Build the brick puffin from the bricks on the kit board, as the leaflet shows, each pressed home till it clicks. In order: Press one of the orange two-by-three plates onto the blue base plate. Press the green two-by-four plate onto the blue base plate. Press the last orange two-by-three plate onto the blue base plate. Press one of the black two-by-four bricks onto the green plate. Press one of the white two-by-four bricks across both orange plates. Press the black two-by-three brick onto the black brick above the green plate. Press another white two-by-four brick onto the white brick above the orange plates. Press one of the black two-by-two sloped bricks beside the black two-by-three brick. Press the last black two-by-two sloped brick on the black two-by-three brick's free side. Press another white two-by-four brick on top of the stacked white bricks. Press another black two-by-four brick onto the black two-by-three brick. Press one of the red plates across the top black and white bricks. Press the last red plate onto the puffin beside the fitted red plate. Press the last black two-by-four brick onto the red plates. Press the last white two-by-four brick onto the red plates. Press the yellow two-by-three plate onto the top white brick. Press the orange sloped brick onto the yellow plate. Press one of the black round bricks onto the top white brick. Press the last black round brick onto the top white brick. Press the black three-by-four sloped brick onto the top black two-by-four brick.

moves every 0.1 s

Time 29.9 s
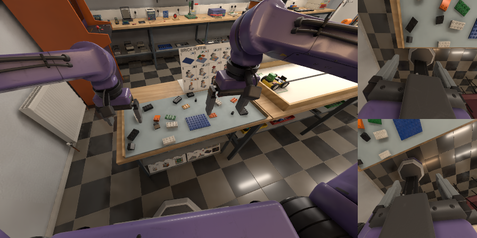C551 R538574318500600500599500513094e610532277 L452589318500600500599500513094e398523255

hold
B500500497
B500500490
B499500480
R501500500 B499500469
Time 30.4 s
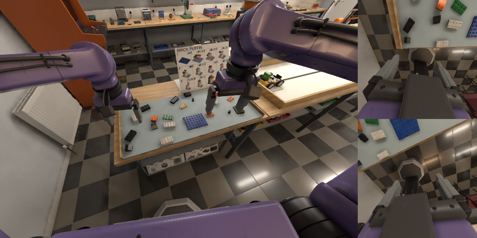C551 R538574318500600500599500513094e610532277 L452589318500600500599500513094e398523255

B498500460
R502500499 L502500500 B498500451
B498500443
B498500436
R501500500 B497500430
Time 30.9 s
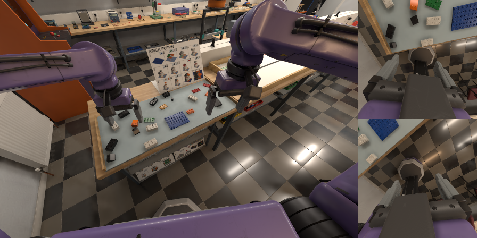C551 R538574318500600500599500513094e609532280 L452590318500600500599500513094e397523253

L501499500 B497500425
B497500421
B497500419
B497500417
L500500500 B497500417
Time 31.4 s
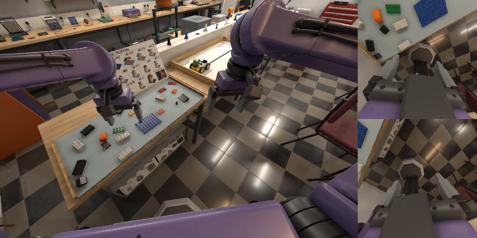C551 R538574318500600500599500513094e610532277 L452589319500600500599500513094e398523255

B497500418
B497500421
B497500425
B498500430
B498500436
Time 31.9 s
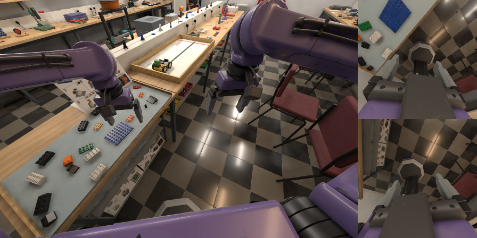C551 R538574318500600500599500513094e609532279 L452589319500600500599500513094e397523253

B498500444
B498500452
L499500499 B498500461
B499500470
R499500500 B499500480
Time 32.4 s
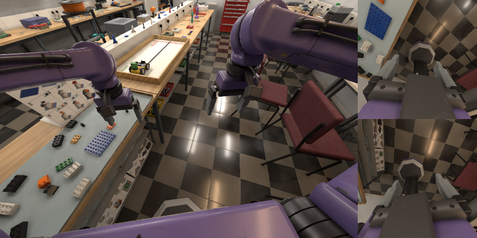C551 R538574318500600500599500513094e610532277 L452589319500600500599500513094e398523256

L498500500 B500500490
R498500501 B504500498
B513500500
B525500500
B538500500
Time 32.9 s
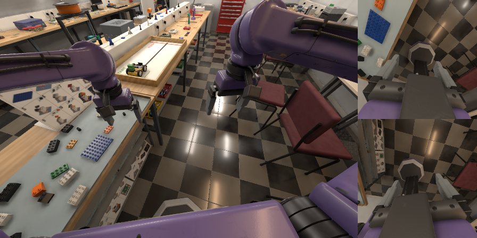C551 R538573319500600501599500513094e610532277 L452589319500600501599500513094e398523255

R500502505 B548500500
B556500499
B562500498
B566500498
L500500500 B566500498
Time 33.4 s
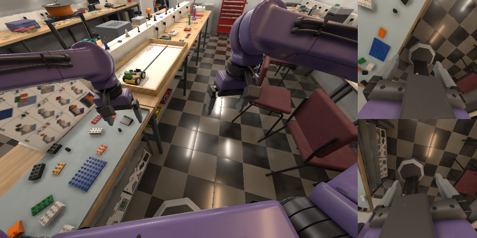C551 R538574318500600500599500513094e610532274 L452589319500600500599500513094e398523252

B564500498
B560500498
B553500498
B544500498
B533500499
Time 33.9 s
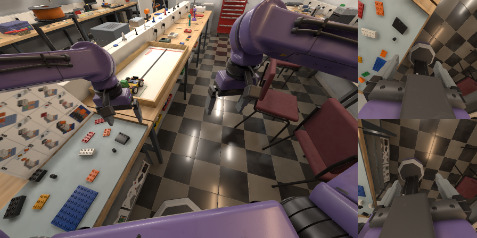C551 R538574318500600500599500513094e610532274 L452590318500600500599500513094e398523252

B521500499
hold
B502500504
B500500512
B500500521
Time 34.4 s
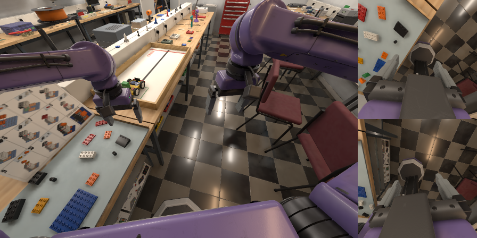C551 R538574318500600500599500513094e610532277 L452589319500600500599500513094e398523257

R498501502 B501500530
L498501501 B502500538
B502500545
B501500552
R499499499 B502500559
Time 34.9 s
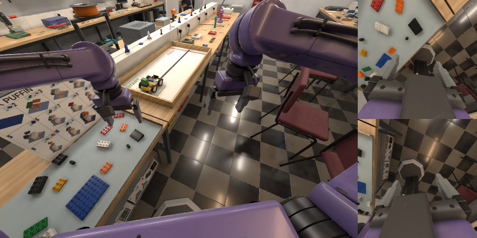C551 R538574318500600500599500513094e611532275 L452589318500600500599500513094e398523257

B502500566
L499500500 B503500571
B503500575
B503500579
B503500582
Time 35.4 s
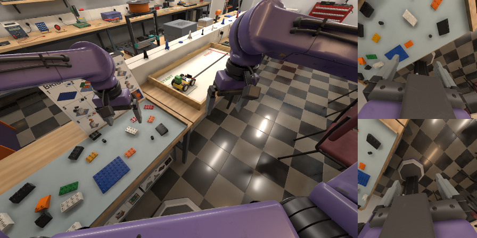C551 R538574318500600500599500513094e611532273 L452589318500600500599500513094e399523258

B503501584
B503501584
B503501584
B503501584
B503500583
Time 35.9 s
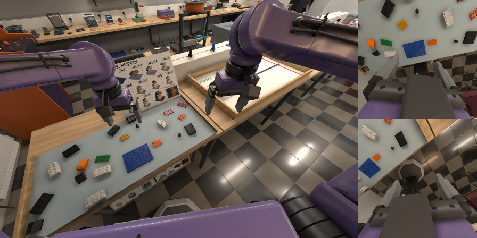C551 R538574318500600500599500513094e611532273 L452589318500600500599500513094e399523258

B503500580
B503500576
L500500500 B503500572
B503500566
B502500561
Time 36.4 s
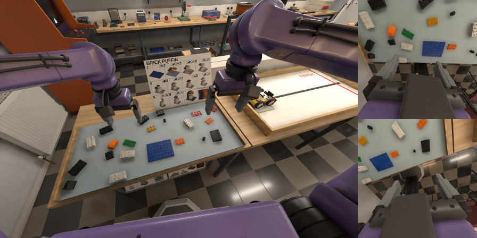C551 R538574318500600500599500513094e611532275 L452589318500600500599500513094e398523257

B502500554
B502500547
B502500539
R501500500 B501500532
L502500500 B501500523
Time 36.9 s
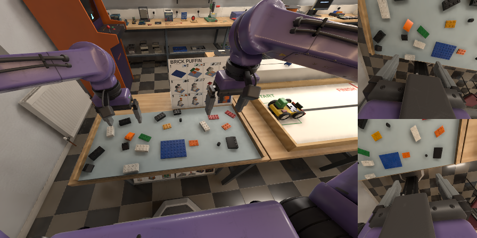C551 R538574318500600500599500513094e610532276 L452589318500600500599500513094e398523256

B500500514
R502500499 B500500506
hold
hold
L500500501
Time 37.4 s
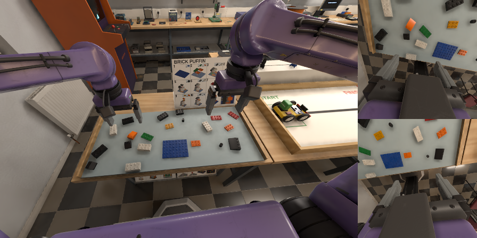C551 R538574318500600500599500513094e610532277 L452589318500600500599500513094e397523255

hold
hold
hold
R496506502 L502501503500503500500
R490515505500501500500 L503504508500508500500
R481534509500502500500 L506517517500516500500
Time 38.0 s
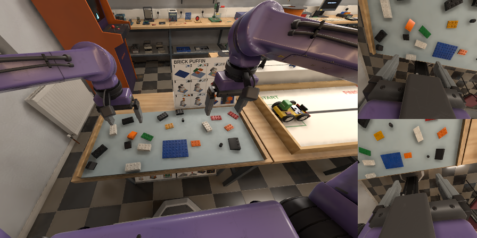C551 R537575319500600500599500513094e609532278 L452590319500600500599500510094e398523257

R474552512500503500461e486508526 L508532525500523500500
R471569514500503500500e483514533 L510550529500528500500
R470579514500503500500e481519537 L511562530500529500477
R475585512e482524537 L511570527500526500500
R480588508e484528535 L509573522501522500500
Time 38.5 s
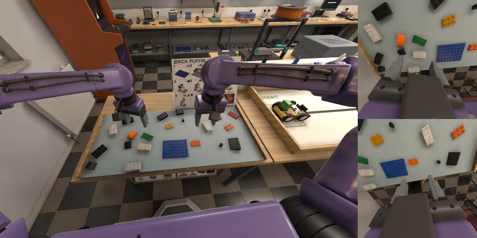C551 R526601324501600499600499508055e602537290 L456608330500600499597500476071e400533271

R488587504501501501500e488530530 L507570515501516500500
R494582501e491531525 L504564510501511500500
R498566499e495527518 L502550505
R500547499 L501536502501503499500
R500527499 L500520500
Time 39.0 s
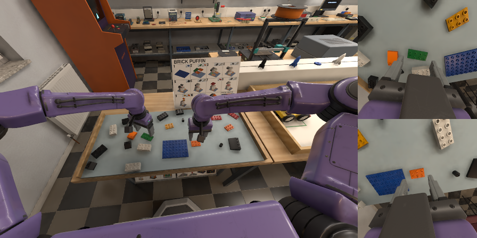C551 R523631325501600500600499508055e598548300 L458632334500600499592500461071e402544281

hold
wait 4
L500500500
hold
hold
R500504500
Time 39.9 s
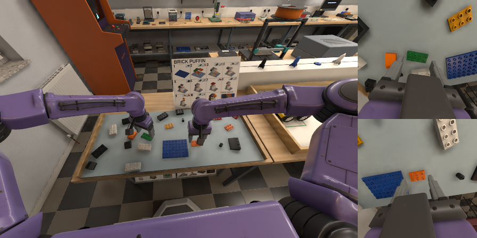C551 R523635325500600500600500508055e598549301 L458635334500600500592500460071e402545282

R500508500
R500514499
R500516500
R501516500
R500513500
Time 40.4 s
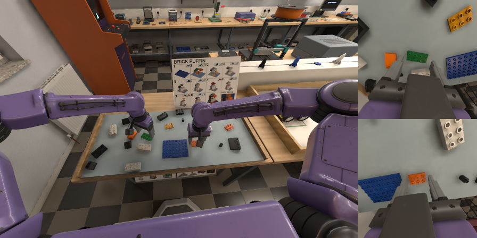C551 R523639325500600500600500508055e597551302 L458635334500600500592500460071e402545282

R500509500
hold
hold
hold
hold
R500500500500500500460
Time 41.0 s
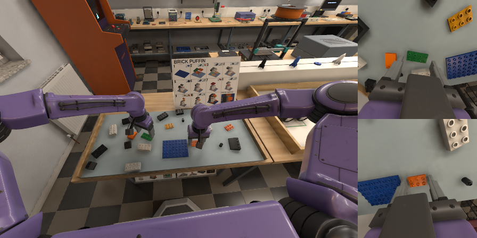C551 R523642325500600500600500508055e596552303 L458635334500600500592500460071e402545282

R500500500500500500460
R500500500500500500460
R500499499500500500490
R500497499500500500490
R499492499500500500490
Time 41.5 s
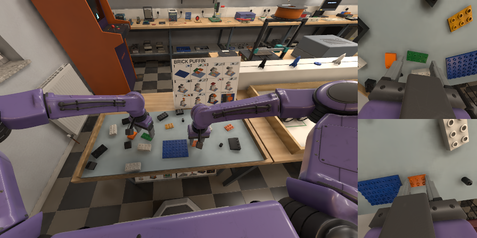C551 R523641325500600500600500508041e596552303 L458635334500600500592500460071e402545282

R492486495e497495500
R480482488e488491503
R465481479e475486507
R452482471e461483511
R447486467e454484512
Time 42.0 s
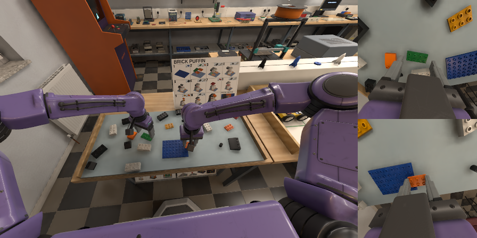C551 R512635318501600500600499508041e590547304 L458635334500600500592500460071e402545282

R450492469
R461499475
R475505484
R488507492
R495506497
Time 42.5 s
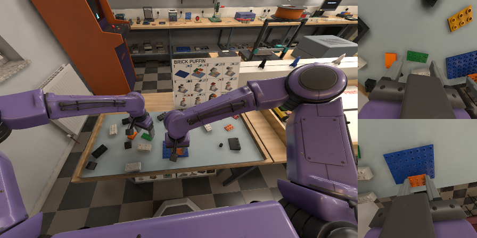C551 R499635310500600500600500508041e575544308 L458635334500600500592500460071e402545282

hold
hold
hold
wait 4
R500503500
R499507499
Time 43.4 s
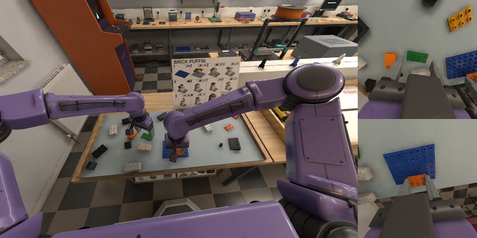C551 R499636310500600500600500508041e575545308 L458635334500600500592500460071e402545282

R499510499
R499510499
R500508500
R500507500e501507503
R500506500e501507503
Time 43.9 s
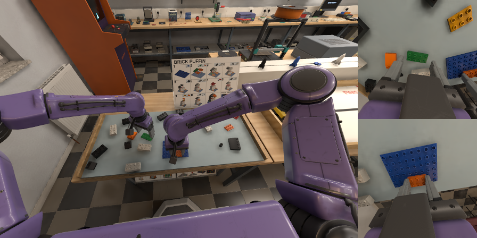C551 R499640310500600500600500508041e574546309 L458635334500600500592500460071e402545282

R500506500e501506502
R500508500
R500510500 L500501500
R500512500 L500504501
R500512500 L500509500
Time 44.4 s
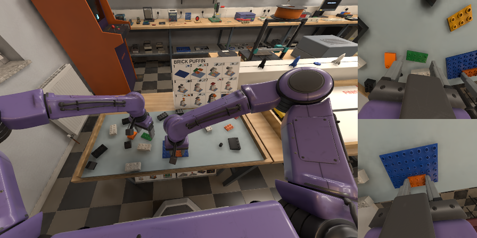C551 R499640310500600501600500508041e573547310 L458635335500600500592500460071e402545282

R500511500 L499514500
R500510500 L499517501
R500505500 L499516501
R500500500 L500513502e500508504
R500499500 L500509501
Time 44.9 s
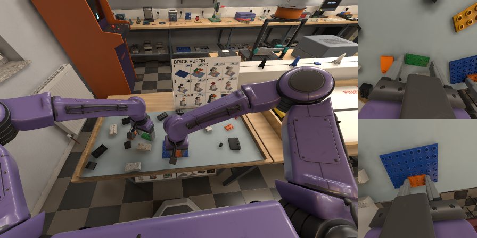C551 R499640310500600501600500508041e573547309 L458641334500600500592500460071e403547283

hold
L500501500
hold
hold
hold
R500500500500500500510 L500500500500500500460
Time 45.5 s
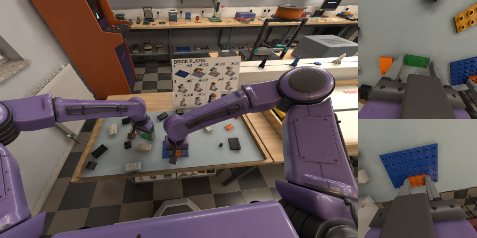C551 R499640310500600500600500508041e573547309 L458641334500600500592500460071e402548284

R500500500500500500507 L500500500500500500460
L500500500500500500460
L500500500500500500490
L500500500500500500490
L500500500500500500490
R500496500
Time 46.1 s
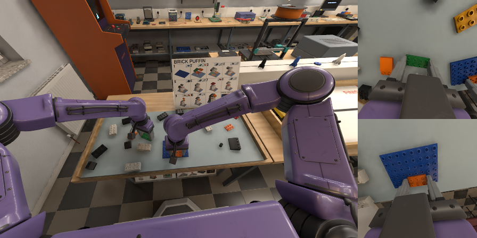C551 R499640310500600500600500508048e573547309 L458641334500600500592500461057e403548284

R500491500
R506486503500496500500 L501496499500501500500
R515485508500488500500e522502496 L504489498500504500500
R529486515500478500500 L512482493500512500500
R543489523500467500500 L524478487500523501500
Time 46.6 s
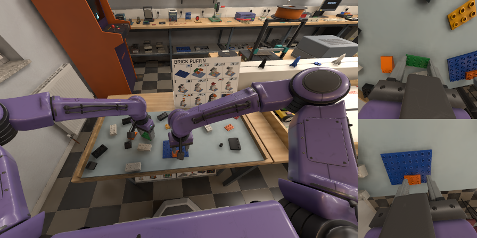C551 R504635313500600500598500522048e580546308 L460638333501600500589500454057e403547283

R554491529500459500500e559520485 L535479480500535501500e509495503
R561493532500454500500e561525480 L543482475500543501500e512499507
R564495534500452500492e559527476 L546487472499548500500e514503510
R564496534500451499500e554526473 L548493471499550500500e518505513
R564497534500450499500e547525472 L547498472499548500500e520508514
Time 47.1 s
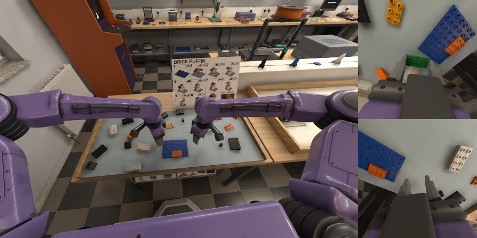C551 R528632326499600500565501576040e603556300 L477632323499600500546500411057e407546286

R565498535500450499500e541524471 L543502475500543500500
R565498535500450499500e535522472 L534506480500534499500
R565499535500451499500e530519473 L522509486500523499500
R564500534500451499500e524517476 L512510492500513499500
R564500535501451499500e520515478
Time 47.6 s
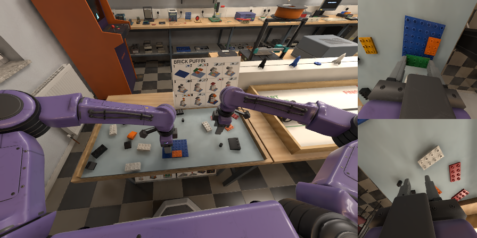C551 R554631340499600499501501600040e618564289 L488635317500600500508500400057e414550290

R561502533501453499500e515515483
R556503530501457499500
R545506523500466500500
R530508516500477500500
R516508509
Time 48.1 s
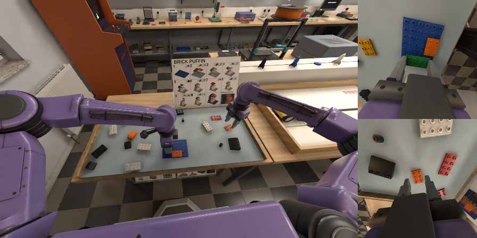C551 R572634350499600499453500588040e622569283 L488635316500600500507500400057e414551291

R507505504501494499500
R503503502501498499500
R501501500
L500500500
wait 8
L500504500
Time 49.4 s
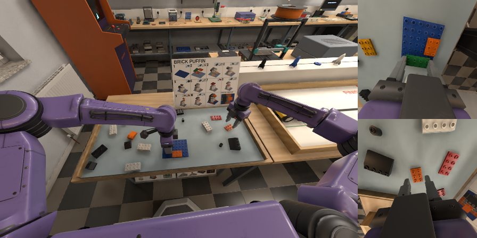C551 R574635351500600500450500587040e622570283 L488635317500600500508500400057e414551291

L500508500
L500510500
L500510500
L500509500
L500508500
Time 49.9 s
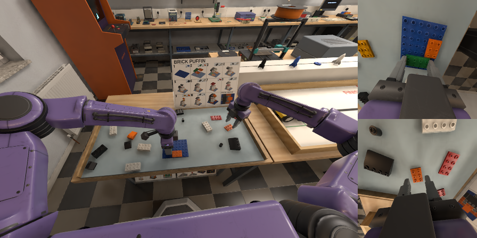C551 R574635351500600500450500587040e622570283 L488639317500600500508500400057e415552292

L500507500
L500508500
L500510500
R500501501 L500512500
R500505501 L500515500
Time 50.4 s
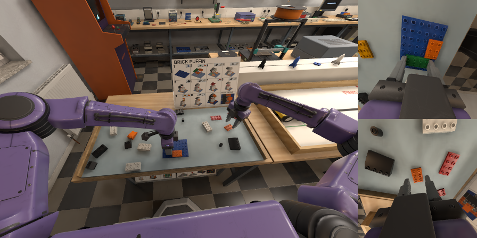C551 R574635351500600500450500587040e623570284 L488640317500600501508501400057e415553293

R499509500 L500515500
R499514500 L500514500
R500517501 L500513500
R500517502 L500507500
R500515502 L500501500
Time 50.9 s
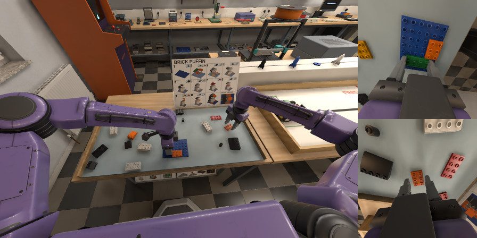C551 R573639351500600500450500587040e622571285 L489640318500600500508500400057e415553293

L500500500
R500504501
hold
hold
R500500500500500500460 L500500499499500500510
L500500499499500500507
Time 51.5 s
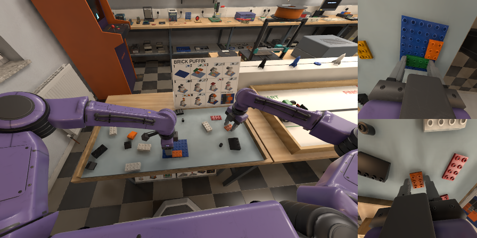C551 R573642351500600500450500587029e622571284 L488640317500600500508500400067e415552292

hold
L500500500
R500499499 L500499500e499502500
R499492499 L500494500e498499499
R496484499 L498488500e496496497
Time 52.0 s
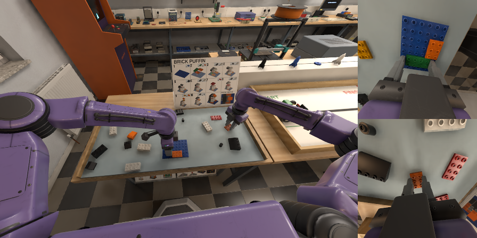C551 R573640350500600500450500587025e622571284 L488639316500600499508499400064e415553292

R482477494500503500500 L487484500501503500500e486494492
R464475488500506500500 L472485499501506500500e473495486
R443478481500509500500 L451487498500510500500e456499477
R428483477500512500500 L434489497500514500500e444505468
R419489474499513500500 L423491497500516500500e436509458
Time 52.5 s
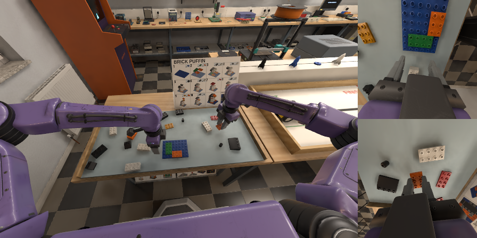C551 R555632345500600501460500592025e618567288 L473634316500600500496500400064e403551285

R416493473499514500500e463485536 L418493496500518501514e436514451
R416496472500514500500e456485538 L416494496499518501500e440517445
R415499472500514501500e450485537 L416496495499519501500e445521441
R415501472500514501500e443485536 L415497495499519501500e452523438
R416504472500514501500e437486533 L415498495500519501500e460525438
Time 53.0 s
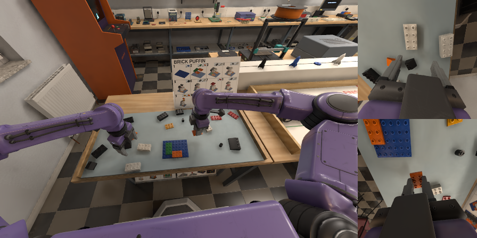C551 R521631333501600500478500598025e600560303 L439631314500600500471500404078e379558263

R421506474500513501500e437489528 L414499496500519501500e468526439
R430508476500512501500e441493522 L416501496500518501500e475526442
R449510483500509501500 L422502496499517501500
R469511489 L432504496499515501500
R485509495 L451507497499511501500
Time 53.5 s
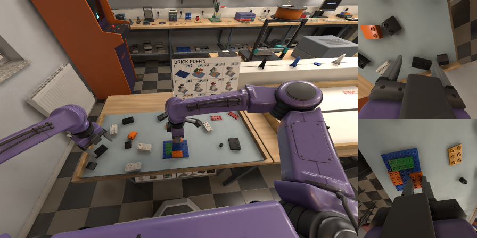C551 R499634326501600500491500600025e579557312 L409632313501600500449500414078e369568241

R495506498500501501500 L470509499
L485507500500503501500
L494504500
hold
hold
hold
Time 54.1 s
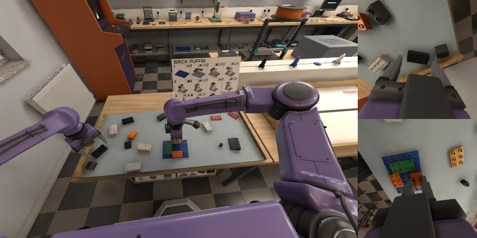C551 R498635325500600500492500600025e578558312 L403634312500600500445500416078e368570237

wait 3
R501503500500501500500 L500500500500500500494
R501507499
R501510499
R500510499
R500509499
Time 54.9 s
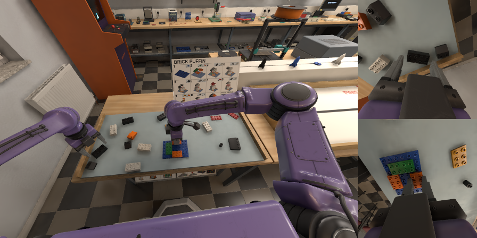C551 R498638325500600500493500600025e577559312 L403634312500600500445500416072e368570237

R500507500
R500506500
R500506500
R500508500 L500501499
R500510500 L499503499
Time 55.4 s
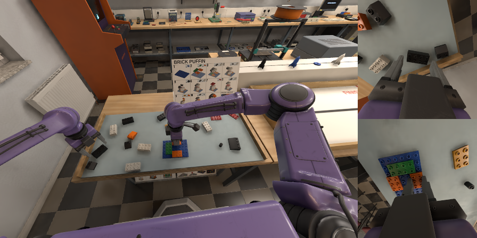C551 R498640325500600501493499600025e577560313 L403634312500600500445500416072e368571237

R500512500 L499507499
R500514500e500510502 L499511500
L500514501
L500515501
R500506500 L500515502
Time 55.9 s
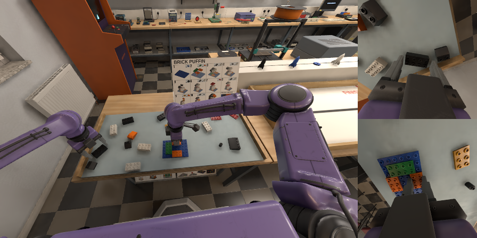C551 R498640326500600501493499600025e577561314 L403638312500600500445500416072e368571237

R500501500 L499513502
R500500500
hold
L500501500
hold
hold
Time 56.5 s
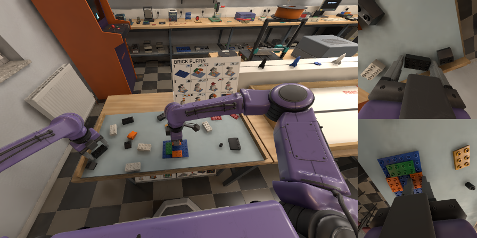C551 R498640325500600500493500600025e577560313 L403641312500600500445500416072e368571237

R500500500500500500510 L500500500500500500460
R500500500500500500507 L500500500500500500460
L500500500500500500460
L500500500500500500490
R501496500 L502496500500500500490
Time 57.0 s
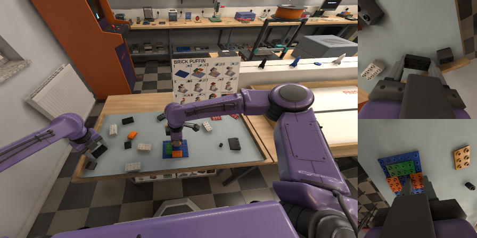C551 R498640325500600500493500600032e577560313 L403641312500600500445500416063e368571237

R501491500 L504489500500499500490
R501486506 L518481501500496500500
R502484516500498500500 L539477501500491500500
R503484534500497500500e499503501 L562477503500487500500
R505486553499495500500e496508503 L577481503500484500500e515476546
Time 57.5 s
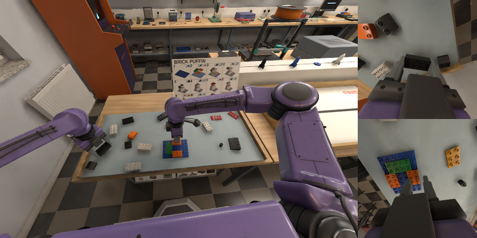C551 R498636328500600500492500600032e578558312 L410636312500600500450500413063e369568242

R507489568500493500500e491513505 L586486504500482500500e523473557
R507492576500492500500e484515506 L590490503500481499500
R507494579500492500514e476516507 L591493503500480499500
R507496581501492500500e469520507 L592495503500480499500
R507499577501492500500 L593498503500480499500
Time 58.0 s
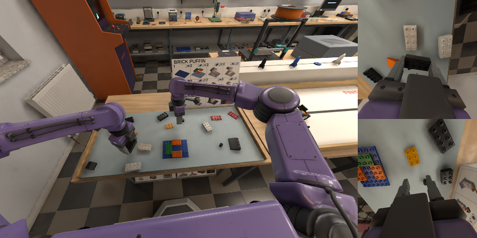C551 R500632359500600499481501598046e570564315 L448630314499600500477500403063e382556267

R507502569501493500500 L593500503500480498500
R506506553501494500500 L590502503500481498500e568481550
R504509534 L583503502501482499500e568488542
R502509517 L568506502501485499500
L547509501501490499500
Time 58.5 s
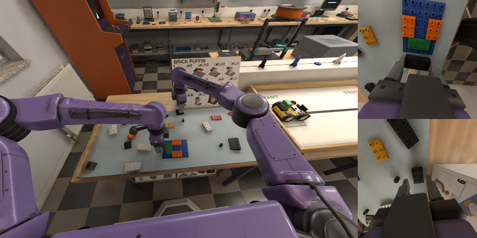C551 R502634379500600499474501597046e556571315 L482631316499600500502500400063e409548287

L527509501
hold
L504503500500499499500
R499500500
hold
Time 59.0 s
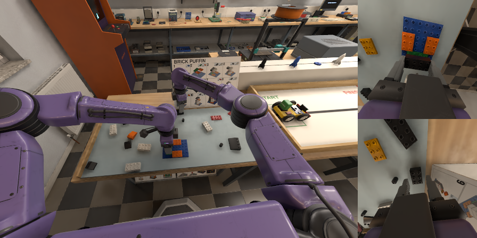C551 R502634379500600500474500597046e556571315 L489633316500600500507500400063e415549290

hold
hold
hold
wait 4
L500504501
L500507501500499500500
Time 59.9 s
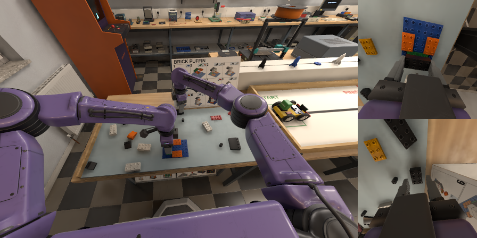C551 R502634379500600500474500597046e556571316 L489634316500600500507500400063e415549290

L500509501
L500509500
L500509500
L500508500
L500507500
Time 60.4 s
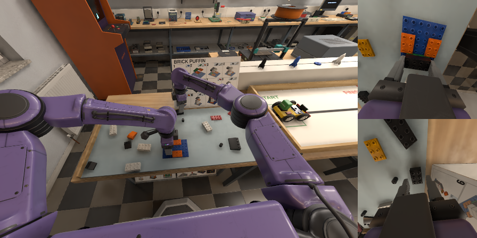C551 R502634379500600500474500597046e556571316 L489637317500600500508500400063e415550291

L500507500
L500510500
L500512500
L500514500
L500515500e500511504
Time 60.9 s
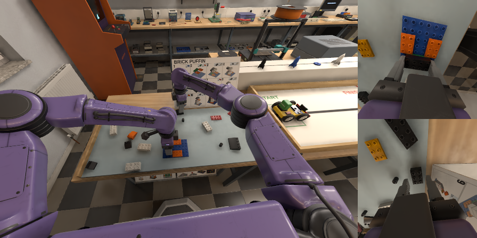C551 R502634380500600500474500597046e556572316 L489638317500600500508500400063e416551292

L500514500
L500513500
L500507500
L500502500
L500500500
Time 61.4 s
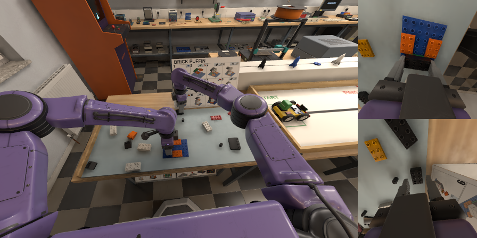C551 R502634380500600500474500597046e556572316 L489638317500600500508500400063e415551292

hold
hold
hold
hold
L500500499500500500510
hold
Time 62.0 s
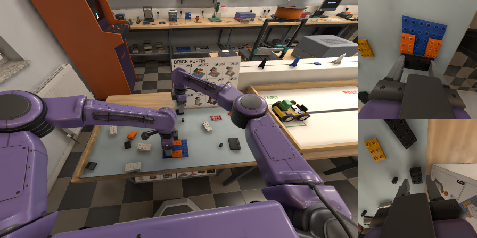C551 R502634379500600500474500597046e556571315 L489638316500600500508500400073e415551291

hold
R500500500 L500500500
L500499500
L500493500
L498486499500502500500
L491479495500511500500
L481476489500521500500e475496487
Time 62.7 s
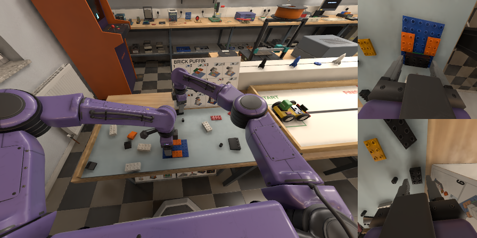C551 R502634379500600500474500597046e556572315 L488635316500600500505500400073e414549290

L470479483500532500500e462502482
L462485479500541500500e454509478
L457492476500547500500e452514475
L456496475499549500505e452518472
L455500474499550501500e452519468
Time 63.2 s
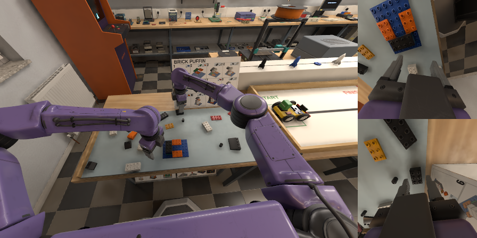C551 R502634379500600500474500597046e556572315 L474629308501600501453501412078e397552281

L455502474499550501500e454524465
L455505474500550501500
L455507474500549501500
L459509476500545501500
L465511479500539501500
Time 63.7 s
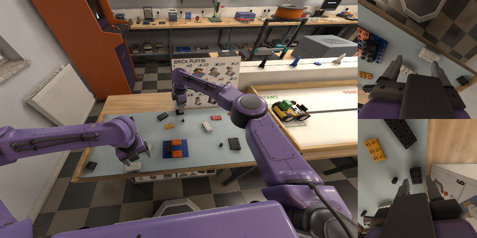C551 R502634380500600500474500597046e556572315 L456630298500600501408501462078e380562265

L476512485499528500500
L486512490499517500500
L494509495
hold
L499502499
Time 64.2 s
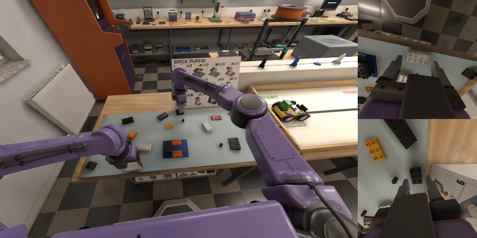C551 R502634379500600500474500597046e556572315 L450634294501600500401501486078e375566258

hold
hold
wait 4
L500504499
L499508499
L499514499
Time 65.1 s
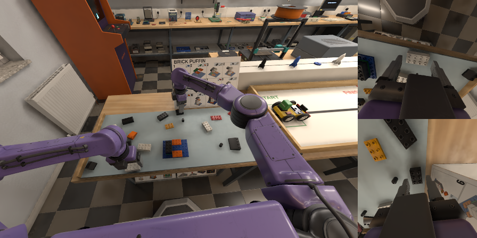C551 R502634380500600500474500597046e556572316 L449636293500600500401500486078e374567258

L499516500
L500515500
L501513500
hold
L500504500
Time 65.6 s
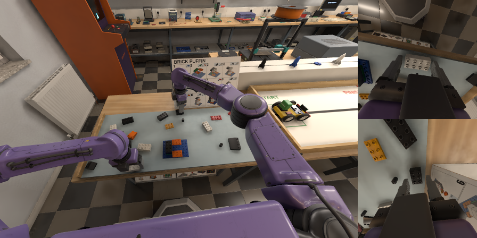C551 R502634379500600500474500597046e556572315 L449641293500600500401500486078e375569259

hold
hold
hold
L500500499500500500460
L500500500500500500460
L500500500500500500460
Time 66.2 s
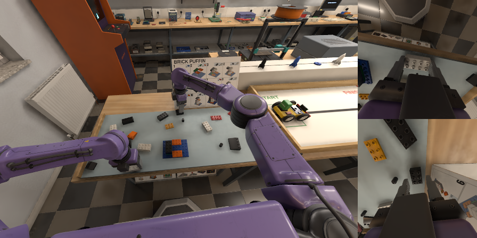C551 R502634380500600500474500597046e556572315 L449641293500600500401500486063e375569259

L500500500500500500490
L501497500500500500490
L501493501500500500490e500500500
L506486504501495500500e505495506
L515479509500486501500e510487517
L527476514500475501500e519480530
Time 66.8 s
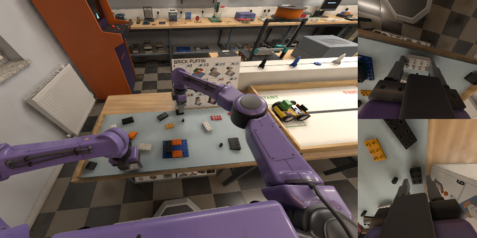C551 R502634380500600500474500597046e556572316 L450639294500600500401500484063e376567260

L540476520500464500500
L549480523500457500500
L553484525500453500500
L554488526500451500500e552473543
L555491526501450499500e553477537
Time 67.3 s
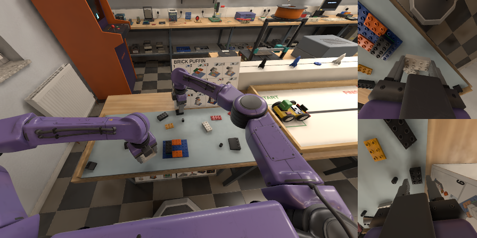C551 R502634379500600500474500597046e556572315 L469630303499600499428499431063e392556278

L555494526501450499500e556480533
L555497526501450499500e557480528
L552499525501452499500e556483523
L547502523501457499500e552487518
L537504518501466499500e541493513
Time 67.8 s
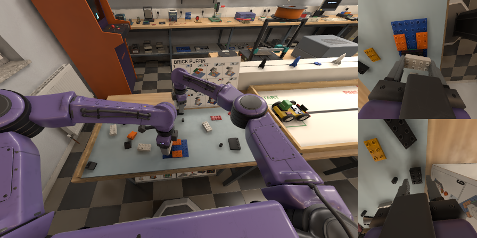C551 R502635379500600500474500597046e556572315 L488629313499600500481499402063e414548290

L524508512501477499500
L513509506
L505507503500494500500
L502503501500498500500
hold
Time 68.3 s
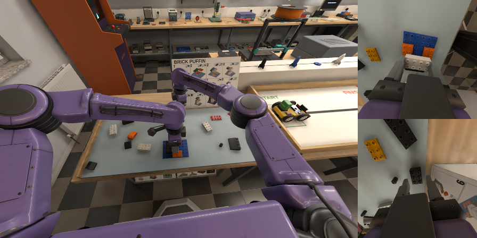C551 R502635379500600500474500597046e556572315 L496631317500600500508500400063e422548292

hold
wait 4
L500502500
L501504501
L501508501
L500511500
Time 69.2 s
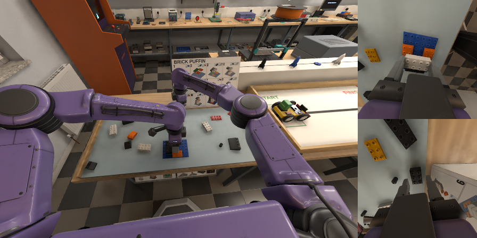C551 R502635380500600500474500597046e556572316 L497633317500600500508500400063e422548293

L499512500
L499511499
L499508500
L500506500
L500505500
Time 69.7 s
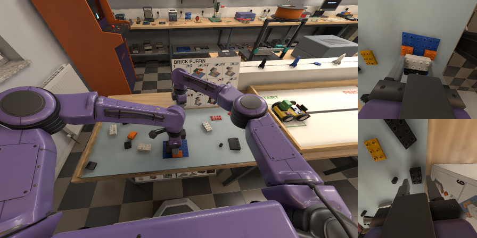C551 R502635380500600500474500597046e556572315 L496637317500600500508500400063e423550293

L500505500
L500506500
L500507500
R501504499500502500500 L500510500e498507502
R502509499500504500500 L500511500e499509503
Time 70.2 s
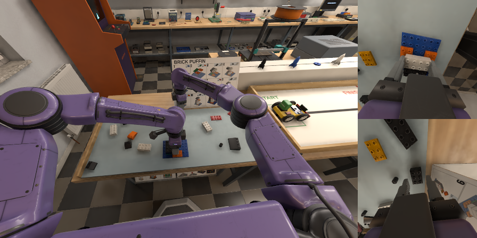C551 R502635380500600500474500597046e556572316 L497638318500600501508501400063e423551294

R502514499500504500500 L500510500
R501517500
R501517501 L500505500
R501515501 L500501500
L500500500
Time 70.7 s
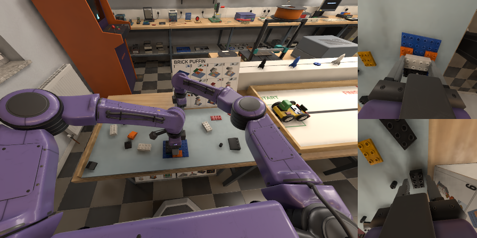C551 R503641379500600500478500597046e557574316 L497638318500600500508500400063e422552294

hold
R500501500
hold
hold
R500500500500500500460 L500500499500500500510
R500500500500500500460
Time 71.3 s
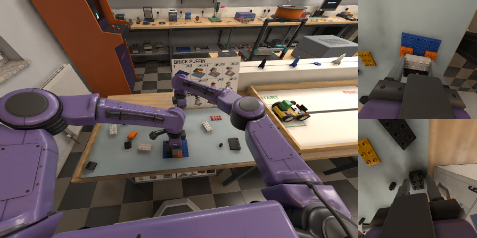C551 R503642379500600500478500597044e556574316 L496638317500600500508500400063e422552294

R500500500500500500460
R500500500500500500490 L500500500
R500500500500500500490 L499496500
R500500500500500500490 L499489500
R500496500 L491481503500499500500
R500488499 L476476508500498500500
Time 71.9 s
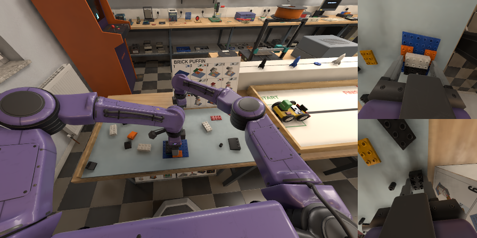C551 R503642379500600500478500597031e556574316 L496636317500600500508500400073e421550293

R497479490500501500500 L456476514500496500500e462492483
R493471473500502500500e523480500 L438479519500495500500e450497477
R487469452500503500500e532474498 L425484522500494500500e445502473
R484472434500504500500e535471496 L419488524499494500500e446505470
R481477422499505500500e530471494 L417492525499494501505e449508468
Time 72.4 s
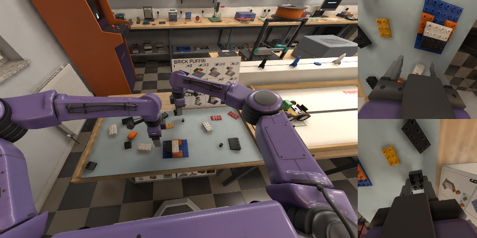C551 R500631367500600501480499598031e565566315 L473628325501600500515500401073e403548284

R480483416498506500500e523472493 L416495525500494501500e454511468
R480488414498506500500e514474493 L415498525500493501500e459513469
R480492413498506500500e507475493 L415500525500493501500e464514471
R480496416499505500500e500478494 L415503525500493501500e470516474
R482499422499505500500e494482495 L415506525500494501500e476516478
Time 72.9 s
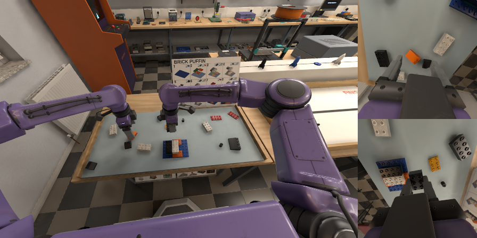C551 R492626337500600501488499599031e572555312 L442626334501600500523500403078e386553271

R486503438 L418510525500494501500e481516482
R491508458 L423514523500494501500e486516488
R495509477499501500500 L437518519500495501500e491515494
R498507490499501500500 L458520513
L477517507500498501500
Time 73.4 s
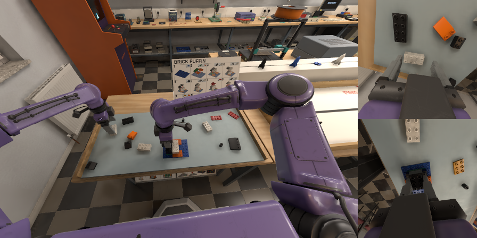C551 R488628317500600500491500600031e569552312 L411632343501600500530500405078e381559266

L490511503
hold
L499502500
hold
hold
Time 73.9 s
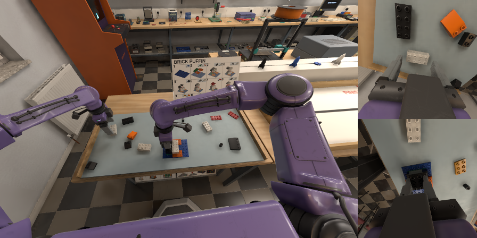C551 R488629316500600500492500600031e569553312 L408634343500600500531500405078e381561267

hold
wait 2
L501504500
L501508500
L501513500
L500516500
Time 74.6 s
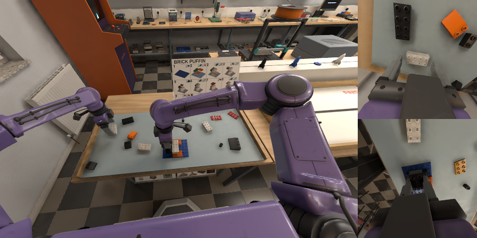C551 R488629316500600500492500600031e569553312 L409637343500600500531500405078e381561267

L500515500
L500513500
hold
L500504500
hold
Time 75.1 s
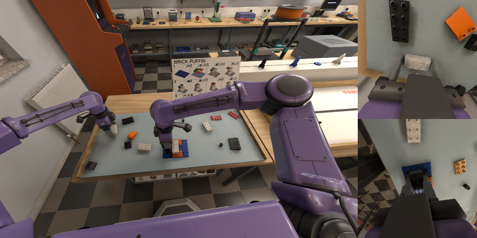C551 R488629316500600500492500600031e569553312 L409641343500600500531500405078e381563268

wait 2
L500500500500500500460
L500500500500500500460
L500500500500500500460
L501500500500500500490
R503497500 L502496499500500500490
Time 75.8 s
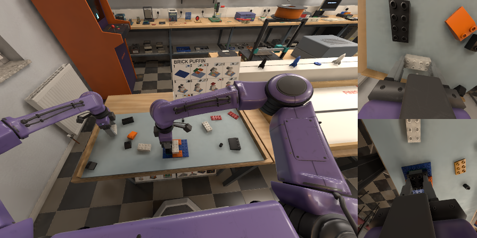C551 R488629316500600500492500600031e569553312 L408641344500600500531500405063e381563268

R507493501 L503490499500500500490
R519488503 L514482495500501500500
R536484504 L532477490500503500500e502490499
R553483507 L552475484500504500500e505487502
R567483508 L567477479500505500500e510485508
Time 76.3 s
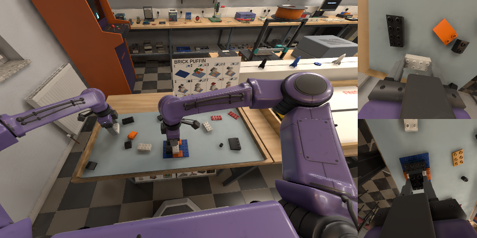C551 R495625317500600500492500600031e579550309 L415636342500600500530500405063e382560268

R575484509e569503473 L575481477500506500500e516483514
R578487509e570508466 L579485475499506500500e521482519
R575490508e564512464 L580488474499507499500e526482522
R567494508e554514464 L581490474499507499500e531482525
R552499506 L581492474500507499500e536484527
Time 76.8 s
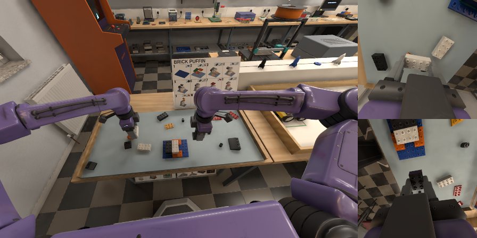C551 R526619322499600500492500600031e606553297 L448629332500600500521500402063e390552275

R534506504 L582493474500506499500e542484528
R518508502 L581495474500506500500e547487529
L581496474500506500500
L577498475500506499500
L571500477500506499500
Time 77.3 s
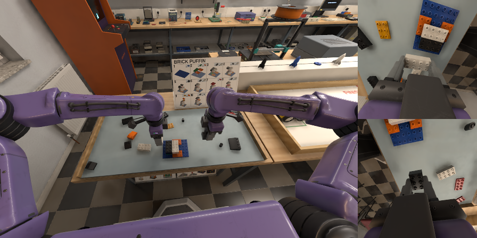C551 R535621323500600500492500600031e613556292 L481626322499600500512500401063e409546286

L557503482e542499517
L539507488500503499500
L521508494
L509506498500501499500
hold
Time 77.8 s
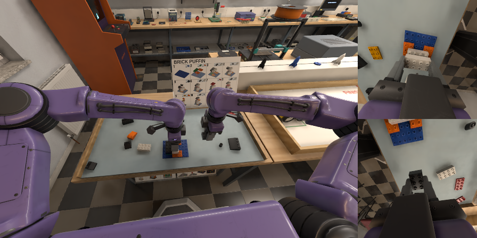C551 R535621323500600500492500600031e612557292 L496629317500600500508500400063e421547291

hold
hold
hold
hold
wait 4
L500503500
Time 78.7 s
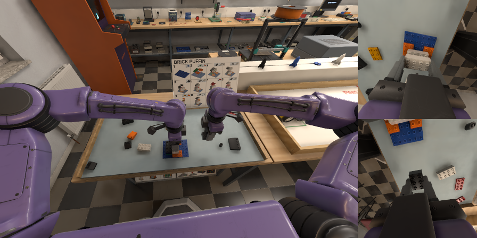C551 R535621323500600500492500600031e613557292 L496629317500600500508500400063e421547292

L500506500
L500509500
L500509500
L500508500
L500507500
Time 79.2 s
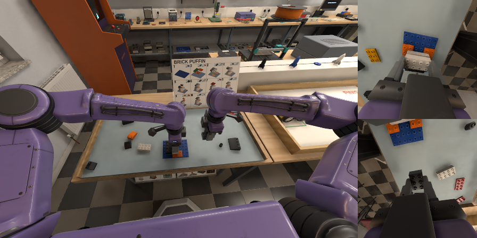C551 R535621323500600500492500600031e613557292 L497632317500600500508500400063e422548292

L500507500
L500507500
L500509500
L500511500
L500514500
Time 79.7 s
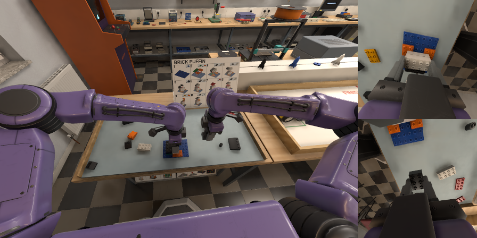C551 R535621323500600500492500600031e613557293 L497634318500600501508501400063e422549293

L500515500
hold
hold
L500507500
L500501500
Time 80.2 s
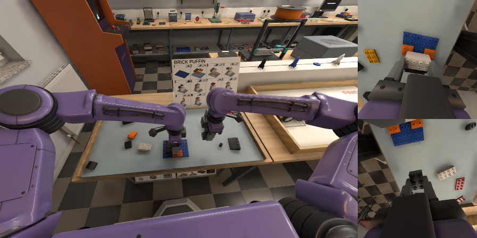C551 R535621323500600500492500600031e613557293 L497634318500600501508501400063e423549293

L500500500
hold
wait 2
L500500499
hold
L500500499500500500510
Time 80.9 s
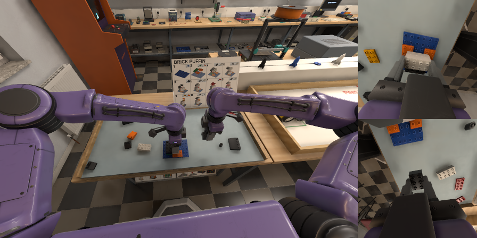C551 R535621323500600500492500600031e613557292 L497634317500600501508501400063e422548292

hold
hold
hold
L500496500e497502500
L499489500
R497498499 L489482498
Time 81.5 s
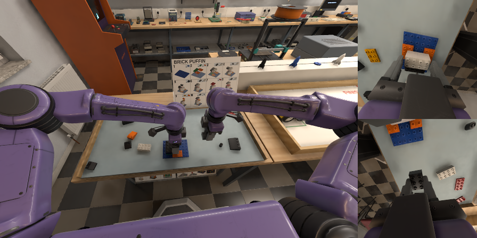C551 R535621323500600500492500600031e613557292 L496632317500600500508500400073e422548292

R492495499 L473479494500501500500
R480493497 L452481488500502500500e453491477
R463494495 L433486483499503500500e437497468
R446497493 L420493480499504500500e427504458
R432501492 L414498479499505500500e425510449
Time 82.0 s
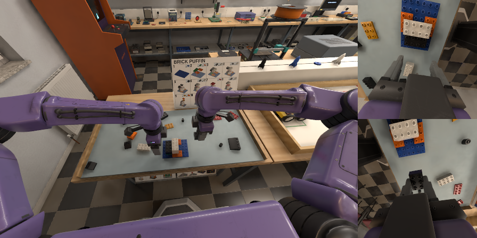C551 R523619321500600500492500600031e605553298 L474625312500600501504501400073e403545283

R425504490 L412502478499505500473e427517441
R422508489 L412504478499505501500e431525434
R426510489 L413506477499504501500e437533427
R434512491 L413507477500504501500e446541420
R449513493 L413509477500504501500
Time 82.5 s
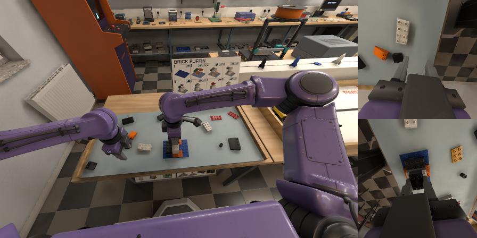C551 R494623317501600500492500600031e578549309 L439627303501600501498501400046e376556255

R468514495 L413510478500505501500
R484512497 L417512478499505501500
L424514480
L439515483499503502500
L458515489499502502500
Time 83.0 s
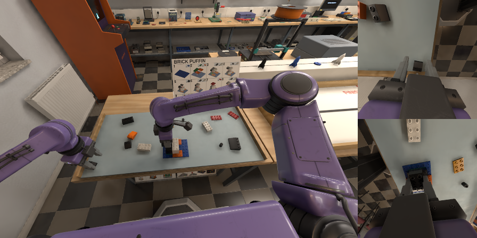C551 R488626316500600500492500600031e570551311 L409632295501600501493501400046e367577223

L476513493
hold
hold
R500500500
hold
hold
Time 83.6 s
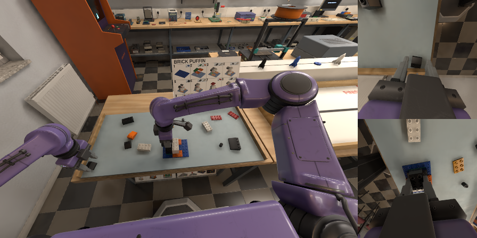C551 R488626316500600500492500600031e569551311 L405634294500600500492500400046e368581219

hold
L500500500
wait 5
R500502500 L500500500
R499504500
R499508500
R500511500
R501512500
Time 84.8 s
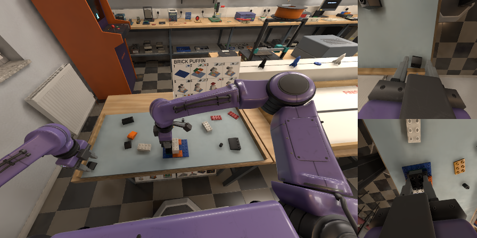C551 R488628316500600500492500600031e569551312 L405634294500600500492500400046e368581219

R501511500e500508503
R501509500
R501507500
R500506500
R500506500
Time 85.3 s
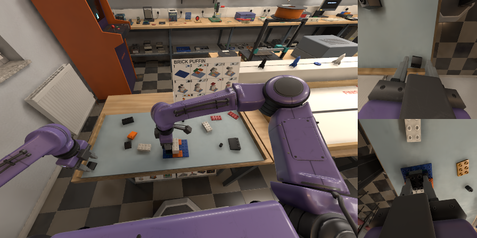C551 R488632317500600500492500600031e569554312 L405635294500600500492500400046e368581219

R500506500
R500507500 L500500500
R500509500 L500505500
R500511500 L500510500
L499516500500501500500
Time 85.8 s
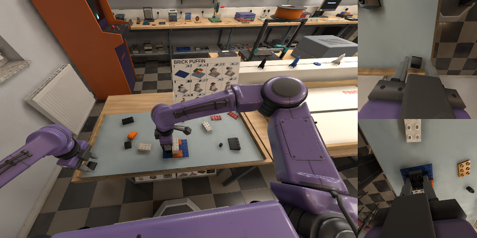C551 R488634317500600500492500600031e568555313 L405636294500600500492500400046e368581219

L499519500
R501504500 L500519501
R501500500 L500516501
L500511501
hold
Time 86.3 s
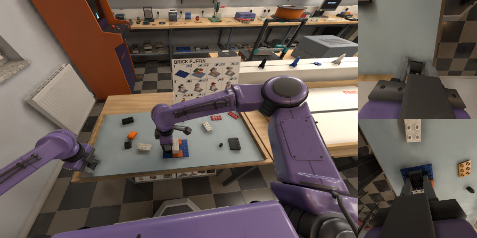C551 R488634316500600500492500600031e568554312 L405643294500600500491500400046e368581219

hold
R500499500
hold
hold
R500500500500501500510 L500500500500500500460
L500500500500500500460
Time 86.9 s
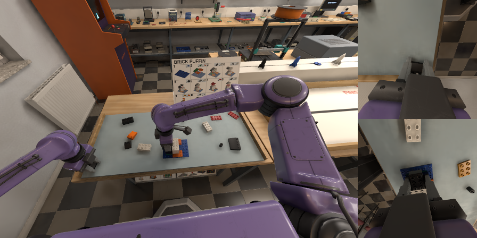C551 R488634316500600500492500600041e568554312 L405643294500600500491500400031e368581219

L500500500500500500469
hold
R500496500 L501496500500499500500
R500489500e502497499 L503489501500498500500
R502482501500499500500e504493497 L513480505500492500500
R505478502e508492496 L528471511500484500500
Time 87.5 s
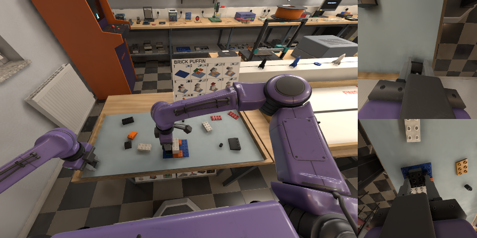C551 R488630317500600500492500600041e569553312 L407639295500600500496500400031e368581220

R515480509500497500500e516493495 L545467518500474500500
R529486518500495500500e529499495 L560468525500465500500
R545493529500492500500e542507493 L570474529500459499500e514442575
R559500536500490500500e552513491 L577480530500455499500e527441580
R567504541500489500537e555518487 L580485531500454499500e539445580
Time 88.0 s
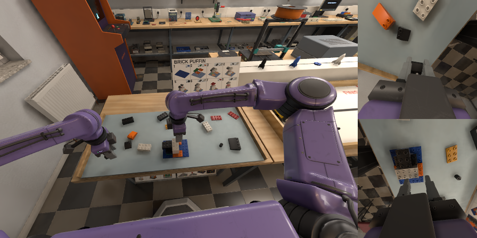C551 R500626324500600500485500599041e581553310 L428629304499600500540500408031e371561245

R570507543500488500500e554520484 L580488531501453499500e550450576
R571509544500488499500e549521482 L580491532501453499500e558456570
R571511544500488499500e544521481 L581493532501453499500e566462563
R567513542500489499500e537520482 L581496532501453498500e572469557
R561514537500490500500 L581498532501452499500e576475549
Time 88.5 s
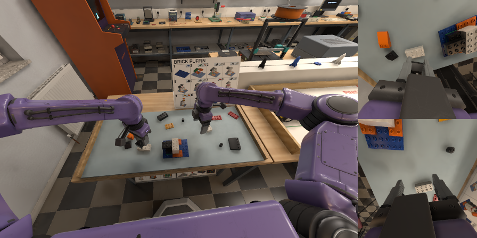C551 R530630344499600500467500594078e601562303 L463625318499600499590501457031e394542273

R548514529500492499500 L577501531501454499500e575482541
R532514519 L571503528501458499500e571489532
R516512510 L556506522501467498500e557495523
R506507504501499500500 L537508515501478498500e538501515
R501503501 L520508509501488499500
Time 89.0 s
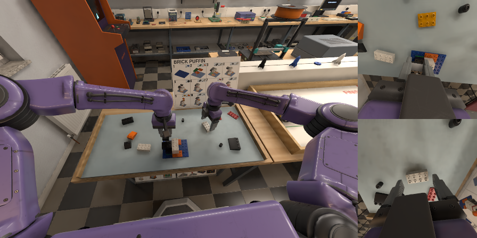C551 R541635350500600500462500592078e606566300 L486627328500600499600500504031e420538286

L508506504
L503503502
hold
hold
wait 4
L499502500
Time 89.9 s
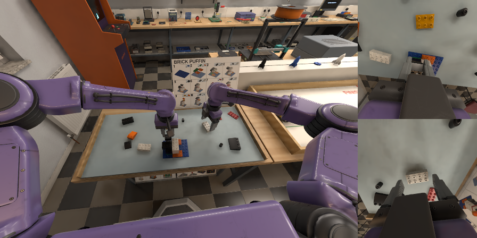C551 R541635350500600500462500592078e607566300 L488628329500600500600500507031e423538288

L499504501500499500500
L499508501
L500511501
L500512500
L501511499
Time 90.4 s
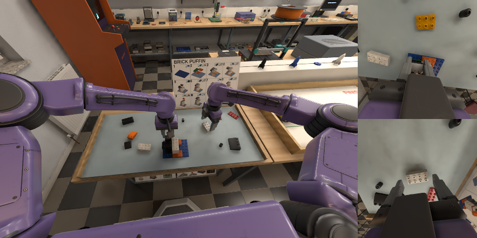C551 R541635350500600500462500592078e607566300 L488631329500600500600500508031e424540289

L501509499
L501507499
L500506499
L500505499
L500506499
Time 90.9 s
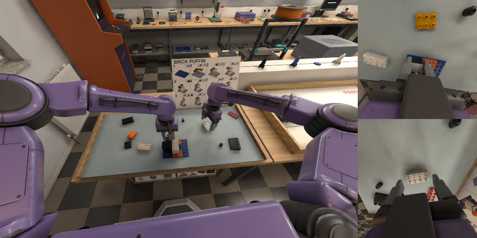C551 R541635350500600500462500592078e607566300 L488634329500600500600500508031e424541289

L500506500
L500507500
L500507500
L500506500
hold
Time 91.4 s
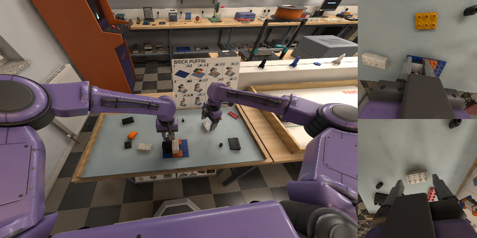C551 R541634351500600500462500592078e607567300 L488635329500600500600500508031e425541290

L500503500
L500501500e497502500
L500500500
hold
hold
hold
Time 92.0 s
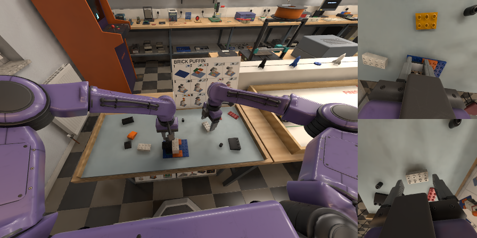C551 R541634350500600500462500592078e607566300 L488635329500600500600500508031e424542290

L500500500500500500510
hold
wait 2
L500499500
L500493500
L499485499
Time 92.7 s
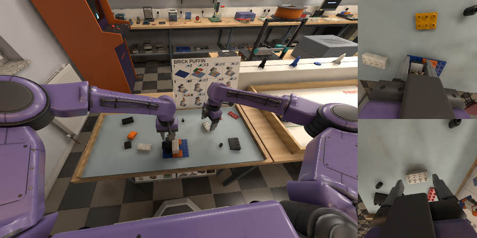C551 R541634350500600500462500592078e607566300 L488634329500600500600500508041e424541290

L496478499
L489476497500499500500
L472479494500497500500e473488484
L453485490500496500500e458490477
L435491486500494500500e445493470
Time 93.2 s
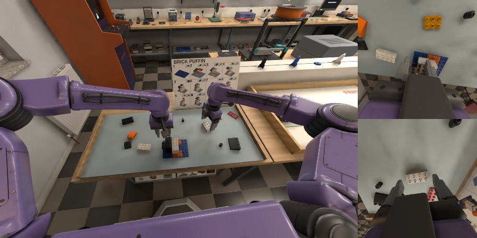C551 R541635350500600500462500592078e606566300 L480626327500600500599500510041e417537284

L424496483500493500505e439497463
L418501481500493500500e437502457
L417507480499493500500e439509454
L422514481499493500500e445515456
L431520483499494501500e453519461
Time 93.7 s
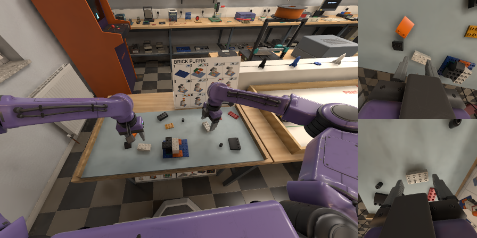C551 R541634350500600500462500592078e607566300 L449627320501600501598499520046e392538268

L450523487
L470522492500497501500
L487516496
hold
hold
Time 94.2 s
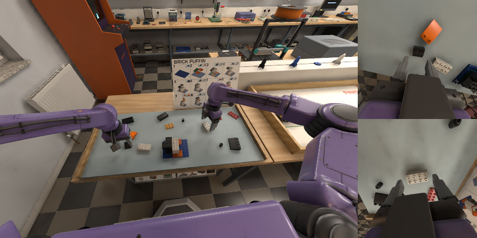C551 R541634350500600500462500592078e607566300 L436634317500600500597500524046e384543261

hold
hold
hold
hold
hold
L500505501
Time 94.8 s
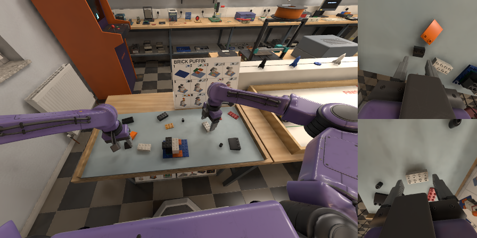C551 R541634350500600500462500592078e607566300 L436634317500600500597500524046e384543261

L500511501
L500517501500499500500
L500520500
L501519500
L501515500500500500500
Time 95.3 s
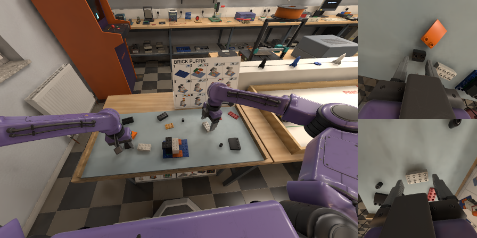C551 R541634350500600500462500592078e607566300 L436641317500600500597500525046e385545264

L501510499
hold
hold
hold
hold
L500500500500500500460
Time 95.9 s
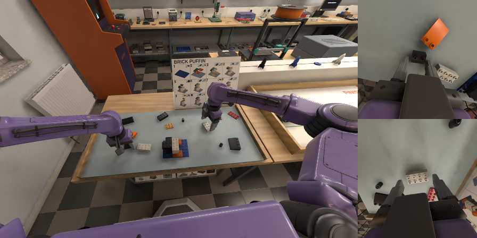C551 R541634350500600500462500592078e607566300 L437643317500600500597500525045e385545265

L500500500500500500460
L500500500500500500468
hold
L500496500e498502498
L501490500
L509480498500501500500
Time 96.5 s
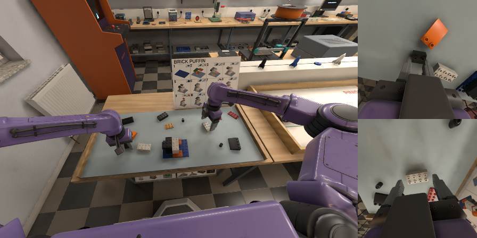C551 R541634350500600500462500592078e607566300 L437641317500600500597500525031e385546265

L520469495500502500500
L537463491500503500500e516478504
L553464487500505500500e526475512
L566470484499506500500e536474520
L573477483499507500500e544476525
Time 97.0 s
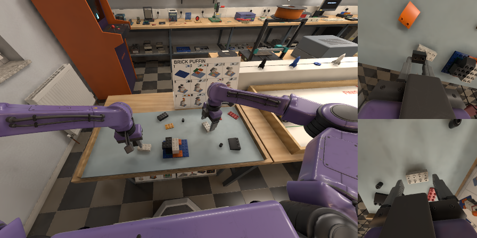C551 R541635350500600500462500592078e607567300 L452629314500600501598500520031e392537267

L576485482499507500500e550480528
L577491481500507499500e554484528
L574496482500507499500e554489527
L566501484500506499500e550494523
L551505487500505499500e540499519
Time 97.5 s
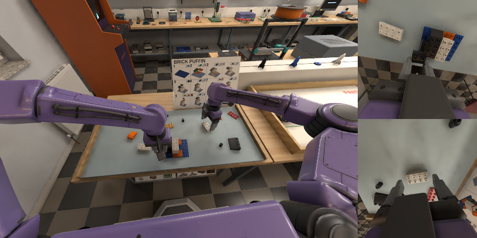C551 R541634350500600500462500592078e607566300 L483625306499600500599501510031e413530278

L533509492
L517509496
hold
hold
L501501500
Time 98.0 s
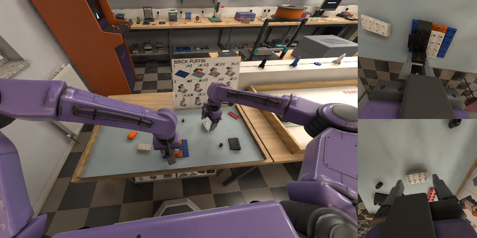C551 R541635350500600500462500592078e607566300 L490628305500600500600500508031e421531282

hold
hold
hold
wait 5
L499502499
L499504498
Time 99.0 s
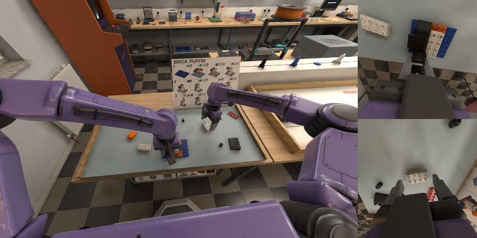C551 R541635350500600500462500592078e607566300 L490628305500600500600500508031e421531282

L499508498500501500500
L499511498
L500512500
L501511501
L501508501
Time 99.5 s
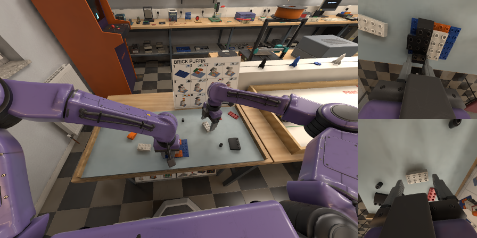C551 R541635350500600500462500592078e607566300 L490632304500600500600500507031e422532283

L501507500
L500506500
L500505500
L500505500
R500501500 L500506500
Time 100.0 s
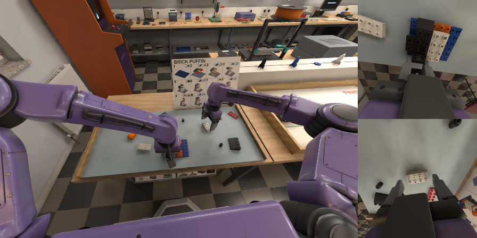C551 R541634351500600500462500592078e607567300 L490634305500600501600500507031e423533284

R500505500 L500508500
R501509500 L500509500
R500514501 L500509500
R500516501
R500516501 L500501500
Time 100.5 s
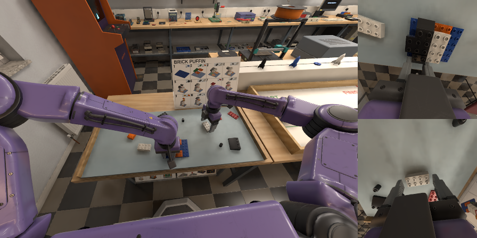C551 R541639350500600500462500592078e607568300 L490635305500600501600500507031e424533285

R500513500 L500499500
R500509500
hold
R500501500
hold
L500499500
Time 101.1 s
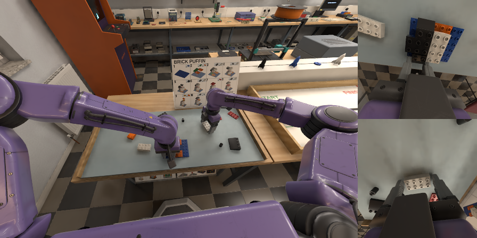C551 R541642350500600500461500592078e606569300 L490635304500600500600500507031e423533284

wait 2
L500501500e497503502
L500503500
L500505500
L499507500
hold
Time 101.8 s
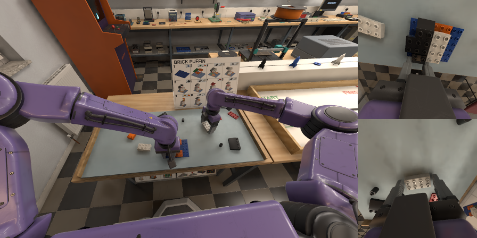C551 R541642350500600500462500592078e606569301 L490636305500600501600500507031e423534285

L499506500
L499503500
L499499499
hold
hold
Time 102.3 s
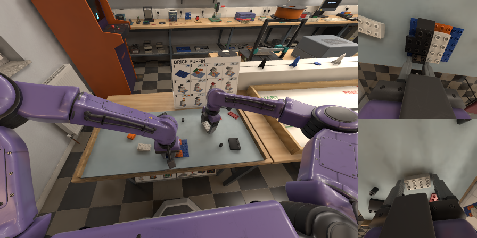C551 R541642350500600500462500592078e606569300 L490635305500600501600500507031e423534285

L500499499
hold
hold
hold
hold
L499500500500500500510
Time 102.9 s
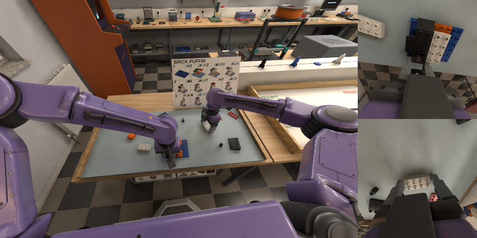C551 R541642350500600500462500592078e606569300 L490635304500600500600500507031e423534284

L499500500500500500506
hold
L500500500
L500498500
L500492499
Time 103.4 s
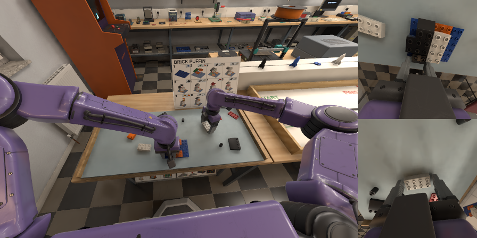C551 R541642350500600500462500592078e606569300 L490635304500600500600500507037e423534284

L500484499
L500478500
L500476501e493493492
L500482508
L499490514
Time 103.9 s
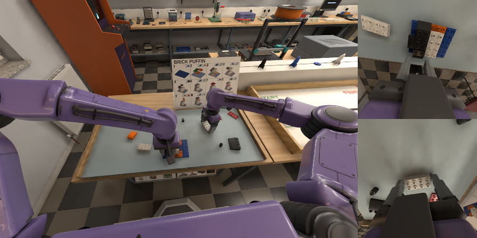C551 R541642350500600500462500592078e606569301 L490627306500600500600500507037e421531282

L499497514
hold
hold
L500500500500500500463
hold
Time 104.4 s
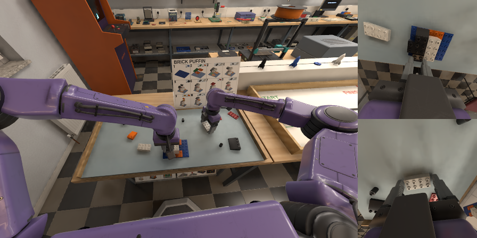C551 R541642350500600500462500592078e606569300 L489627308500600500600500507008e421532282

hold
hold
hold
L500502500
L500505500
L500508500
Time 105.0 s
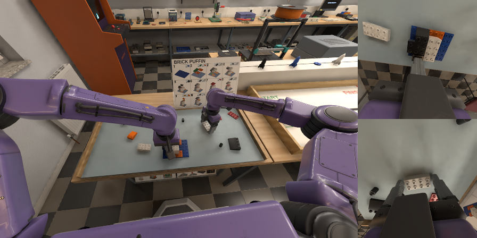C551 R541642350500600500462500592078e606569300 L489627308500600500600500507000e421532283

L500508500
L500507500
L500506500
L500505500
L500506499
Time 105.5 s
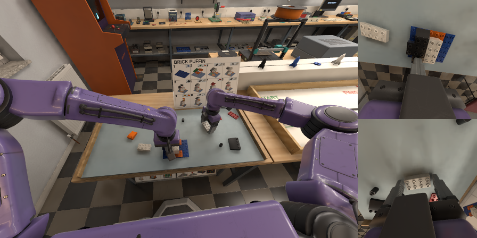C551 R541642350500600500462500592078e606569301 L489630309500600500600500507000e422533283

L500507499
L500508499
L500509498
L500511498
hold
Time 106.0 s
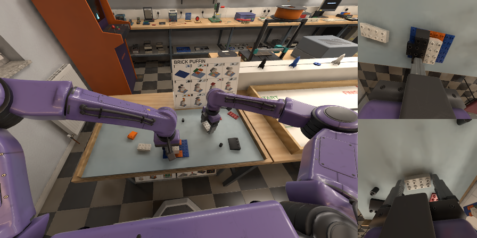C551 R541642351500600500462500592078e607569301 L490630309500600501600500507000e422532284

L500510498
L500507498e498506503
L500503498
L500500498
L500498498
L500497498
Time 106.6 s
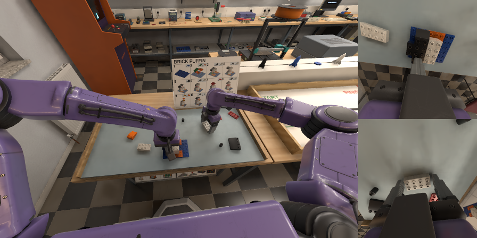C551 R541641350500600500462500592078e606569300 L489629308500600500600500507000e421532283

hold
hold
hold
hold
R500500500500500500460
R500500500500500500460
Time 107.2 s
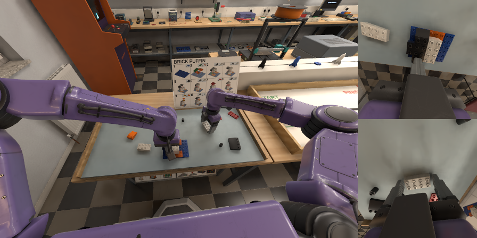C551 R541641350500600500462500592076e606569300 L489629308500600500600500507000e421532283

R500500500500500500460
R500500500500500500490
R499499499500500500490 L499500501
R497493497500501500490 L494497504500499500500
R491484493500502500500 L487494510500498500500
R477474483500505500500 L473492522500496500500
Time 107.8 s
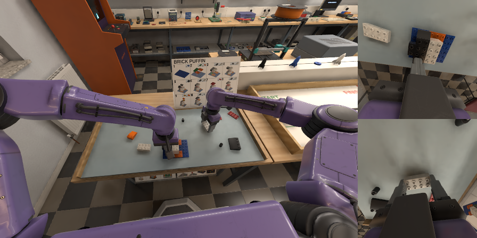C551 R540639350500600500462500593063e606568300 L488628309500600500600500508000e420532282

R460468471500508500500e486480507 L459491533500494500500e470507493
R445466461500511499500e477476512 L446493544500493500500e464511492
R436468453499513499500e468474515 L438495550500492500540e463515492
R431472449499514500500e460471516 L433498553500491500540e467516493
R430477447499514500500e454471516 L432499554500491500540e472517494
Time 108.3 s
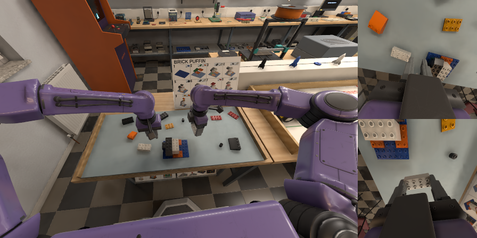C551 R520627335500600501476499597063e597558305 L468625326501600500598499518037e407537279

R434483449499513501500e451473514 L432501554501490501540e477518497
R441489454499512500500e451478511 L432503555501490501532e483520501
R456497467499509501500 L432506555501490501500e488521505
R472504479499506501500 L433509555500491501500e494523509
R486506490 L437513551500491501500e498525512
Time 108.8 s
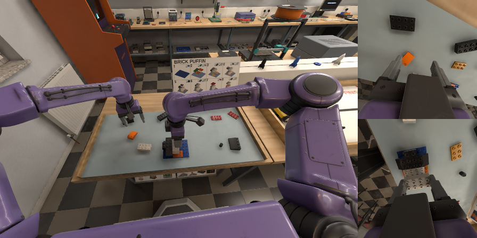C551 R498623318500600500491500600063e580550309 L440627348501600499595500531078e400545280

L444516546501492501500
L460519534
R500500499500500500500 L475519521501497500500
L489514510
hold
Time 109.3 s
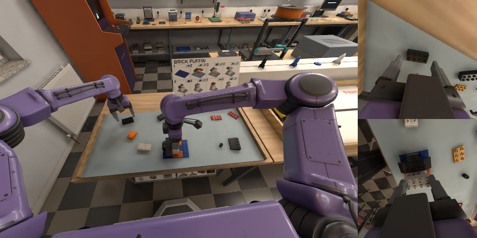C551 R497624317500600500492500600063e579550309 L424634360501600499593500538078e401553284

hold
hold
hold
hold
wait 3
R500503499
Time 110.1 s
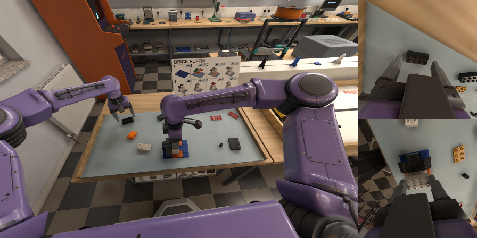C551 R497624317500600500492500600063e579550309 L424634361500600500593500538078e401554285

R500507498
R500509498
R500510499
R500508500
R500508500
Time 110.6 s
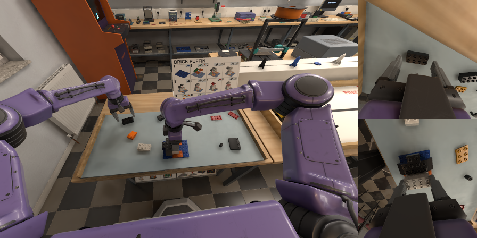C551 R497627317500600500492500600063e578552310 L424634361500600500593500538078e401554285

R500507500
R500508499
R500509499
R500512499 L500502500
R500514500 L500505501
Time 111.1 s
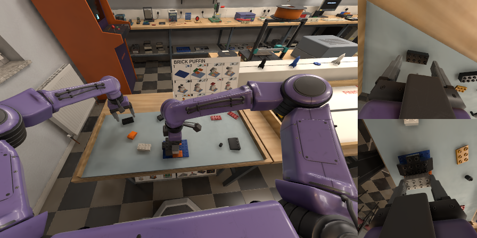C551 R497629317500600500492499600063e578552311 L424635361500600500593500538078e400554285

R500516500 L500509500
L500513501
R500513499 L499517501
R500507499 L499517502
R500501499e501501500 L499515502
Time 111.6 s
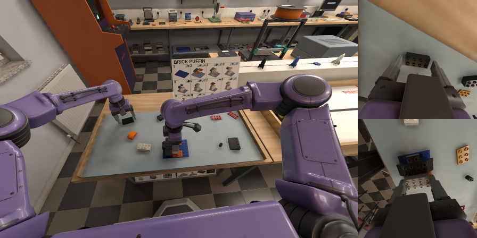C551 R497629317500600500492500600063e577552311 L424640361500600500593500538078e401556286

R500500499e501501500
Re501503501
hold
hold
hold
hold
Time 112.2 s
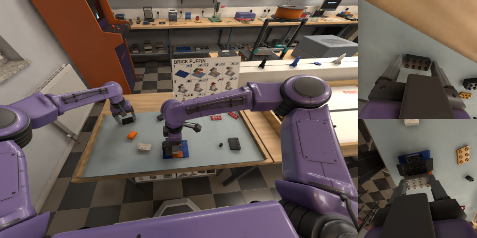C551 R497629317500600500492500600063e578553310 L424641361500600500593500538078e401556286

R501500500500500500510 L500500500500500500460
L500500500500500500460
L500500500500500500460
R500500500
hold
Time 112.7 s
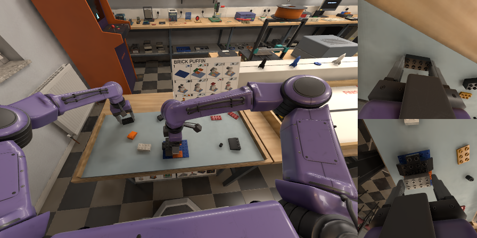C551 R497629317500600500492500600073e578553310 L424641361500600500593500538063e401556286

L500500500500500500490
R500496500 L501496499500500500490
R500489500 L502490498500502500490
R502482501 L510479492500508500500e495490493
R506479503500502500500 L523469484500519500500e493484489
R516481510500505500500 L537463474500531500500e493480487
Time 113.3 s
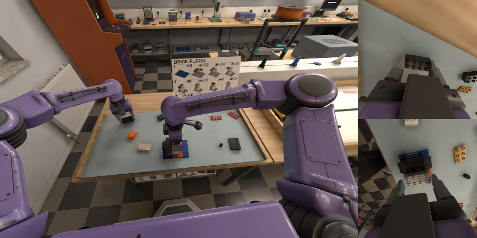C551 R498624317500600500493500600073e579550309 L427636359500600500595500531063e400554284

R532487520500509500500 L549464466500541500500e495479487
R548495530500514500500 L555470461500546501500e497483490
R561500539500517500500 L559476459499549501500e500487493
R567504543500519499500 L560480458499550500500e503491497
R570506545500520499500 L561484457499551500500e506493501
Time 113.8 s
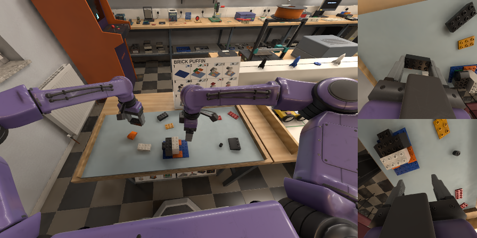C551 R515622329499600500511500599073e594551304 L448624344500600501595500470063e399547280

R571507545500521499467 L560487457499551500500e509495504
R572508546500521499500 L561490456499551500500e513497508
R573509546500521500500 L561492456499551500500e517499511
R573510546500521500500 L561494457499551500500e520500513
R572511546500521499500 L557496459500549500500e521502514
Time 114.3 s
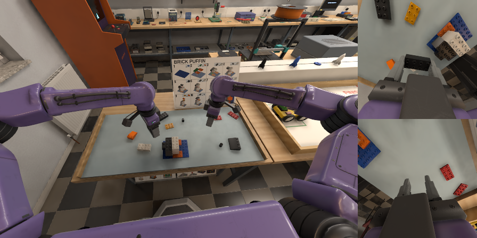C551 R544625348499600500539501592040e609557296 L473620327500600500553500415063e404545283

R572511546500520499500 L552499463500544500500
R571512546500520499500 L541503471500535499500
R571512546501520499500e506512497 L527507480499523499500
R568513543501520499500e501511502 L515508489499513499500
R562513539501518499500e497511506 L506506495
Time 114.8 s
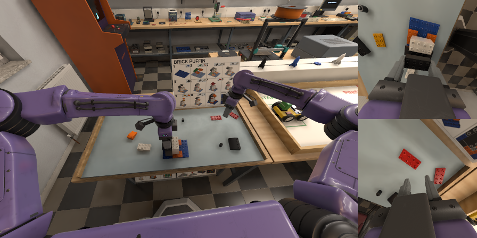C551 R572629366499600499563501578040e612562294 L488621316500600500509500400063e411547288

R549513531501514499500e495510508
R532513521501509499500
R517511512501505499500
R507507506
hold
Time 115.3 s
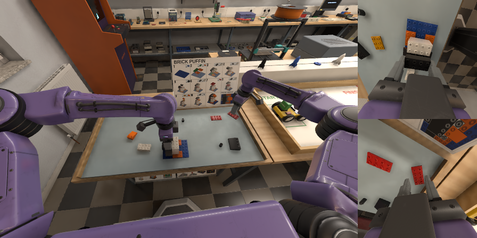C551 R586634375500600500573500568040e611565296 L489622316500600500507500400063e412547288

hold
hold
hold
hold
hold
R499500500
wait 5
L500502500
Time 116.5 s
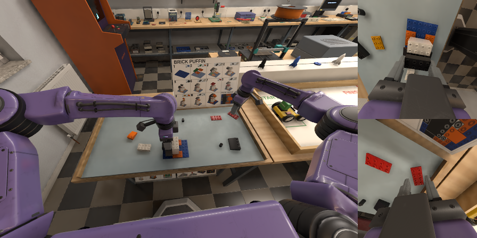C551 R586635375500600500573500568040e611565296 L489622316500600500508500400063e412547288

L500504500
L500508499
L500511499
L500511499
L501510500
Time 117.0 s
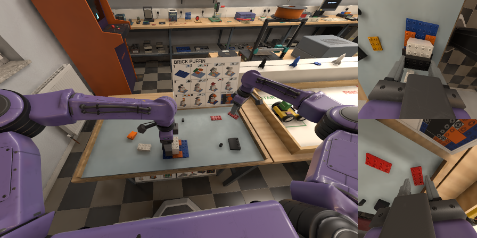C551 R586635375500600500573500568040e611565296 L489625316500600500508500400063e412549289

L501508500
L500507500
L500506500
L500506500e499506502
L500506500
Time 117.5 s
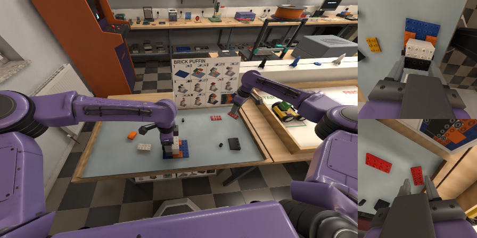C551 R586635375500600500573500568040e611565296 L489628316500600500508500400063e413550290

L500508500
L500510500
L500513500
R501505500500501500500 L500515500
R502509500 L500516500
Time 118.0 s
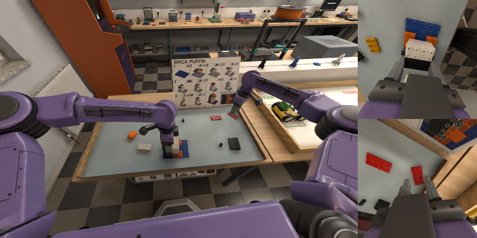C551 R586635375500600500573499568040e611565297 L489629317500600500508500400063e413551291

R502514500 L500515500
R501517501499501500500 L500514500
R501518502 L500508500
R500515502 L500502500
R500510502 L500501500
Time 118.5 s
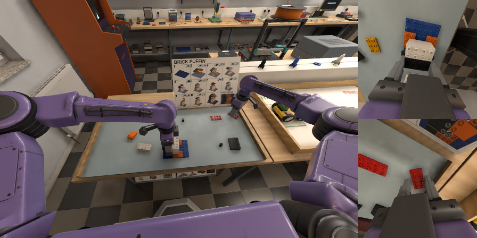C551 R586641375500600500574500567040e610567297 L489629316500600501508501400063e413551290

hold
hold
R500500500
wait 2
R500500500500500500460 L500501500499500500510
hold
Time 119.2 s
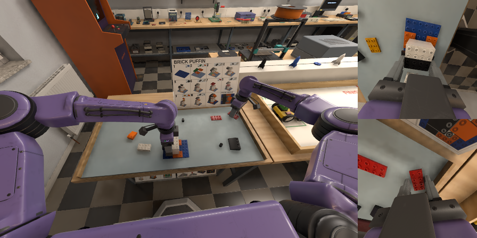C551 R586642375500600500574500567029e610567297 L489629316500600500508500400073e413550290

L500500500
hold
R499496499 L499495499
R496488497500499500500 L499488500e498497498
R486478491501496501500 L499481503500499500500e498493496
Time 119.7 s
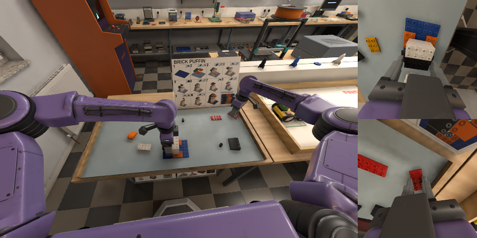C551 R586641374500600500574500567025e611566297 L489628316500600500508500400073e412550290

R471469481500492501500 L498477507500498500500e499492496
R454465470500487500500 L495480521500493500500e501495498
R441466461500483500500 L490487540500486500500e504499501
R432471455499481500500 L485496560500480500500e509505506
R428476453499480500500 L481503574500475500500e515510510
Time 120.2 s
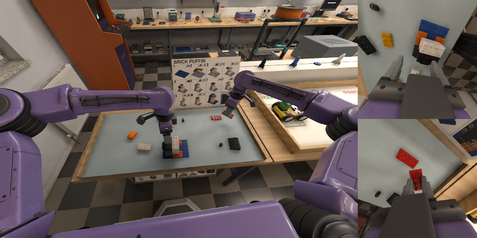C551 R571629365500600501563499577025e613561293 L487621324500600500517500401073e413548290

R426480451499479500500 L480509582501473500473e522515514
R425483450499479500500 L479514584501471500500e528522517
R425485449499479500500 L480519582501472500500e534528518
R424487449499479500500 L480525576501474500500e539534519
R424489449499479500500 L484529562502479500500
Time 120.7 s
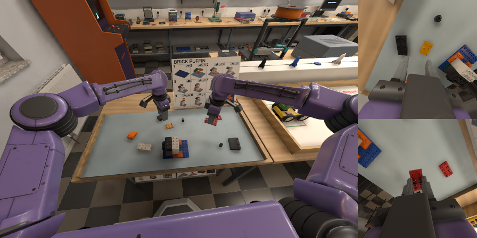C551 R539621343500600501536499593025e607554296 L478626359500600498555498417046e425557296

R424490450499478501500e461484522 L490529541502486501500
R424492449499478501500e455486523 L495523521
R423493448499478501500e449488523 L498514508
R426495449499479501500e445489521
R431498453500481501500e444491518
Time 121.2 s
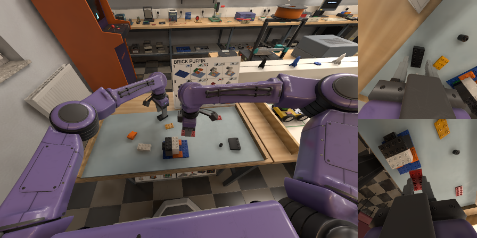C551 R509617323501600500507500600025e589547305 L475634369500600500565500424046e432565299

R444502462500485501500e452495514
R461506474500490501500
R478507485499494501500
R490506493
hold
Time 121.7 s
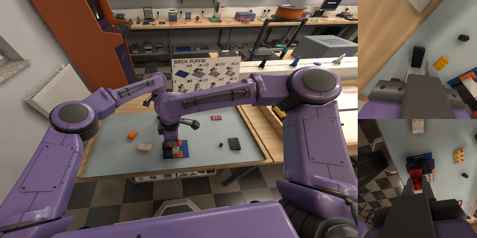C551 R494619313500600500493500600025e576547309 L475635370500600500565500424046e433565299

hold
hold
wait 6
R500504499
R500507499
R500510499
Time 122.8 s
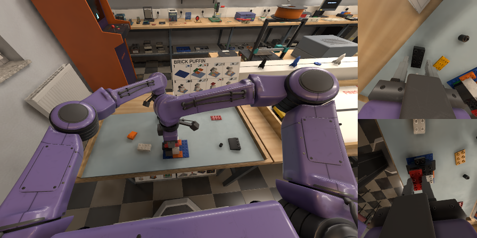C551 R493620312500600500492500600025e575547309 L475635370500600500565500424046e432565299

R500510499
R500509500
R500508500
R500507500
R500507500
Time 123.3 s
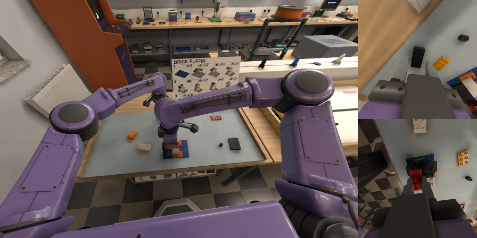C551 R493623312500600500492500600025e574548310 L475635370500600500565500424046e432565299

R500510500
R500513500
R500515500
R500515500e498510504
R500514500e498510504
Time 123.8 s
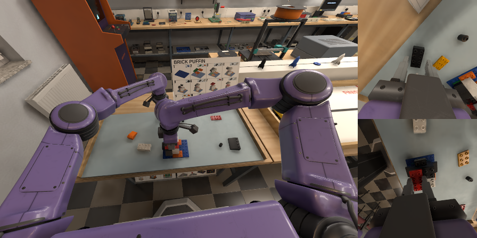C551 R493625313500600500492499600025e574549310 L475635370500600500565501424046e432565300

R500513500
R500507500
R500500500
R500499500
hold
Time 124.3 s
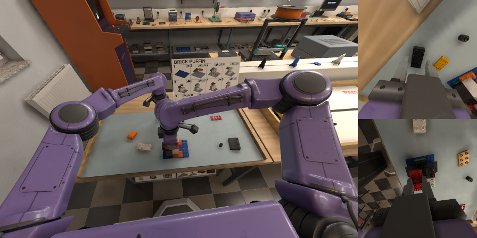C551 R493624312500600500492500600025e575549310 L475635370500600500565500424046e432565299

hold
hold
hold
hold
R500499500500500500510
R500499500500500500507 L500500500
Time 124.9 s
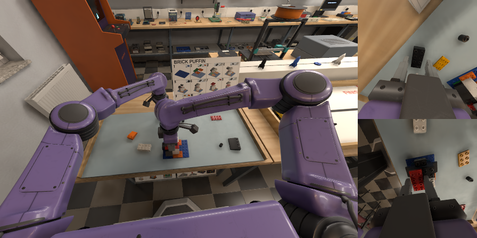C551 R493624312500600500492500600035e574549310 L475635370500600500565500424046e432565299

hold
hold
R500497500
R500491500
R505487504500504500500
R515487512500510500500e515494494
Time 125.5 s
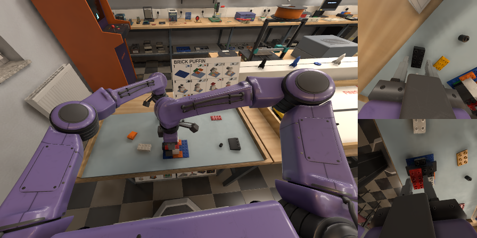C551 R493622312500600500493500600032e575548309 L475635370500600500565500424046e432565299

R529491525500520500500e526496491
R544496537500530500500e537499488
R555499547500537500500e542501485
R562502551500542499500e542503484
R564505554500543499540e539504484
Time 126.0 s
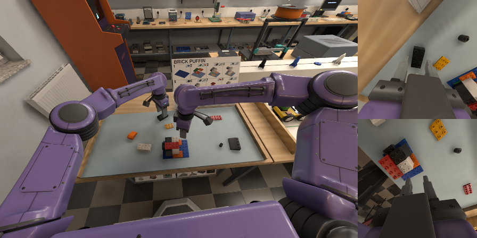C551 R507620325499600500527500596032e589547304 L475634370500600500565500424046e432565299

R564507554500544499500e534506485
R564509555500544499500e529507487
R565510555500544499500e523508489
R565512555500544500500e518509492
R564514554501544500500e513510495
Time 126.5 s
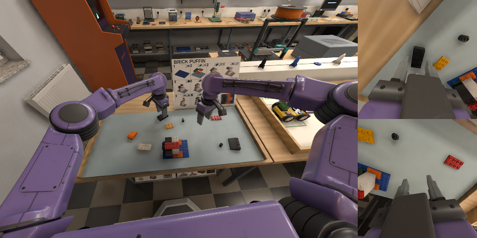C551 R535623349500600499581501558064e600550300 L475635370500600500565500424046e432565299

R561518552501542499500e508511499
R557521548501539499500
R546523539501531499500
R531524525501521499500
R516519514
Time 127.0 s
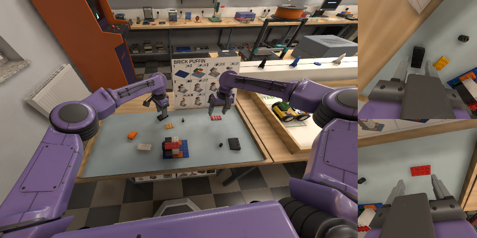C551 R556632367500600500599500512072e602555300 L475635370500600500565500424046e432565299

hold
hold
R500501500500500500500
hold
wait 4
R500504500
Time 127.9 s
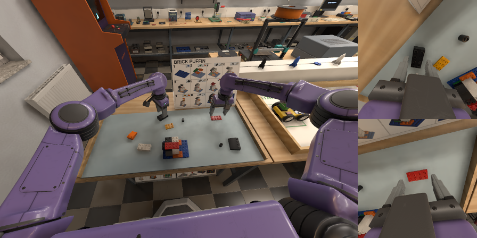C551 R558634369500600500600500508072e602556301 L475635370500600500565500424046e432565299

R500509500
R500514500
R500517500
R500516500
R500514500
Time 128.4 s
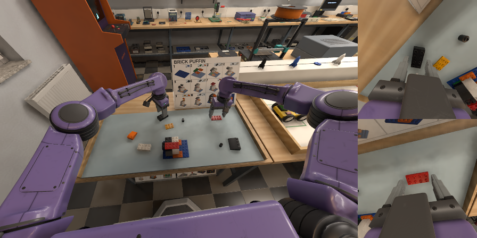C551 R558640369500600500600500508072e601557302 L475635370500600500565500424046e432565299

hold
R500504500
hold
hold
hold
R500500500500500500460
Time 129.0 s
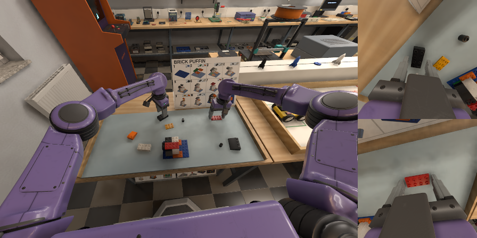C551 R558642369500600500600500508072e601558302 L475635370500600500565500424046e432565299

R500500500500500500460
R500500500500500500460
R500500500500500500490
R498496498500500500490e502501499
R494490496500500500490e503498497
R484481488
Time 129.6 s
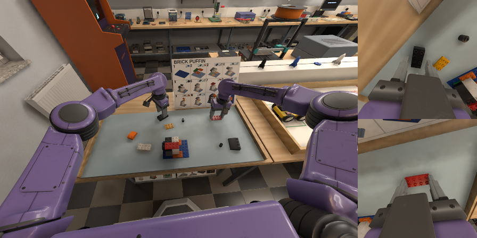C551 R558641368500600500600500509057e601558302 L475635370500600500565500424046e432565299

R469473477
R454469466
R442469457e489475497
R435471452e483474500
R432474450499501500500e477474502
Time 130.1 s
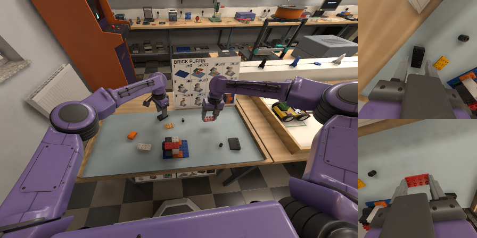C551 R540629356500600501600500508057e599550301 L475635370500600500565500424046e432565299

R430476449e471474504
R430478448e465474504
R429480447e460475504
R428482447e455475504
R431485449e452478503
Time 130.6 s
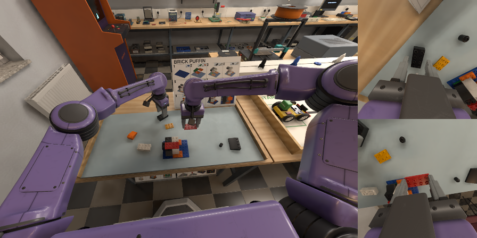C551 R515621337500600500600500507057e584539302 L475635370500600500565500424046e432565299

R437489453e453482502
R449495462e461488501
R465502474e472495502
R481505486
hold
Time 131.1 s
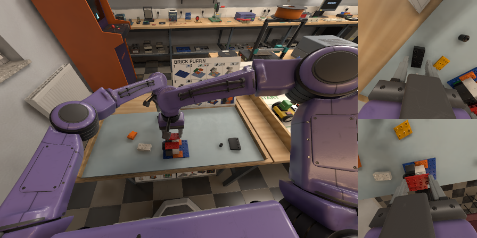C551 R493619321501600500600500507057e570534303 L475635370500600500565500424046e433565299

R497502498
hold
hold
hold
hold
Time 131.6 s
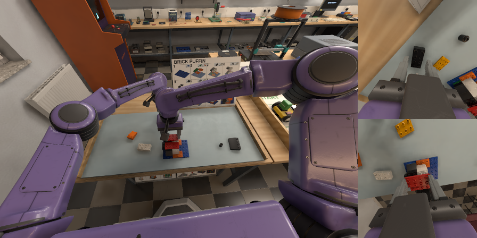C551 R492619320500600500600500507057e569534303 L475635370500600500565500424046e432565299

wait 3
R500504500
R501508501
R501511501500499500500
R501510501
R500508500
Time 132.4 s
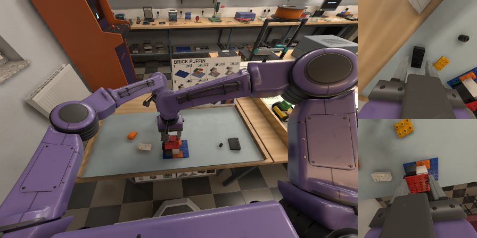C551 R493622320500600500600500508057e568535304 L475635370500600500565500424046e432565299

R500507500
R500507499
R500508500
R500510500
R500513500
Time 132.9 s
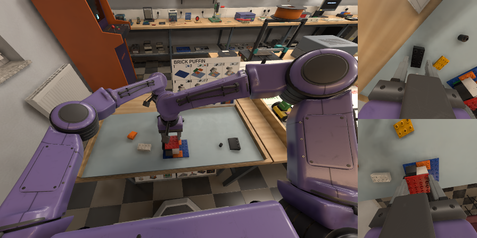C551 R492624321500600500600500508057e568536304 L475635370500600500565501424046e432565299

R500515500 L500505501
R500517500 L500509501500499499500
L500514501
R500513500 L499517501
R500507500e501505503 L499517502
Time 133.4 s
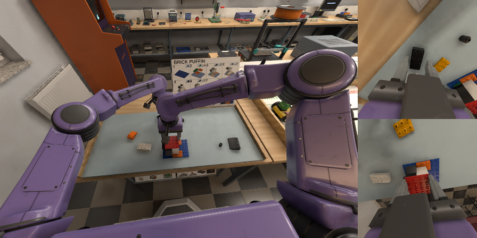C551 R492625321500600501600500508057e567536305 L475638370500600501565500424046e432567300

R500501500e502502501 L499514502
R500499500e502501500 L500509502
Re501500500
hold
hold
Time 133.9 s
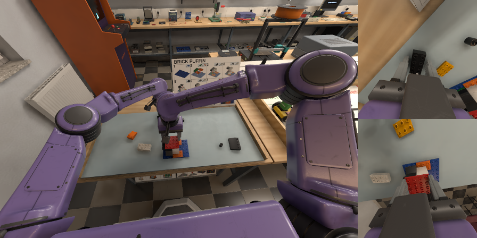C551 R493624321500600500600500508057e568536304 L476641370500600500566500424046e433568299

hold
hold
R500499499
R501499499
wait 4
R500500500500500500510 L500500500500500500460
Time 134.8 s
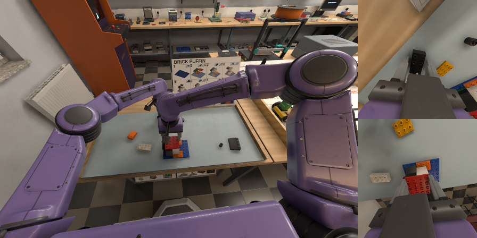C551 R493624320500600500600500508057e568536304 L476642369500600500566500424046e433568299

R500500500500500500507 L500500500500500500460
L500500500500500500462
hold
R500496499
R500490500
R507485505500499500500
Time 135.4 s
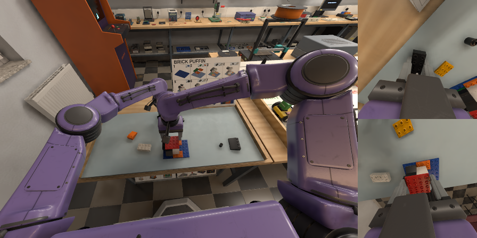C551 R493623320500600500600500508064e568536304 L476642370500600500566500424031e433568299

R518483515500497500500e520499496
R535485529500494500500e533505497 L500496499
R551488542500492500500e544512497 L501489498
R562493551500490500492e549517496 L503478491500496500500
R568497555500489500500e548521495 L505466480499490500500
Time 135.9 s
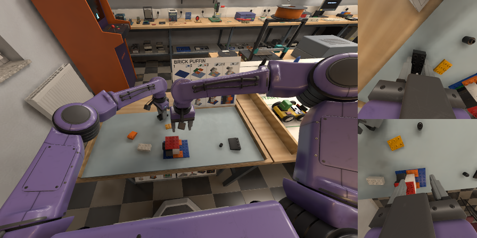C551 R507617332499600500599501516064e581538302 L476639369501600501566500425031e432566299

R567500553500489499500e542522495 L508458464499482500500
R563504549501490499500e534522496 L512456448499474500500
R550507540501492499500e524519498 L515459435499468500500
R534511527501494499500 L516465427499464500500e479447474
R519511515 L517472423499462500500e485449472
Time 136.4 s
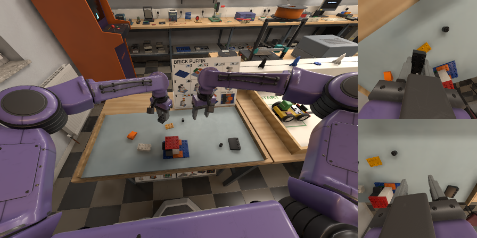C551 R529619351499600500596501529056e595546301 L481622349500600502588500452031e422547292

L517478421498461500500e492451470
L516484424498462500500e498455471
R501501501500500500500 L515489431498465500500e502461473
L512497445499473500500e504472479
R500500500 L508503464499482500500
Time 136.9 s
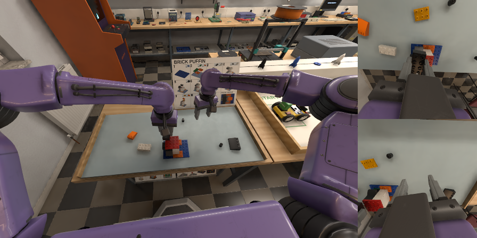C551 R531621353500600500595500530056e595548302 L488616321500600501600500499031e421530281

L504507480499490500500
hold
hold
hold
hold
hold
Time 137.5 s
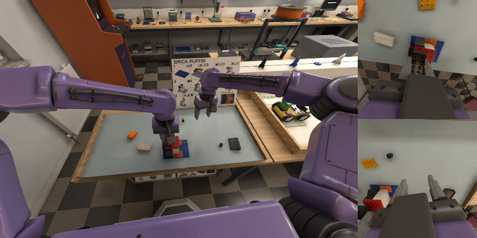C551 R531621352500600500595500530056e595547301 L489617316500600500600500508031e422528279

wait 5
L500504500
L501508501
L501510501
L501510501
L500508500
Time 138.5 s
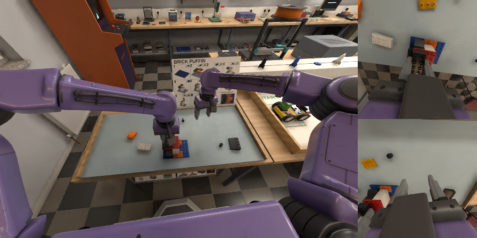C551 R531621352500600500595500530056e595547301 L489620316500600500600500508031e423529280

L500508499
R500500500 L500507499
L500509499
L500511499
L500514499
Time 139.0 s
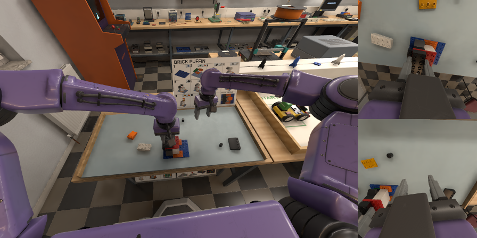C551 R531621353500600500595500530056e596548302 L489621317500600501600500508031e423529281

L500517500
L499519500
hold
L499517499
L499510500
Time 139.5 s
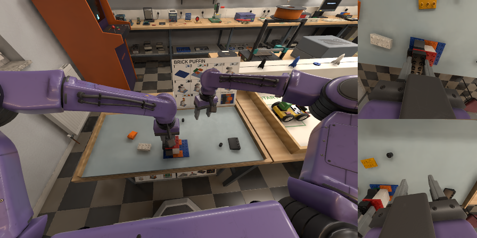C551 R531621353500600500595500530056e595548303 L489622317500600501600500508031e423529282

L499504499e498503502
L499502499
hold
hold
L500502499499499500500
hold
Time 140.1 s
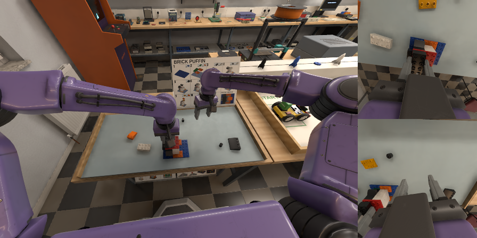C551 R531621352500600500595500530056e595548302 L489622316500600501600500508031e423529281

hold
hold
L499500499
L499497499
L499494500
L500492500
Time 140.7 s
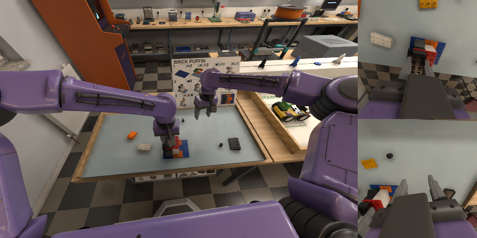C551 R531621352500600500595500530056e595548301 L489622316500600500600500509031e423529281

hold
hold
L500499500
hold
hold
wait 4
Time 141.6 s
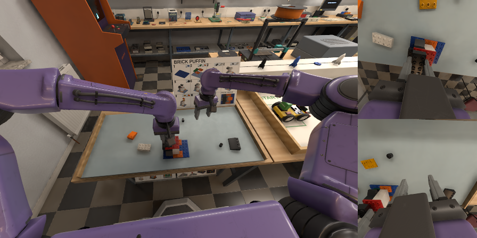C551 R531621352500600500595500530056e595548301 L489620316500600500600500509031e423528280

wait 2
L500502500
L500505500501500499500
L500506500
L500506499
L500505500
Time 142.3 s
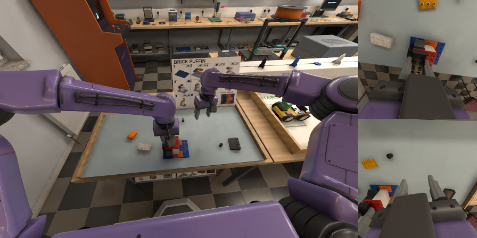C551 R531621352500600500595500530056e596548301 L489622316501600501600499509031e423529281

L500506500
L500506500
L500507500
L500509500
L500511500
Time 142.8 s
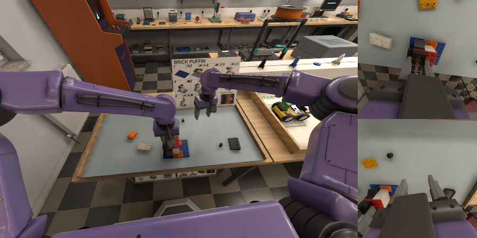C551 R531621353500600500595500530056e596548302 L489622317501600502600499509031e423529281

L500513500
L500515500e501508506
L500515500
L500517500
hold
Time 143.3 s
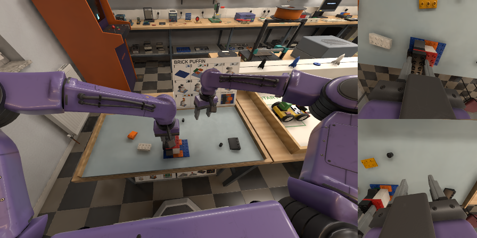C551 R531621353500600500595500530056e596548303 L489623317501600502600499509031e423530283

L500516500
L500509500
L500503500
L500501500
hold
hold
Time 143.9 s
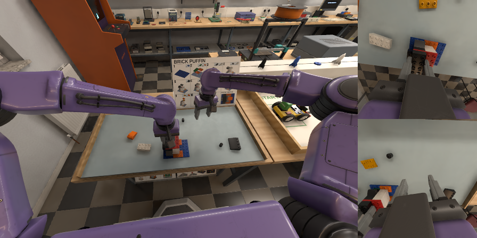C551 R531621352500600500595500530056e596547302 L489623316501600501600499509031e423529281

hold
hold
L500501500499500500510
hold
R500500500 L500500500
R497497501500496500500 L500493500
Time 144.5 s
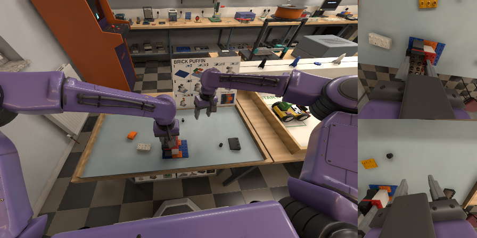C551 R531621352500600500595500530056e595547301 L489623316501600501600499509041e423529281

R493494502500491500500 L499484500
R484491504500481500500 L494473500500501500500e489493490
R476491506500472500500 L485468500500502500500e481492486
R469493509500463500500 L465476502500505500500e466498483
R464495511500457500484 L446491503500507500500e454505481
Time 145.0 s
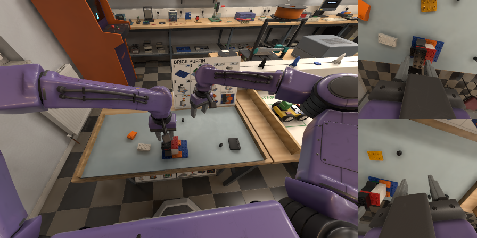C551 R525618354500600500583500555056e590548304 L485614316501600501600499507041e417527277

R462497511500454500500 L433513504499509501500e447516484
R460498512500452500500 L431530503499509501537e448524487
R460499511501452500500 L441545502499508501500
R461500512501452500500 L455553501499506501500
R462502511501452501500e465519514 L472548500500504501500
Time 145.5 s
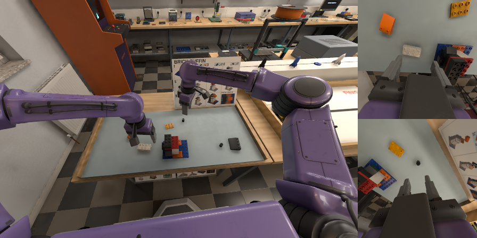C551 R511617358500600500538500592040e578553311 L463623318501600500600499496078e399535272

R463503511500453501500e465521512 L486537500
R466505510500457501500 L495521500
R471506508500464500500
R479508506501474500500
R487510503501484500500 L500501499
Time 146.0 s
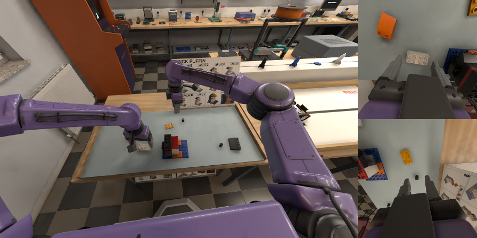C551 R496619363500600499476501597040e564560314 L457634318500600500600500494078e398539274

R494508502
hold
hold
hold
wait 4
L500504500
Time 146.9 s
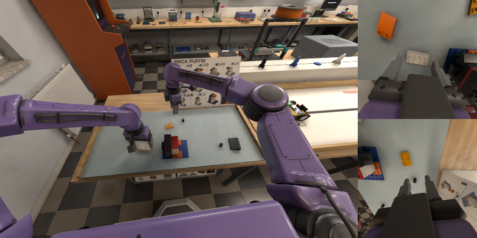C551 R495621363500600500470500595040e563562315 L457635318500600500600500494078e398539274

L501508500
L501513500
L501516500e501509507
L500516500
L500513500
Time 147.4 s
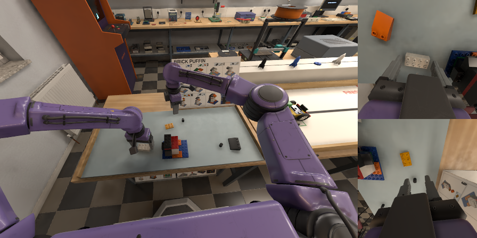C551 R495621363500600500470500595040e563562315 L457639318500600500600500494078e398541276

L500508500
hold
hold
hold
L500500500500499500460
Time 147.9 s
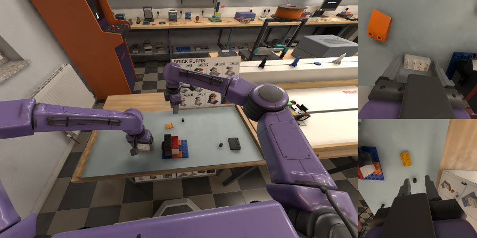C551 R495621363500600500470500595040e563562315 L458641318500600500600500494078e398542277

L500500500500499500460
L500500500500500500460
L500500500500500500490
L500499500500500500490
L500492500500500500490
L500483500500501500500
L504465499500505500500e497488489
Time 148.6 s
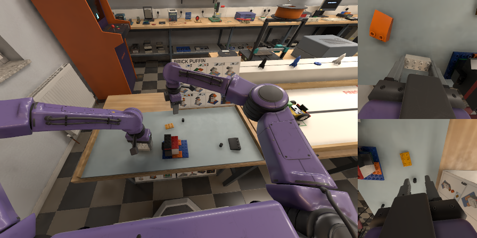C551 R495621363500600500470500595040e563562314 L458639318500600500600500494063e398541276

L510450499500511500500e498484487
L522441499500522500500e504483491
L534442499499534500500e512485499
L543452499499543500500e520491509
L547464499499548500500e524497516
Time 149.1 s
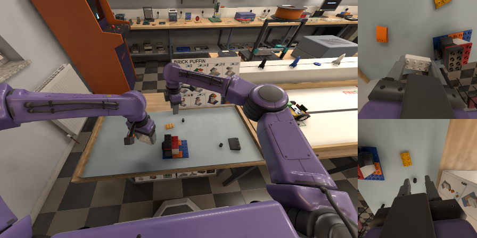C551 R495621363500600500470500595040e563562315 L467619318500600500593500462063e401536274

L549476498500550500500e526503521
L549484498500550500500e528508524
L549491498500550500500e529512525
L549496498500549500500e530515525
L545501499500546499500e529516524
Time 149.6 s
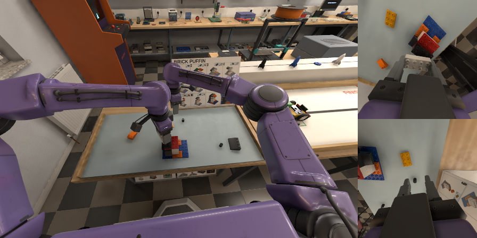C551 R495621363500600500470500595040e563562315 L486612317499600500547500412063e412538283

L539505499500540499500e526517521
L528509499500529499500
L517511499500518499500
L508508499
hold
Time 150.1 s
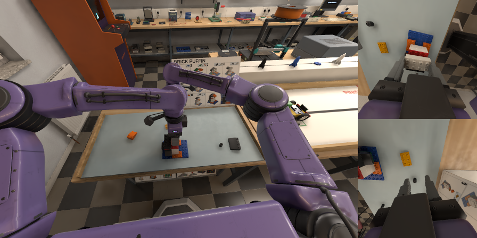C551 R495621363500600500470500595040e563562315 L497615317500600500509500400063e419544289

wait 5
L500500500
hold
hold
L499502500500501500500
L497505499500502500500
L497509499
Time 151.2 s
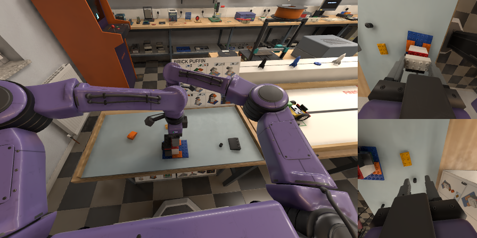C551 R495621363500600500470500595040e563562315 L497616317500600500507500400063e419544290

L498512499
L499512499
L499511500
L499508500
L499507500
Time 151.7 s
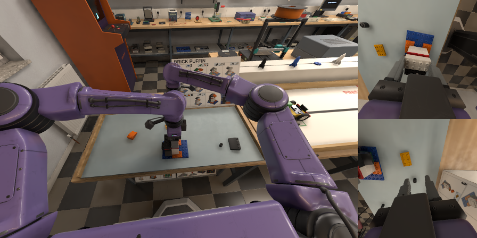C551 R495621363500600500470500595040e563562315 L496620317500600500507500400063e419546290

L500505500
L500506500
L500506500
L500507499e500506503
L500510499e500508503
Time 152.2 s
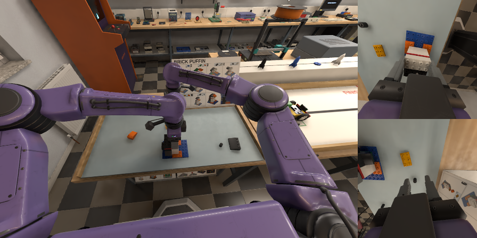C551 R495621363500600500470500595040e563562315 L496622317500600500507500400063e419547291

L500512500
L500515500
L500514500
L500515500
L500514500
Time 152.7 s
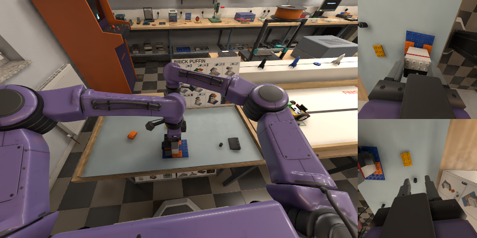C551 R495620364500600500470500595040e563562316 L496622318501600501507501400063e419548292

L500508500
L500502499
L500500499
hold
hold
hold
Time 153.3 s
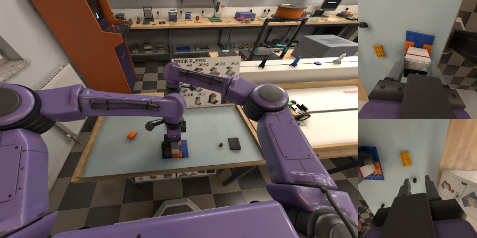C551 R495620363500600500470500595040e563562315 L496622317501600501507501400063e419547291

hold
hold
L500500500500500501510
hold
hold
hold
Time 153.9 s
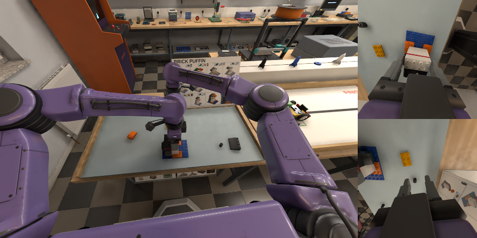C551 R495621363500600500470500595040e563562315 L496622317500600501507501400073e419547291

L500496500
L500489500
L498482500500499500500e496494496
L494478502500497500500
R497502496 L481479506500489500500
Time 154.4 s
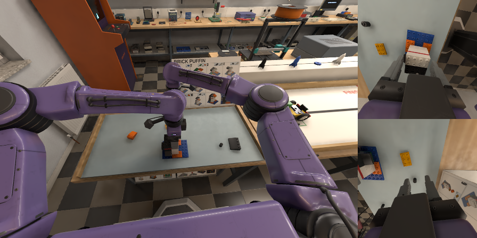C551 R495621363500600500470500595040e563562315 L496618317500600500508500400073e418545290

R492505491 L463485511500479500500
R484515482 L444493516500468500500e461493479
R476528473e493510502 L430500520500460500500e454497474
R473535470e491514502 L422506523500456500473e453501472
R478534475e491515502 L419511524499454500500e456503471
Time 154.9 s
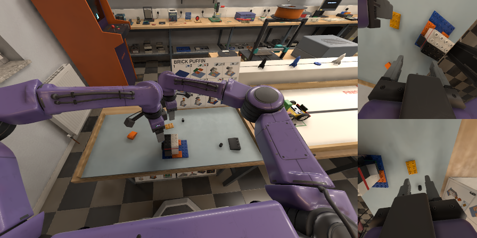C551 R488628356500600500470500595040e561564315 L475615323500600501548500412062e404542281

R486525484 L420516524499453500500e460507472
R494514492 L421522523500453500500e465510475
L426530522500457501500e471513480
L435538519500462501500e477517487
R500501499 L451541514500472501500
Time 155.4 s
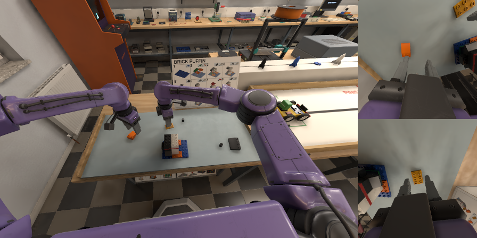C551 R485634352500600500470500595040e560567315 L444624332501600500590499456046e390547272

L471537509500483501500
L486527504
hold
L499506500
hold
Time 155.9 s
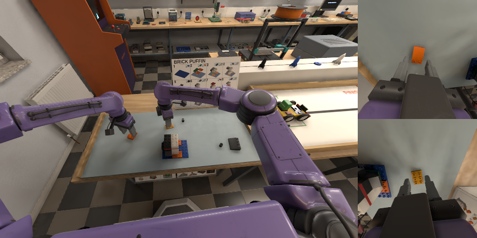C551 R485635352500600500470500595040e559567315 L436634334500600500596500470046e388551272

hold
hold
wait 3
R500504500
R500508499
R500514499
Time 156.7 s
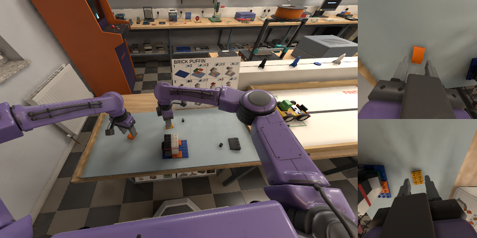C551 R485635352500600500470500595040e560567315 L436635334500600500595500470046e388551272

R500516499
R500516500
R500514500
hold
hold
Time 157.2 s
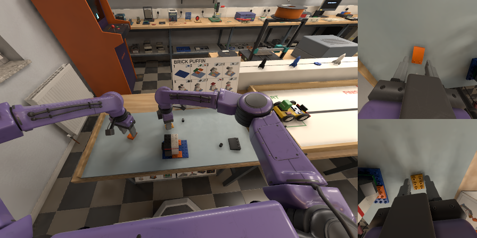C551 R485641352500600500470500595040e559570316 L436635334500600500595500470046e388551272

hold
hold
R500500500500500500460
hold
hold
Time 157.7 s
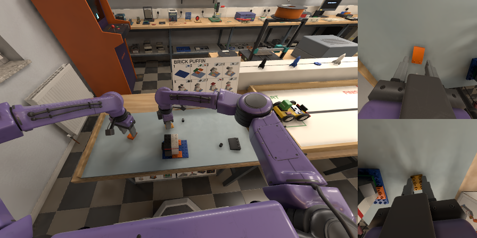C551 R485642352500600500470500595025e559570316 L436635334500600500595500470046e388551272

hold
R500499500
R500492499
R501482498
R503464493500502500500e509482498
R506448486500503500500e515472496
R513438472500506500500e525463493
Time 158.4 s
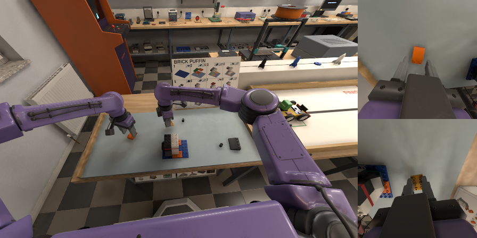C551 R485632350500600500471500596025e561565315 L436635334500600500595500470046e388551272

R519437458500508500500e533457489
R525446443499511500500e540458485
R529458434499512499500e542460481
R530473432498513499500e539469481
R528487438498512499500
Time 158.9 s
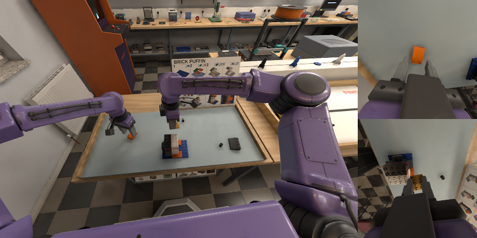C551 R495612329499600502485498599025e577549309 L436635334500600500595500470046e388551272

R521499454498509499500
R513507471
R506508486
hold
hold
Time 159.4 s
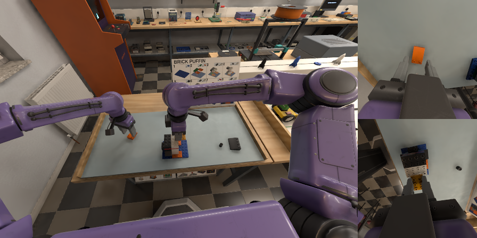C551 R500613317500600500492500600025e583546306 L436635334500600500595500470046e388551272

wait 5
R500501500
hold
hold
R500500500
hold
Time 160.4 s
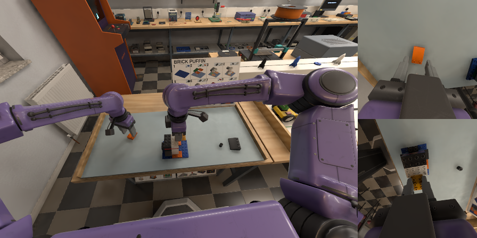C551 R500613317500600500492500600025e583546306 L436635334500600500595500470046e388551272

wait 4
R500503500
R500507499
R500509499500501500500
R500509499
R500508500
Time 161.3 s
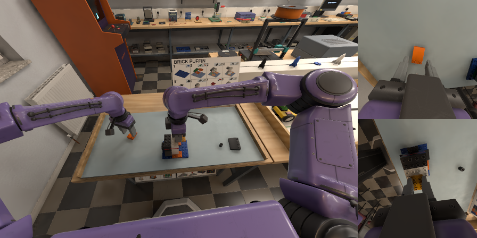C551 R500616317500600500493500600025e582547307 L436635334500600500595500470046e388551272

R500507500
R500506500
R500506500 L500501500
R500507500 L500505500
R500508500 L500509500
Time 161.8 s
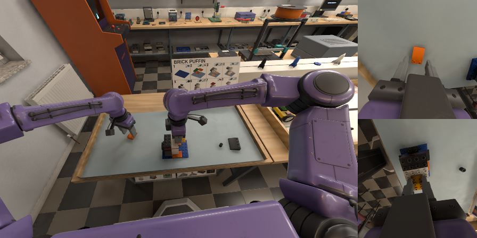C551 R500618317500600500493500600025e582548307 L436635334500600500595500470046e388551272

L500514500
L500518500
R500504500 L500518500
R500501500 L500515501
Re501504501 L500509501
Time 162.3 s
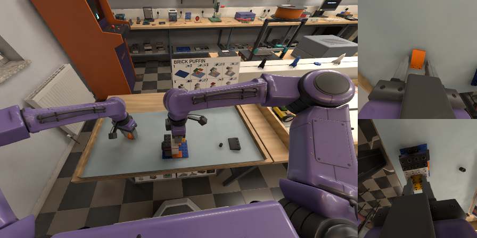C551 R500618317500600500493500600025e582547307 L436641334500600500595500470046e389553274

hold
L500502500
hold
hold
R500501500500500500510 L500500500500500500460
R500501500500500500507 L500500500500500500460
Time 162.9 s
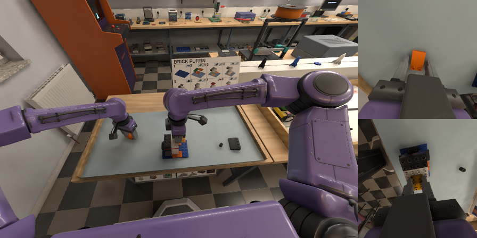C551 R500617317500600500493500600025e582548308 L437642334500600500595500470046e389553274

L500500500500500500462
hold
R502496500 L500496499
R505491500500502500500 L501489499e497498496
R516487502500509500500 L505476498500503500500e498493495
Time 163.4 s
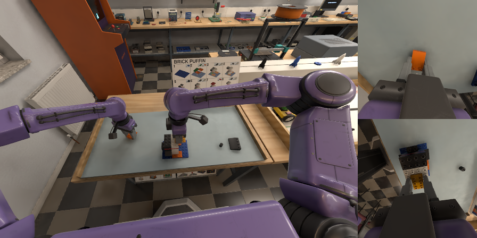C551 R501616317500600500494500600032e583548307 L437640334500600500595500470031e389553274

R533485504500518500500 L514460496500508500500e501486494
R551489506500528500500 L527448493500515500500e507479496
R567495507500536500500 L543444488500523500500e514476501
R575504508500541500497 L557448484500530500500e522476508
R578512508499543500500 L567455481499535500500e528479514
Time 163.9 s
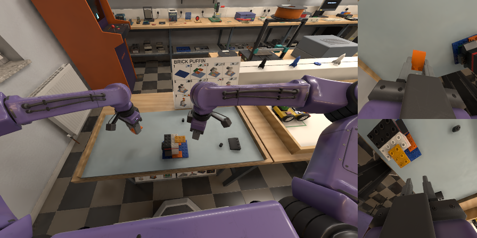C551 R523614320499600501536500593029e601546298 L451621330500600501584500446031e391546273

R576520508499543499500 L572464479499539500500e533483519
R574528508499542499500 L575472478499541500500e538487523
R566536507500537499500 L578479478500543500500e543491526
R555543506500531499500 L580485477500543500500e547496527
R539542503500522499500 L577490478500542499500e548501526
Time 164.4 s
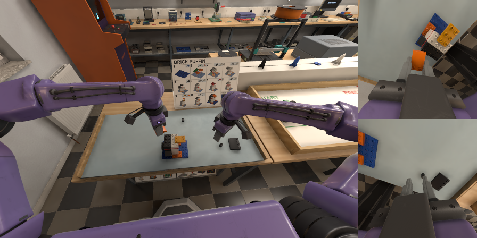C551 R550627323499600500578500562029e621557282 L482610322499600500540501408031e407540282

R523536502500513499500 L570496480500538499500e546504523
R511525501 L554502484500530499500e537507519
L535507489500519499500
R501506500 L518508494500510499500
L508506498
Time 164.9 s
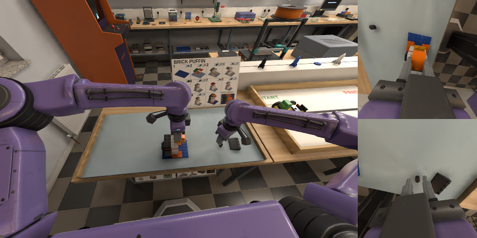C551 R554635323500600500583500556029e623562280 L499612317500600500508500400031e421542289

hold
hold
hold
hold
L499500500
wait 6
L500503500
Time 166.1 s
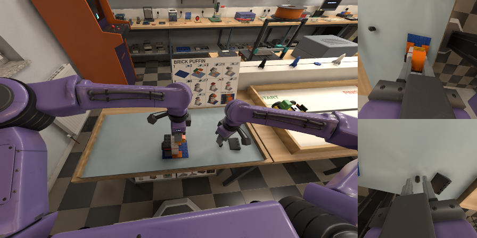C551 R554635323500600500583500556029e624562280 L500612317500600500507500400031e422543290

L500507500
L500509500
L500509500
L500508500
L500508500
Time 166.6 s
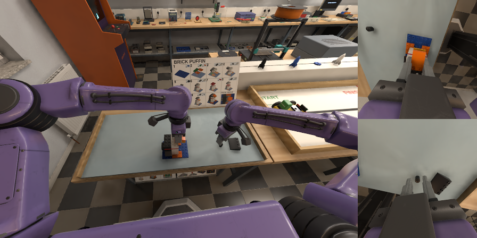C551 R554635323500600500583500556029e624562280 L500615317500600500507500400031e422544290

L500507500
L500507500
R500500500 L500510500
L500512500
R500505501 L500514500
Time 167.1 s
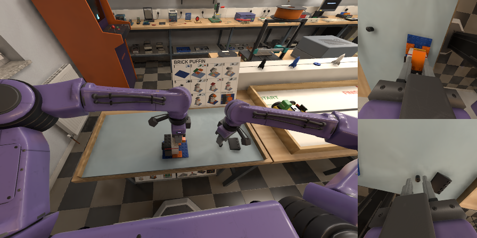C551 R554635324500600500583500556029e624562280 L500616317500600501507501400031e422544291

R500509501 L500516500
R500514501 L500517500
R500517501 L500516500
R500517502 L500511500
R500514502 L500501500e499503501
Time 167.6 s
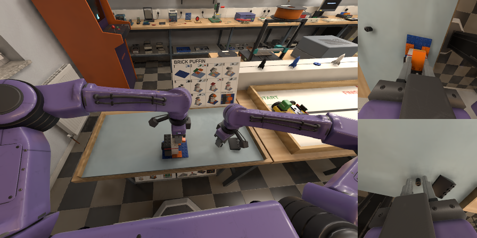C551 R554640323500600500583500556029e623563281 L500617317500600500507500400031e423544291

R500509502 L500500500
hold
hold
hold
R500500500500499500471 L500500500500500500510
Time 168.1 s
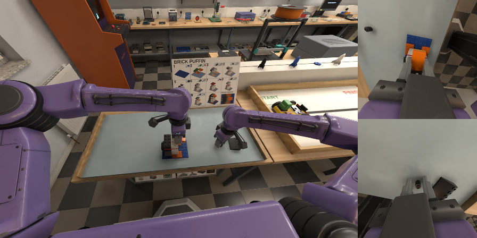C551 R554642323500600500583500556027e623563281 L500617317500600500507500400031e422545291

hold
hold
hold
R500499500 L500499500
R499492499500501500500 L500493500
R497481500 L498486500
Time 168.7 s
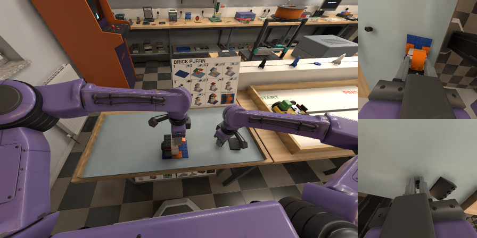C551 R554641323500600500582500557014e623563281 L500616317500600500507500400041e422545291

R489463500500503500500 L485478499
R478448500500506500500e490478507 L469474497
R461440501500510500500 L447476495e453493477
R446440501499514500500 L431481493e440500470
R432447502499518500500 L421487492e434506463
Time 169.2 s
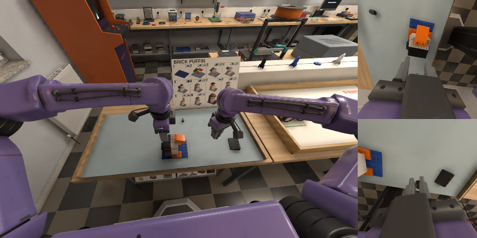C551 R541620324500600500589500546014e617553285 L483607315500600501507501400041e409541284

R423456502499520500500 L418491492e434511457
R417465502500522500500 L417494491e437515452
R415474502500523501500 L417497491e442520449
R418483501501522501500 L417500490e446525446
R427491501501520501500 L418502491e453528445
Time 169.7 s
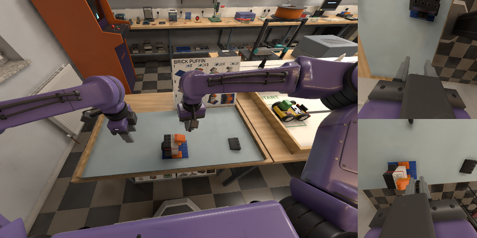C551 R509607325501600500598499518014e589535298 L450605312501600501507501400041e384548265

R446500501500514501500 L425505492e462529449
R467507501500509501500 L435507493e471527455
R485508501 L455509495e481522469
L473510497
L488509498
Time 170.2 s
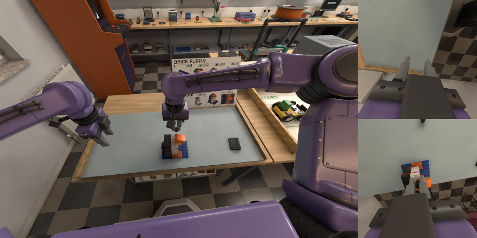C551 R498609325500600500600500507014e576533301 L429608309501600501507500400041e373558248

R500501500
hold
hold
hold
L500500500
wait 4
R500502500
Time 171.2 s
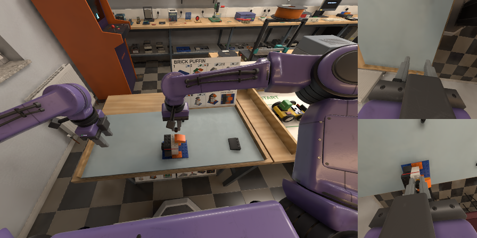C551 R498609325500600500600500507014e575533301 L429609309500600500507500400041e372559247

R500505500
R500512500
R500518500
R500518500
R500514499
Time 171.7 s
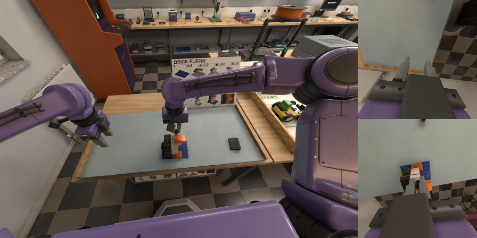C551 R498614325501600500600500507014e574535302 L429609309500600500507500400041e372559247

R500510499
R500507499
R500506500
R501505500
R501506500
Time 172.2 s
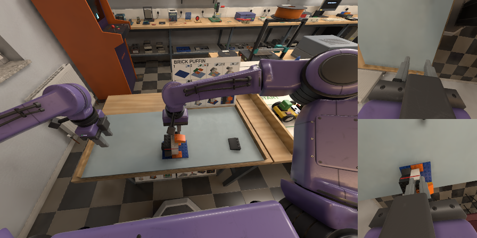C551 R498617324500600500600500507014e574535303 L429609309500600500507500400041e372559247

R501506500
R500507500
R500507500
R500507500500501500500
hold
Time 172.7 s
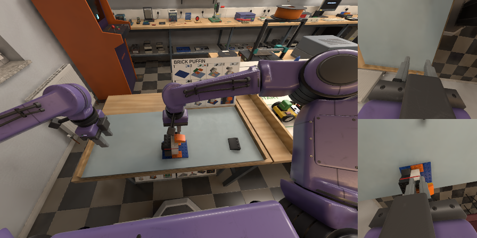C551 R497618325500600500600500507014e574536303 L428609309500600500507500400041e372559248

R500504500
R500502500500500500500
R500501500
hold
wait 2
R500500500
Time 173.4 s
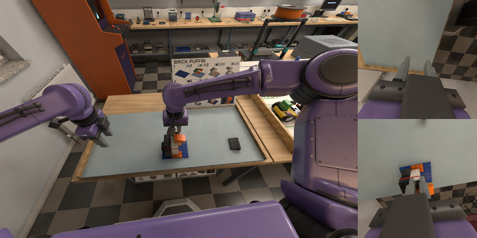C551 R498618324500600500600500507014e574535303 L429609309500600500507500400041e372559247

hold
hold
hold
R500500500500500500510
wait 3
R500497500
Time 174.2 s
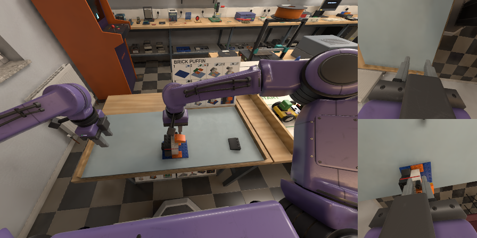C551 R498618324500600500600500507024e574535303 L429609309500600500507500400041e372559247

R500490500
R501483502500501500500
R502480507500503500500
R504484517500507500500
R509498535500514500500e499505504
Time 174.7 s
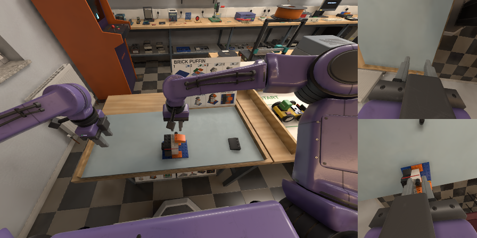C551 R498612328500600500600500502024e574533301 L429609309500600500507500400041e372559248

R513513553500522500500e495514511
R516529567500528500500e490523517
R518539572500530500505e486528519
R517547568501528500500e483533520
R514547556501523500500e483533518
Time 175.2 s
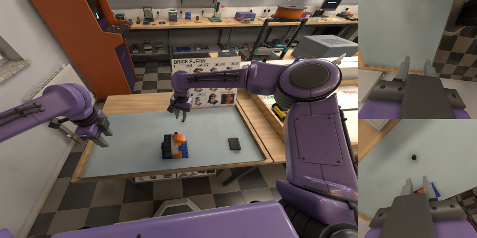C551 R504624353500600499594500466029e570542307 L429609309500600500507500400041e372559247

R510542537501516500500e487527514
R505531520e492519509
R502519508
hold
hold
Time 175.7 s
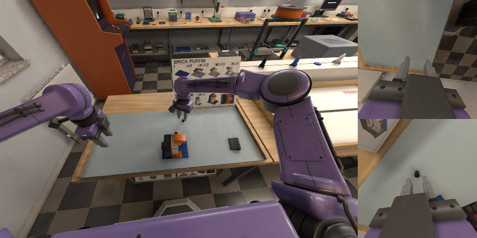C551 R506634360500600500590500456029e567549311 L429609309500600500507500400041e372559247

hold
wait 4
R501504501
R501508501500501500500
R501514501
R501516500
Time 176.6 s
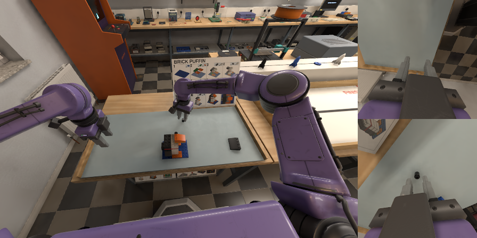C551 R506637361500600500590500456029e566550311 L429609309500600500507500400041e372559247

R500516500
R500514499
hold
hold
R500501500
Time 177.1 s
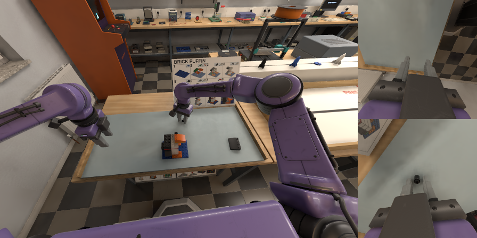C551 R506641360500600500590500455029e566552312 L429609309500600500507500400041e372559247

hold
hold
R500500500500500500471
hold
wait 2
R500496500
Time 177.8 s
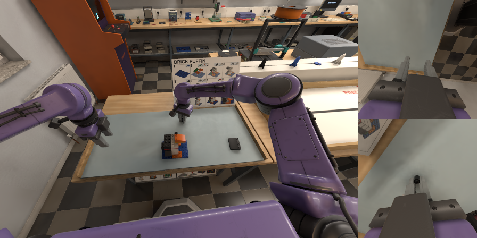C551 R506642361500600500590500456014e566552312 L429609309500600500507500400041e372559247

R500488499
R499473495500498500500e507487495
R498455487500496500500e511477490
R496443475500493500500e515468485
R495436461500489500500e518462479
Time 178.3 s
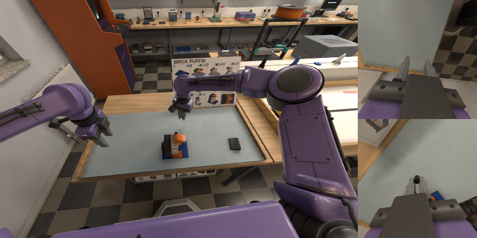C551 R505627356499600501592501460014e569546309 L429609309500600500507500400041e372559247

R493438446500485499500e519461476
R491445435499481499500e519463474
R489454426499479499500e517468475
R489463421499477499500e515472476
R489475420499477499500e512478479
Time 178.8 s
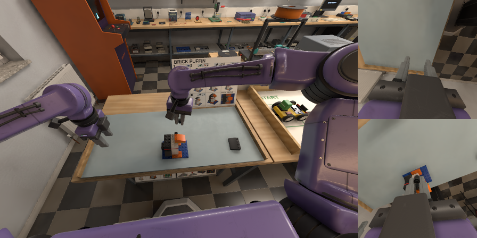C551 R501607329500600501599500486014e576531299 L429609309500600500507500400041e372559247

R490488423499478499500e507484484
R492501436499482500500
R494511457499487500500
R497514476
hold
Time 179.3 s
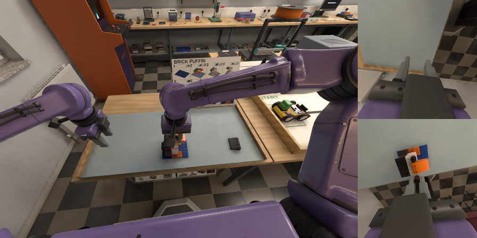C551 R499608309500600501600500506014e578527295 L429608309500600500507500400041e372559247

R500506496499499500500
hold
hold
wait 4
R500501500
R500504500500499500500
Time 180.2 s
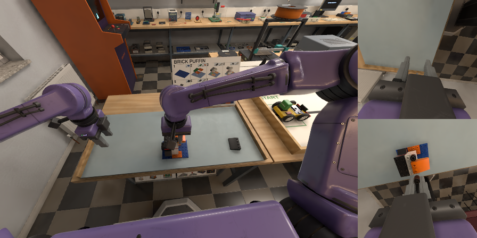C551 R499609308500600500600500507014e577527296 L429608309500600500507500400041e372559247

R500511500
R501517500
R501518500
R500515501e498507507
R500510500
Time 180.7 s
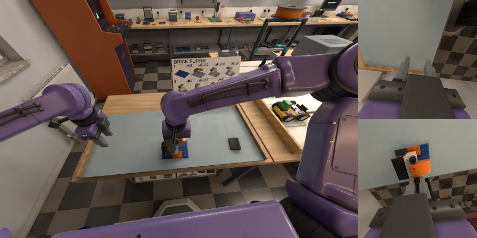C551 R499615309500600500600500507014e576529298 L429608309500600500507500400041e372559247

R500507500
R500506500
R500505500
R500505500
R500506500
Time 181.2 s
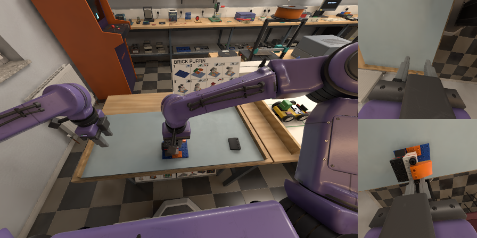C551 R499617309500600500600500507014e576530299 L429609309500600500507500400041e372559247

R500507500
R500507500
hold
hold
R500503500
R500501500
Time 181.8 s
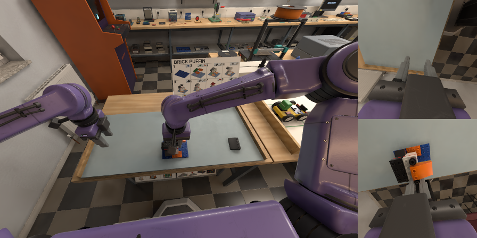C551 R499618309500600500600500507014e576531299 L428609309500600500507500400041e372559248

hold
R500500500
hold
hold
R500500500500500500510
hold
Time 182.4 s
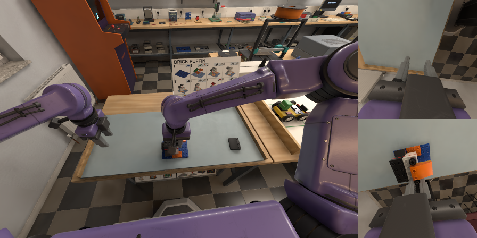C551 R499618309500600500600500507015e576530299 L429609309500600500507500400041e372559247

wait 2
R501499500
R500493500
R500484500
R500469500e507492491
R501459500e510489488
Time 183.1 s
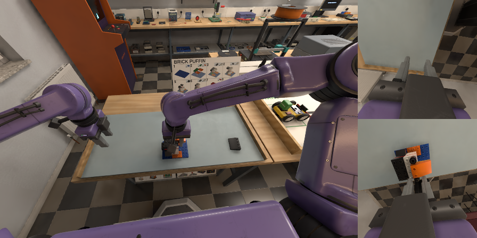C551 R499613309500600500600500507024e577529297 L429609309500600500507500400041e372559247

R506461501500497500500e513492489
R514473502500493500500e518497491
R530491506500483500500e532510496
R547506509500474500500e548523497
R563517513500465499500e562537496
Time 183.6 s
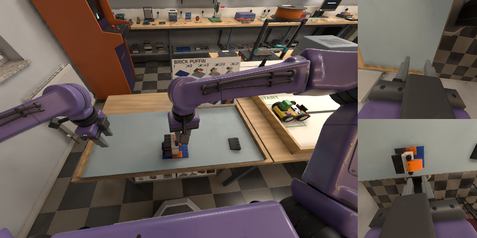C551 R507604310500600500597500522024e587530294 L429609309500600500507500400041e372559247

R573525514500460499540e569546490
R578529514500457499540e570553482
R579532514500456499540e567556473
R578533514500456499521e562558465
R578534515500457499500
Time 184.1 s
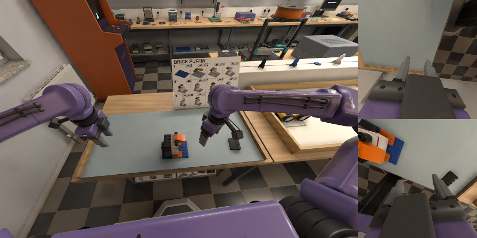C551 R533614316499600500574500568077e615551287 L428609309500600500507500400041e372559247

R578535514500457499500
R577536514500458499500
R571536512500461498500
R561533511500466498500
R544528507500476498500
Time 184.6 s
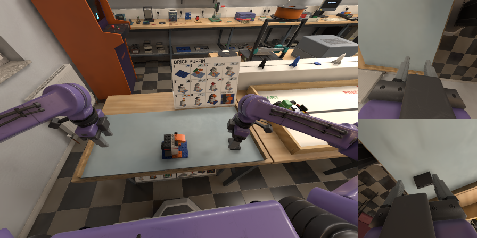C551 R563627322499600500524500597078e630570268 L428609309500600500507500400041e372559247

R527522505500485499500
R513514502
hold
hold
hold
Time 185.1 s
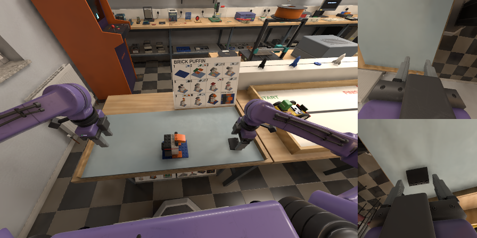C551 R572634323500600500507500600078e632573264 L429609309500600500507500400041e372559247

hold
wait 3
R500505501
R500510501
R500515501
R500518500
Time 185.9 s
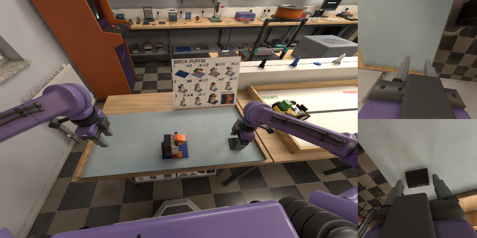C551 R572638324500600500507500600078e631573265 L429609309500600500507500400041e372559247

R500518500
R500515500
R500509500
hold
hold
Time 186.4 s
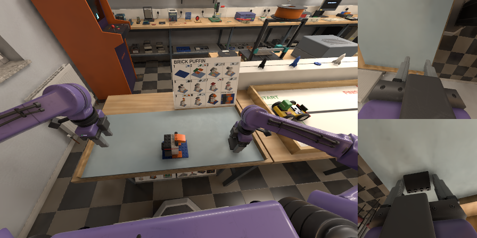C551 R573642324500600500507500600078e631573266 L429609309500600500507500400041e372559247

hold
R500500500500500500460
R500500500500500500460
R500500500500500500460
R500501500501500500490
R500499500501500500490
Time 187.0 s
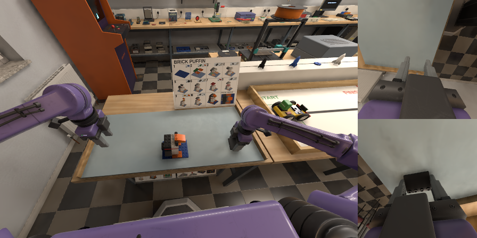C551 R573642324500600500507500600063e631573266 L429609309500600500507500400041e372559247

R500493500500500500490
R498483500
R491465499
R481450498500499500500
R464443497500498500500
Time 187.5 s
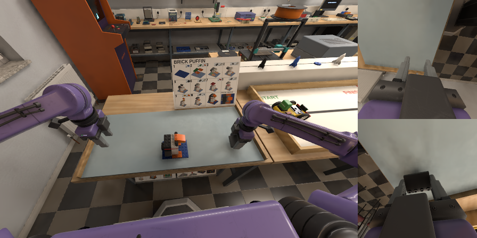C551 R570633324500600500507500600063e631572266 L428609309500600500507500400041e372559247

R447444495500497500500e482468536
R433451494500496500500
R424460493499496500500
R419468492499496500500
R416474492499496501500e444456551
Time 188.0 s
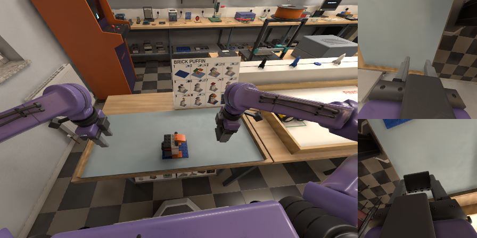C551 R545614321501600500502500600063e619556283 L429609309500600500507500400041e372559247

R414480492500496501500e438462547
R413484491500496501500e432468543
R412489491500496501500e427474539
R412492491500496501500e424479533
R418497492500496502500e426487527
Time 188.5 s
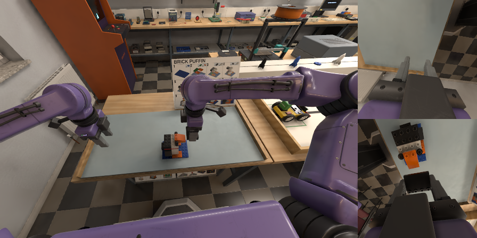C551 R514608318502600500497500600063e591542301 L429608309500600500507500400041e372559247

R427501493500496502500e434493520
R447505494e452499513
R467508496
R484507498
hold
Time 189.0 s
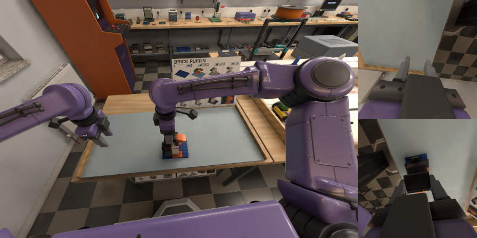C551 R491609316501600500493500600063e573540306 L429609309500600500507500400041e372559247

R498502500
hold
hold
hold
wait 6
R500502500
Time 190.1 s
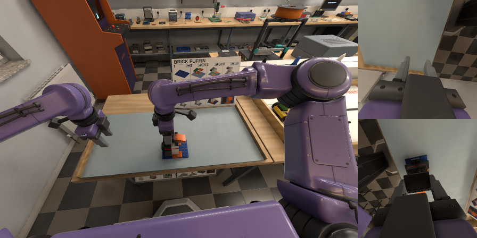C551 R490610316500600500493500600063e572541306 L429608309500600500507500400041e372559247

R499505500500499500500
R499512500
R499517500
R500517500
R501514500
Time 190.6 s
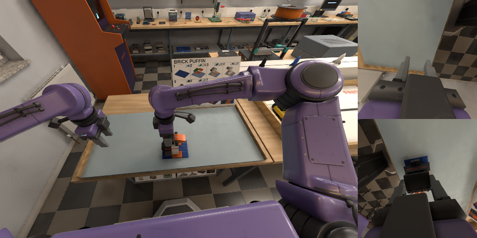C551 R490615316500600500492500600063e571542307 L429608309500600500507500400041e372559247

R502510500
R501507500
R500506500
R500506500
R500506500
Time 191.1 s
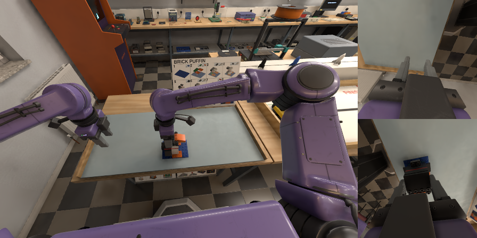C551 R490617316500600500492500600063e571544308 L429608309500600500507500400041e372559247

R500507500e501506503
R500509500
R500511500
R500513500
R500515500
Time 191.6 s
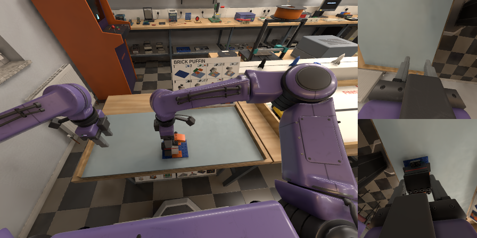C551 R490618317500600501492499600063e571545309 L428609309500600500507501400041e372559248

R500517500
R500517500
hold
R500515500
R500509500
R500503500
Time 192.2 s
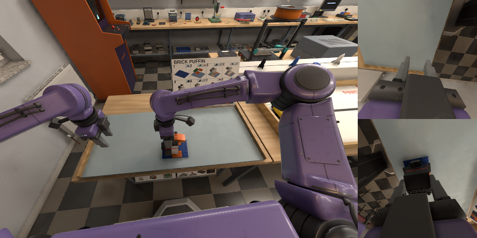C551 R490618317500600500492500600063e571545309 L428609309500600500507501400041e372559248

R500501500
hold
hold
hold
hold
R500501500500500500510
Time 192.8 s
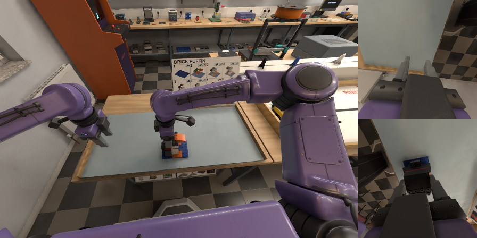C551 R490618316500600500492500600063e571544308 L429608309500600500507500400041e372559247

hold
hold
hold
R501496500
R501489500
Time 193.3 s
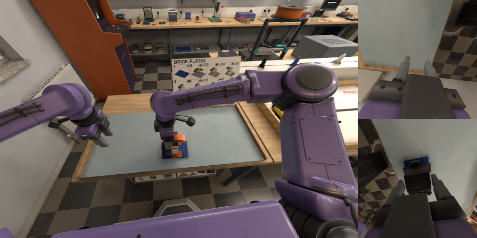C551 R490618316500600500492500600073e571544308 L429609309500600500507500400041e372559247

R510480501e512494495
R526473504e528492490
R547472506e546495485
R566475509e563499478
R579481510e573506471
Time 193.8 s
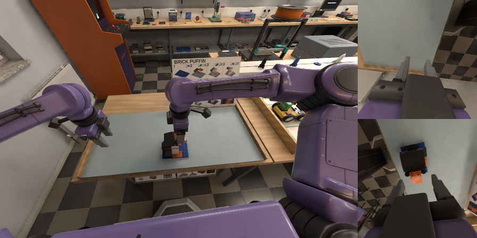C551 R505608318499600501492499600073e584542304 L429609309500600500507500400041e372559247

R585487511e574514466
R587492511e571520461
R587496511e567525456
R584500511e558528456
R576503509e548530458
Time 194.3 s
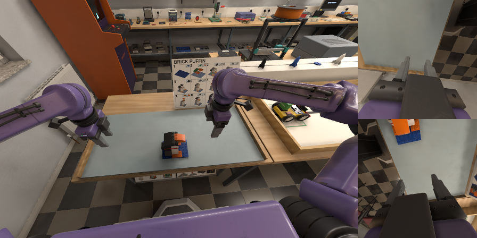C551 R539605323499600500492499600073e613550288 L428609309500600500507500400041e372559247

R561506507
R541510505
R522510503
hold
hold
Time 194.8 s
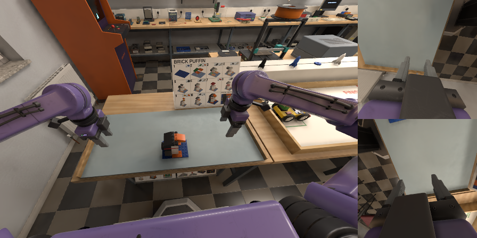C551 R552608325499600500492500600073e623557279 L429608309500600500507500400041e372559247

hold
hold
R501500500
hold
hold
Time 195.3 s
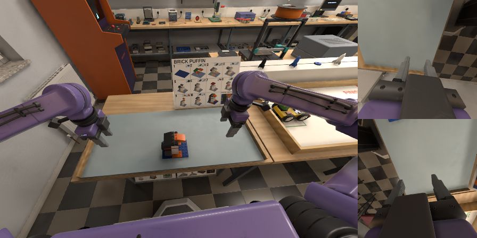C551 R553608325500600500492500600073e623557279 L429608309500600500507500400041e372559247

hold
hold
hold
hold
hold
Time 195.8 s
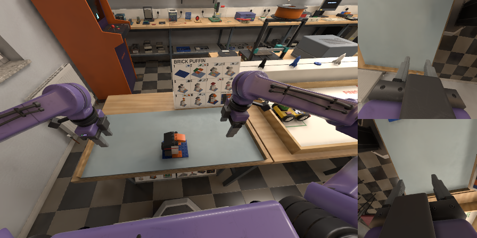C551 R553608325500600500492500600073e623558279 L429608309500600500507500400041e372559247

done
